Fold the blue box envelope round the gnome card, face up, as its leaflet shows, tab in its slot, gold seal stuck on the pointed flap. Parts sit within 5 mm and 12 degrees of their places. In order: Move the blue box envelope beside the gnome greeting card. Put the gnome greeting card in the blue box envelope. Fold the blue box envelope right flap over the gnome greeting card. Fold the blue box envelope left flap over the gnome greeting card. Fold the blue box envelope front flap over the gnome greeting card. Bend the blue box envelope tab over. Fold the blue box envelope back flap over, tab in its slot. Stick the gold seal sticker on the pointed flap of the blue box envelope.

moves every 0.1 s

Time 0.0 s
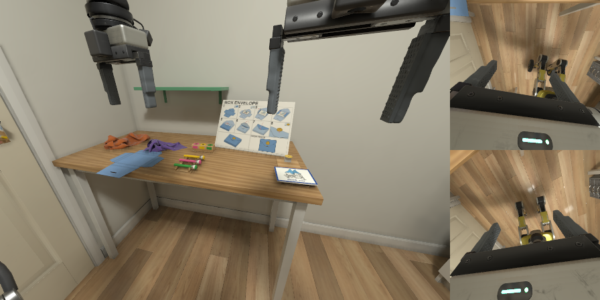C523 R530508298500600500589500455110e562471237 L449510339500600500589500455110e412480282 E526523

hold
R500498500 L500498500
R500492500e500492500 L500492500e500492500
R500484500e500483500 L500484500e499484500
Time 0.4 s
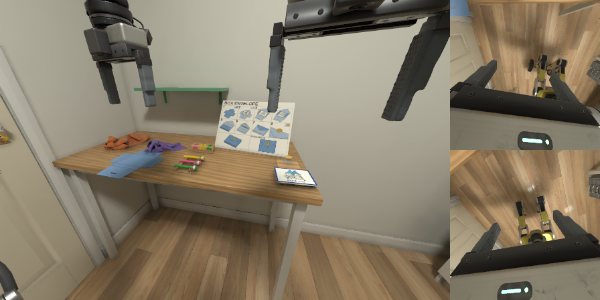C523 R530507298500600500589500455110e562472236 L449509339500600500589500455110e412481282 E526523

R500478500e500479500 L500478500e500478500
R500474500e499479501 L500474500e502477500
R500475500e499479501 L500475500e502478500
R500479500e499479500 L500479500e500479500
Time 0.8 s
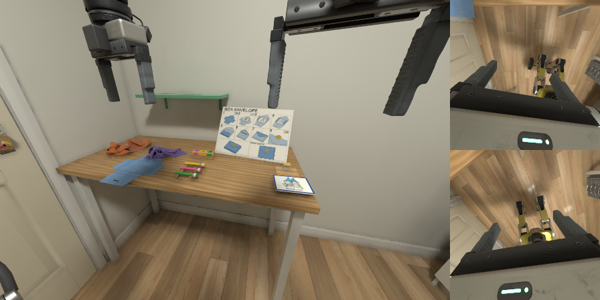C523 R530506298500600500589500455110e562472237 L449508339500600500589500455110e413480282 E526523

R500480500e500479500 L500480500e500479500
R500479500e500479500 L500479500e500479500
R500479500e500479500 L500479500e500479500
R500480500e500479500 L500480500e500479500
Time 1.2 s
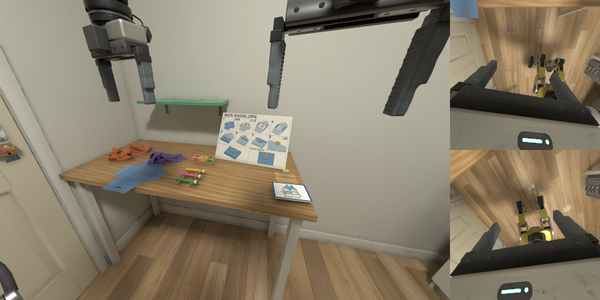C523 R530506298500600500589500455110e562472237 L448508339500600500589500455110e413480282 E526523

R500482500e501479500 L500482500e499480500
R500487500e502481499 L500487500e497483500
Re502489499 Le497491500
hold
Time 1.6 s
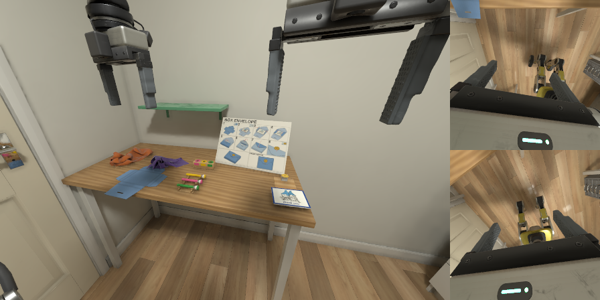C523 R530508298500600500589500455110e562471237 L449510339500600500589500455110e412480282 E526523

L500500500
hold
hold
hold
B502500504
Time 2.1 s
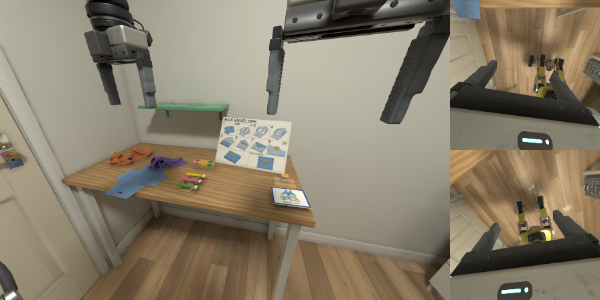C523 R530508298500600500589500455110e562471237 L449510339500600500589500455110e412480282 E526523

B504500510
B508500518
B511500525
B514500532
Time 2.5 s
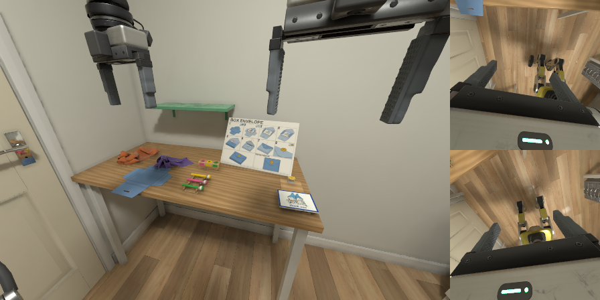C523 R530508298500600500589500455110e562471238 L449510339500600500589500455110e411480282 E526523

L499500500 B517501539
B520501545
R499500501 B522501551
B524501557
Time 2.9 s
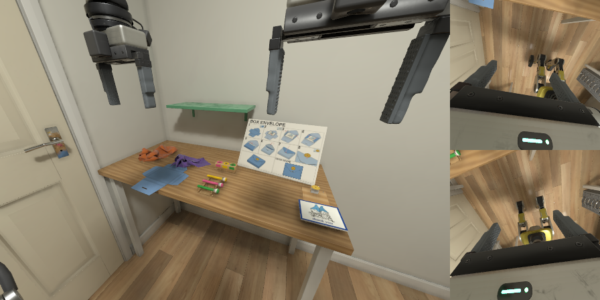C523 R529508298500600500589500455110e562471237 L448510339500600500589500455110e411480282 E526523

B527502562
B529502567
B530502571
B532502575
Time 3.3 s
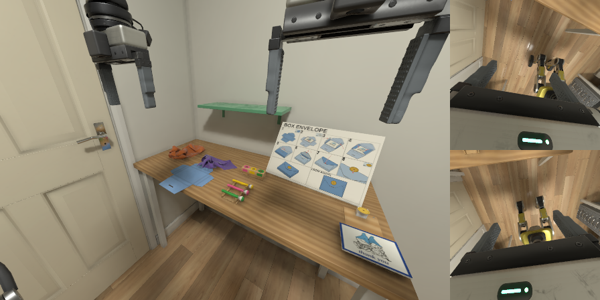C523 R529508298500600500589500455110e562471237 L448510339500600500589500455110e411480282 E526523

L499500499 B534502577
B535503580
B535503582
B535503583
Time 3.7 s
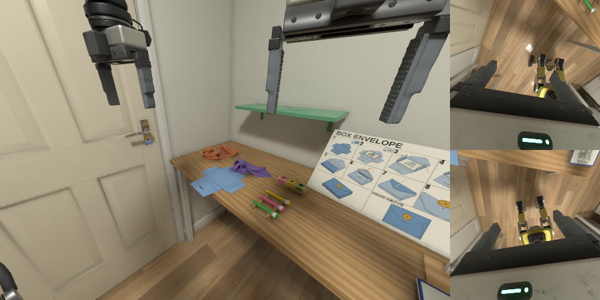C523 R529508298500600500589500455110e562471241 L448510339500600500589500455110e410480281 E526523

R499500500 B535503583
B536503583
B536502582
B535502580
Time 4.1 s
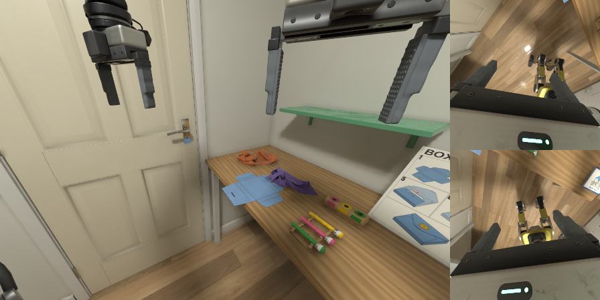C523 R529508298500600500589500455110e562471237 L448510339500600500589500455110e411480282 E526523

B533502578
B532503576
B531502572
B529502568
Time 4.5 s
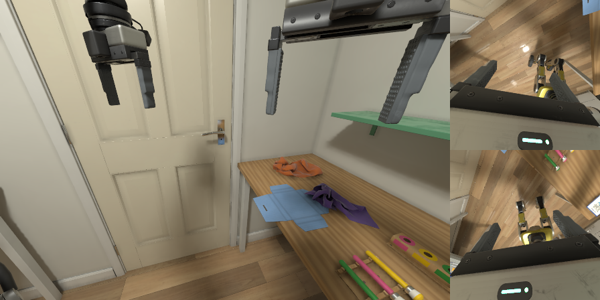C523 R529508298500600500589500455110e562471240 L448510339500600500589500455110e410480281 E526523

B527502563
R500499499 B525501558
L500500500 B523501553
B521501547
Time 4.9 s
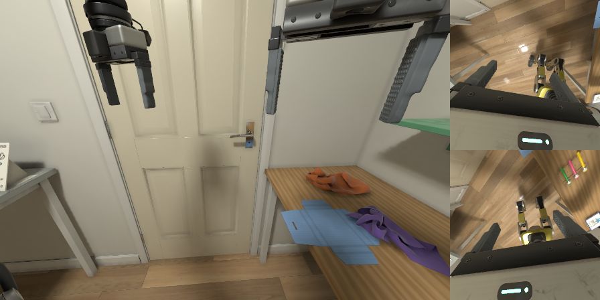C523 R529508298500600500589500455110e562471237 L448510339500600500589500455110e411480282 E526523

B518501541
B514500534
B511500527
L501499500 B508500520
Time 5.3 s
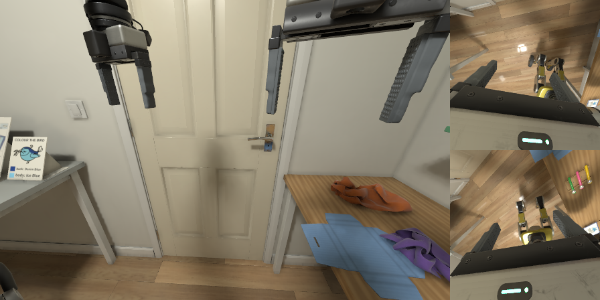C523 R529508298500600500589500455110e562471237 L448510339500600500589500455110e411480282 E526523

B506500513
R501500500 L501500500
R501500499
hold
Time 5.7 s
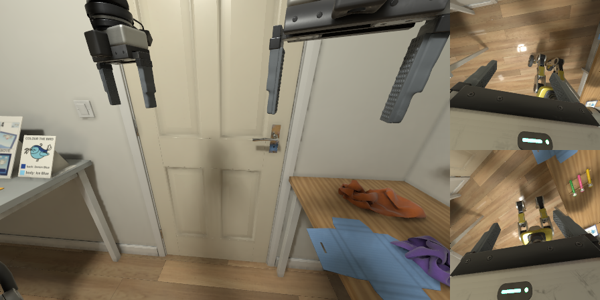C523 R530508298500600500589500455110e562471237 L449510339500600500589500455110e412480282 E526523

hold
hold
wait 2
E493506
E471526
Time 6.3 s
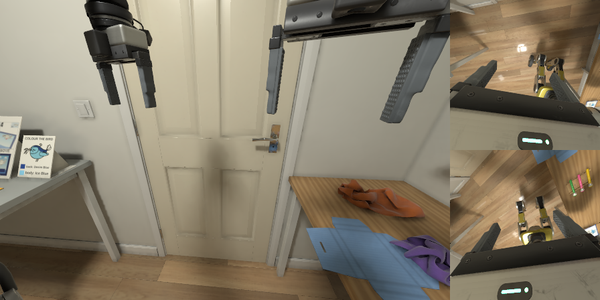C523 R529508298500600500589500455110e562471237 L449510339500600500589500455110e412480282 E526523

E442553
E421573
E419575
E440555
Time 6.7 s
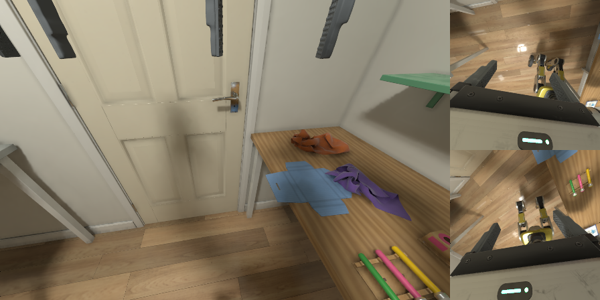C538 R509503306500600500598500482110e558466256 L420504322500600500598500482110e400474257 E510538

hold
hold
hold
hold
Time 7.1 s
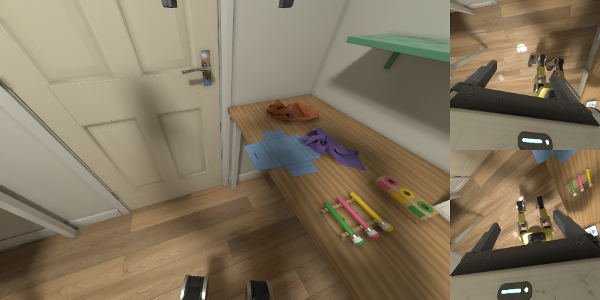C544 R500501307500600500600500493110e554464264 L410502313500600500600500494110e398472247 E503544

hold
hold
R506507503500503500460
R513515506500507500500
R523526512500513500500e525505507
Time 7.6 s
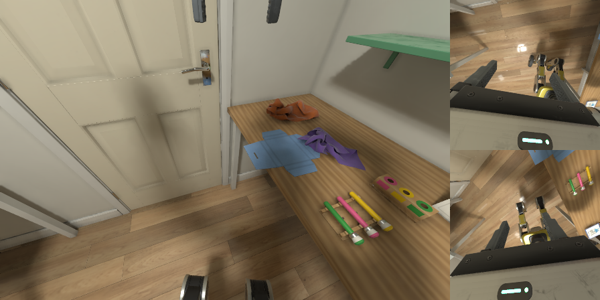C544 R504505309500600500599500486070e557464264 L410502313500600500600500494110e398472247 E503544

R531536516500518500500e535511513
R536542518500520501500e538513513
R538544519500521500500e537515512
R538545519501521500500e534517511
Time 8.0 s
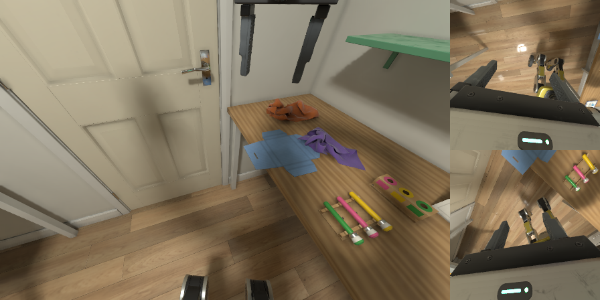C544 R518521316499600500592501460070e573470269 L410502313500600500600500494110e398473247 E503544

R539545520501522500500e530517508
R539545520500522500500e530521510
R539545519500522500500e528522510
R538545519500521500500e528526511
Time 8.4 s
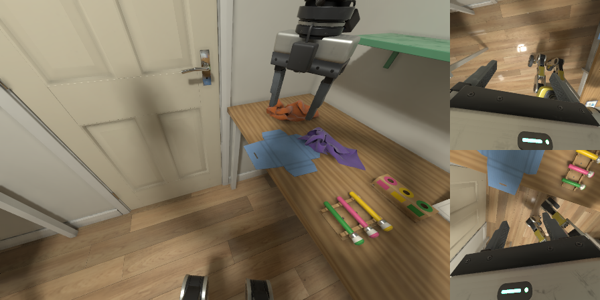C544 R537544325499600500571501429070e586478273 L410502313500600500600500494110e398472247 E503544

R538544519501521500500e530532512
R539545520501522500500e530536511
R538545520501522500500e527538509
R536545519501520500500e522536507
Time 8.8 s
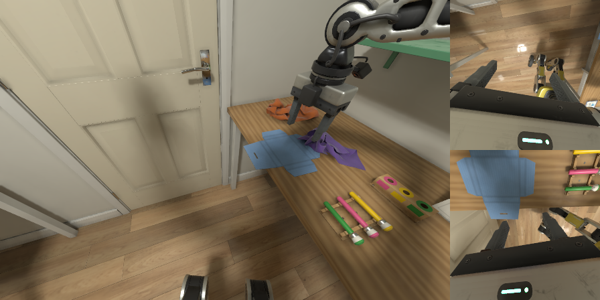C544 R552561333499600501547502412070e598494278 L410502313500600500600500494110e398473247 E503544

R534544517500518500500e518534506
R526543513500515500500e513530506
R517542509501510500500e506522506
R508539504e503519506
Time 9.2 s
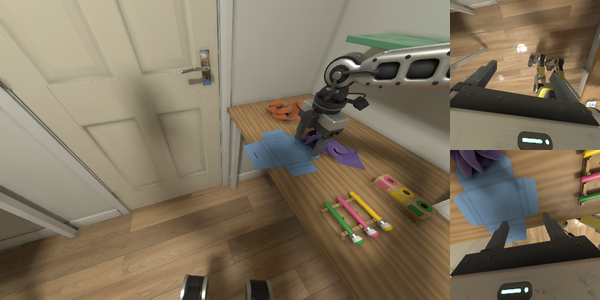C544 R564583339500600502526502403070e604506281 L410502313500600500600500494110e398472247 E503544

R502535501500501500500e503521506
R499526500e502518505
R500517500
R500507500
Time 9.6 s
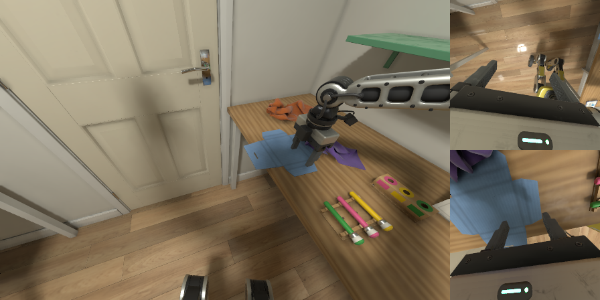C544 R564593339499600501526501403070e605514283 L410502313500600500600500494110e398472247 E503544

hold
hold
R500507498
R501515496
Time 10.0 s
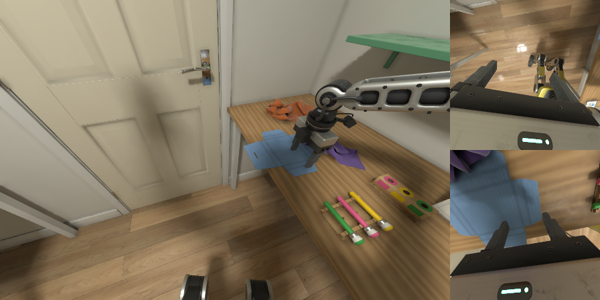C544 R564595338499600502526502403070e605514283 L410502313500600500600500494110e398472247 E503544

R502522495
R502525496500501500500
R502523497
R500517499
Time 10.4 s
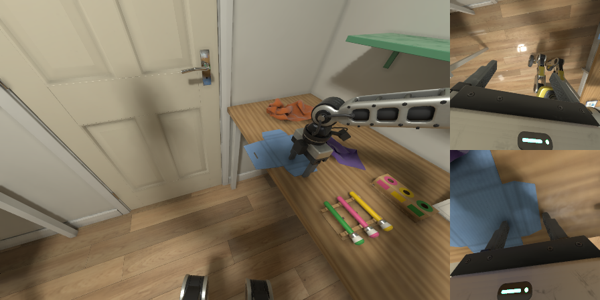C544 R565604336500600501525501403070e605519284 L410502313500600500600500494110e398472247 E503544

R500511500
R500508500
hold
R500508499
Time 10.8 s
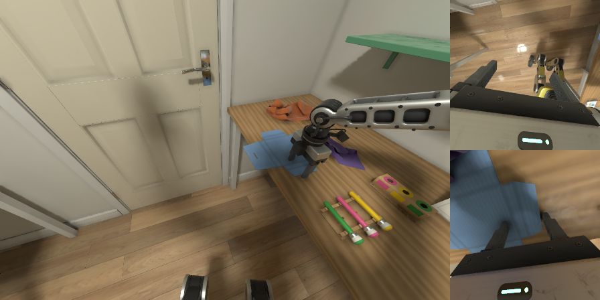C544 R565605337500600501525501403070e605520285 L410502313500600500600500494110e398473247 E503544

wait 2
R500508500500500500497
hold
R500508501499500500497
R500508501498500500500
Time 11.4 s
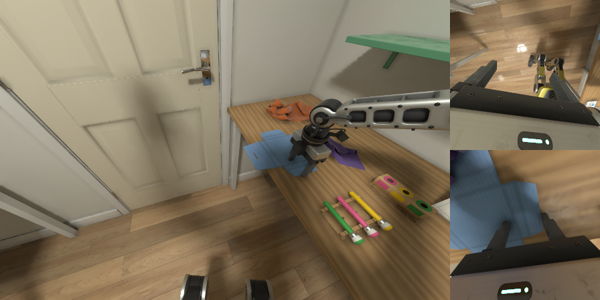C544 R565605337500600502525502403066e605520285 L410502313500600500600500494110e398472247 E503544

R500508501499500500497
R500508501498500500500
R500507501495500498500
R500506501492500497497
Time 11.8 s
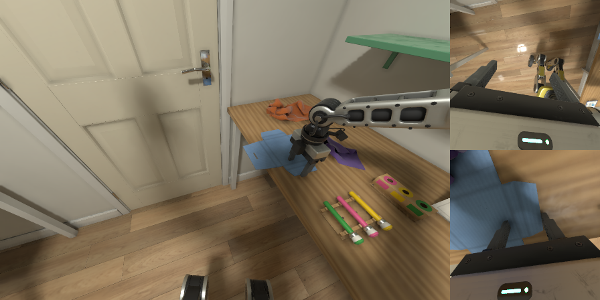C544 R565605338500600499525499403065e604520286 L410502313500600500600500494110e398473247 E503544

R500505501490500497500
R500505500489500498500
R500506500492500498497
hold
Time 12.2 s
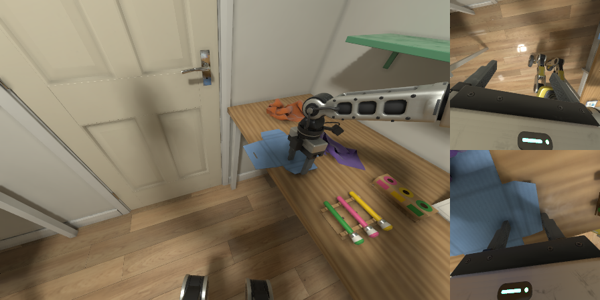C544 R564604338503599489525488404064e599521290 L410502313500600500600500494110e398472247 E503544

R501507499498500500497
hold
hold
R500506500494500498500
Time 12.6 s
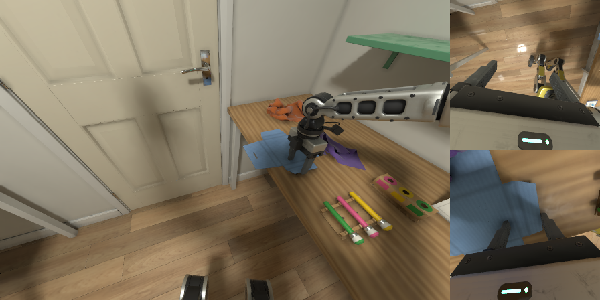C544 R564604338503599488525488404064e599521290 L410502313500600500600500494110e398472247 E503544

R500504502489500497500
R500504503487500496500
R500504503489500497500
R500507503496500499497
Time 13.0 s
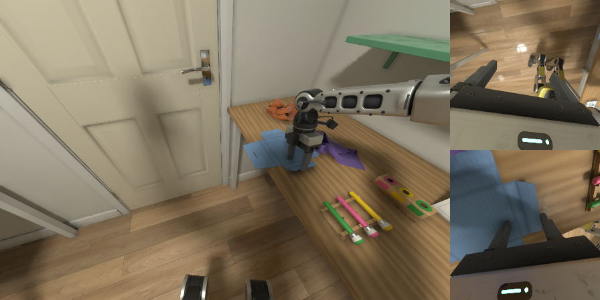C544 R564603339507597475524474406061e592523295 L410502313500600500600500494110e398472247 E503544

R499509504504500501500
R500511504510500502500e511494492
R500512503513500503500
R500511502513500504500
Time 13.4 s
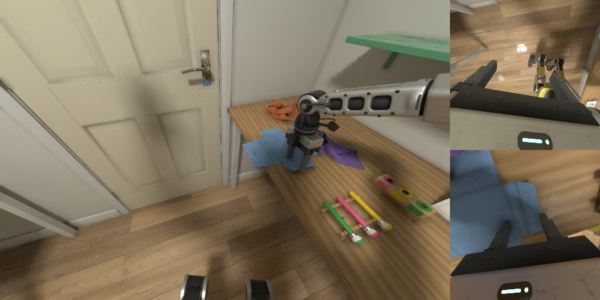C544 R564604340504599487524486404061e596520292 L410502313500600500600500494110e398473247 E503544

R500509501511500504500
hold
R500506500501500500500
hold
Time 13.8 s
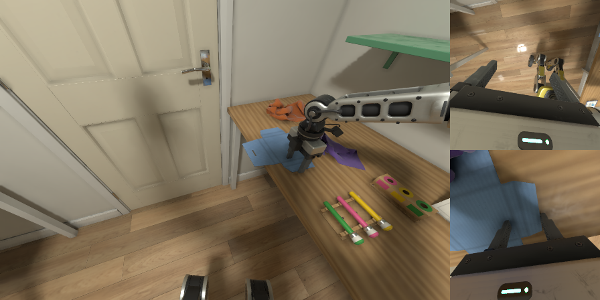C544 R564605341501600497525497403061e601520289 L410502313500600500600500494110e398473247 E503544

hold
hold
hold
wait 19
R501506499501499500507
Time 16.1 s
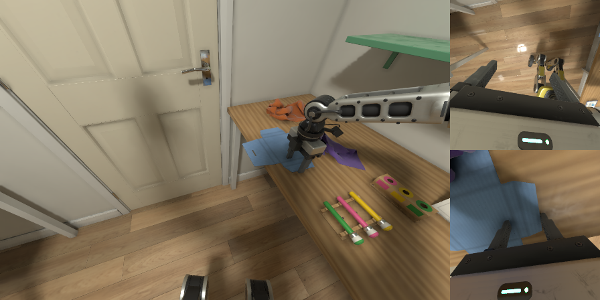C544 R564605341501600498525498403061e601520289 L410502313500600500600500494110e398473247 E503544

R500506497502499501500
R500506497502499501500
R500506497501499501500
R500506497500500500500
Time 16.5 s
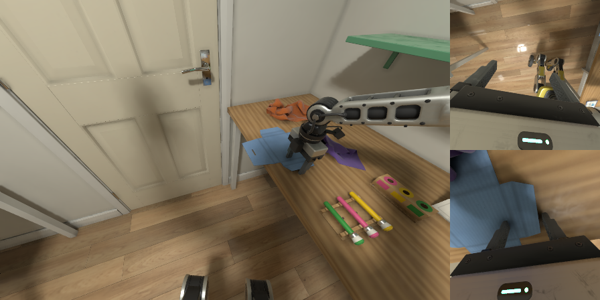C544 R564605340499600502526502403067e603519287 L410502313500600500600500494110e398473247 E503544

hold
hold
hold
hold
R499507500500500500497
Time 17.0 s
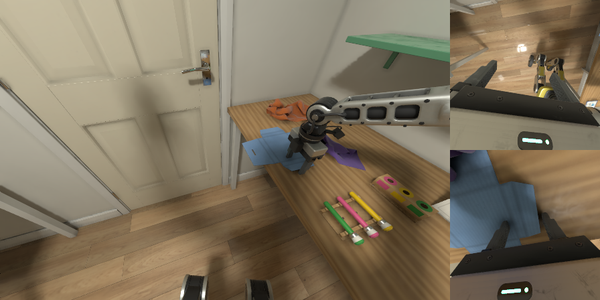C544 R564605340500600502526502403067e602519287 L410502313500600500600500494110e398472247 E503544

R498507503499501500500
R498506504497501500500
R499505503494500499497
R500504501489500497500
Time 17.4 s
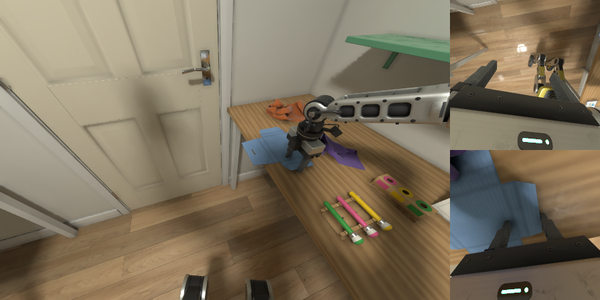C544 R563605342500600499525499403060e600520289 L410502313500600500600500494110e398473247 E503544

R500502501486500496497
R500502502485500496500
R500502502485500496497
R500503503486500496500
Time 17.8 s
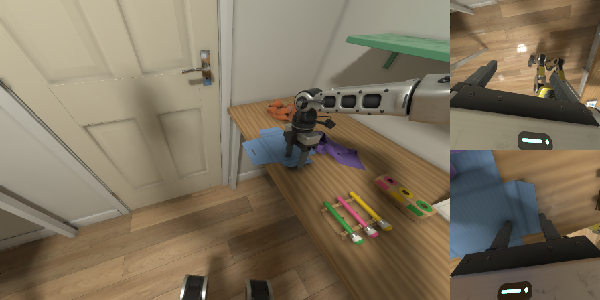C544 R563603342505598481524480405057e591523296 L410502313500600500600500494110e398473247 E503544

R499503503487500496497
R499505504490500497500
R499506504493500498497
R499507503496500499500
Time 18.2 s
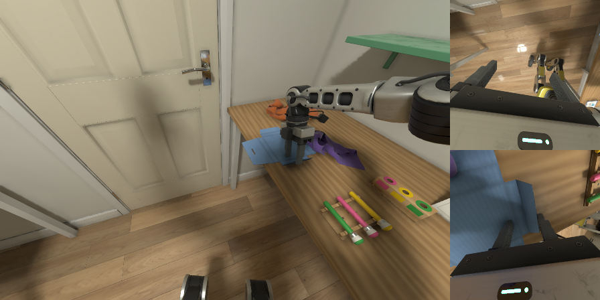C544 R563602344509593464523463410050e582527301 L410502313500600500600500494110e398473247 E503544

R500507502498500499497
R500507501
R500507500500500500497
hold
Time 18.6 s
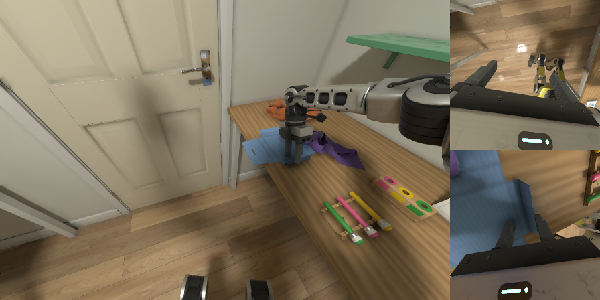C544 R562602345510592463523462410042e580528301 L410502313500600500600500494110e398472247 E503544

R501506499500500500497
R501508500506500501500
R500509500512499503497
R500509501516499505500
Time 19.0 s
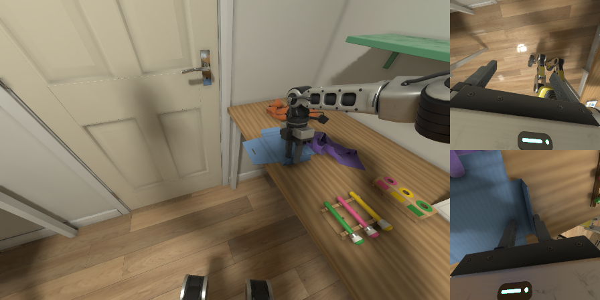C544 R562603345508596473524471407036e586525299 L410502313500600500600500494110e398473247 E503544

R500509501517500505497
R500508501516500505500e524489485
R500506500513500504500e519492487
R500505500508500503500
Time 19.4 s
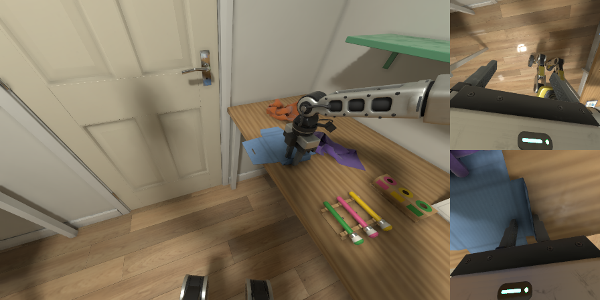C544 R562605345501600497525496403032e596521292 L410502313500600500600500494110e398473247 E503544

R500503500504500502500
hold
hold
hold
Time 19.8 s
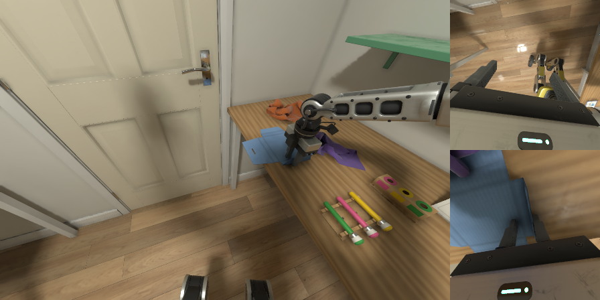C544 R562605345500600501525501403032e598520290 L410503313500600500600500494110e398473247 E503544

R501501497499502500468
R501500494499503500500
R501500493
R501503492
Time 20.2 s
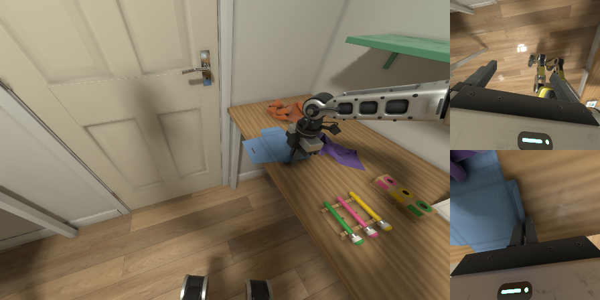C544 R562604344499600501523501403005e600519289 L410503313500600500600500494110e398473247 E503544

R502505494
R502505495
hold
hold
hold
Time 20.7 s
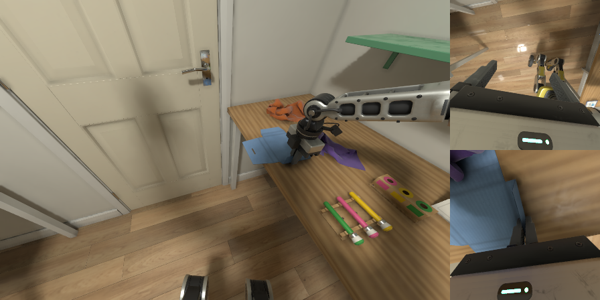C544 R562604343499600501523502403005e600519289 L410503313500600500600500494110e398473247 E503544

R498504496499501499500
R494504495500501500500
R488504494502500501500
R484504494503499501500
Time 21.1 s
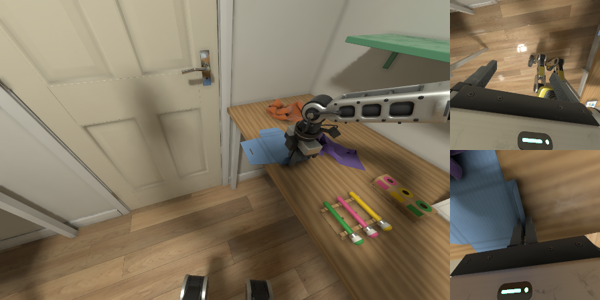C544 R560604342499600504522504402004e600518288 L410503313500600500600500494110e398473247 E503544

R482503494503499501500
R482503494503499501500
R485503495503500501500
R490503496
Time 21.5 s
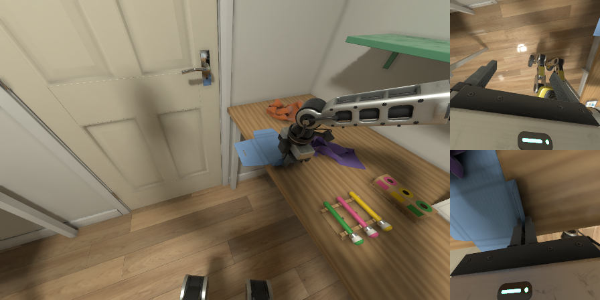C544 R553604340498599511522511403004e600517289 L410503313500600500600500494110e398473247 E503544

R495503497
hold
hold
R499503499503499501500
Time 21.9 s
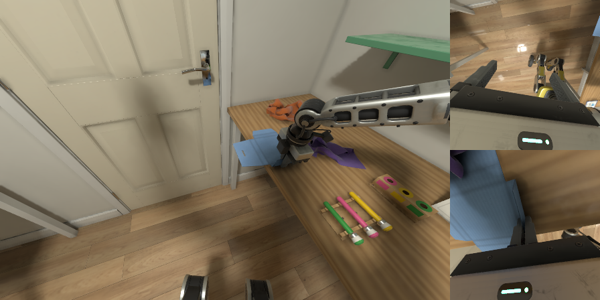C544 R552604340498599511522512403004e599517289 L410503313500600500600500494110e398473247 E503544

R499503499507499502500
R500502499512500503500e516507488
R500501498516500504500e522513483
R500500498518500505500e523518481
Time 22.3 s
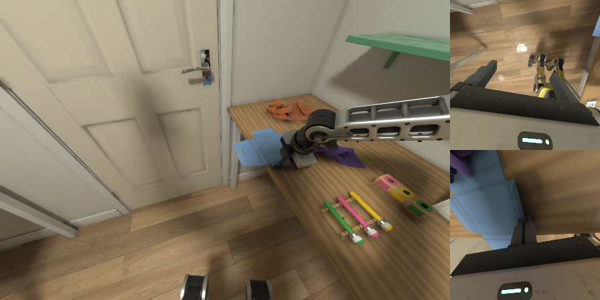C544 R552603340494596529521530407003e606519283 L410502313500600500600500494110e398472247 E503544

R500499499519499505500
R500499499520500505500
R500498499519500505500
R499497499515500504500
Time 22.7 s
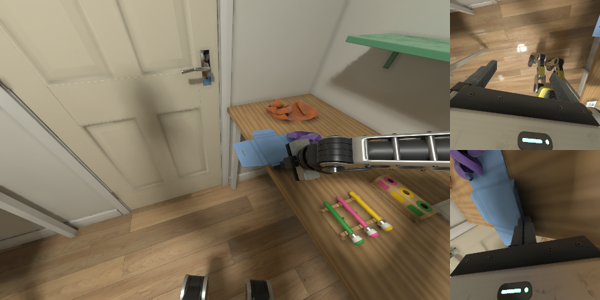C544 R552603339488582555518557420001e614527275 L410502313500600500600500494110e398472247 E503544

R499497499510500503500
R499499500505500501500
R500500500
R500500500
hold
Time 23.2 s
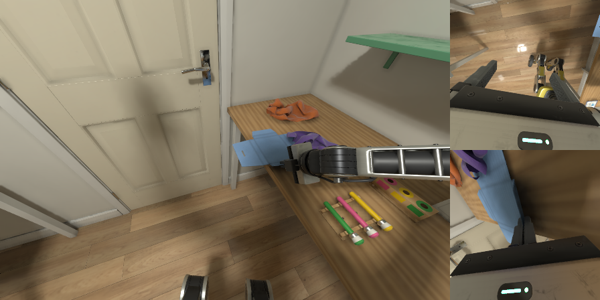C544 R552602339486577563517564425001e616530272 L410502313500600500600500494110e398472247 E503544

hold
R499500501
B500500498
L501500501 B500500497
R500501500500499500500 L502500502 B500500497
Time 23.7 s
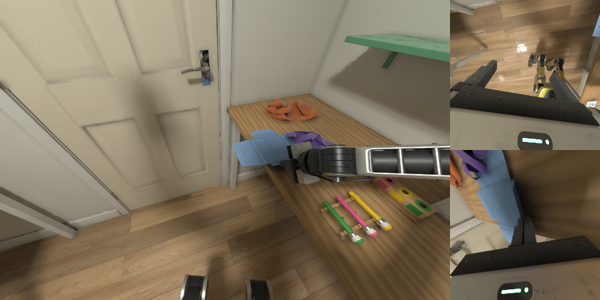C544 R551602339486577563517564425001e616530273 L410502313500600500600500494110e398472247 E503544

R498501501 L502500502500501500500 B500500496
R497500501 B500500494
R496500501500499500500 L501500501 B500500493
R496500502 L502500501 B500500493
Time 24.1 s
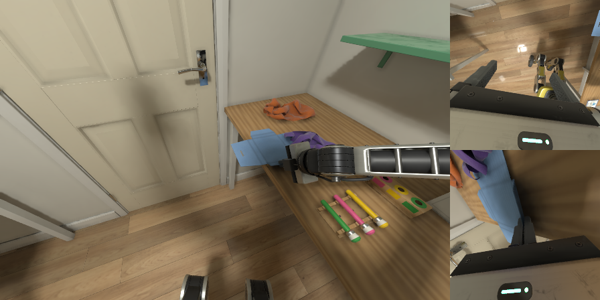C544 R550602340485576563518564426001e616530273 L410502314500600500600500493110e398472248 E503544

R495500502500499500500 L502500501 B500500492
R494500502500499500500 L501500502 B500500491
R493500503500498500500 L501500502500501500500 B500500490
R493500503 L501500501 B500500489
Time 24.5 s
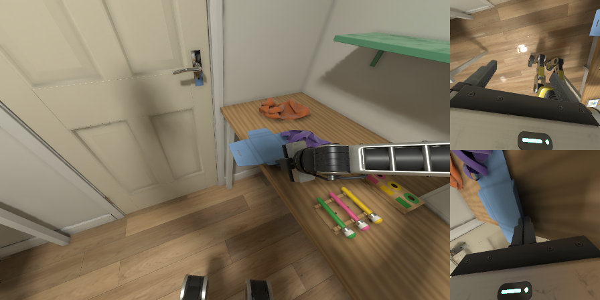C544 R548602341484576563519565426001e614530275 L411502315500600500600500493110e399472249 E503544

R492500503500498500500 L501500501 B500500488
R491500503500498500500 L502500501 B500500487
R490500504499498500500 L502500502 B500500486
R490500504499497500500 L501500502500501500500 B500500485
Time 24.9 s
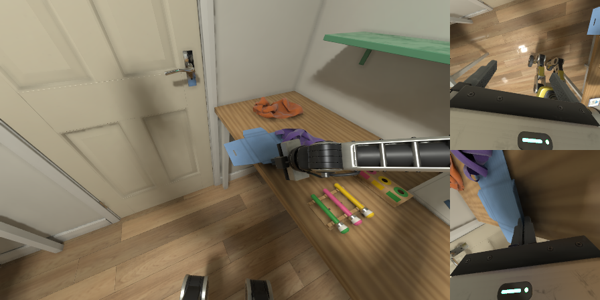C544 R544602342482577562522564427001e612530278 L412502315500600500600500492110e399472249 E503544

R489500504500497500500 L501500501 B500500485
R488500504500497500500e492496509 L501500501 B500500484
R487500504500497500500 B500500483
R487500504500497500500 L501501501 B500500482
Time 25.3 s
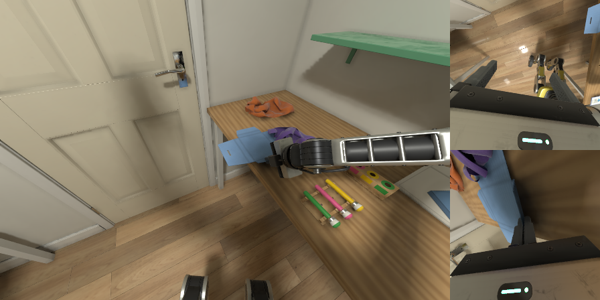C544 R539603344479577561525564428001e608529282 L412503316500600500600500491110e399472249 E503544

R486501504500497500500 L501501501 B500500482
R485500505500497500500 L501500501 B500500481
R484500504500496500500 L501500501500501500500 B500500480
R484500504500496500500 L501500501 B500500480
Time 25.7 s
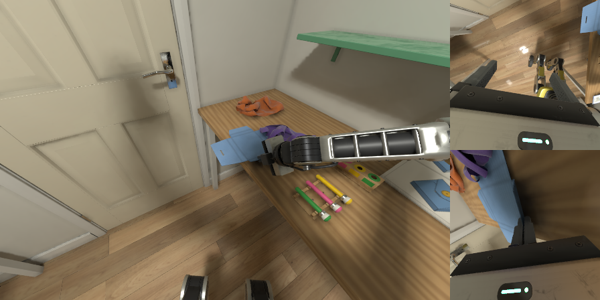C544 R532603346476577560529564429001e604530286 L413503316500600500600500491110e399472249 E503544

R484500504500496500500 L501500501 B500500479
R482500504500496500500 L501500501 B500500479
R482500504500496500500e487496510 L501500501 B500500478
R482500503500496500500 B500500478
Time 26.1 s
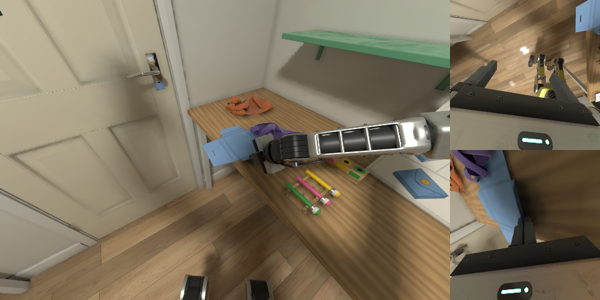C544 R524603348472577558533564431001e599529290 L413503316500600500600500490110e400472250 E503544

R482500503500496500500 L501500501 B500500477
R480500503500496500500 B500500477
R480500503500496500500 B500500476
R480500502500495500500 L501500500 B500500476
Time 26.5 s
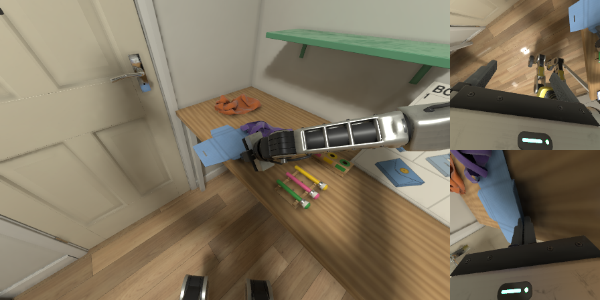C544 R516602350469576556538564433001e593529294 L413503317500600500600500490110e400471250 E503544

R480500502500495500500 L501500500500501500500 B500500476
R479500502500495500500 B500500476
R478500501500495500500 L500500501 B500500475
R479500501500495500500e482496508 B500500475
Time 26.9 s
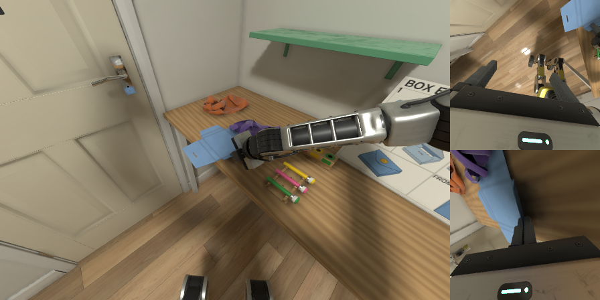C544 R507603350464576554543564437001e587529298 L414503317500600500599500489110e400471250 E503544

R479500501500496500500e484497507 B500500475
R478499500500496500500e482498507 B500500475
R478499500500495500500e484499506 B500500475
R478500499500495500500 B500500475
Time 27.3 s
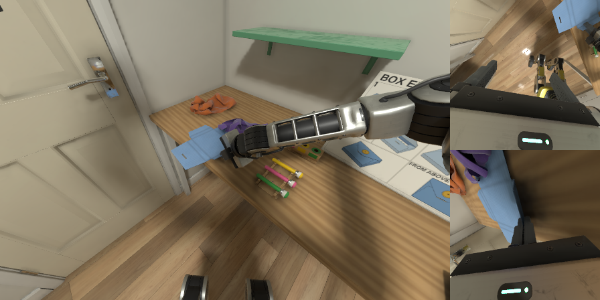C544 R497602351461577551547564440001e580528301 L414502317500600500599500489110e401471251 E503544

R478500499500495500500 B500500475
R478501498500495500500 B500500475
R478500498500495500500 B500500475
R478500498500495500500 B500500475
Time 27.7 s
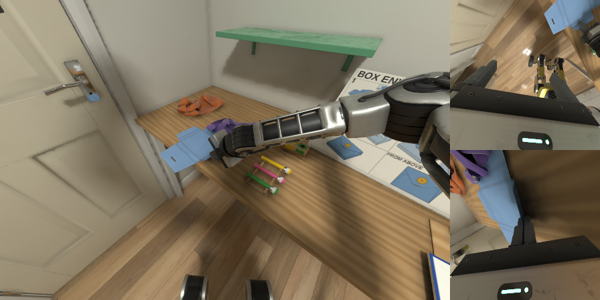C544 R489602350457576548551565443001e573528302 L414502317500600500599500489110e401471251 E503544

R478500498500495500500 B500500476
R478500497500495500500 B500500476
R479500496500495500500e481497503 B500500476
R479500496500495500500 B500500476
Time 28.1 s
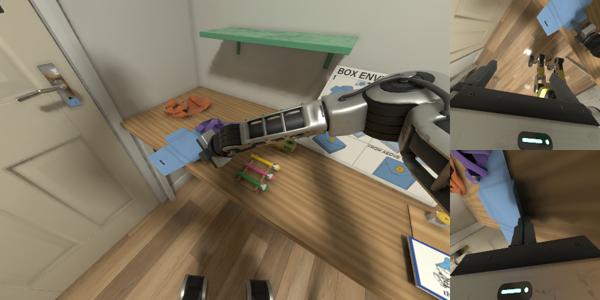C544 R478602349453576544556564448001e565528305 L414502317500600500599500489110e400471250 E503544

R479500496500495500500 L499500499 B500500477
R480500496500496500500 B500500477
R480500495500496500500 B500500478
R481500495500495500500 B500500478
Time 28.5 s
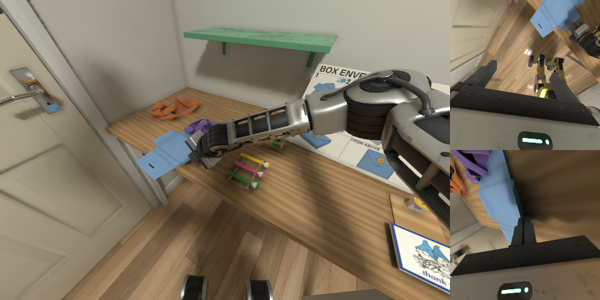C544 R470602348451576542559565451001e559528305 L413502317500600500599500489110e400471251 E503544

R481500495500495500500 L499500499500499500500 B500500478
R481500494500496500500 B500500479
R482500494500496500500 L499500499 B500500480
R482500494500496500500 B500500480
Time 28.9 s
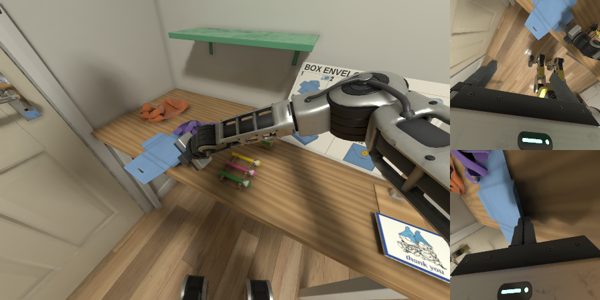C544 R461602345448576538562565455001e552529305 L413502316500600500600500490110e400471251 E503544

R483499494500496500500 L499500499 B500500481
R484499494500496500500 B500500482
R484500494500496500500 L499500499 B500500482
R484500494500496500500 B500500482
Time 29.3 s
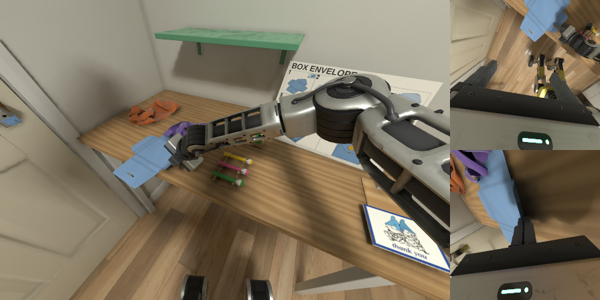C544 R453602343445576534565564460001e546530305 L413502316500600500600500490110e400472250 E503544

R485500494500497500500 L499500499 B500500483
R486500494500497500500 L498500499500499500500 B500500485
R487500494500497500500 L498500499 B500500486
R487500494500497500500 L499500499 B500500486
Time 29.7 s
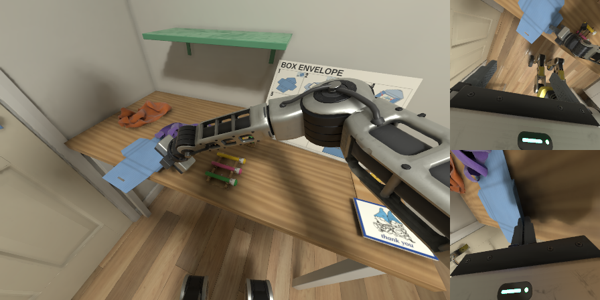C544 R447602340444576532567565463001e541531304 L412502316500600500600500491110e399472249 E503544

R488500495500497500500 L499500499 B500500487
R489500495500497500500e490499498 L499500499 B500500488
R490500495500497500500 L499500499 B500500488
R491500495500497500500 L499500499500499500500 B500500489
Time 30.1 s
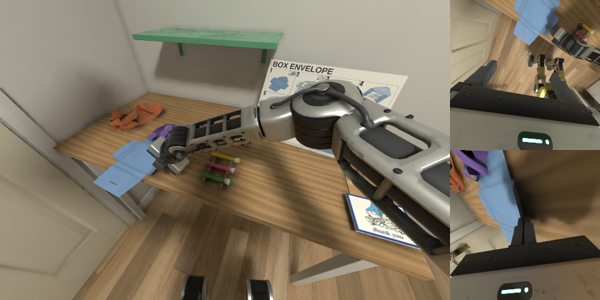C544 R442602338442576529568565466001e537532304 L412502315500600500600500491110e399472249 E503544

R491500495500498500500 L499500499 B500500491
R491500495500498500500 L498500498 B500500492
R492500496500498500500 L498500498 B500500492
R494500497500498500500 L499500499 B500500493
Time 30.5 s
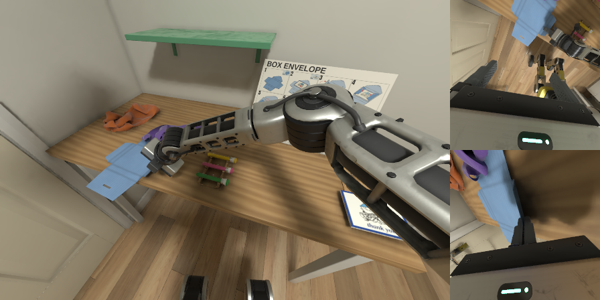C544 R438602336441576527569565468001e535533303 L411502315500600500600500492110e399472249 E503544

R494500497 L499500499500499500500 B500500494
R494500496500499499500 L498500498 B500500495
R495500497500499499500 L498500498 B500500496
R496500498500499500500 L499500498
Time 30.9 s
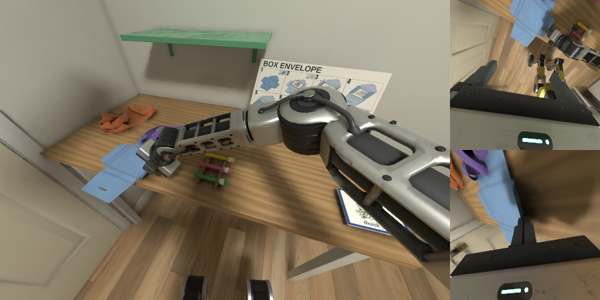C544 R436602335441577526570564469001e532533302 L410502314500600500600500493110e398472248 E503544

R497500498 L499500499 B500500499
R498500498500499500500 L498500499500499500500
R499500499
R499500500 L499500499
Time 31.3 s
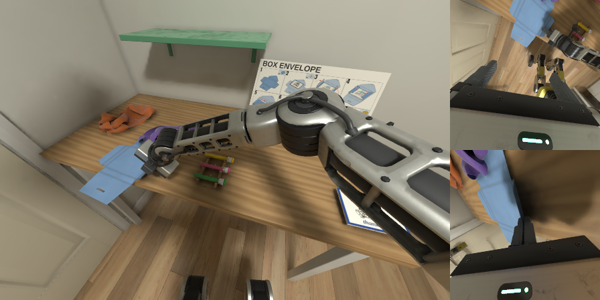C544 R435602334441577525571564470001e532534302 L410502314500600500600500494110e398473247 E503544

R498500500
R499500499
hold
hold
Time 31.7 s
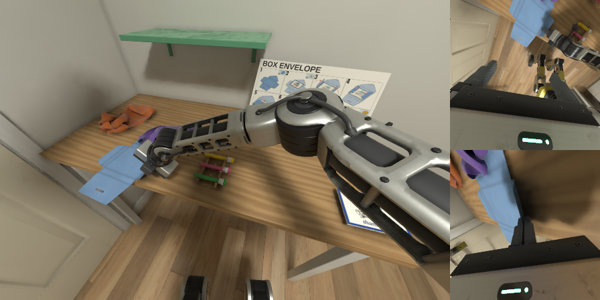C544 R434602334441577525571564470001e531534302 L410502313500600500600500494110e398473247 E503544

hold
R500500500
L499500501
L497501501502501500500
L495502502503501499500
L493502504504501499500
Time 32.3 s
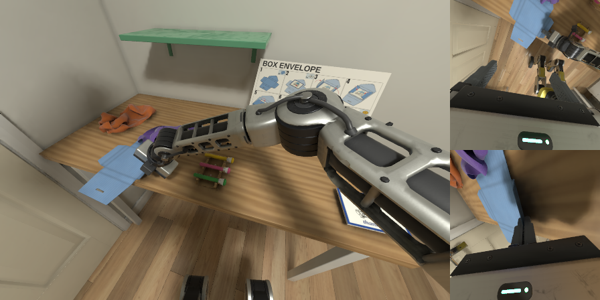C544 R434602334441577525571564470001e532534302 L409503314500600502600500493110e397473246 E503544

L491502506505502499500
L489503506507502498500
L486504507508502498500
L485505509509503498500
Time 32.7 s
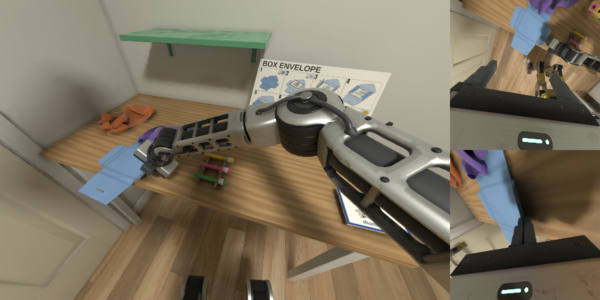C544 R434602334441577525571564470001e532534302 L404504317503599512599498490110e392477244 E503544

L485505511510504498500
L483506512511504498500e482520495
L482506514513505499500e480523496
L482506516514505499500
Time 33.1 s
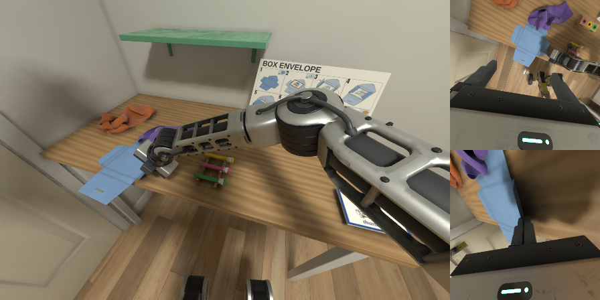C544 R434602334441577525571564470001e531534302 L398506321507596525599497484110e385485242 E503544

L482506517515505499500
L483506518516505499500
L483506520517506499500
L484504522519506500500e482537501
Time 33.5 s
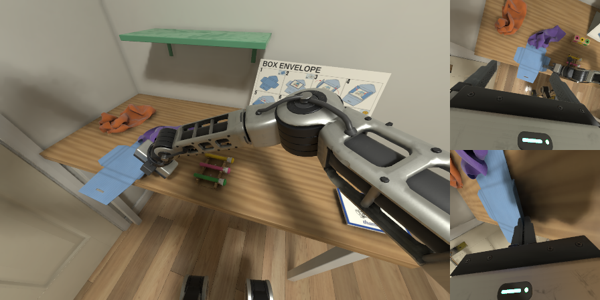C544 R434602334441577525571564470001e532534302 L389509330513586549597500474110e377497241 E503544

L486503524520506500500
L488502525521506501500
L490500526522506502500
L492497527523506502500
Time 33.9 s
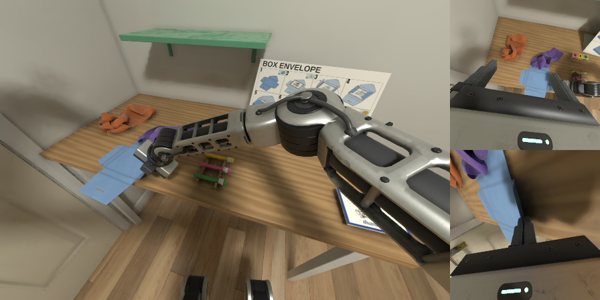C544 R434602334441577525571564470001e532534302 L384510341518567572594511467110e371515243 E503544

L495494528524505503500
L499491528525504504500
L502486527526504504500
L505482525527504504500e506546524
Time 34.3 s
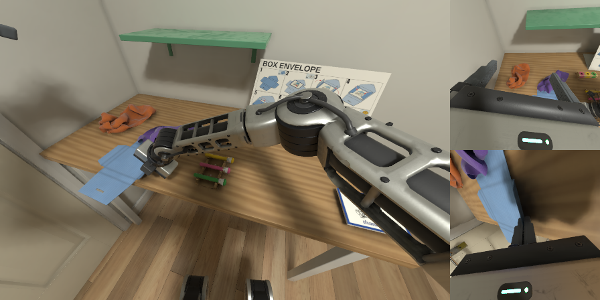C544 R434602334441577525571564470001e532534302 L383507352521541589591526467110e370533249 E503544

L508478524528502505500e511547530
L512474523529500506500e515542531
L514469522531498510500e519538532
L514466521533494518500e522533534
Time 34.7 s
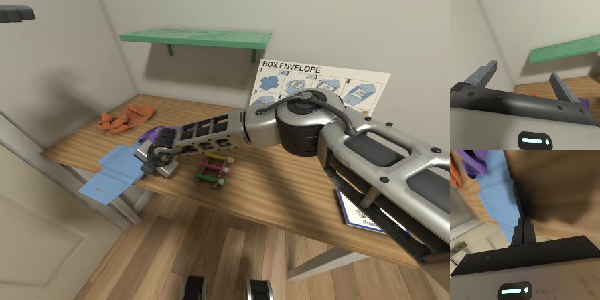C544 R434602334441577525571564470001e531534302 L388495363521497598586549483110e376551263 E503544

L515469521532488528500e521524530
L518476519528483537500
L522483516524480544500
L526491513521478549500
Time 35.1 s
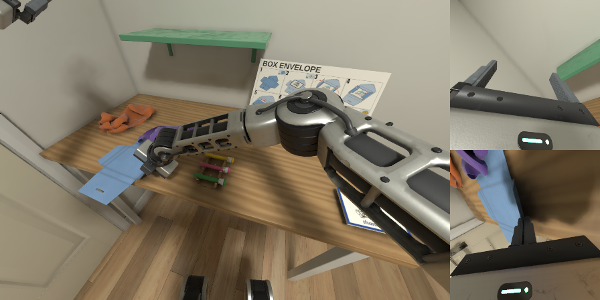C544 R434602334441577525571564470001e531534302 L396483372511462592548583528110e383557273 E503544

L532499512519479552500
L539504509519481555500
L545510506519483556500
L551515503521485556500
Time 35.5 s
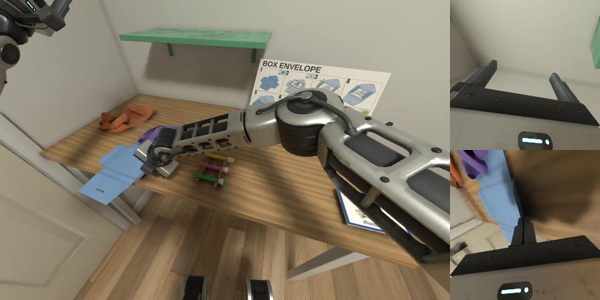C544 R434602334441577525571564470001e532534302 L413484375523448582465574557110e383555274 E503544

L555520500522489556500
L557524496524492555500
L556528493525496554500
L554534492526498553500e501490507
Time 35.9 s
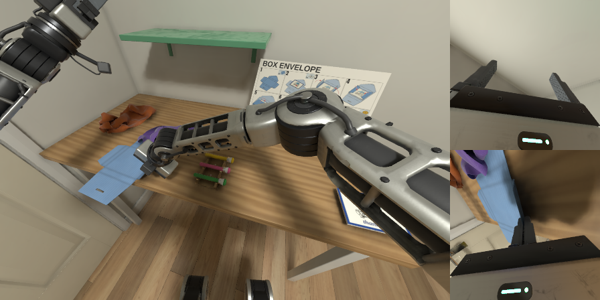C544 R434602334441577525571564470001e532534302 L435493374552450570424510564110e382551276 E503544

L549538491526501551500e502492507
L544543491525503550500e503490509
L536546492525505549500e503487510
L527550493524507547500e502487508
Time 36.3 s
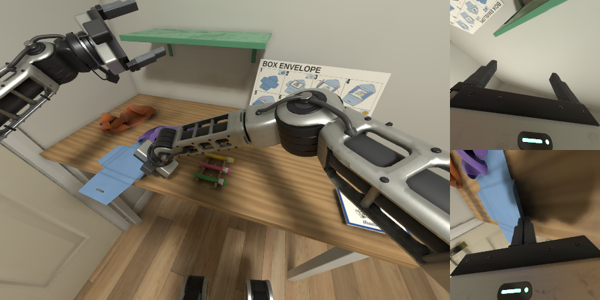C544 R434602334441577525571564470001e531534302 L457513370584483551455426550110e383547280 E503544

L517552495522509546500e503487509
L508552496519510544500e503487508
L499551498517510542500e503485508
L489549499515511540500
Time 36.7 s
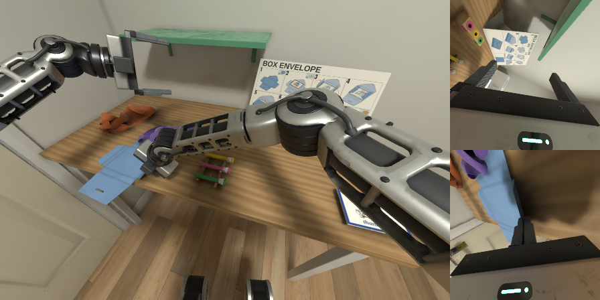C544 R434602334441577525571564470001e531534302 L462536368587528540520405523110e385541283 E503544

L481545500512511539500
L476541501510510537500
L471535501508510534500
L468530501505509532500e502486504
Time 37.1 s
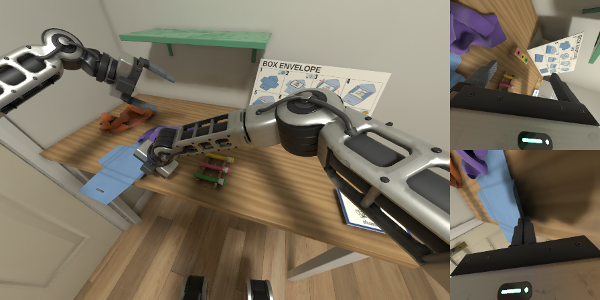C544 R434602334441577525571564470001e531534302 L451554368567566535570429500110e386537285 E503544

L466524501503508529500
L466518500502507526500
L467515500501507524500
L469511500501506522500
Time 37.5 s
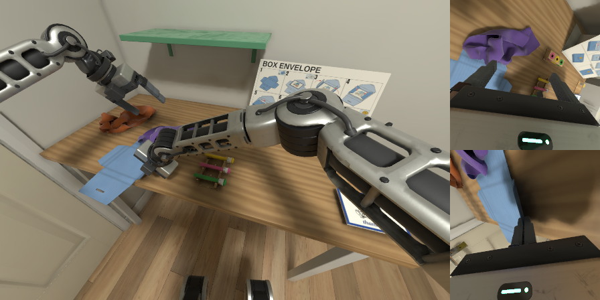C544 R434602334441577525571564470001e531534302 L437563369540586532592462488110e387532287 E503544

L471507499500504519500
L474505498499503516500
L478503499499503513500
L483502499499502510500
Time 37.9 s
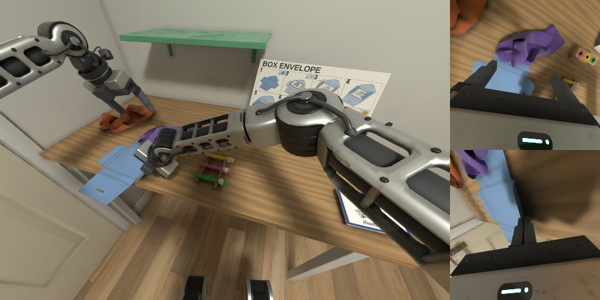C544 R434602334441577525571564470001e531534302 L425565368519594530597486482110e387530287 E503544

L488501499499501507500
L493500500499501505500
L496500500
hold
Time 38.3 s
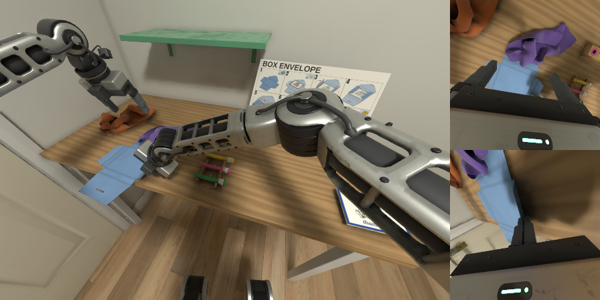C544 R434602334441577525571564470001e531534302 L421566368512595528598493481110e387529288 E503544

hold
hold
L502509502500498500465e500499499
L503521504500496499500
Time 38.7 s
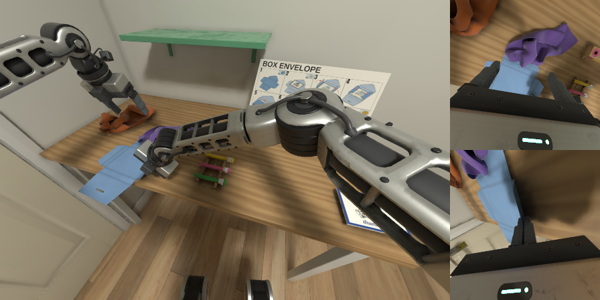C544 R434602334441577525571564470001e531534302 L421567368511595529598494482099e387529287 E503544

L505535507499494498500
L506546510499492497500
L506550510499492497500
L504547508500493498500
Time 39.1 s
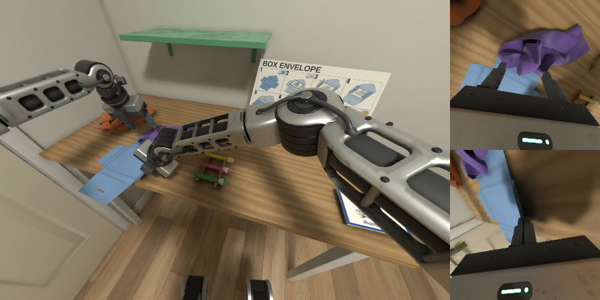C544 R434602334441577525571564470001e532534302 L424588372512595528599489494075e390535290 E503544

L503540505500495499500
L501532503500497500500
L501525501
L500519500
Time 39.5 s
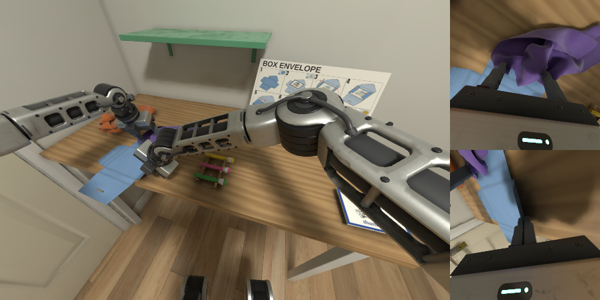C544 R434602334441577525571564470001e532534302 L425601373511595529599489498075e392541291 E503544

L500512500
L500508500
hold
hold
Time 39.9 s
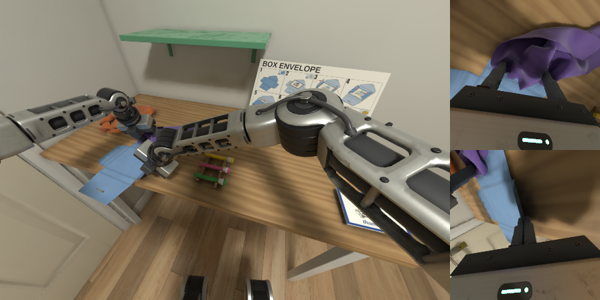C544 R434602334441577525571564470001e531534302 L425603374511595529599490498075e392542291 E503544

L500502500500500499490
L500500499500500499490
L501500500500500499490
L501500500499500499490
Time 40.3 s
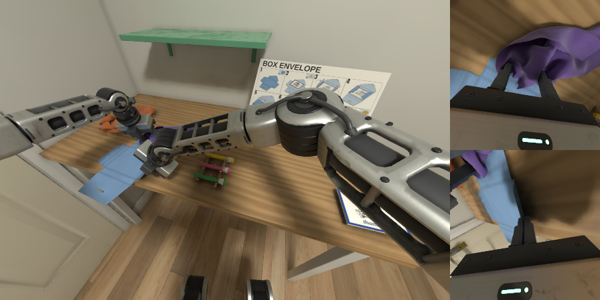C544 R434602334441577525571564470001e531534302 L425603373511595529599489498055e392542291 E503544

L500499500500500499490
L500498501500500499490
R499500496 L502498504501500499490
R498500492 L504498507501500500490
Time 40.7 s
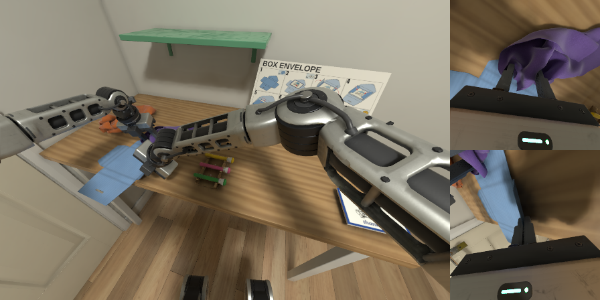C544 R434602333441577525571564470001e531533302 L425602374512595529599488498035e392542291 E503544

R496500488e499503500 L507499511502500500490
R495500485e501506500 L509499515503500499490e510499510
R496501483 L509499516503500499490e511498510
R495500484 L510498515503500499490
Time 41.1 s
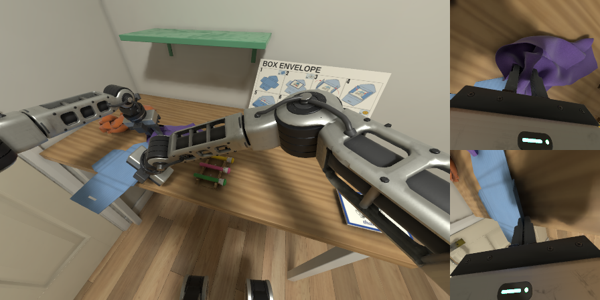C544 R432602326441577526571564470001e531534302 L429602381513594533599487498015e396542295 E503544

R496501486 L508500512502500499490
R497500490 L505499510502500499492
R498500494 L503499505502500499493
hold
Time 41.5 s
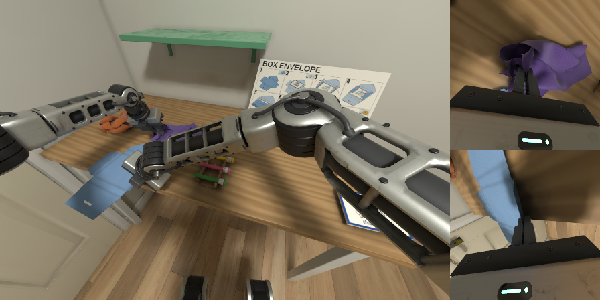C544 R431602323441577526570564470001e530534301 L431602384514593535599486497004e399543297 E503544

hold
L501500501
R500500498
R500500497 L501500504501500500500
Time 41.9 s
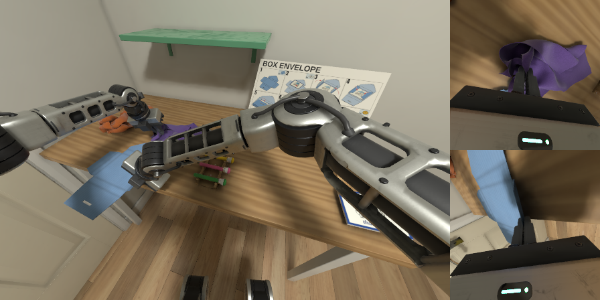C544 R431602323441577526570564470001e530534301 L431602384514593535599486497004e399543297 E503544

R499500495 L501500508502500499500
R498499492 L502500513504501498500
R498499490e501504500 L502500517506500498500
R498499490e504510501 L503500519507500498500
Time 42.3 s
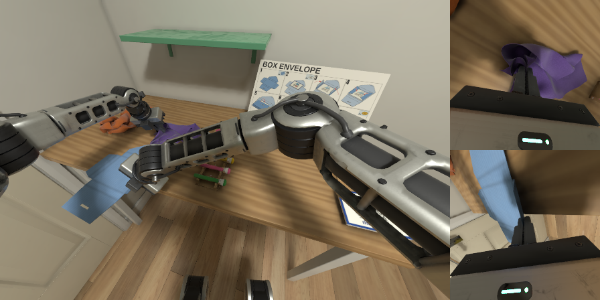C544 R430602321441577526570564470001e530535301 L432602389516590540599484496004e401544298 E503544

R500500494e505509501 L502501518506500498495
L502501514505500498500
L502497511504500498500
L502499507
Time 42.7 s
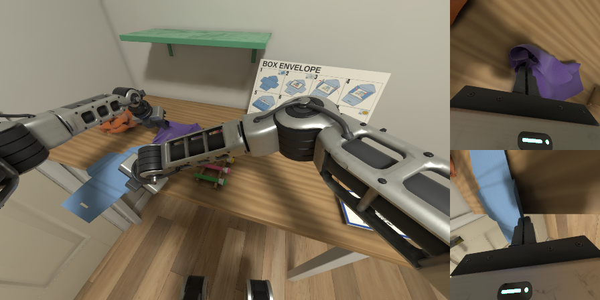C544 R431601321442577528570564469001e531536302 L432602394519587545598482495003e404545300 E503544

hold
hold
L501499502
hold
hold
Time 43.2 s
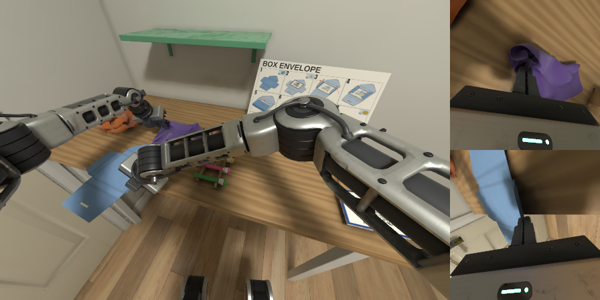C544 R431601321442576528570564469001e531536302 L432602395519587545598482495003e404545300 E503544

R501500494
R506498494
R511496496
R515496497
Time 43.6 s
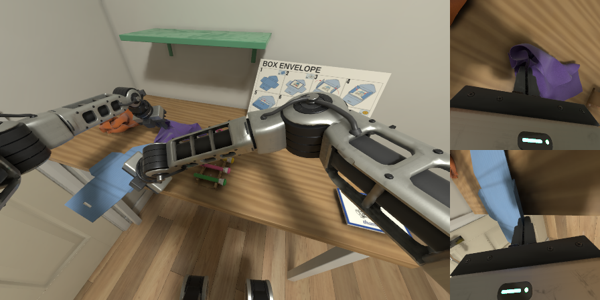C544 R434601321442576528570565470001e534535303 L432602395519587546598481495003e404545300 E503544

R517496496
R518496495
R518496494
R516497493
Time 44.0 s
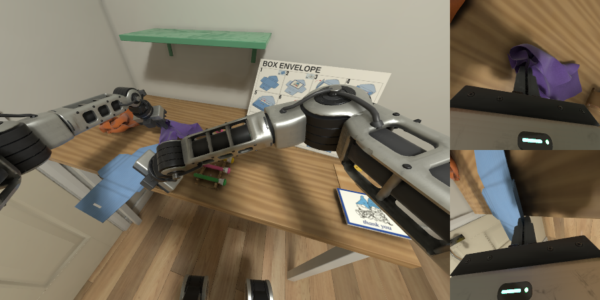C544 R442598320441576527570565470001e542533304 L433602395519587545598481495002e405545300 E503544

R513498491
R509499489
R507499489
R505499491
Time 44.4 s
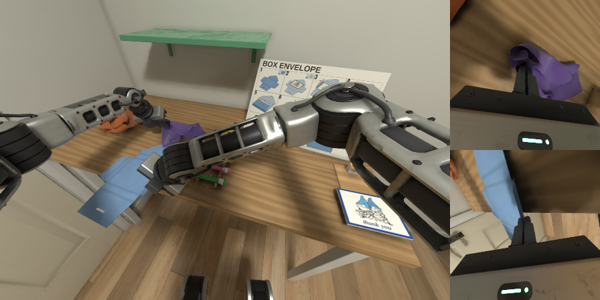C544 R445598317441576526570565471001e546532305 L433602395519587546598481495002e405545300 E503544

R504500491
R503500492
hold
hold
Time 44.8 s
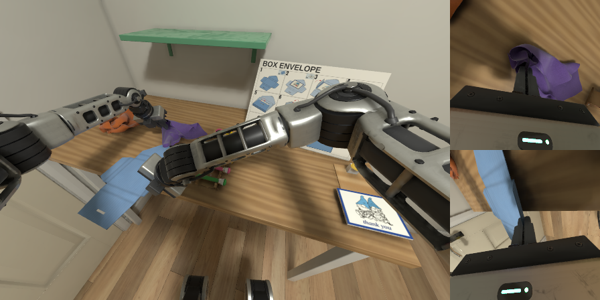C544 R447597316441576527570565471001e547532305 L433602395520587545598481494003e405545300 E503544

R500501494
hold
hold
R501501493
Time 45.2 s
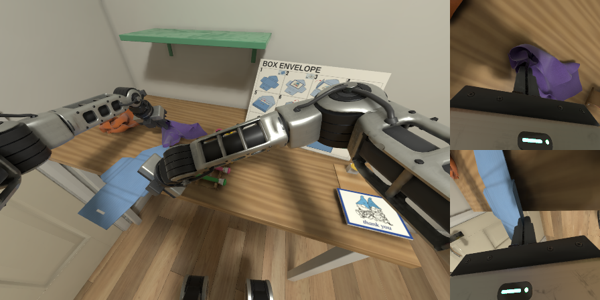C544 R446597316441576527570565471001e547532305 L433602394520587545598481494003e405545300 E503544

R501501491
R502501489
R502500487
R503500487
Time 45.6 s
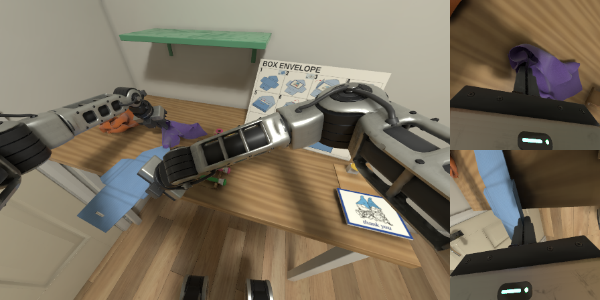C544 R447597314441576527570565471001e548533305 L433602394520587545598481494003e405545300 E503544

R502501485
R502501484
R502501483
R502501484
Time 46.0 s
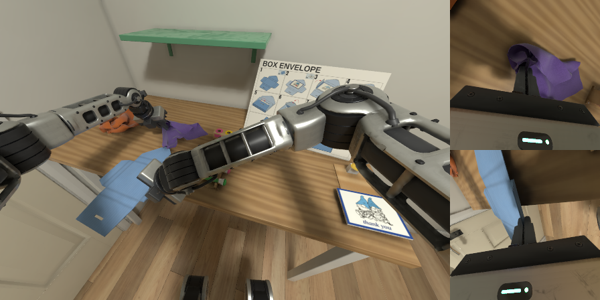C544 R448597311441576528570565471001e548533305 L434602394520588544598481494003e404545300 E503544

R502501485
hold
hold
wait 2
R501500492
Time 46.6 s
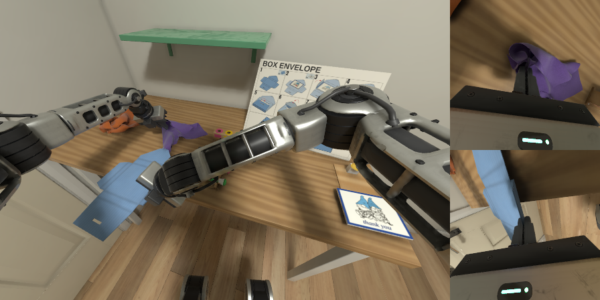C544 R448597309441576527570565471001e548533305 L433602394520587545598481494003e405545300 E503544

R502500491
R503500489
R504500486
R504500485
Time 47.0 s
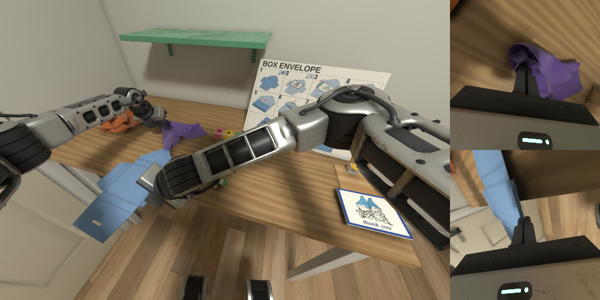C544 R449597308441576527570565471001e549534305 L434602394520587544598481494003e404545300 E503544

R504499484
R504498491
R503499491
R504499492e500496500
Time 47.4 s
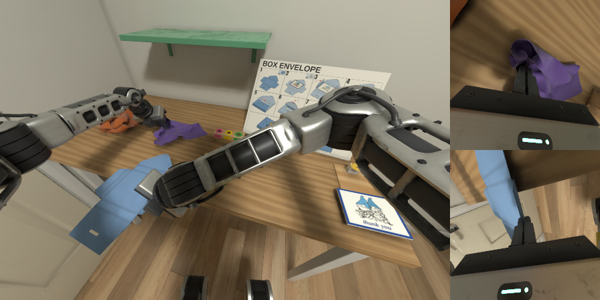C544 R450596302441576525571564471001e550534305 L433602395519587546598481495002e405545300 E503544

R504499494
R503500495
R501500497
R501500498
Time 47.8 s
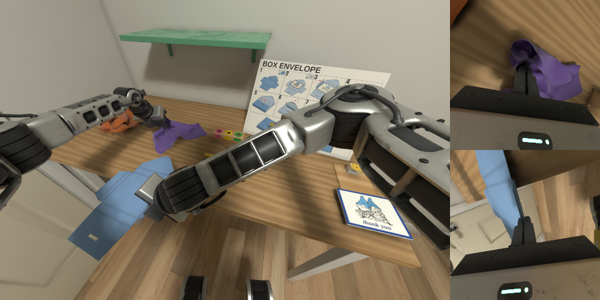C544 R451596300441577525571564470001e550533305 L433602395519587546598481495002e405545300 E503544

hold
hold
hold
R500496500 L498501502500498499500
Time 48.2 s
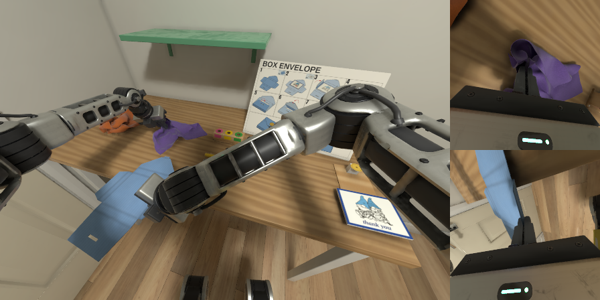C544 R452596300441577525571564470001e550533305 L432602395519587546598481495002e405545300 E503544

R500491500 L496501504500496498500
R502484501 L495502505500494497500
R505480503500498500500 L494503507500493496500
R513480508500496500500 L494502507500494496500
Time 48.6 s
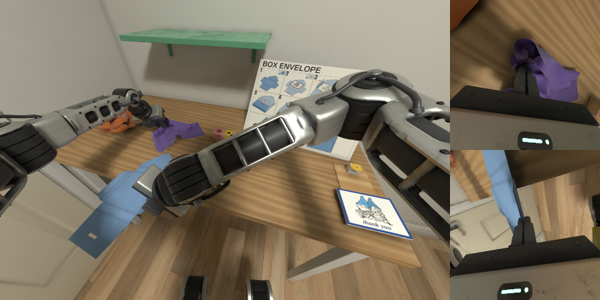C544 R453589300440577524571564472001e552529305 L430603398519586548597476504002e406546301 E503544

R521482511500494500500 L496501505500496497500
R527484514500493501500 L497501502
R528486515500492501500
R523489512500494500500
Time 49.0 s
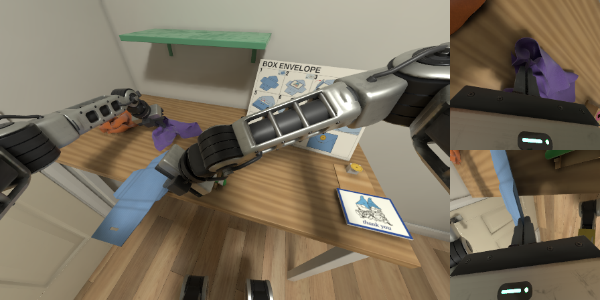C544 R465582306437576518573565479001e566521304 L429603399520585548596474506002e407546302 E503544

R516492508500496500500 L500501500499499500500
R508496504
L500500500500500500500
L500500500
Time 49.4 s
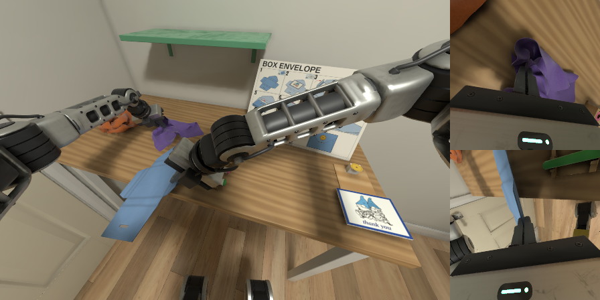C544 R468581308437576516574565481001e572518302 L429603399519586548596474507002e407546302 E503544

hold
R500500501 L501500500500500500540
R504500503500499500500 L500500500500500500540
R509499505500497500500 L500500500500500500539
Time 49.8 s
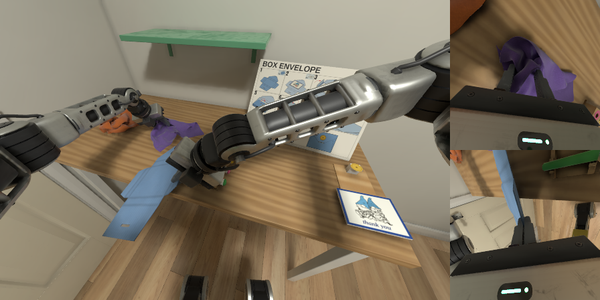C544 R469581308437576516574565482001e572518302 L430602399520585548596474506041e407546302 E503544

R518497510500495500500 L498500498498500501500
R526496514499493500500 L497496496497500501500
R531495516500492501500 L496486493495500501500
R533495517500491501500 L496476489494500502500
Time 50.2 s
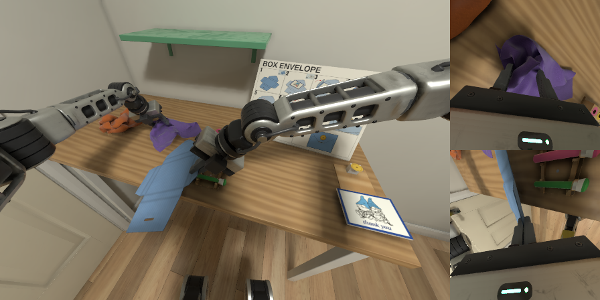C544 R479579313435576510575565488001e583518298 L428600397518588545597476507050e406544302 E503544

R534495517500490500500 L497471485493500503500
R535495518500490500500 L498470480492500503500
R535495517500491501500 L502472469491499503500
R534495517500491501500 L508474456491499503500
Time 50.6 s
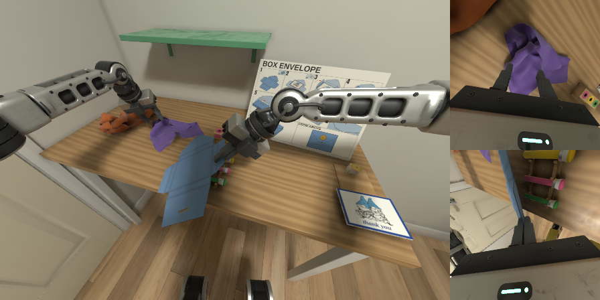C544 R494577321434575500575566498001e596525292 L428587388514593535598482511050e401537299 E503544

R534495517501490500500 L512476445490499503500
R534496518501490500500e512506491 L515478438490498503500
R533496517500491500500 L517479435490498503500
R531495516500492500500 L518478434490499503500
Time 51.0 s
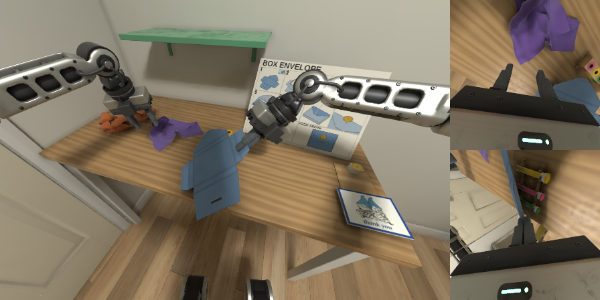C544 R511574329434574490574567510001e602528288 L434575358507598521598489516050e390531290 E503544

R524497512500494500500 L518477434490499503500
R517498509500496500500 L518478434489498503500e490487487
R509499505500497500500 L517479436489498503500
L516480439490499503500
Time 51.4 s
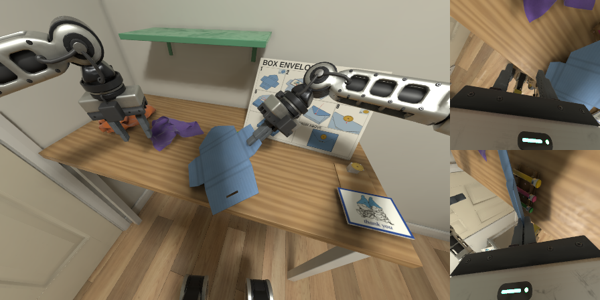C544 R518572332434574486572567515001e603529287 L441565330502600507598497519050e385526284 E503544

L513484452492499502500
L509489468494499501500
L505495483
hold
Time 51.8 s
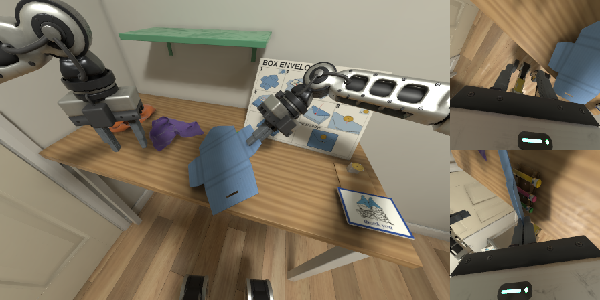C544 R517572332434574486573567515001e603529287 L444561318500600501598500520050e384524283 E503544

L501500499
hold
hold
hold
R498497499500500503500 L500497500
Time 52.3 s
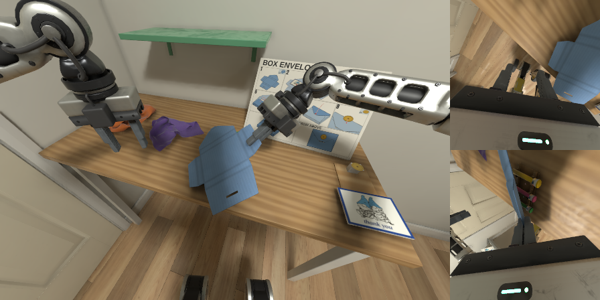C544 R517572332434574486572567515001e603529287 L444561318500600500598500520050e384524283 E503544

R496493499499500506500 L500494500
R495487499498501509500 L500492500
R494481499497501512500 L500490500
R496477499497500512500 L500491500
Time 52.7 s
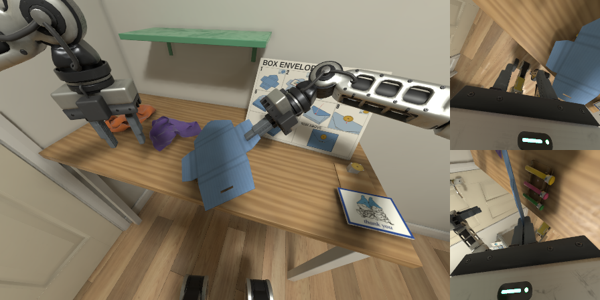C544 R515566332424563485562578512001e604532286 L444557318500600500598500520050e384523283 E503544

R499475500498500510500e503499498 L500494500
R500479500499500508500 L500497500
R501485500499500505500
R501493501
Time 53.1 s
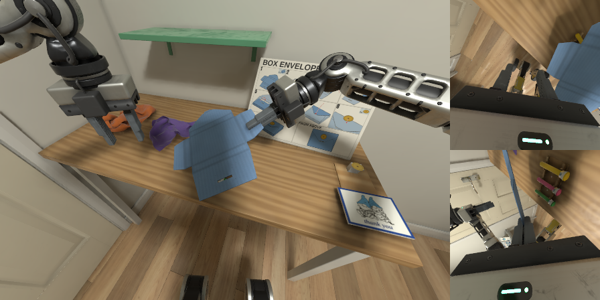C544 R515557332418555484554584511001e606532285 L444556318500600500598500520050e385522283 E503544

hold
L500500500
R500500499
B500500499
B500500492
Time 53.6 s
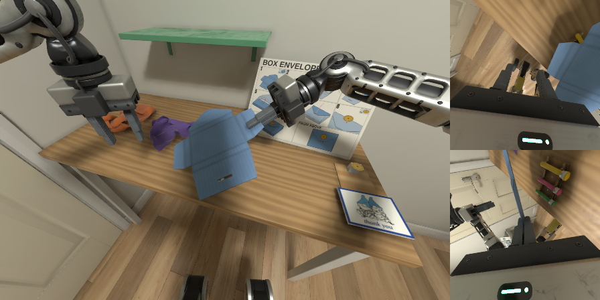C544 R515557332418555483554584511001e606532285 L444556318500600500598500520050e385522283 E503544

B500500479
R501500500 L501500500 B500500464
B500500451
L501500501 B500500441
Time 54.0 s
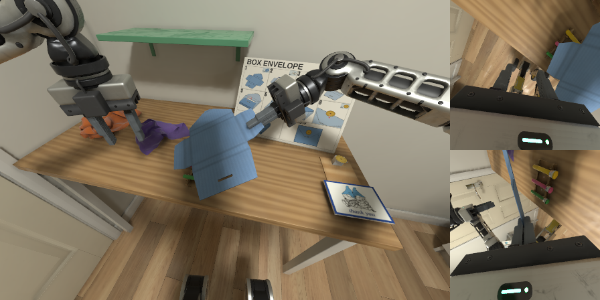C544 R515557332418555484554584511001e606532285 L445556318500600500598500520050e385522283 E503544

R501500500 B500500433
L501500500 B500500429
B500500428
B500500431
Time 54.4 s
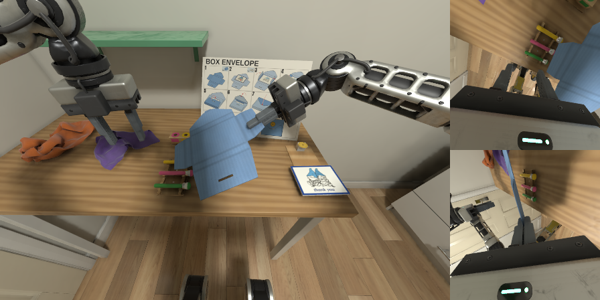C544 R516557332418555484554584511001e606532285 L445556318500600500598500520050e385522284 E503544

B500500437
B500500446
B500500458
L499500500 B500500471
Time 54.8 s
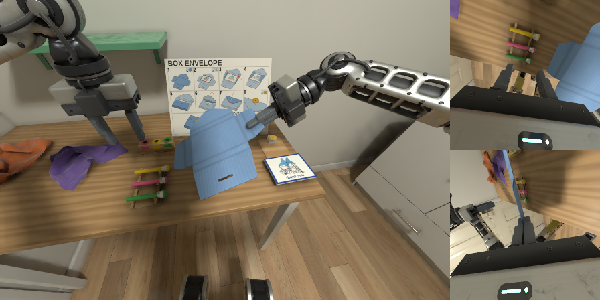C544 R515557332418555484554584511001e606532285 L445556318500600500598500520050e385522284 E503544

R499500500 B500500486
R498500500 L498500499
hold
hold
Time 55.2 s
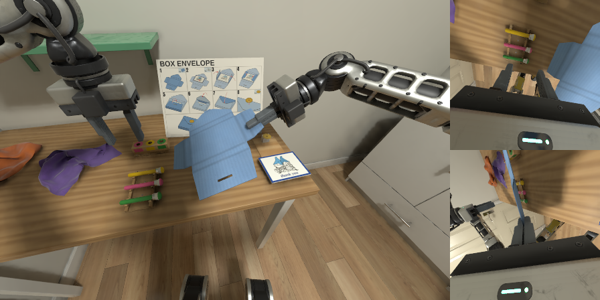C544 R515557332418555483554584511001e606532285 L444556318500600500598500520050e385522283 E503544

hold
hold
E496510
E489530
E483547
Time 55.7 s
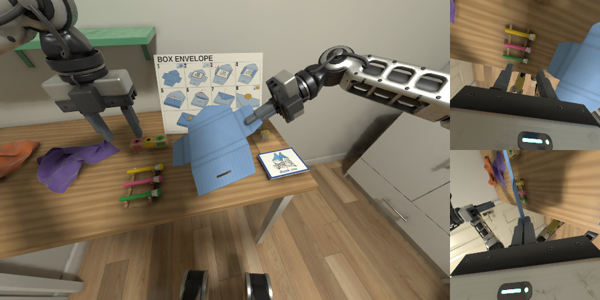C547 R514557332418555482554584512001e605531287 L443555318500600500598500522050e384522282 E502547

E482548
hold
hold
hold
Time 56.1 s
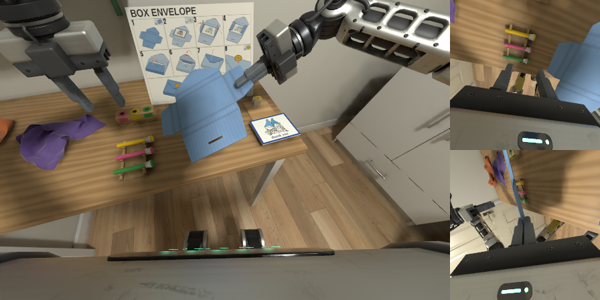C556 R508554335419555477553584515001e601528295 L438553316500600500596500527050e381519277 E499556

hold
hold
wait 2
R501509501
R503520501500500499500
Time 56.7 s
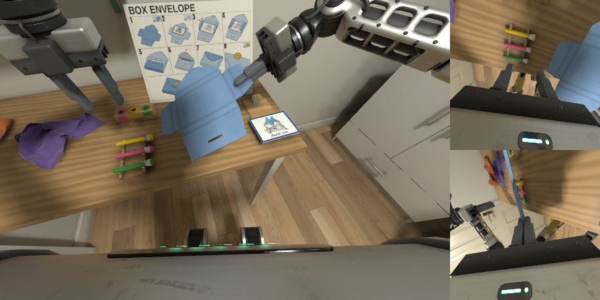C556 R507555335420555477553584515001e601529296 L438553316500600500596500528050e381519277 E499556

R504533502500500498500
R504542503501501497500
R503546502501501496500
R503545501502500495500e497511501
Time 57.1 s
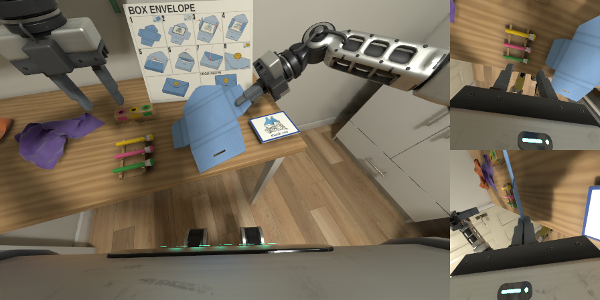C556 R509570336421558478556582515001e601535296 L438553316500600500596500528050e381519277 E499556

R502541500502500494500e495507503
R501537500502500493500
R501534500502500493500
R501531501502500493500
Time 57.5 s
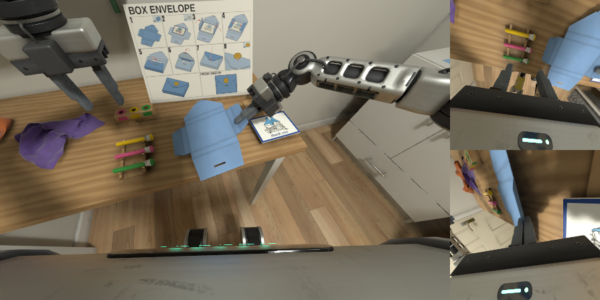C556 R510589336428566480564575518001e599539297 L438553316500600500596500528050e381519277 E499556

R501525500502500493500
R501519500502500493500
R501513500502500495500
R501508501502500496500
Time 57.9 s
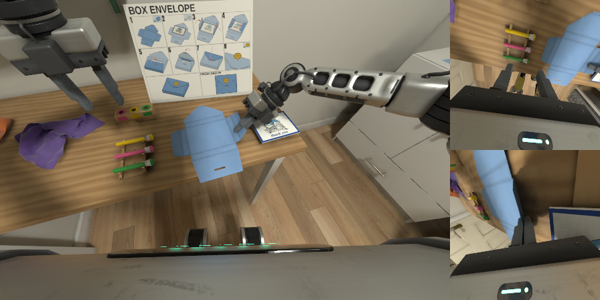C556 R510598336434573481570568520001e596540298 L438553316500600500596500528050e381519277 E499556

hold
hold
hold
R500500500500500500519
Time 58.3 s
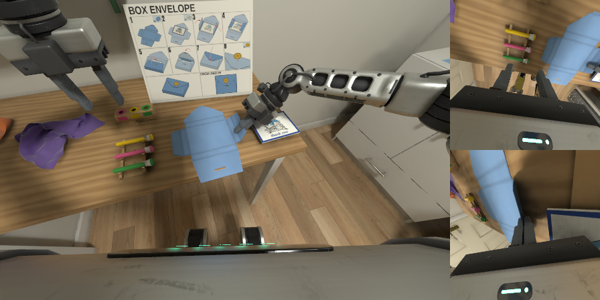C556 R510599336436574482572567520001e596540299 L438553316500600500596500528050e381519277 E499556

R501498500
R503497501
R507498502
R509494503
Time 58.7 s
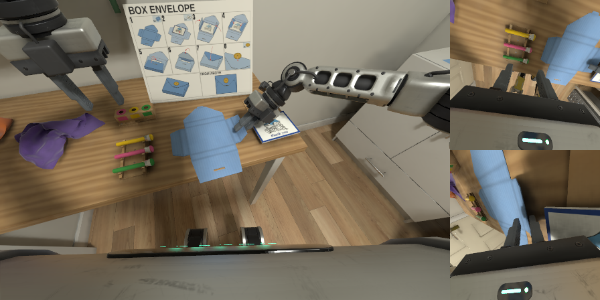C556 R512597337436574482572567520020e597539298 L438553316500600500596500528050e381519277 E499556

R512489503
R515485504501500496500
R517482505502500492500e505480499
R515481505503500488500e502474501
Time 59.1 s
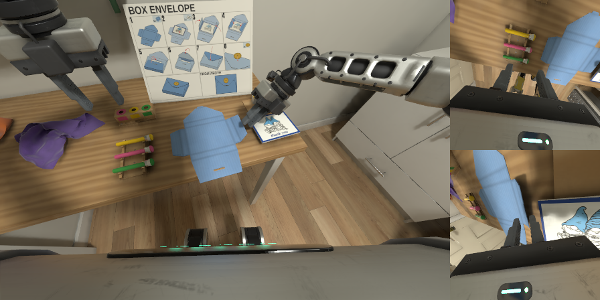C556 R518591339440578483575562521020e600534297 L438553316500600500596500528050e381519277 E499556

R513483504504500485500
R507490502503500489500
hold
R500500500
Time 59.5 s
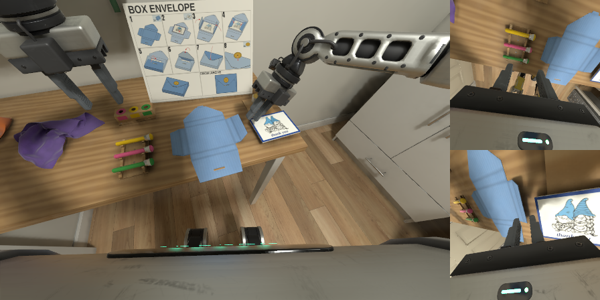C556 R521586340452587487584550523020e599526298 L438552316500600500596500528050e381519277 E499556

hold
R500500500500501500540 L500501500500500500460
R502499500499504499540 L502504501500500500460
R505498501498509497540 L505508502500500500471
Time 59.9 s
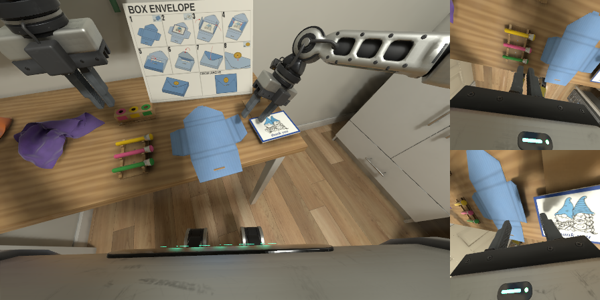C556 R522586340453587488585549519060e599526298 L438553317500600500596500528009e381519277 E499556

R508497502497516495540 L507510502
R510496502496522493539 L507511502
R512495502496526491500 L510515503
R513494502495528490500 L514521505
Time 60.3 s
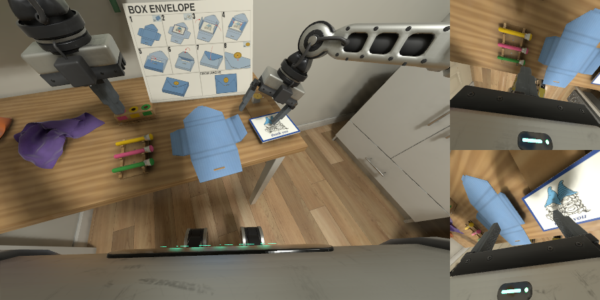C556 R526584340461592497591539486110e601522296 L443559318500600500596500528000e383521280 E499556

R514494502495528490500e501482497 L516524506
R514494502495528490500e499481498 L516524505
R514494502495529490500e497482499 L514524504
R514495501495529490500 L512524504
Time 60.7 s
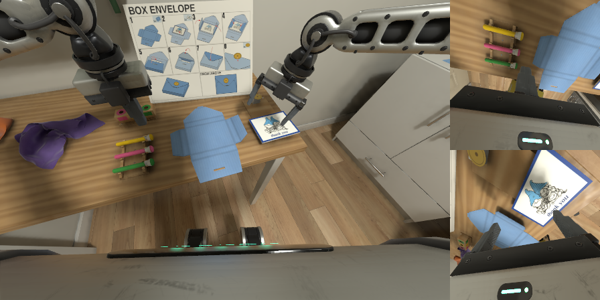C556 R533582341475597504581523445110e601514295 L449571320500600500596500528000e386524284 E499556

R514494501495528490500 L511523504
R514494500494528491500 L510522504
R514494501495529491500 L506519503
R514495500495528490500 L503517501
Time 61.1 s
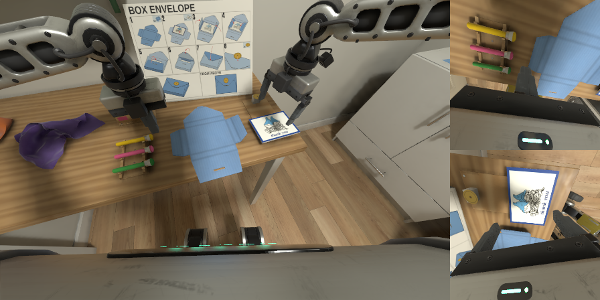C556 R539579341491600503552508415110e599509295 L452580321500600500596500528000e388528287 E499556

R512500500496523491500 L502516500500500500500
R509508500497518494500e492495504 L502515501
R505517500498511496500 L501511501
R503521500499505498500 L500507500
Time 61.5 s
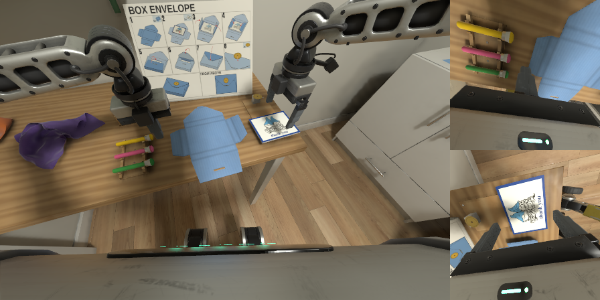C556 R542583341500600500532500405110e595507297 L453585321500600500596500528000e389531288 E499556

R501520499 L500506500
R500514499 L500506500
hold
hold
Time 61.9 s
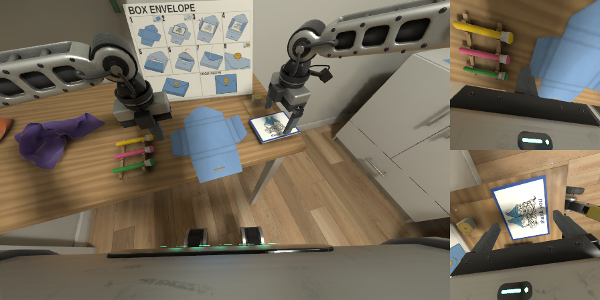C556 R542589341500600500531500405110e595510298 L453587321500600500596500528000e389532288 E499556

R500500500
hold
R500501500
R500504500
R500509500500501500500
R500513500
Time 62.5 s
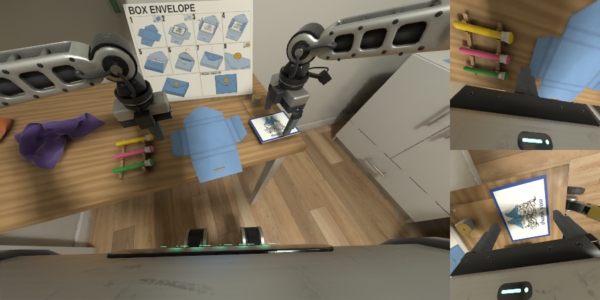C556 R542591341500600500530500405110e595511298 L453587321500600500596500528000e389532288 E499556

R500515500
R500512500
R500508500
R500505500
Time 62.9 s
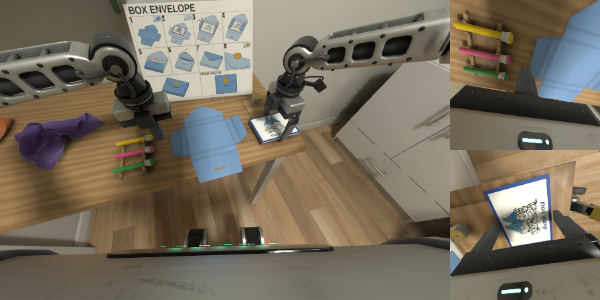C556 R542596341500600500530500405110e594514299 L453587321500600500596500528000e389532288 E499556

R500504500
hold
hold
hold
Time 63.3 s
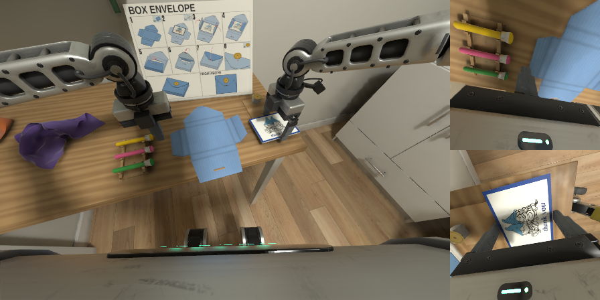C556 R542597341500600500530500405110e594514300 L453587321500600500596500528000e389532288 E499556

R500500500500500500493
hold
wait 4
R499496500
R496492500
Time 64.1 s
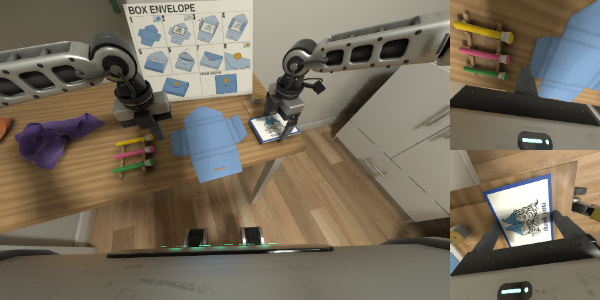C556 R542596341500600500530500405107e594514299 L453587321500600500596500528000e389532288 E499556

R484489498
R470489496
R454492493500501500500e468492515
R442496492e457494518
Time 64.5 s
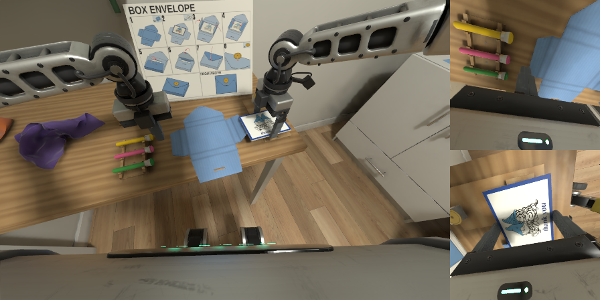C556 R533593340500600500530500405107e586511303 L453587321500600500596500528000e389532288 E499556

R436499491500501500500e451499518
R435500491e448502515
R436500491500501501500
R440501491
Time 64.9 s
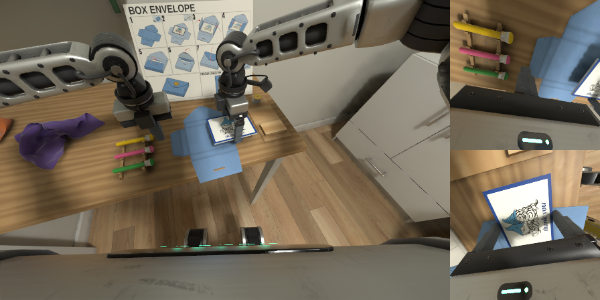C556 R502592336500600500528499404107e564512310 L453587321500600500596500528000e389532288 E499556

R453506493
R468510496
R484512498
R494510498501500499500
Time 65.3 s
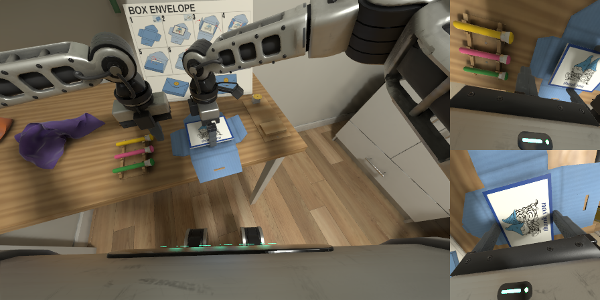C556 R487595334499600498527499404107e551516312 L453587321500600500596500527000e389532287 E499556

R500507499
hold
hold
hold
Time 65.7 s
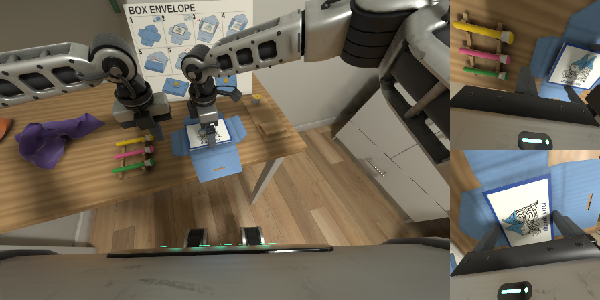C556 R486597334499600499526499403107e550517312 L453587321500600501596500527000e389532287 E499556

R502503500
R503506501
R504509501
R503509501
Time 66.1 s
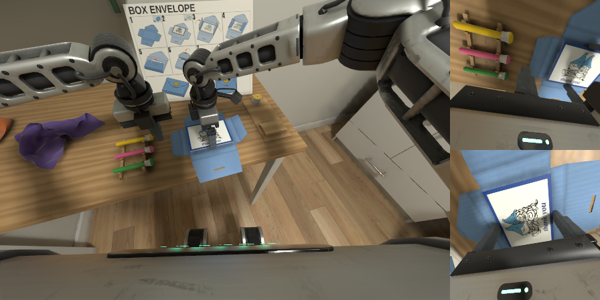C556 R487599334500600499526499404107e550518312 L453587321500600501596500527000e389532288 E499556

R503507501
R502504501
hold
hold
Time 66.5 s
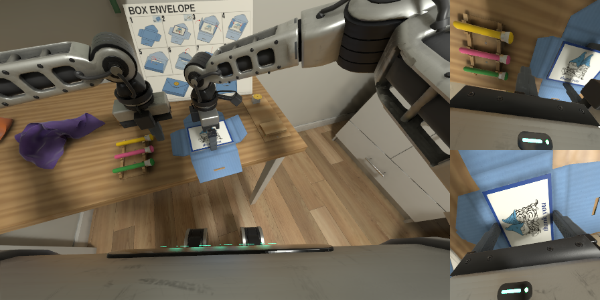C556 R487601335500600499527499404107e550519312 L453587321500600500596500527000e389532288 E499556

R501501500501499500510
hold
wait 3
R501499500
R501496500
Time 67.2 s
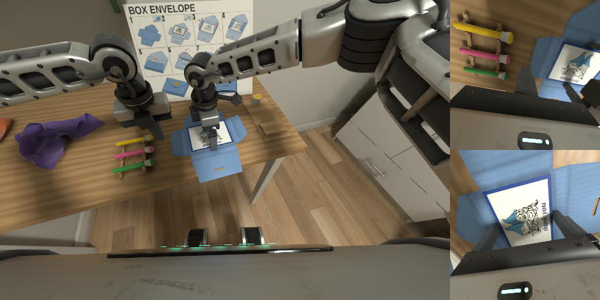C556 R487601335500600499527500404110e550519312 L453587321500600501596500527000e389532288 E499556

R500492500
R500489500
hold
R500497500
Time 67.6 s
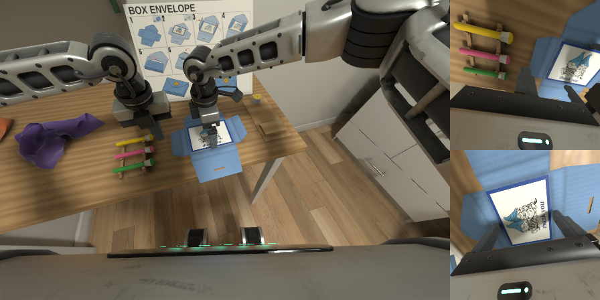C556 R487598335500600499527499404110e551517312 L453587321500600501596499527000e389532288 E499556

hold
hold
R509496502501500500460
R520493504501500500460 L501501500499500499500
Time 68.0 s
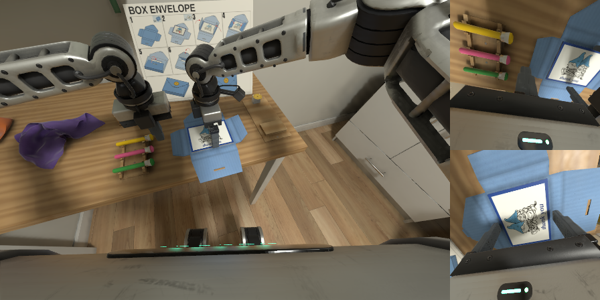C556 R490596335500600500527500404092e552516312 L453587321500600501596499527000e389532287 E499556

R536490508501499500460 L509502502498500495500
R548489511500499500460 L518504505498501489500
R553491513500500500460e543490493 L532507509497503480500
R552496513500500500482e540494491 L541510512496503473500
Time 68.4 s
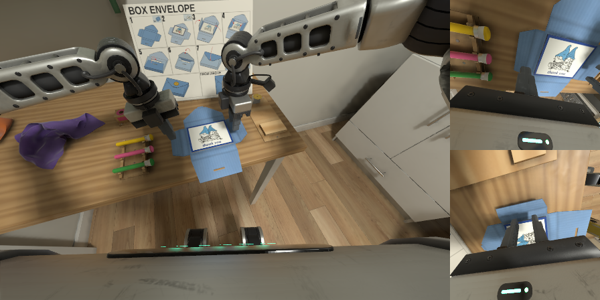C556 R510592340500600501527501404020e568512310 L463589324522597496594479525000e390535288 E499556

R542505511e530501493 L543511513496503472500e505520501
R529513508 L539512511497503474500e506521501
R515518505 L527515508498502482500
R505519502 L514517504499501490500
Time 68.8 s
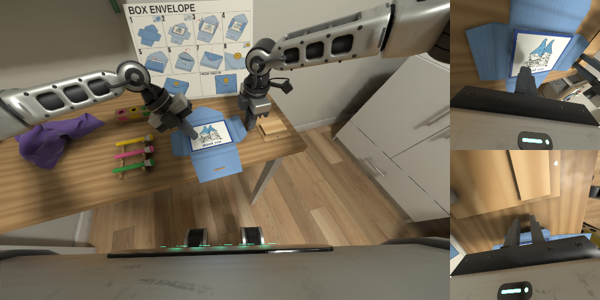C556 R521598342500600500527500404020e578514307 L477595328551585490584452524000e392544289 E499556

R501514500 L506514501
R499508500 L501509500
R498503500 L500504500
R496502499 L500504500500500500500
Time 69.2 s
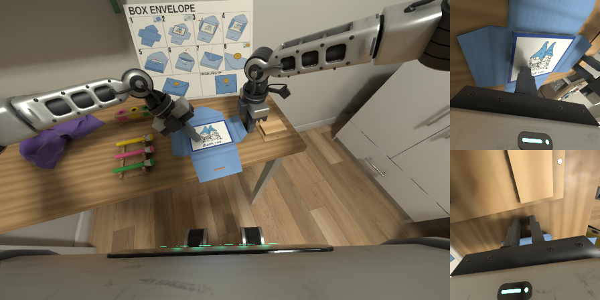C556 R521601342500600500527500404020e577517308 L478598328553584490583450524000e393547289 E499556

R495501499
R495501498
R497501499
hold
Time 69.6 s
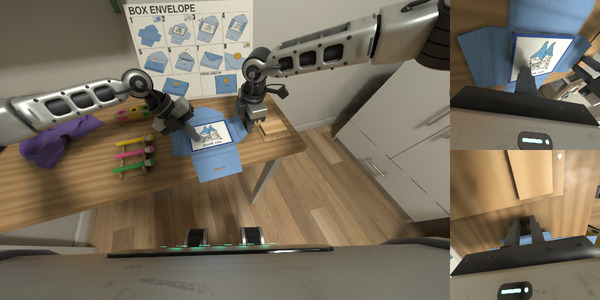C556 R520601342500600500528500404020e576517309 L478598328554584490583450524000e393547289 E499556

hold
hold
R497497499
R496493499
R494492499
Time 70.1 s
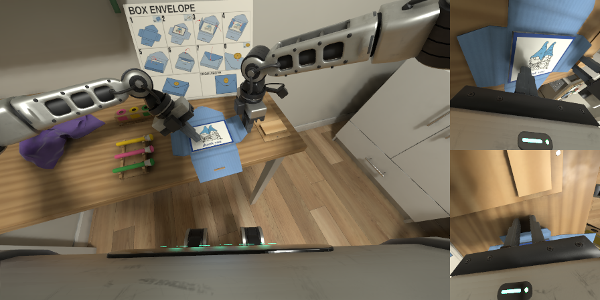C556 R519600342500600500527500404020e576516309 L478598328554584490583450524000e393547288 E499556

R492494498
R491497498
R491500498
R491504498
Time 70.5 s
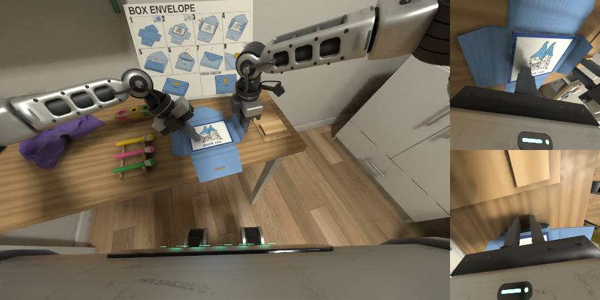C556 R515598341500600500527500404020e573515309 L478598328554584490583450524000e393547288 E499556

R492507498
R495506499
R497503499
R497499500
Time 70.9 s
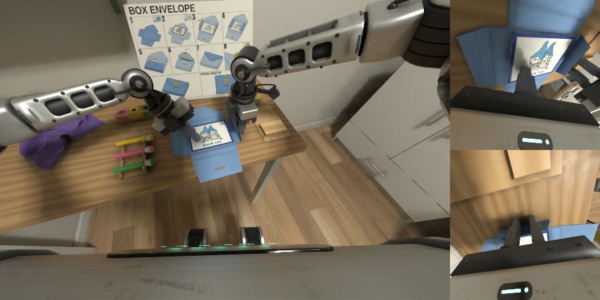C556 R513600340500600500527500404020e571516310 L478598328554584490583450524000e393547288 E499556

R497497500
R496496499
R494496499
R495497499
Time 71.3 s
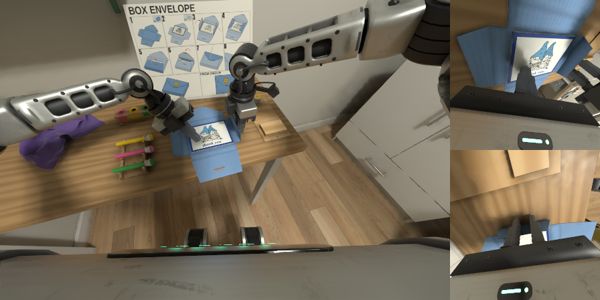C556 R512598340501600500527500404021e571515310 L478598328554584490583450524000e393547288 E499556

hold
hold
R497501499
hold
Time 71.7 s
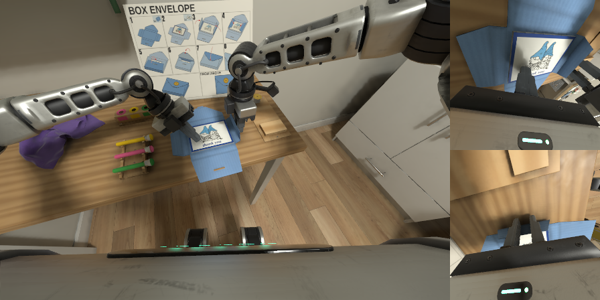C556 R512597340501600501527500404020e570515310 L478598328554584490583450524000e393547288 E499556

R496499499
R495497499
R493498498
R492499498
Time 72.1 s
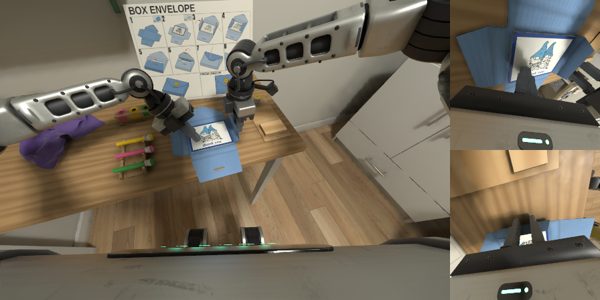C556 R511596340501600501527500404020e570514310 L478598328554584490583450524000e393547289 E499556

R491501497499500501500
R490503497
R490505497
R492506498
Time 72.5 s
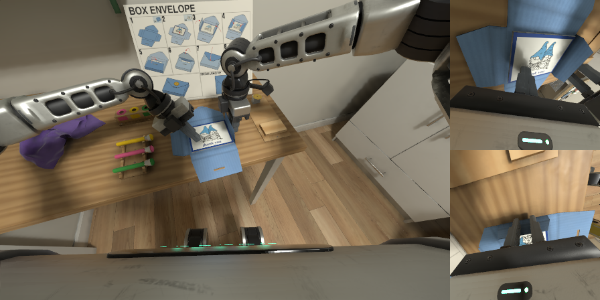C556 R507595338500600500527500404020e568514311 L478598329554584490583450524000e393547289 E499556

R496507499
hold
hold
R501502500500500501500
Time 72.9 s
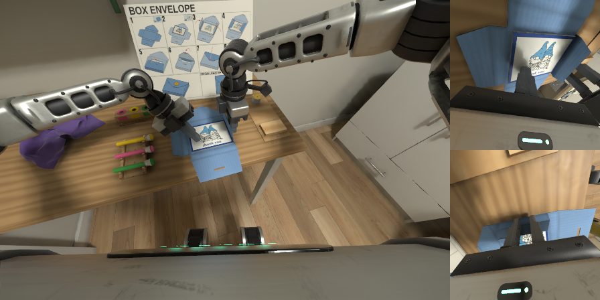C556 R506596338500600500527500404020e567515311 L478598329554584490583450524000e393547289 E499556

R501500500500500502500
R500500500500500506500
R499500500500500509500e515500497
R499499501501500507500
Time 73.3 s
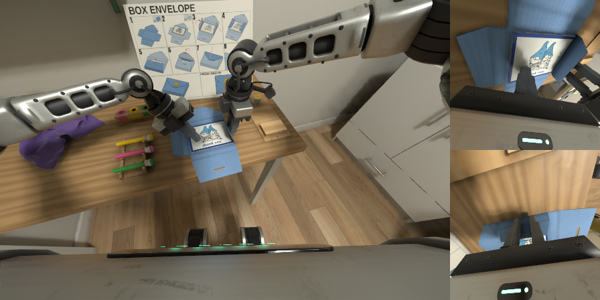C556 R506596338490600500527503404020e571515310 L478598328554584490583450524000e393547288 E499556

hold
R500500500
hold
hold
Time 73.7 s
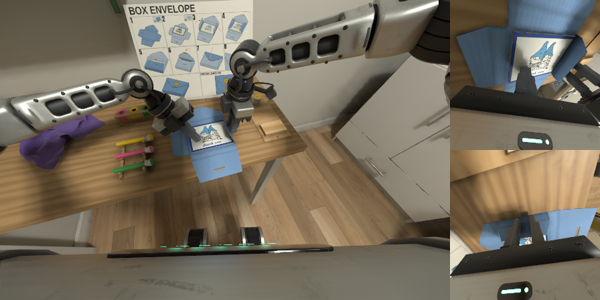C556 R506595338489599501527504404020e573515309 L478598328554584490583450524000e393547288 E499556

R499501500503501500500
R498501500508501501500
R496500499511501501500
R494500498513499502500
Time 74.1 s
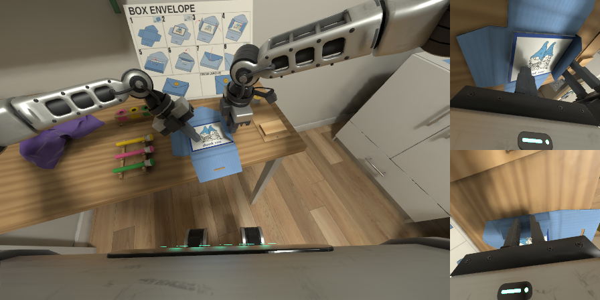C556 R505595338489598514526516405020e573512309 L478598328554584490583450524000e393547288 E499556

R487499495517488504500
R481497491521476506500
R484498489520472504500
R493500492518474501500
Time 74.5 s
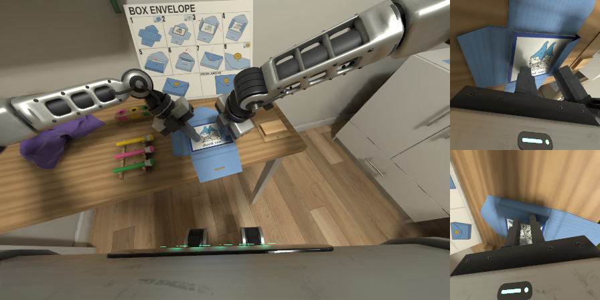C556 R499594335476591534549541423020e575509308 L478598328554584490583450524000e393547289 E499556

R498501495516479499500
R500502496515482496500
R500503495518478487500e487494502
R500504494521474480500e474488503
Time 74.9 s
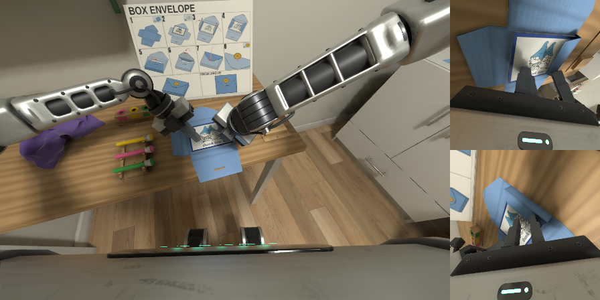C556 R498594332472582550578550462020e574509307 L478598328554584490583450524000e393547288 E499556

R500505496514483486500
R500506499505494495500 L500503499
R501507501 L500500499
R501507501 L500496499
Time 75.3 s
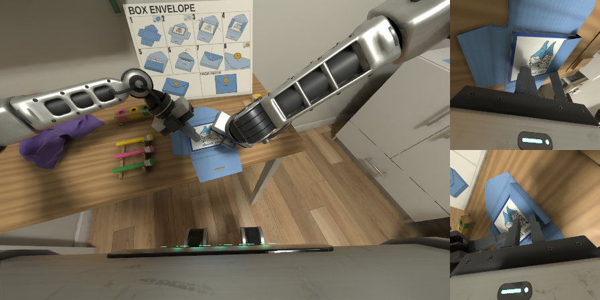C556 R498595331473579554586546476020e569507308 L478598328553584490583450524000e393546289 E499556

R501507501 L500489500
L499484501
L500481501
L500481501
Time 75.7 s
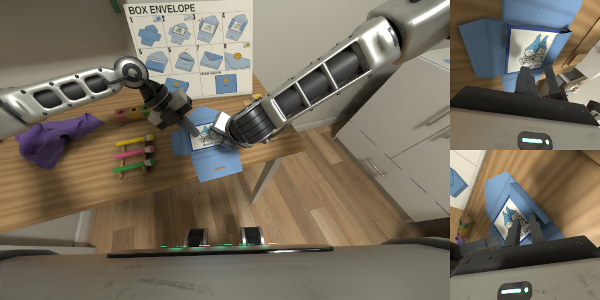C556 R498595331473579554586546476020e570507308 L478591328553584490583450524000e392544289 E499556

L500488501
hold
L500500500
hold
L500500501500500500540
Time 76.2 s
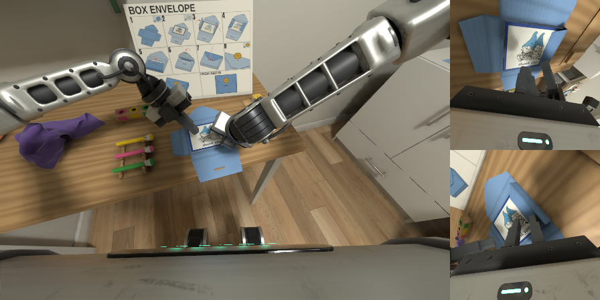C556 R498595331473579554586546476020e570507308 L478588328553584490583450524000e392543289 E499556

L496502504500497504540
L491504508500493509540
L485507512499488515540
L480509516498484520540
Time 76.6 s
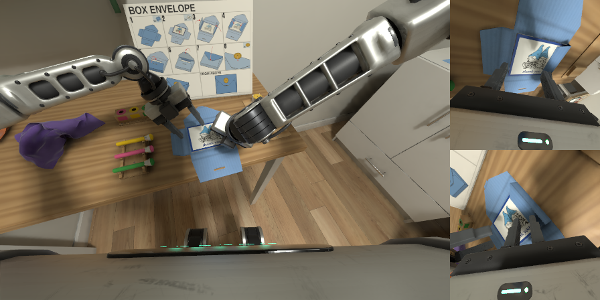C556 R498595331473579554586546476020e570507308 L473590332539592496587465536080e393540291 E499556

L476509518499482523532
L475509518499481524500
L479511516499484521500
L484513512499488516500e515493512
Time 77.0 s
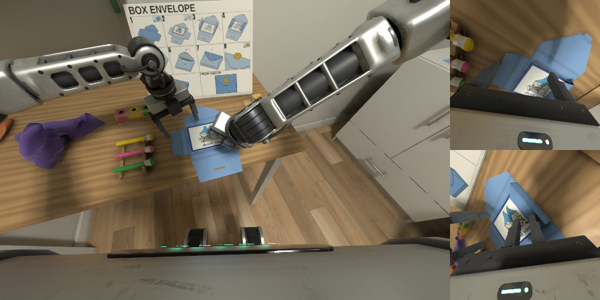C556 R498595331473579554586546476020e569507308 L465594339511599500583491556100e400536297 E499556

L490516506500493509500
L496516503500497504500
L499513501
L500507501
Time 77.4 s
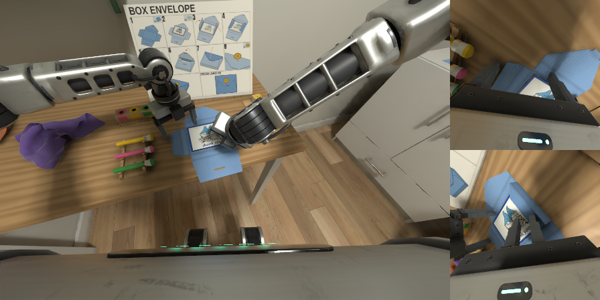C556 R498596331473579554586546476020e569507308 L462601340502600500579498561100e402537299 E499556

L502504501
L504502501
L506501502
L505501502
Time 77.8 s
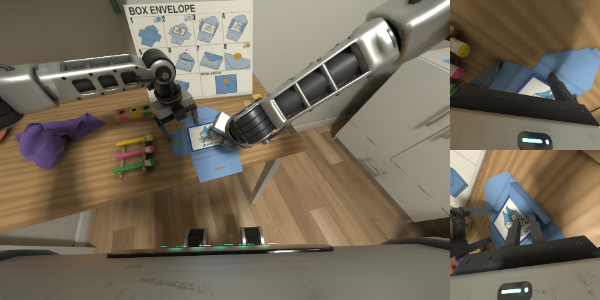C556 R498596331473579554586546476020e569507308 L463601341502600500579499561100e404537299 E499556

L503501501
hold
hold
L503498501
L502496501500501499500
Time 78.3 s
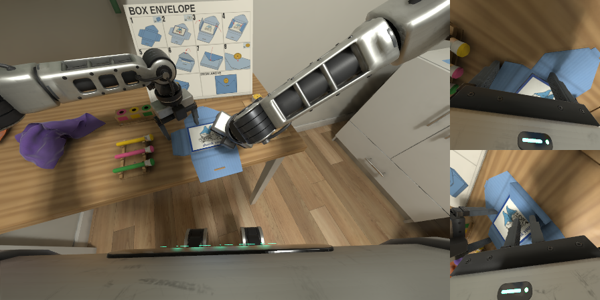C556 R498596331473579554586546476020e570507308 L463601341501600500579499561101e404537300 E499556

L500496500
L497498499
L497502500500500499500
L499505501
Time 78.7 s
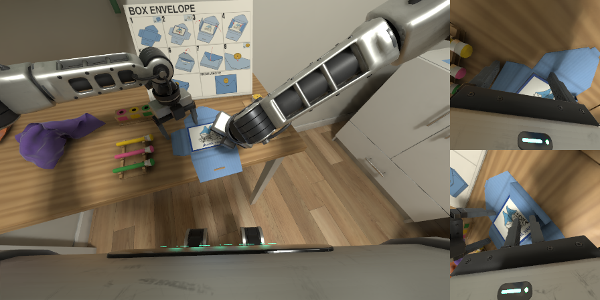C556 R498596331473579554586546476020e569507308 L463600341503600500580498560100e403537299 E499556

L502504501
L505502501
hold
L502500501
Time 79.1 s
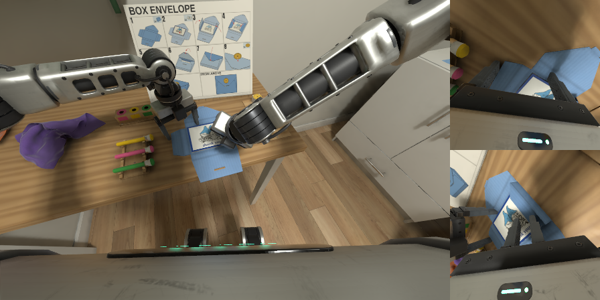C556 R498596331473579554586546476020e570507308 L463601341502600500580498560100e404537299 E499556

L502498501
L503496501
L503494501501501499500
L504493500501503499500
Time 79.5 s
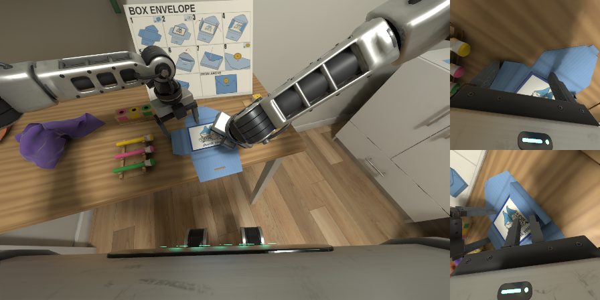C556 R498596331473579554586546476020e570507308 L464599341502600501581498559101e404537299 E499556

L506493500500505500500
L508493499499507500500
L510494499496510498500
L511497499493511497500
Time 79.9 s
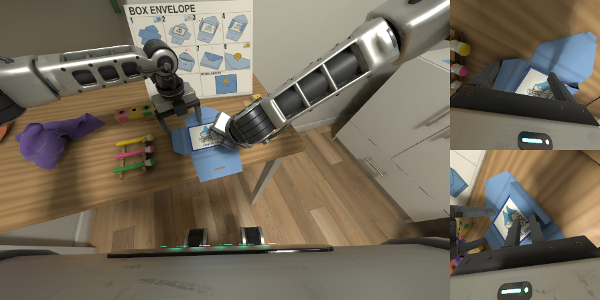C556 R498596331473579554586546476020e570507308 L466596340502600498586499550101e406535301 E499556

L512499499492511496500
L512500498492511496500
L511500498492511497500
L510500498493510497500
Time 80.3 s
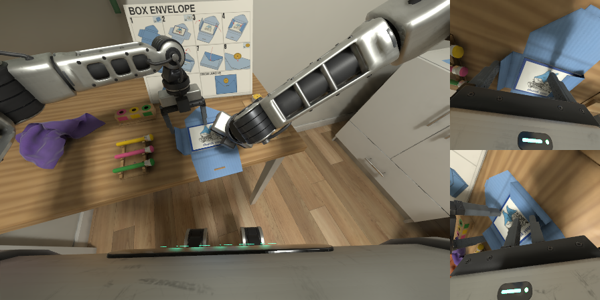C556 R498596331473579554586546476020e569507308 L470596339504599485594501535100e411536303 E499556

L509499499495508497500
L508497500496506497500
L508495501497504498500
L508495502497501499500
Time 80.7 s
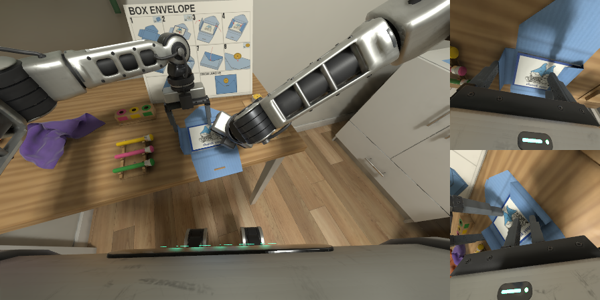C556 R498596331473579554586546476020e569507308 L473594339506597478597500526100e415536305 E499556

L508495503498500498500
L509494503499500497500
L510495504499500495500
L511496504499500494500
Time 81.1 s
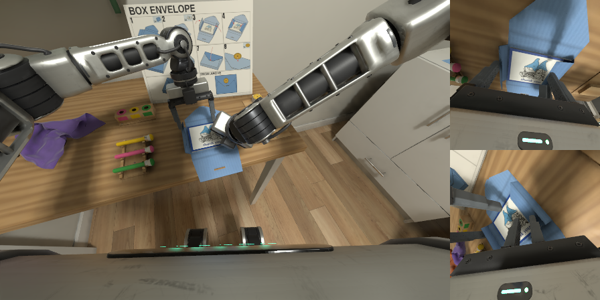C556 R498596331473579554586546476020e569507308 L478592340511596475596495526100e417536306 E499556

L511498504499500493500
L511499504498501492500
L510503504497501494500
L510506503496500497500
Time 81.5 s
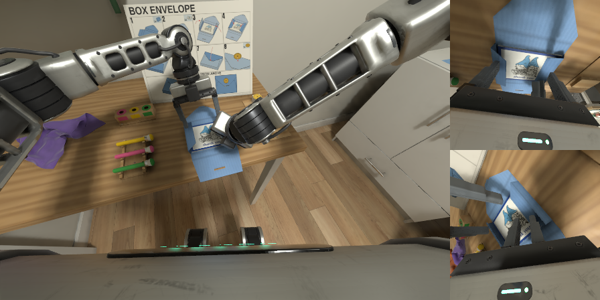C556 R498596331473579554586546476020e569507308 L482591341519594472596488525100e419538307 E499556

L508507503494500499500
L506506502494501499500
L503506502494501501500
L501506501494500504500
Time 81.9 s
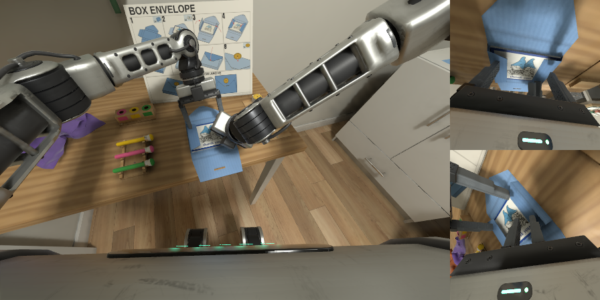C556 R498596331473579554586546476020e569507308 L485593342519591464596490526100e426540308 E499556

L500506501496500506500
L500506500498500506500
L500507500499500504500
L499507500499500503500
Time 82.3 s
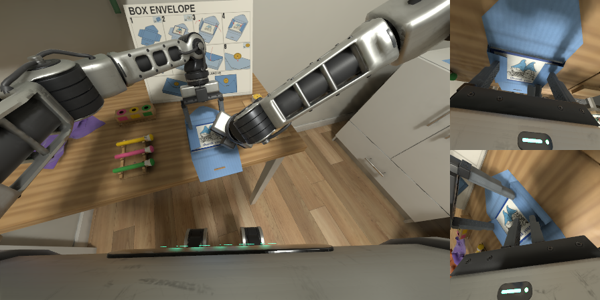C556 R498596331473579554586546476020e569507308 L485595342512591460597499526100e432540309 E499556

L499506500
hold
hold
R501501501
R502496500498502500500 L500504501
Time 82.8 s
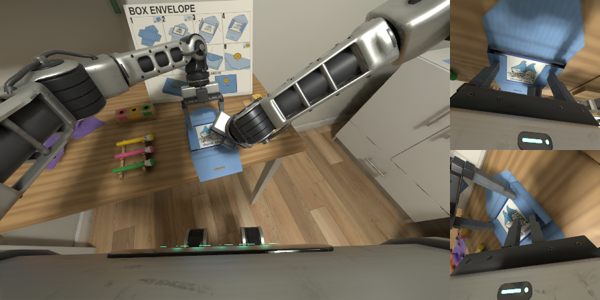C556 R498595331473580554586546476020e569507308 L485596342511591459597500526100e433540310 E499556

R504493497495506502500
R507492492492510505500 L500505500
R508491484487516509500
R509491477483523510500
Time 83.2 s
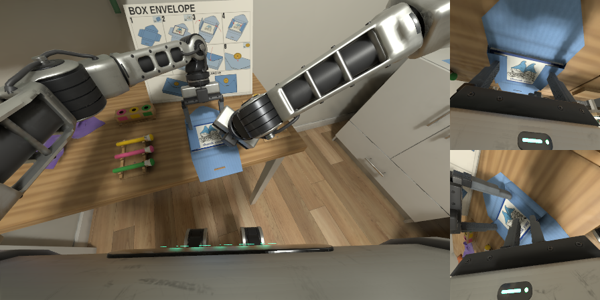C556 R500592328474583550580547463020e574505307 L485596342511591459597500526100e433540310 E499556

R504494470481527508500e503497498
R499499464480529505500e490499502
R496502461480529502500e485503505
R496505459479527500500e483506506
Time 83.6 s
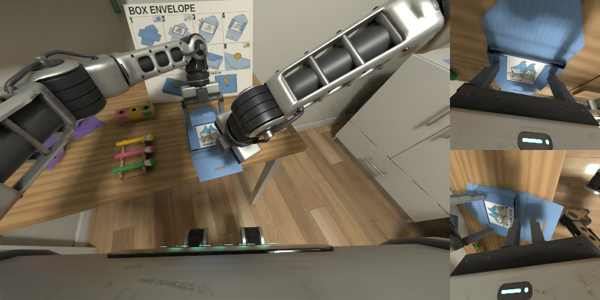C556 R501590312483593532546536419020e573505307 L485596342511591459597500526100e433540310 E499556

R499511457479522496500
R502516457479516493500
R505520464483508492500
R505521476488502493500
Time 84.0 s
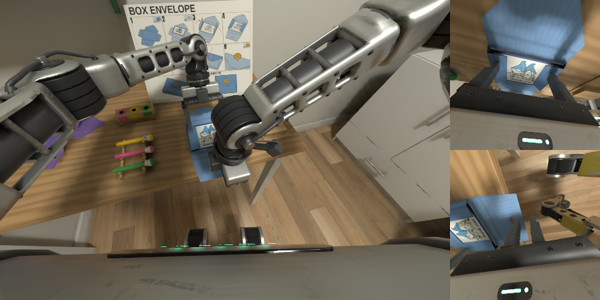C556 R501597294497600506526507404020e565511310 L485596342511591459597500526100e433540310 E499556

R503517488493500496500
R501510497
R500504503
R499501505
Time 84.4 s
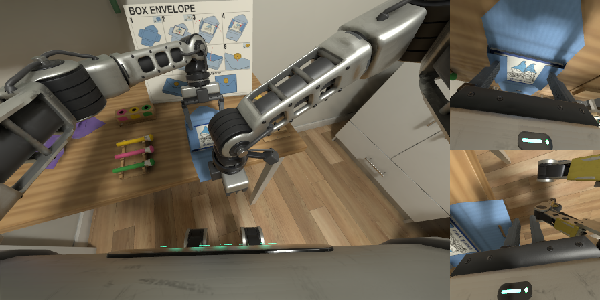C556 R502602291500600500526500403020e564515311 L485596342511591459597500526100e433540310 E499556

R499500505
R499500504
hold
hold
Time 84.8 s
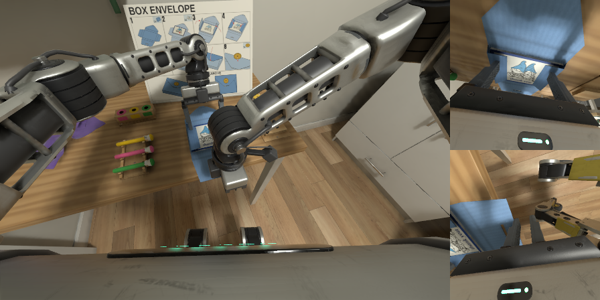C556 R502602293500600500526500403020e564515311 L485596342511591459597500526100e433540310 E499556

R501498502 L501504501500500500510
R502495503 L502504501
R502494503
R501493503
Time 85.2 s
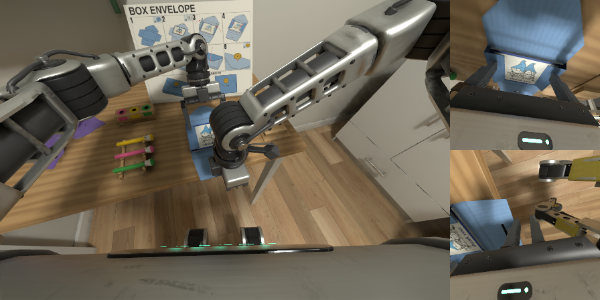C556 R502600293500600500526500403020e565514311 L485596342511591459597500526109e433540310 E499556

R500490503
R500488504
R499487505
R499486507
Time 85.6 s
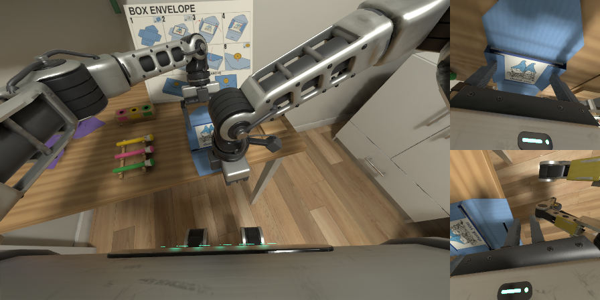C556 R502594295500600499526499403020e566511310 L485596342511591459596500526109e433540310 E499556

R498485509
R498485511
R497485514e502491497
R496487516502500500500e500490497
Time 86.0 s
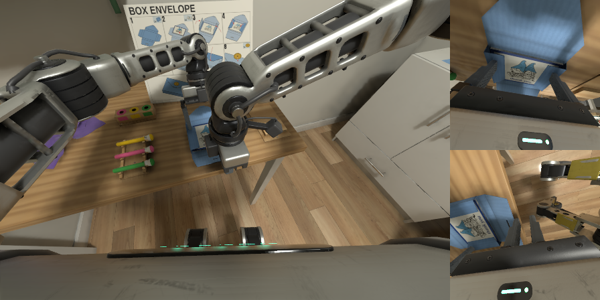C556 R501588298500600499526499403020e568508309 L485596343511591459596500526109e433540310 E499556

R496491517506500502500
R496496517511500503500
R496500517515500504500
R496504516517500504500
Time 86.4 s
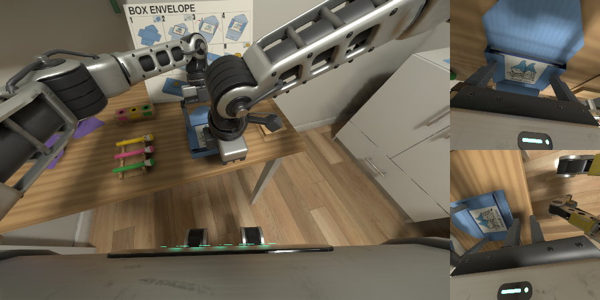C556 R499585305496599514526515405020e568504308 L485596342511591459596500526109e433540310 E499556

R496509515516500504500
R496513513513500504500
R497518509508500503500
R498522506
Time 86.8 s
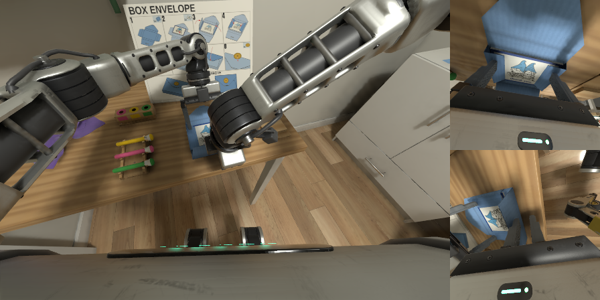C556 R498592310491594533525534409020e564505309 L485596342511591459596500526109e433540310 E499556

R499523504e491512504
R499520503
R499509505499500502500
R498498507499500504500
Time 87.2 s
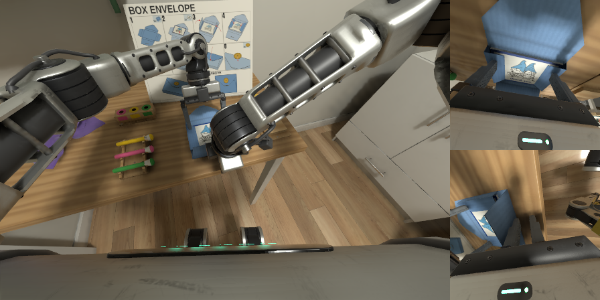C556 R497598312489594532524534409020e563510310 L485596342511591459597500526109e433540310 E499556

R496493510499501506500
R494493513500501508500
R492494514501500510500
R490496514501500511500
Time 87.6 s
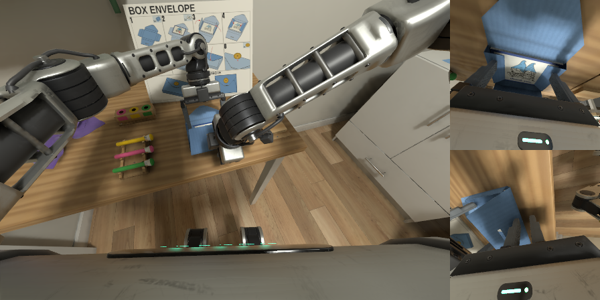C556 R495595317478592533519537409020e569510309 L485596342511591459597500526109e433540310 E499556

R490498513501500512500
R490499512501501512500
R492500510500501511500
R494501509499500510500
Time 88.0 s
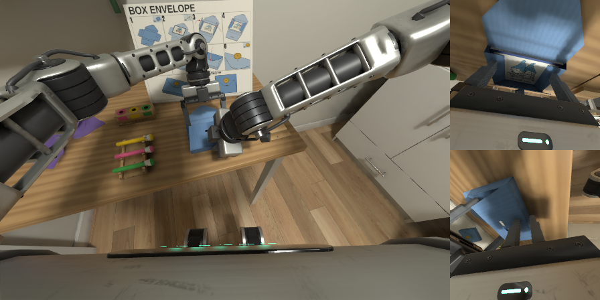C556 R492594321464587534511540409020e576515309 L485596342511591459597500526109e433540310 E499556

R498502507498499507500
R501503505
R502504504500500501500
R502506502
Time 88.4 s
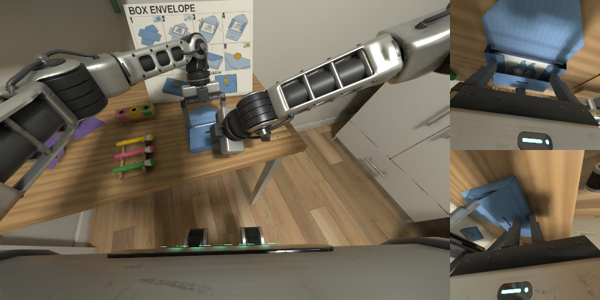C556 R491595323459585533510540409020e579518308 L485596343511591459597500526109e433540310 E499556

hold
hold
hold
L500502499
L500498499
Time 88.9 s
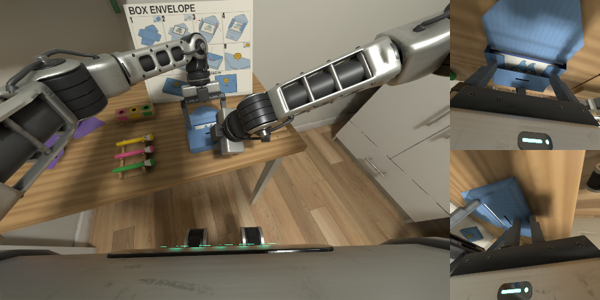C556 R491596323458585533510540409020e579518308 L485596342511591459597500526109e433540310 E499556

L500496499
L500496499
L500495500
L500493501
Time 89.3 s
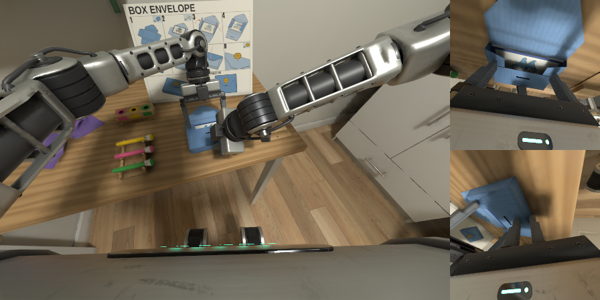C556 R491595323458585533510540409021e579518308 L485594342511591459597500526110e433539310 E499556

L500491501
L500490500
hold
L500498500
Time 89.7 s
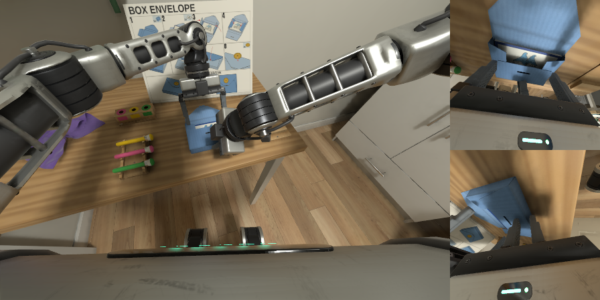C556 R491595323458585533510540409021e579518308 L485590342511591459597500526110e432537310 E499556

hold
hold
L497500512505500501460
L493500526511500503460
L489503544517500505460
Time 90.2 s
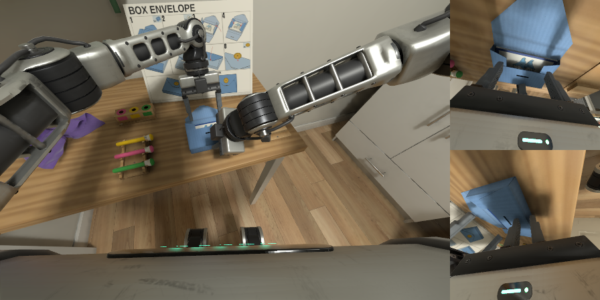C556 R491595323458585533510540409021e579518308 L484590346510593464597500526086e433535310 E499556

L485508557522500506460
L483512559522500506460
L484515553520500505468
L490518537514500504500
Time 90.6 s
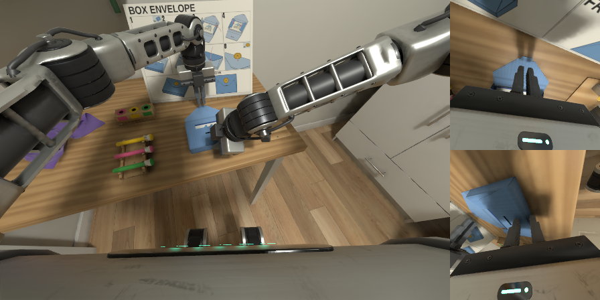C556 R491595323458585533510540409021e579518308 L477594371501600496597500526000e441534311 E499556

L495520520508500502500
L498516508
L499509502
L501505499
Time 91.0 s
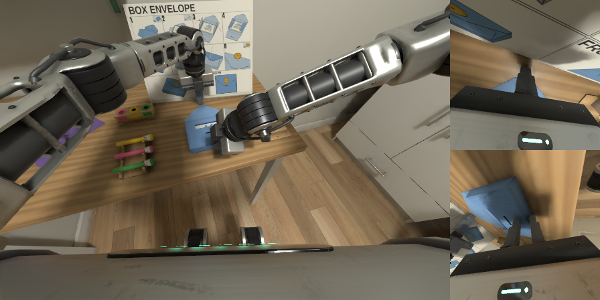C556 R491595323458585533510540409021e580518308 L476601376500600503597500526000e444537311 E499556

L501502497
L501501496
L501501496
hold
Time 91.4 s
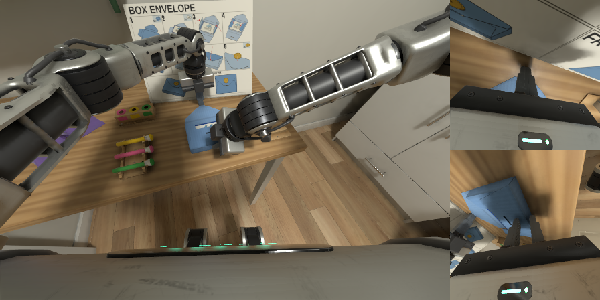C556 R491595323458585533510540409020e580518308 L476601375499600504597500526000e442537311 E499556

hold
hold
L502499498499500500500
L502497498
L502496498
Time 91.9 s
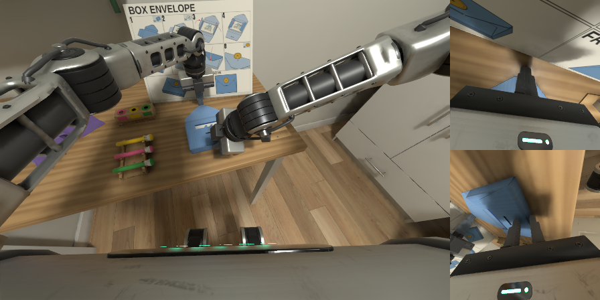C556 R492595323458585533510540409020e580518308 L476600375499600504597500526000e442536311 E499556

L502496498
L502496498
L502497499500499500500
L501498503503499501500
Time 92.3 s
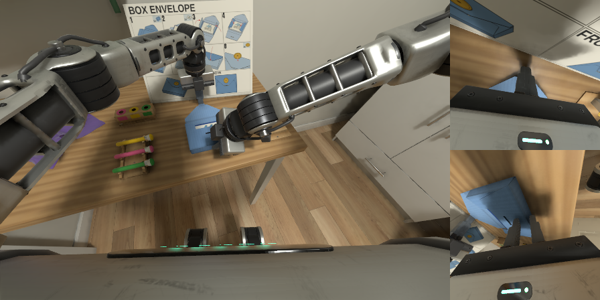C556 R492595323459585533510540409020e580518308 L476599375499600504596500526000e441535311 E499556

L499499506507500502500
L498503506512500503500
L500507502515500504500
L501506497512500503500
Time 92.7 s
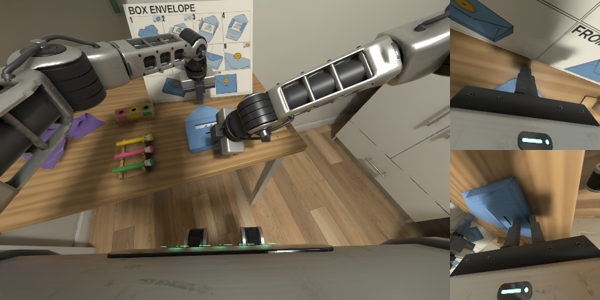C556 R492595323459585533510540409020e580518308 L476600377494598521596500527000e434535310 E499556

L502502495507500502500
L501500495503500501500
L501500496502500500500
L502500495502500500500
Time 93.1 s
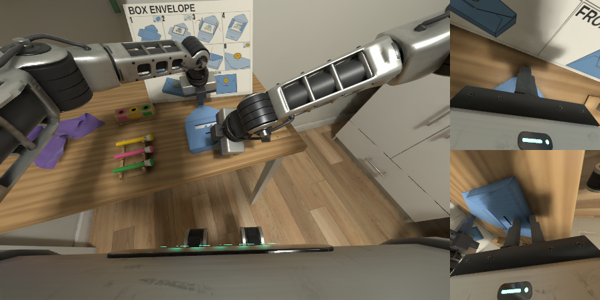C556 R491595323458585533510540409020e579518308 L476600375492596528596500527000e430534310 E499556

L502500495
L503500495500501501500
L502500495
L503500495499500500500
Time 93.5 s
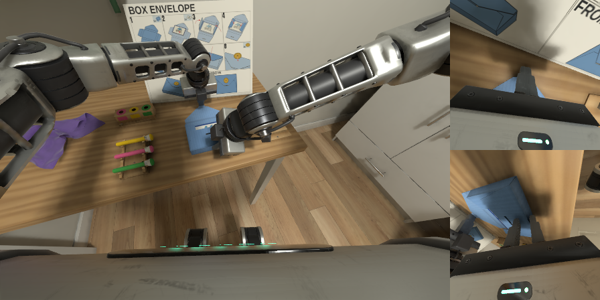C556 R492595323459585533510540409020e580518308 L477600374491595531596500526000e429534310 E499556

L503500495500500500500
L503499495
L502499496500500500500
L501500497497500499500
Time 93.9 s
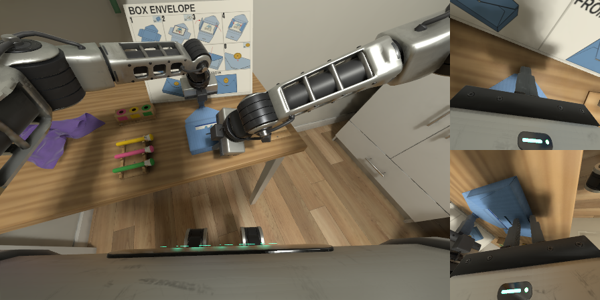C556 R492595323459585533510540409021e580518308 L477599373491594533596500527000e428533310 E499556

L501500498492500498500
L501501498488500496500
L502502497486500496500
L501504498487500497500
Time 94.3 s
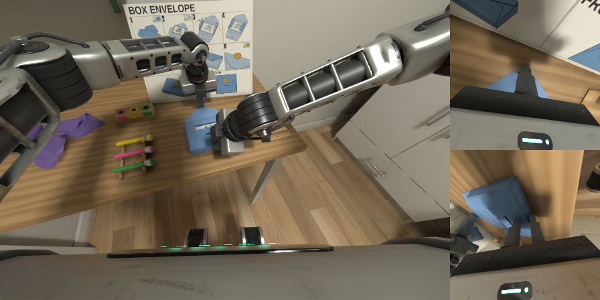C556 R492595323459585533510540409021e579518308 L477599372495598520596500527000e431534310 E499556

L501505499490500497500
L500504500495500498500
L499502501498500499500
L499497502497500499500
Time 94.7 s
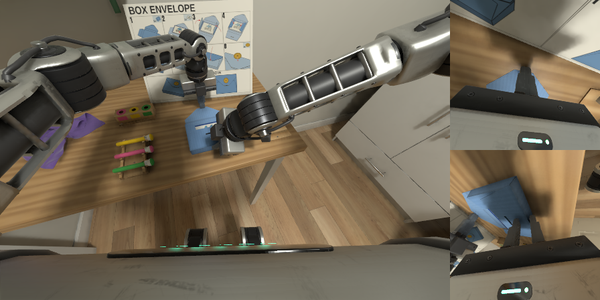C556 R492595323459585533510540409021e579518308 L478600371498600508596500527000e435535310 E499556

L499493503495500499500
L498494508495500499500
L497498511496500499500
L497504510
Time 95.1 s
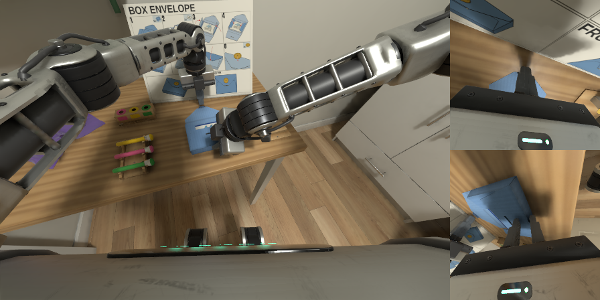C556 R492596323459585533510540409021e579518308 L477598374500600501596500527000e443535311 E499556

L498508507
L499506504500500500500
hold
hold
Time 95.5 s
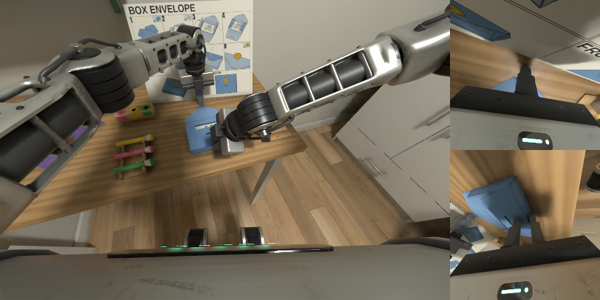C556 R492595323459585533510540409021e579518308 L476600376500600500596500527000e448536311 E499556

hold
hold
hold
L500501498500500500530
L500502496
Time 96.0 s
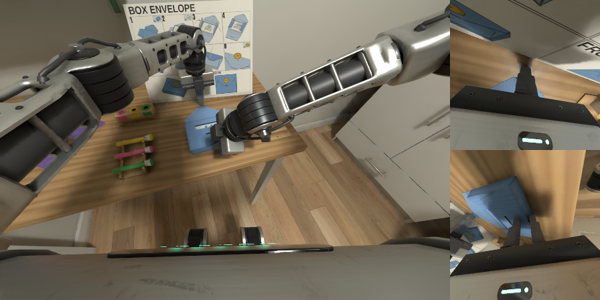C556 R491595323458585533510540409021e579518308 L476600376500600500596500527003e447536311 E499556

L500503495
R501504500 L501503496
L501501496
L501501496
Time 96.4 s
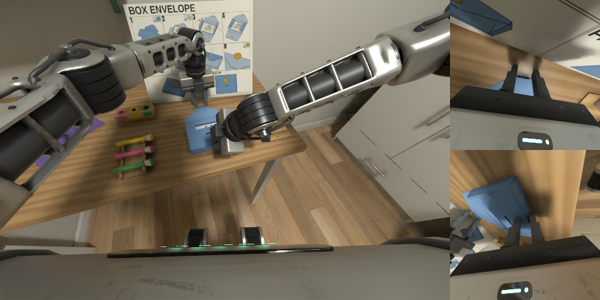C556 R491596323458585533510541409021e579518308 L477601374500600500596500527030e443537311 E499556

L501501496
L502501496
hold
hold
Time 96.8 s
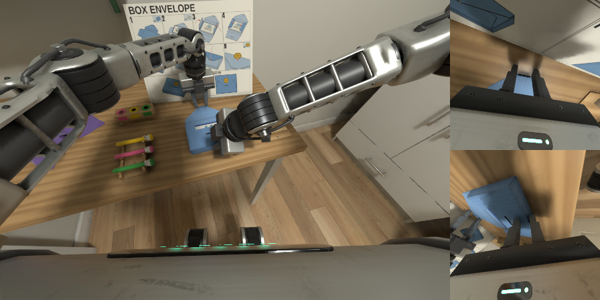C556 R492596323458585533510541409021e580518308 L477601373500600501596500527030e441536311 E499556

L501498498
L501496499
L500497502
L500500504
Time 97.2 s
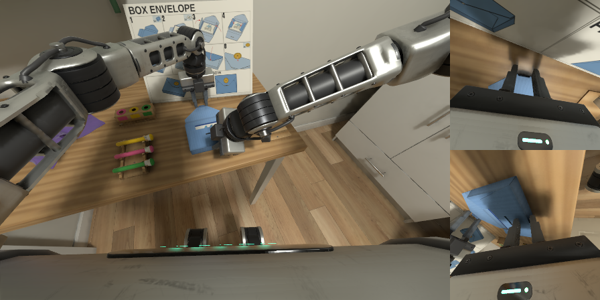C556 R492596323458585533510541409021e580518308 L477600373500600500596500527030e442536311 E499556

L499503503
L500504500
L500503498
L501502496
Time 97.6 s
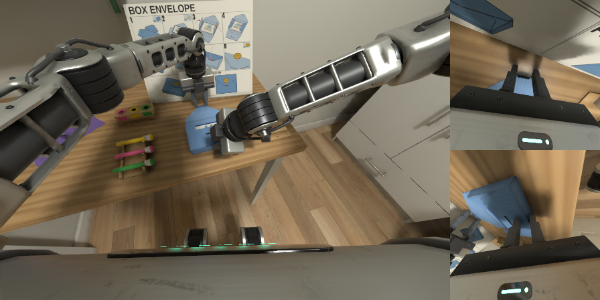C556 R492596323458585533510541409021e580518308 L477601373500600500596500527030e442537311 E499556

L501501497
L501500498
L501499498
L501497498
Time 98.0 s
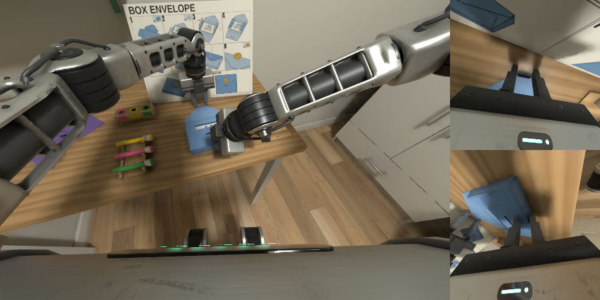C556 R492596323458585533510540409021e580518308 L477601373500600501596500527030e441536311 E499556

L501494498
L502491497
L502487496
L503484493
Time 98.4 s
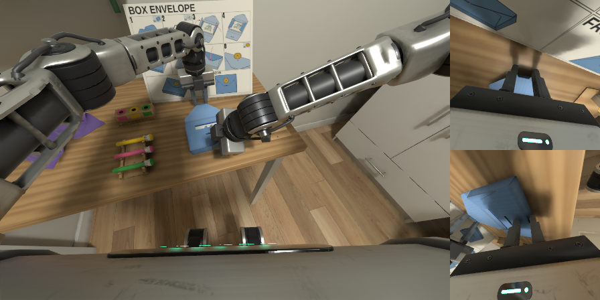C556 R492596323458585533510540409021e580518308 L477597372500600501596500527030e439534311 E499556

L504482490
L504481488
L505484486
L505488486
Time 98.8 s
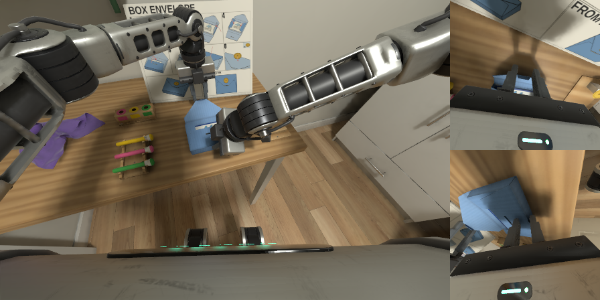C556 R492596323458585533510540409021e580518308 L478589369500600501596500527030e434530311 E499556

L505491486497501499500
L504495487495501499500
L504499487493500498500
L504503487492500497500
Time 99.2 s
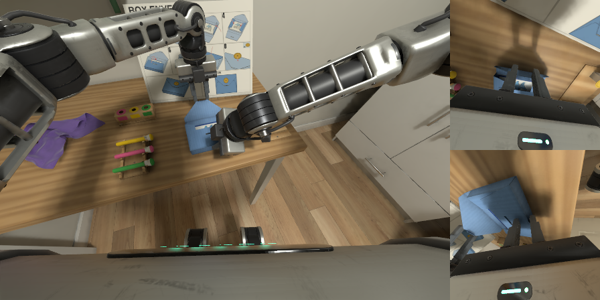C556 R492596323458585533510541409021e580518308 L480586363501600496596500526030e432529310 E499556

L503509488492500498500
L503514491493500498500
L502517494495500499500
L501518496497500499500
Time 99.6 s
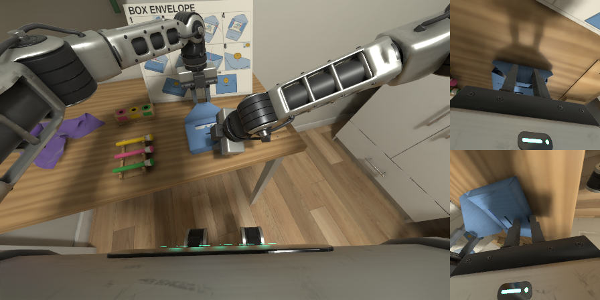C556 R492596323458585533510540409021e580518308 L481590358504599485596500527030e433533310 E499556

L501517497
L501514498499500500500
L501505496499500500500
L502496494498500500500
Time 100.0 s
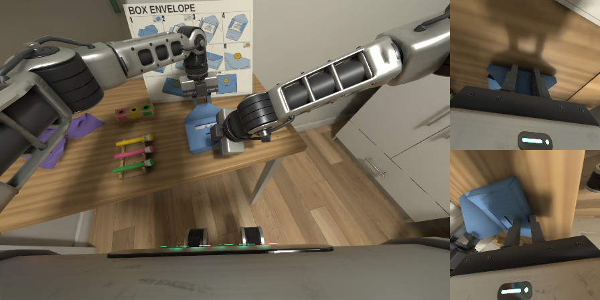C556 R492596323458585533510540409021e580518308 L481596357505598483596500527030e433536310 E499556

L503492491497500499500
L504493489497501499500
L503495487
L504497487498500499500e492495499
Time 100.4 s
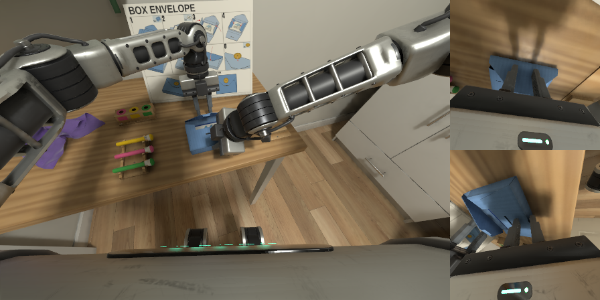C556 R492596323458585533510540409021e580518308 L483594352505598480596500526030e431535310 E499556

L504498488497500499500e495497499
L504499488497500499500
L504499486495500499500
L504497486493500498500
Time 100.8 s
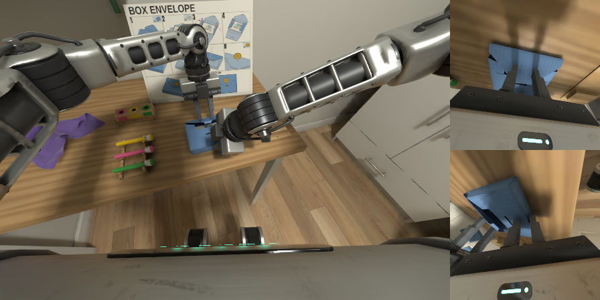C556 R492596323458585533510541409021e580518308 L484593346507597475596500527030e429534310 E499556

L504496486492500498500
L504497486492500498500
L503498491495500498500
hold
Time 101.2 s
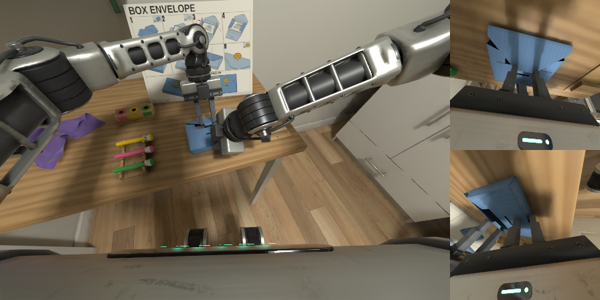C556 R492596323458585533510541409021e580518308 L486591341510593466596500527030e429535309 E499556

hold
hold
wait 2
L499502501
hold
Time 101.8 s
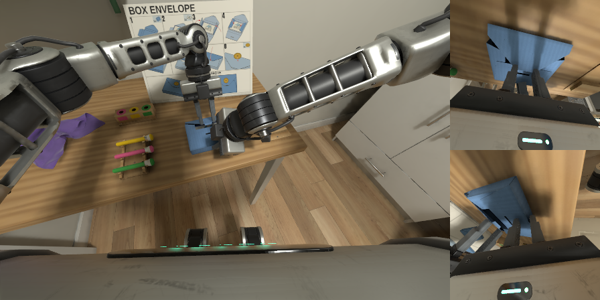C556 R492596323458585533510541409021e580518308 L486591341510593466596500527030e429535309 E499556

hold
hold
L500497501502500501500
L500492502504500501500
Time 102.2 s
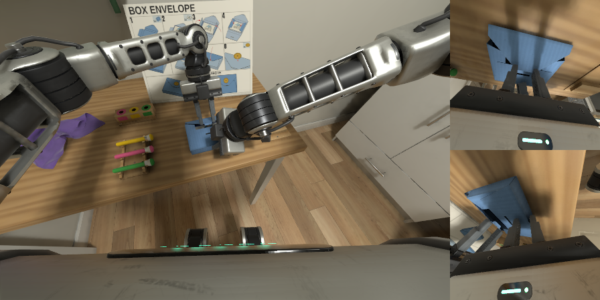C556 R492596323458585533510541409021e580518308 L486591341509594467596500527030e429535309 E499556

L500489502505500501500
L499489502506500502500
L498493508509500503500
L496498516512500504500
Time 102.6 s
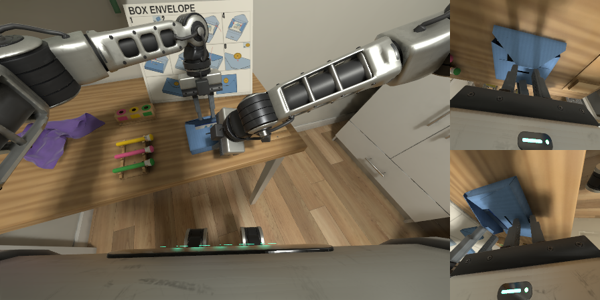C556 R492596323458585533510541409021e580518308 L485587342507596474596500527030e426531309 E499556

L493504523514500504500
L492509527515500504500
L491515528512500504500
L491522525507500503500
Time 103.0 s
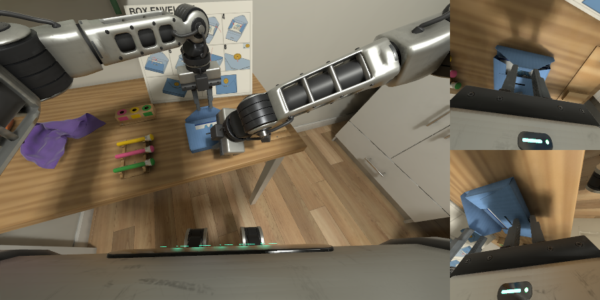C556 R492596324459585534510541409021e579519309 L483585354501600497596500526030e426528310 E499556

L493530520503500501500
L494536515
L496540508
L499543500
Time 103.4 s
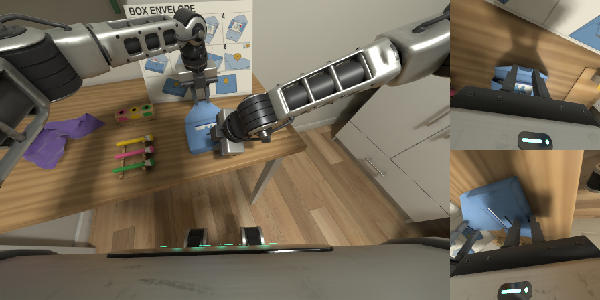C556 R492596323458585533510541409021e580519308 L480589363499600504596500527030e429531310 E499556

L502533498
L499513503
L500506501
L500501501
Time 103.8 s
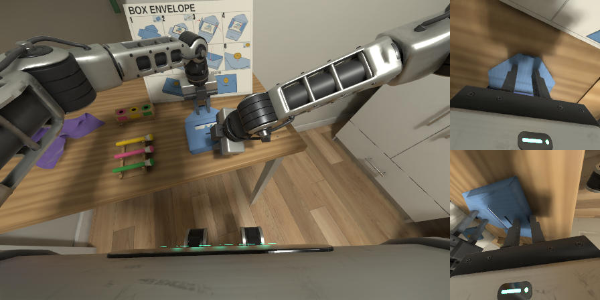C556 R492596323458585533510540409021e580518308 L480600363500600500596500526030e431535310 E499556

L500492500
L500483499
L500478499
L501477500
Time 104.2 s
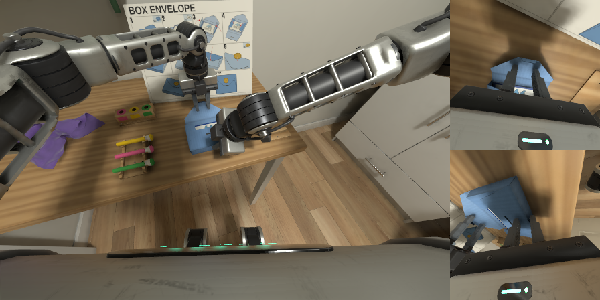C556 R492596323458585533510540409021e580518308 L480594362500600500596500526030e430532310 E499556

L499479505
L497484511
L495491518
L494498522
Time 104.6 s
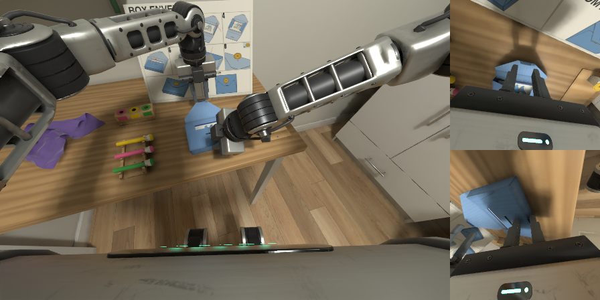C556 R492596323458585533510541409021e580518308 L479586367500600500596500526030e433529311 E499556

L494502520
L495504514
L497503508
hold
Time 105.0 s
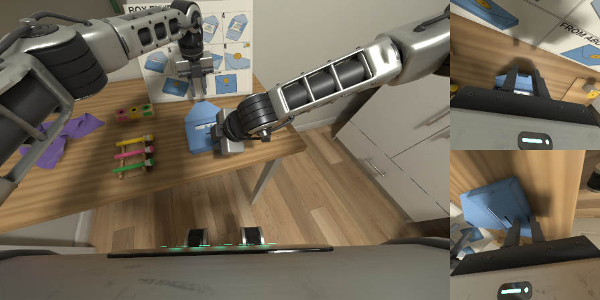C556 R492596323458585533510541409021e580518308 L477587373500600500596500526030e439529311 E499556

hold
hold
L500508500500499500500
L501515498
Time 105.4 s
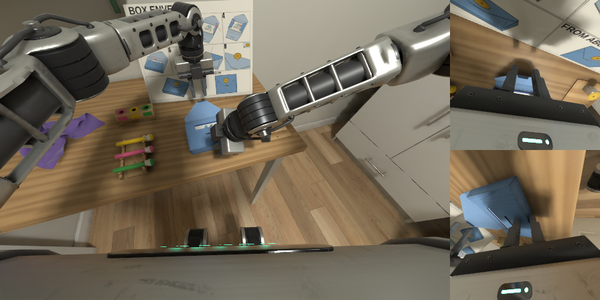C556 R492596323458585533510541409021e580518308 L477589373500600500596500527030e439530311 E499556

L501516497
R501505500 L501512497
L501507497
L501501496
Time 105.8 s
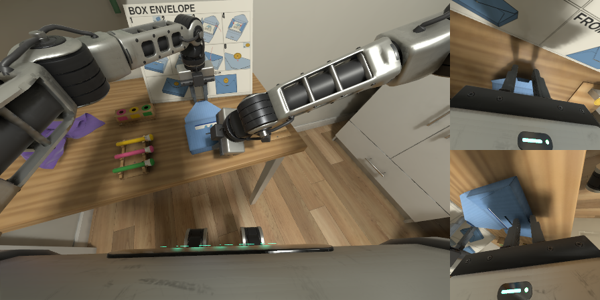C556 R492596323458585533510541409021e580519308 L477594371500600500596500527030e438533311 E499556

L501494494
L502489492
L504488489
L504489488499500500500
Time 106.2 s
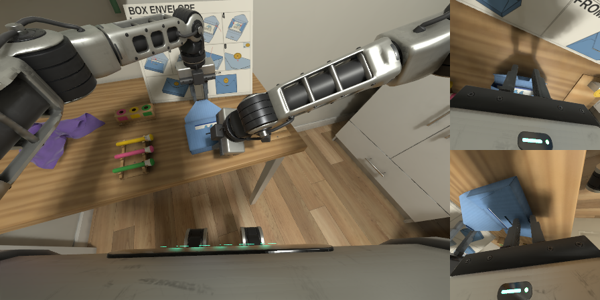C556 R492596323458585534510541409021e580519308 L478589367500600500596500527030e434531311 E499556

L504492487497500499500
L504495487494500498500
L504499488491500498500
L504504489490500497500
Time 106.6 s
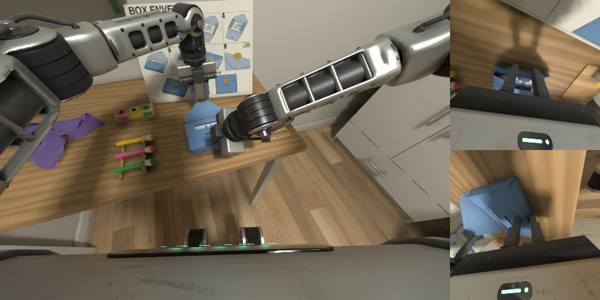C556 R492596323458585534510541409021e580519308 L480587362502600493596500527030e433530311 E499556

L503510490492500498500
L502516492
L501519495501500501500
L500520498505500501500
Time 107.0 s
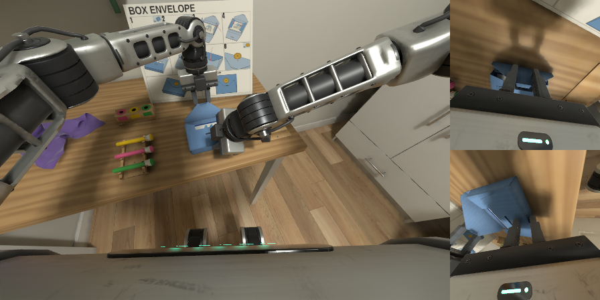C556 R492596323458584534510541409021e580519308 L481592359504599488596500527030e433533311 E499556

L500521499507500502500
L500528498507500503500
L500532497506500503500
L501524498505500502500
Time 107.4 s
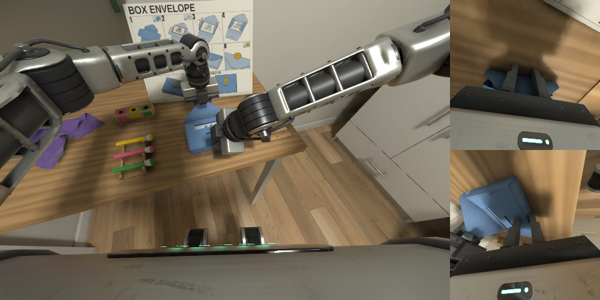C556 R491596323458584533510541409021e580519307 L481600358501600497596500527030e430536309 E499556

L501504499
L501501497501500500500
L500501497
L501501497
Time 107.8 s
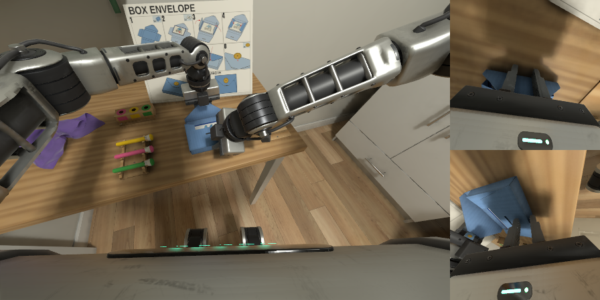C556 R491596323458584534510541409021e580519308 L481601357500600500596500527030e428536309 E499556

hold
hold
L501499499
L501497498
L501495498
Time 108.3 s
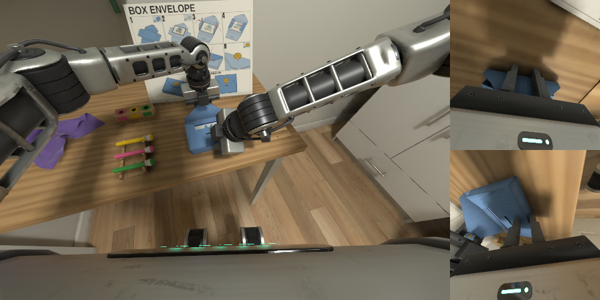C556 R492596323458584534510541409021e580519308 L481601357500600500596500527030e428536309 E499556

L501495498
L501495497
L502494497
L502495496
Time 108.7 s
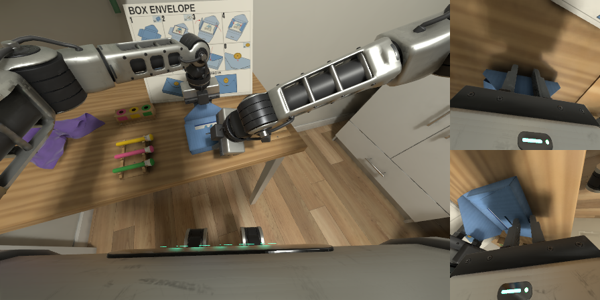C556 R492596323458585533510541409021e580519308 L481599356500600500596500527030e427535309 E499556

L502495496
hold
hold
hold
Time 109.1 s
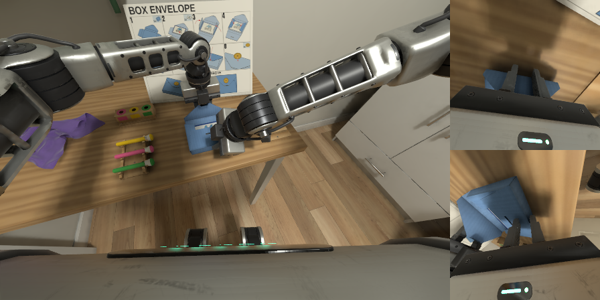C556 R492596323458585533510541409021e580519308 L482598355500600500596500527030e427534309 E499556

L501498497
L502497494
L503497493
L503498493
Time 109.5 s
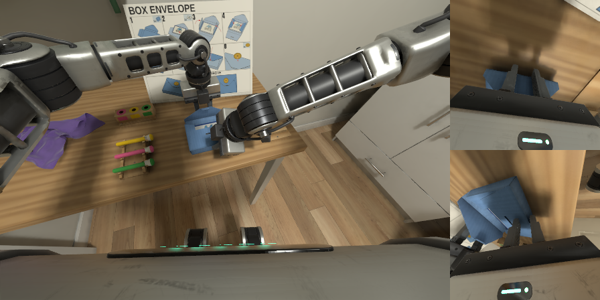C556 R492596323458585533510541409021e580519308 L482597354500600500596500527030e426534309 E499556

L503499493
L502500494
L501500496
L501500497
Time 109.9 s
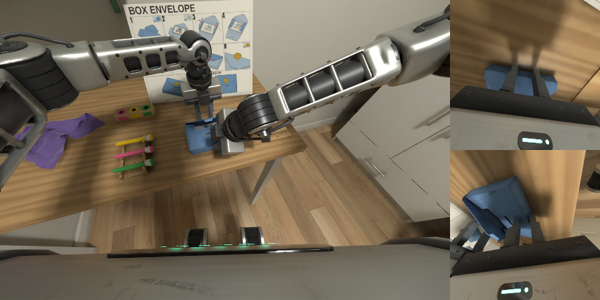C556 R492596323458585533510541409021e580519308 L483596351500600500596500527030e425533309 E499556

hold
hold
L501499499
L501497499
L501496499501500500500
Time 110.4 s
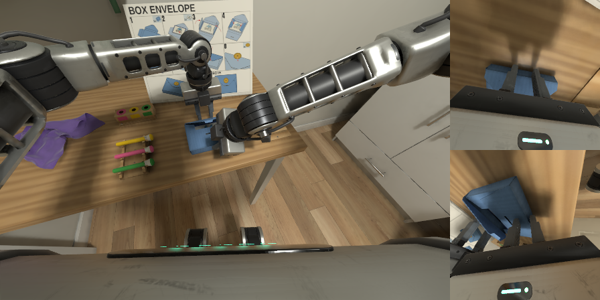C556 R492596323458585533510541409021e580519308 L483596351500600500596500527030e425533309 E499556

L501495499
L501496498501500501500
L501497497502500501500
L501498496
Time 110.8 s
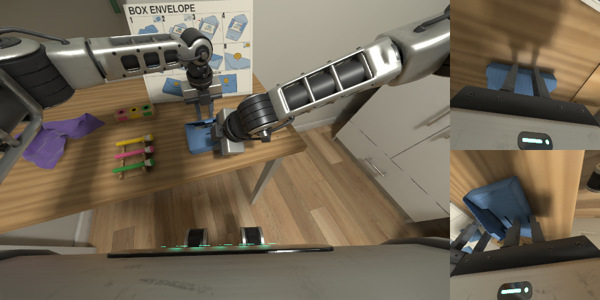C556 R492596323458585533510541409021e580519308 L483594351499600504596500528030e424532309 E499556

L501500496501500500500
L501500497501500500500
L501501499
hold
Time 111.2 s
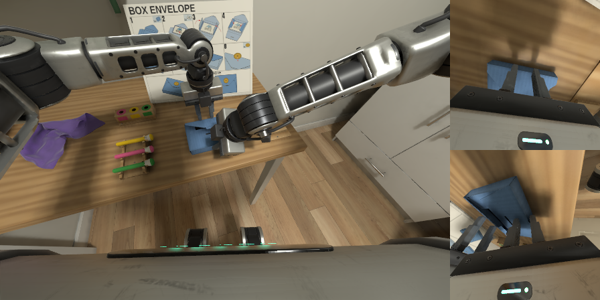C556 R492596323458585533510541409021e580519308 L483594349499600505596500527030e423532309 E499556

hold
hold
hold
L500501501499500500500
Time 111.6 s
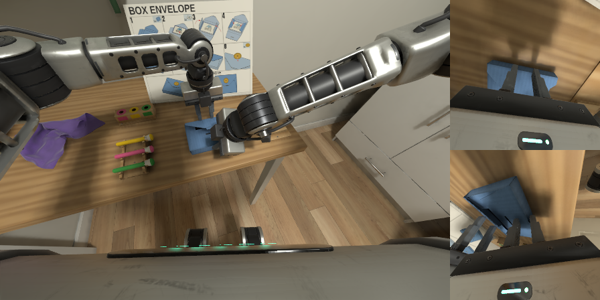C556 R492596323458585533510541409021e580519308 L483594349499600505596500527030e423532309 E499556

L500501502498500499500
L500502502498500499500
hold
hold
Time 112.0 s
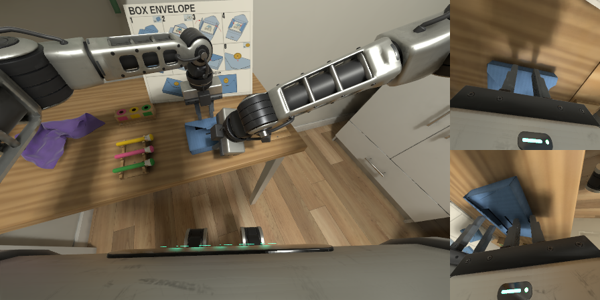C556 R492596323458585533510541409021e580519308 L483594350499600503596500527030e424532309 E499556

hold
hold
L500502501
hold
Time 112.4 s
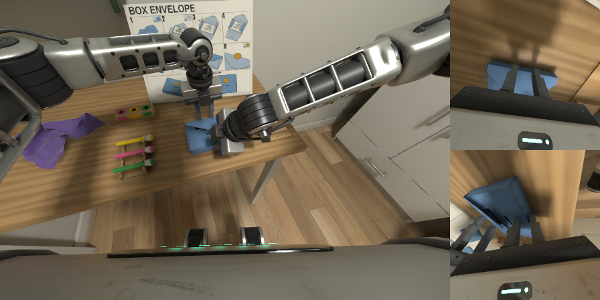C556 R492596323458585533510541409021e580519308 L483594350499600503596500527030e424532309 E499556

hold
L500503500
hold
hold
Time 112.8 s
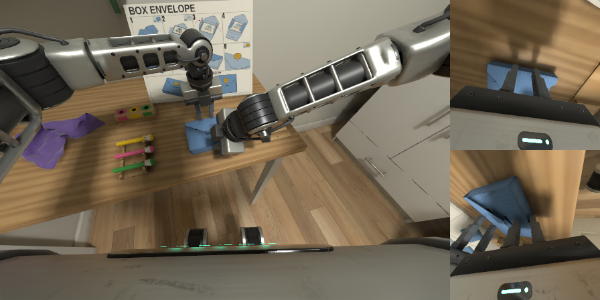C556 R492596323458585533510541409021e580519308 L483594350499600503596500527030e424532309 E499556

L500503501
hold
hold
hold
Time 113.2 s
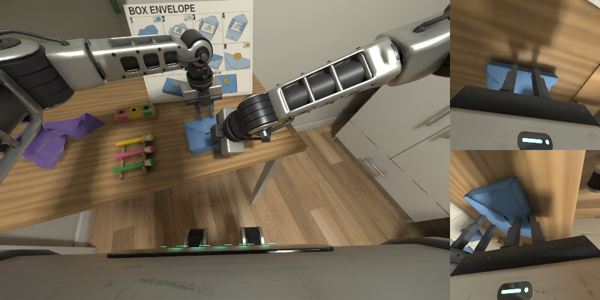C556 R492596323458585533510541409021e580519308 L483595350499600503596500527030e424532309 E499556

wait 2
L500503500
hold
L500502500
hold
L500501500
L500500500499500500500
L500499501498500499500
L500498501498500499500
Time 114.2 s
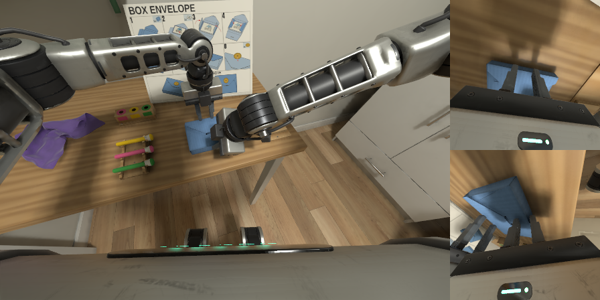C556 R492596323458585534510541409021e580519308 L483594350500600502596500527030e424532309 E499556

L499499500498500499500
hold
hold
L500500501
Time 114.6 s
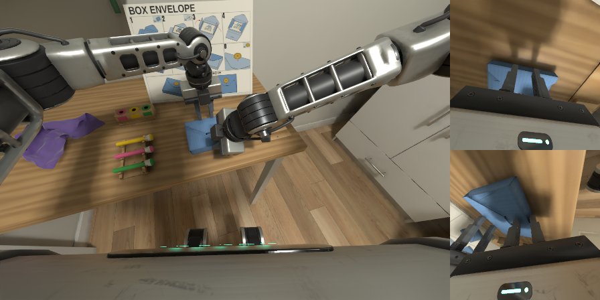C556 R492596323458585534510541409021e580519308 L483594350501600500596500527030e424532309 E499556

L500500501500500500470
L498498499498500499500
L495496497497500497500
L487495493496500493500
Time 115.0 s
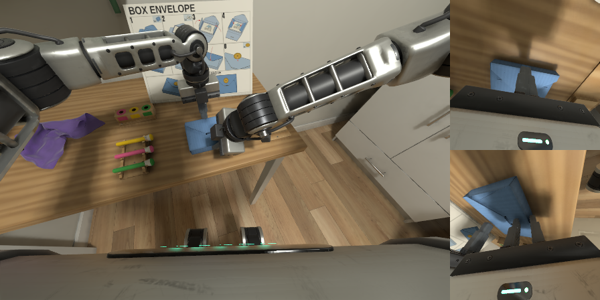C556 R491596323458584534510541409021e580519308 L482593349504600497596497527000e423532308 E499556

L479495488496501490500
L471496483498501487500
L468498480500500486500
L468502480501500487500e453506469
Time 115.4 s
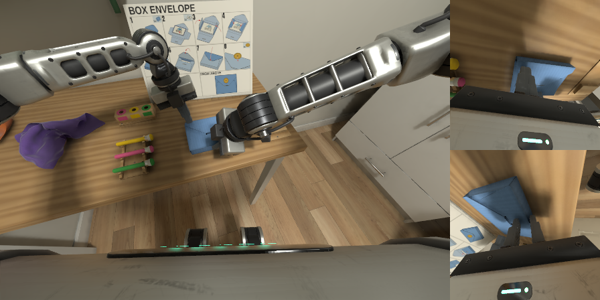C556 R492596323458585534510541409021e580519308 L469591341523597495594479527000e404535300 E499556

L473505483501501488500e463506471
L482511489500501492500e477508479
L491515494500500495500e489506489
L497515498e496506495
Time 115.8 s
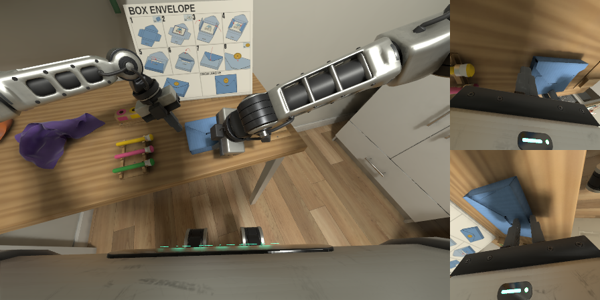C556 R491596323458584534510541409021e580518308 L462596337533594495591469526000e392537290 E499556

L499511500
L503506502
L507503503
L507501502
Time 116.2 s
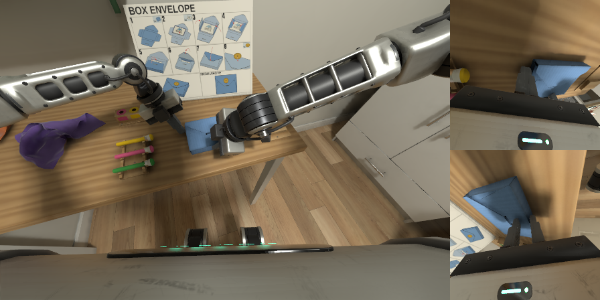C556 R492596323458584534510541409021e580519308 L464599338533594495591469526000e393539291 E499556

L505501501
L503500501
L501500501
L498500500
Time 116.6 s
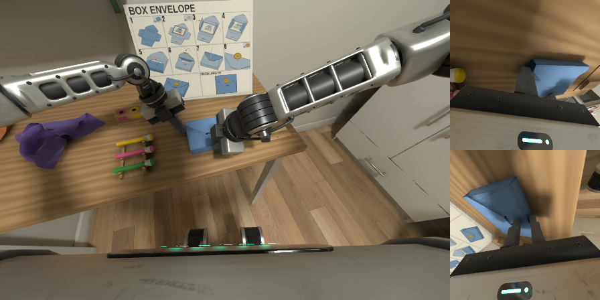C556 R492596323458584534510541409021e580519308 L465599338533594495592469526000e394539292 E499556

L495499499
L496493499
L498486500
L499483500
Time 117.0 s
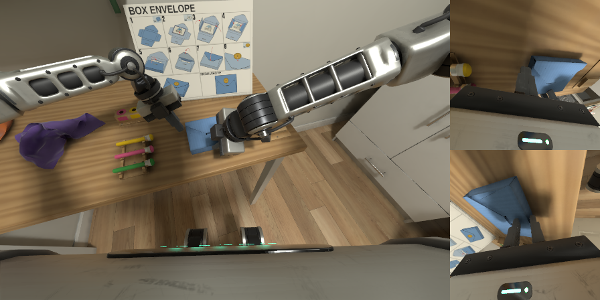C556 R492596323458584534510541409021e580519308 L463595337533594495591469526000e393538291 E499556

L499484500
L499490500
hold
hold
hold
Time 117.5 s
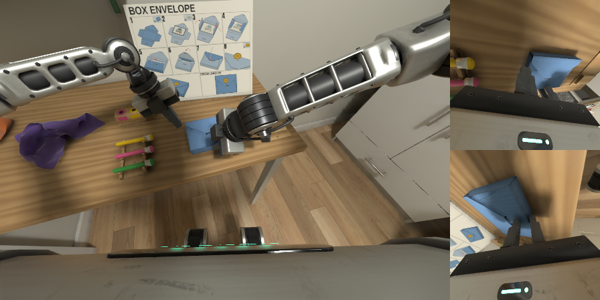C556 R492596323458584534510541409021e580519308 L463591337533594495591469526000e392536290 E499556

R501501499 L502500502500503501500
R502497499 L504500503501506501500
R505492500e503489497 L505499503501508501500
R509487502 L507498503502510502500
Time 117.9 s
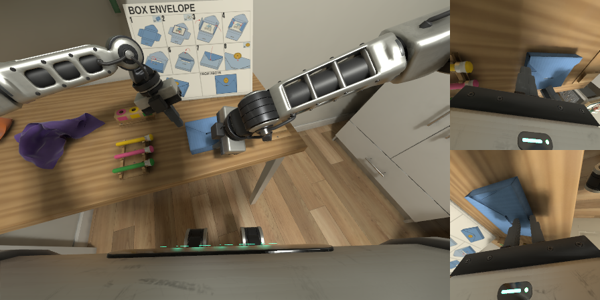C556 R493594323459585533510540409020e580516307 L464590338532595494594470519000e394536292 E499556

R518483508503497500500 L509498504503513503500
R527481515507494501500 L511499505503515504500
R535486528512491502500 L512499506504517504500
R540492538517488503500e542500474 L512499507504518503500
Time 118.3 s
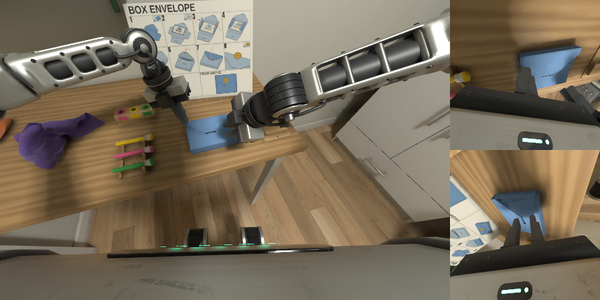C556 R504587330455581538516549415020e593512300 L469589340525596492597474496000e400535297 E499556

R543496544521486503500e541508472 L512499507504518503500
R544497546522485503500 L511498506504518504500
R544499547522484503500 L511498506503517504500
R543498547523485504500 L511498506503516504500
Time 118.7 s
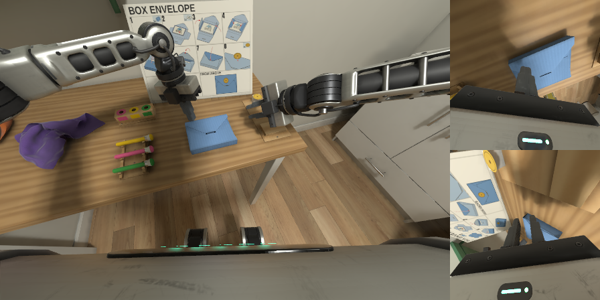C556 R523586350442564550530574440020e607514289 L474589343518598491593480469000e408534302 E499556

R541499544522486504500 L509499506503514503500
R536501540519487503500 L507499505503511502500
R523505531514490502500 L506499503502509501500
R510510521509494502500 L505500502501507501500
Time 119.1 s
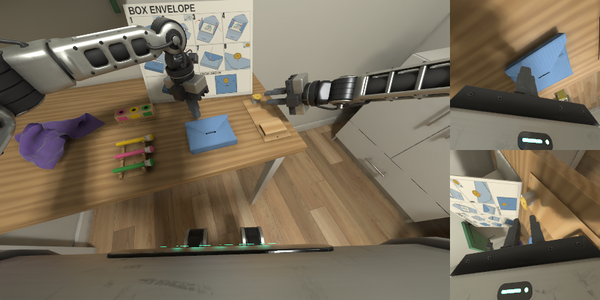C556 R538586366429547553535588470020e608518289 L478588345513599492586485451000e413533305 E499556

R501510512505497501500 L503500501
R497508506
R496504502
hold
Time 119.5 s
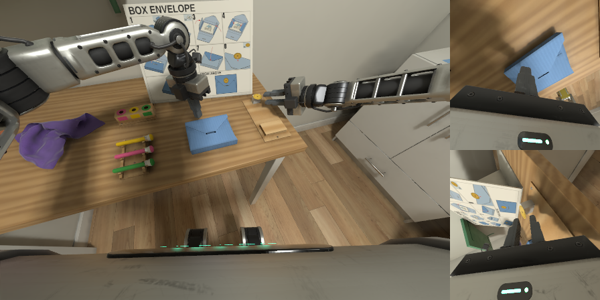C556 R538590370427544553536590475020e607522291 L478588345512599492585486449000e414533305 E499556

hold
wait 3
L500499500
hold
hold
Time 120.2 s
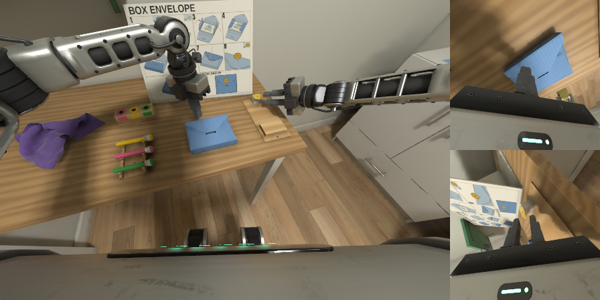C556 R538590370428544553536590474020e607522291 L478588345512599492585485449000e414533305 E499556

hold
R497502502
R494504505
R492506507
R492506508
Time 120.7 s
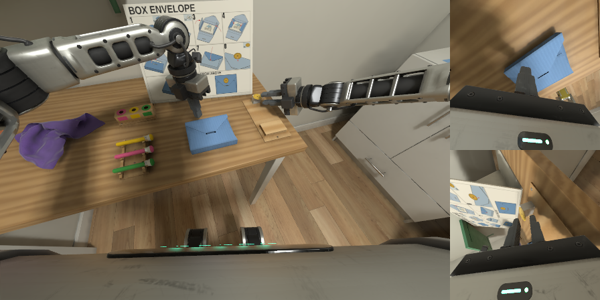C556 R536592372428544553536590474020e605524293 L478588345512599492585486449000e414533305 E499556

R493505505
R496503503
hold
hold
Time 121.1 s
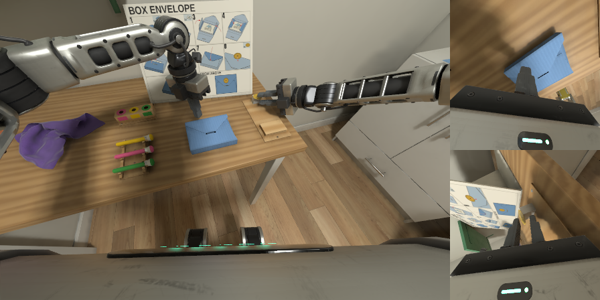C556 R534593373428544553536590474020e603525295 L478588345512599492585486449000e414533305 E499556

R500500500
hold
R500500500500500500480
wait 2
L500500501
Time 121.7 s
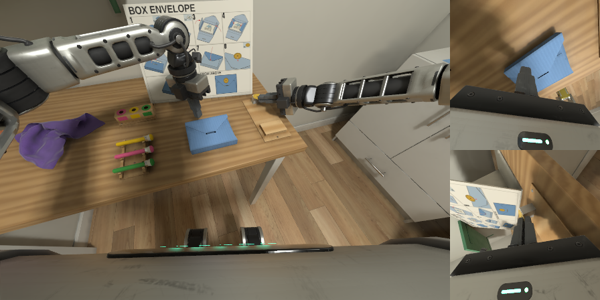C556 R534593373428544553536590474002e603525295 L478588345512599492585485449000e414533305 E499556

hold
R501503500
R501500499
R501496499
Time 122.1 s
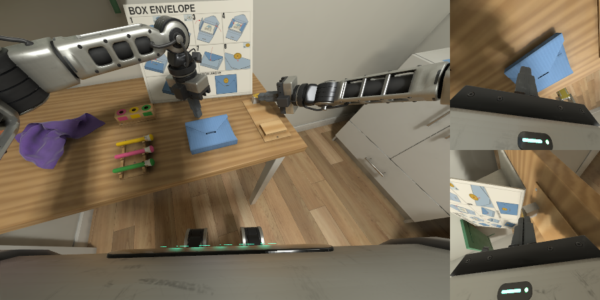C556 R533591374427542554535591475000e603525294 L478588345512599492585485449000e415533305 E499556

R500493498
R495488494
R487485488499499499500
R474489478499498499500
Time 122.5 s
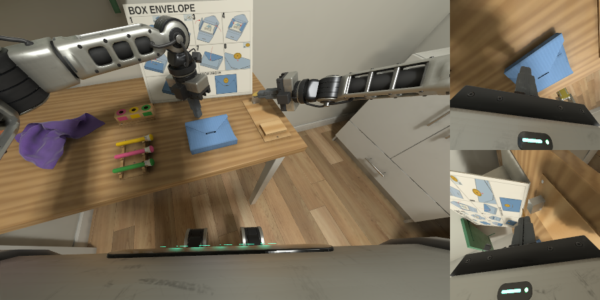C556 R531586371427544553536590474000e604520293 L478588345512599492585485449000e414533305 E499556

R463495469499498499500
R457498464499498499500
R456497462500497500500
R457497462500497500500e501533498
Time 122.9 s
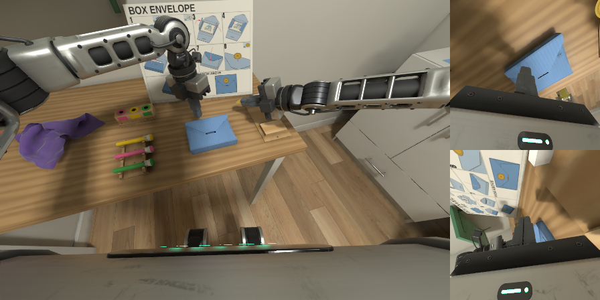C556 R513584356426546550538589475000e607529291 L478588345512599492585485449000e415533305 E499556

R458497463499497499500e495530502
R458497464500497499500
R460500467500497500500
R468506479
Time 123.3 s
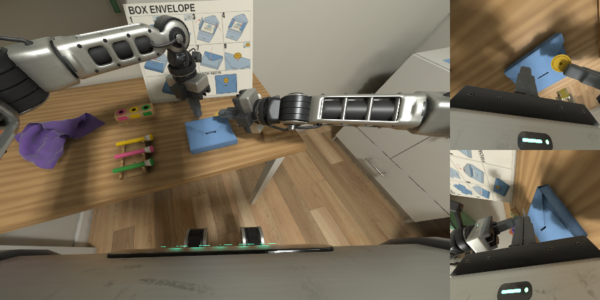C556 R495583341425547546540588476000e603542293 L478588345512599492585485449000e414533305 E499556

R476513492
R485514499e487520503
R492512502e492516500
R497507502e496507500
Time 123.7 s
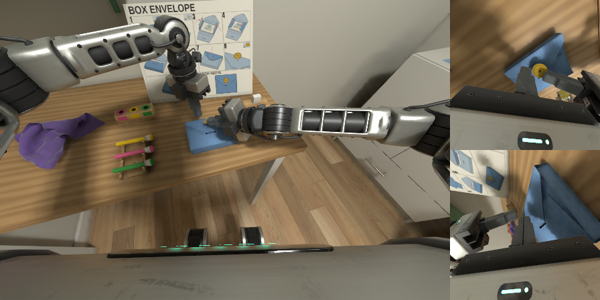C556 R487589339424547546540588476000e597551294 L478588345512599492585486449000e414533305 E499556

Re498502500
hold
hold
R501503498e500505498 L505504498502500503500
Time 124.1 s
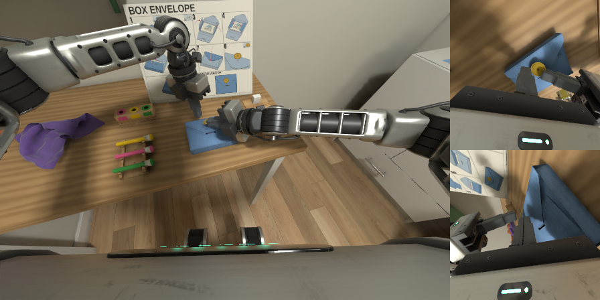C556 R487589340424546546540589476000e597552294 L478588345512599492585486449000e414533305 E499556

R501505497e501508496 L509506495504500506500e508496504
R501505498e500508496 L510507494505500508500e511494505
R501503500e500507496 L508507495505500508500
R500503500e500504498 L506507496503500505500
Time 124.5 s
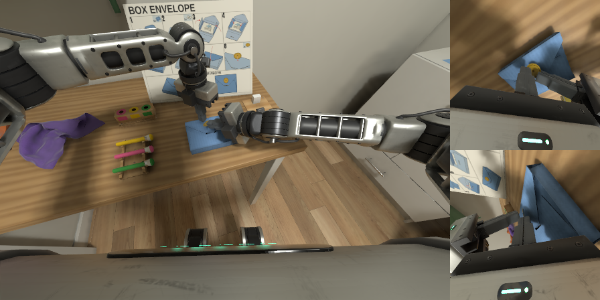C556 R487591339424547546540589476000e597555293 L482591343502600499586498448000e419531307 E499556

R500502500e500502499 L503506499501500502500
Re500501500 L502506500
L500506500
L500505500
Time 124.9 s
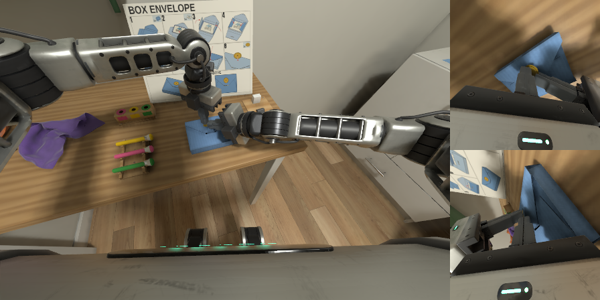C556 R487591339424546546540589476000e597555292 L483593343500600500586500448000e420532307 E499556

L499505500
hold
hold
R499499500499500500513
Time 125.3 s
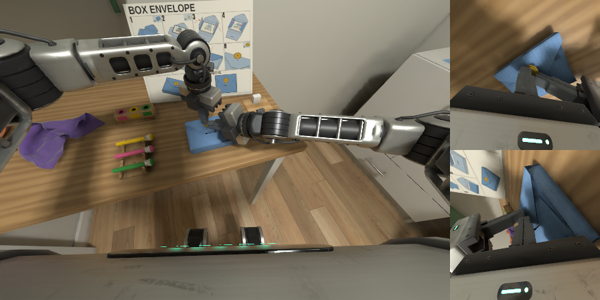C556 R487592339424547546540588476000e597555293 L483593343500600500586500448000e420532307 E499556

hold
R502499500
R503498499
R505497497
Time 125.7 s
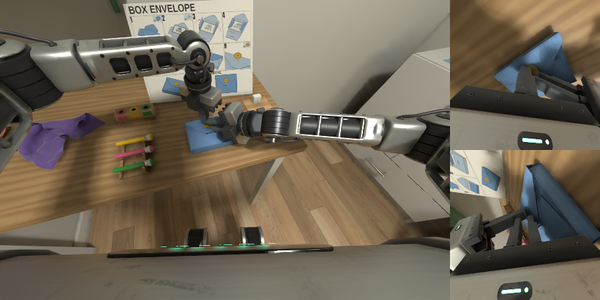C556 R488591339424547546540588475013e597554293 L483593343501600500586499448000e420532307 E499556

R507495496
R509494496
R510493495
R512489493 L499501500
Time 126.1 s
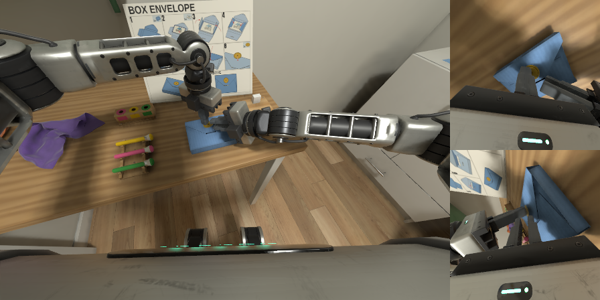C556 R491589337424547546540588475013e601552291 L483594343501600500586500448000e420532307 E499556

R515485492500499499500 L501499499
R521486495499498497500 L505499496
R526488498498497495500 L509500495
R530491500496496493500 L508502496
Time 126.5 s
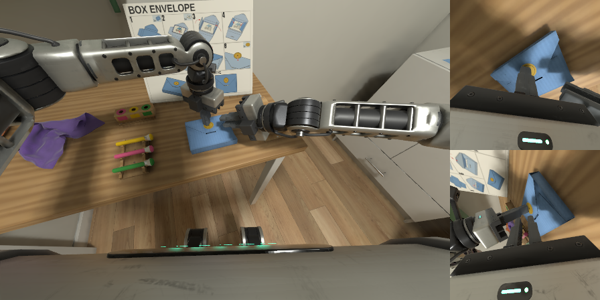C556 R500582334425551543544586475013e608542287 L485593341500600500586500448000e421532308 E499556

R531492501496495492500 L505503497
R532492502496495491500 L502504498
R532493503496496491500 L501504499
R529494502496496493500
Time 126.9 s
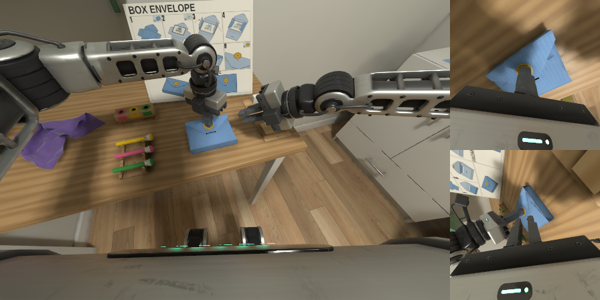C556 R514579335430562535556578473013e614526283 L487594341500600500586500448000e422533308 E499556

R524495501496496494500
R514497500 L500500500
L500495500
L500488500
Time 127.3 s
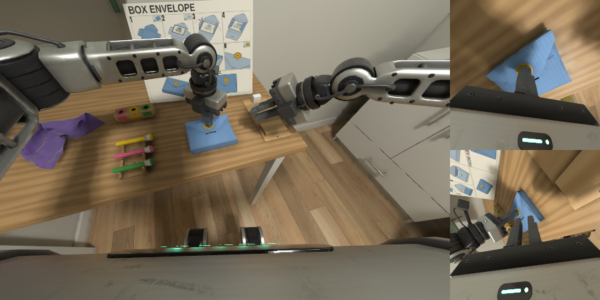C556 R521577335432567530561574473013e617524279 L486594341500600500586500448000e422532308 E499556

R499500500 L500484500
L500489500
hold
hold
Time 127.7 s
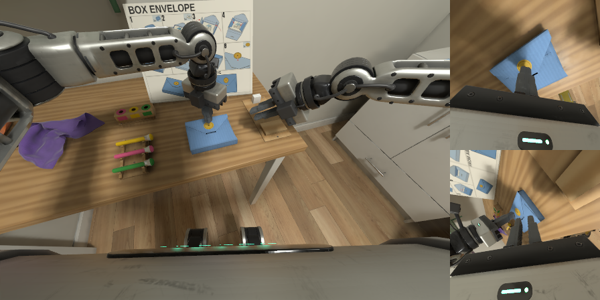C556 R521577335432567530561574473013e616524279 L487589340500600500586500448000e422530308 E499556

hold
R503497500499500499540 L495495499499497499540
R507494500499499497540 L489488498499493497540
R512489501499499496540 L481479498498488494540
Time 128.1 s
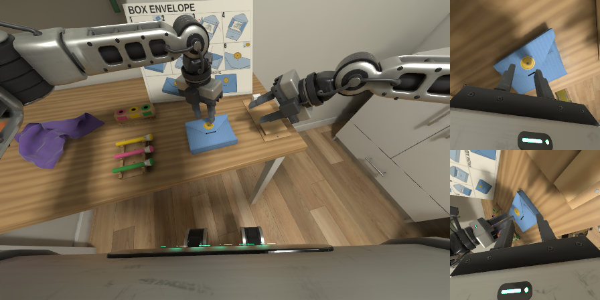C556 R523575335434569529563572473055e617523278 L483586340503600499589497455054e419529307 E499556

R517485502498499495514 L474472497497485492520
R519484502497498494500 L470468497497483491500
R518484502497498494500 L471468497497483492500
R514488501498499495500 L478476497497487494500
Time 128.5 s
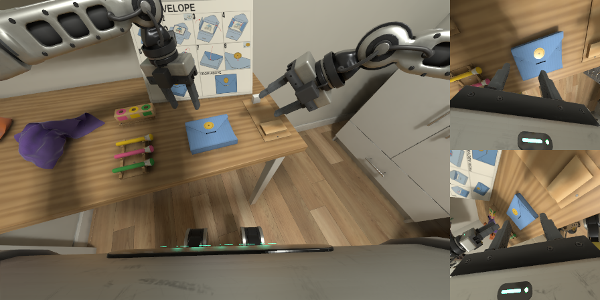C556 R531568335439575525570566471060e619521275 L471572339516599497596483478061e404526300 E499556

R509492501499499497500 L486485498498492496500
R504497500 L493493500499496498500
R501499500
hold
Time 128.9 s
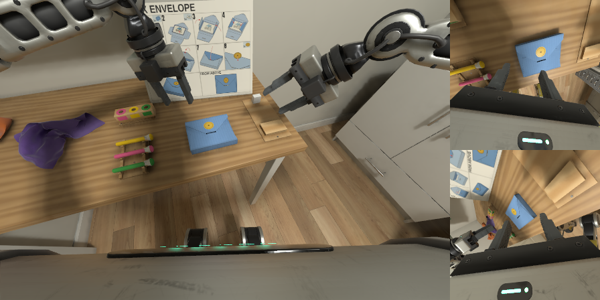C556 R532567335440576524571564471060e619520274 L468569339519598497597480484061e400525298 E499556

L501500500
hold
hold
hold
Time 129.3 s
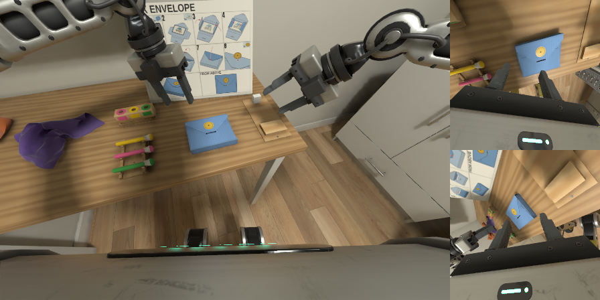C556 R532567335440576524571564471060e619520274 L469569339519598497597480484061e400525298 E499556

hold
hold
hold
hold
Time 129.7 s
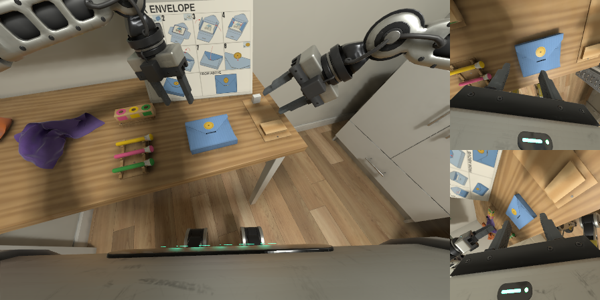C556 R532567335440576524571564471060e619520275 L469569339519598497597481484061e401525298 E499556

done
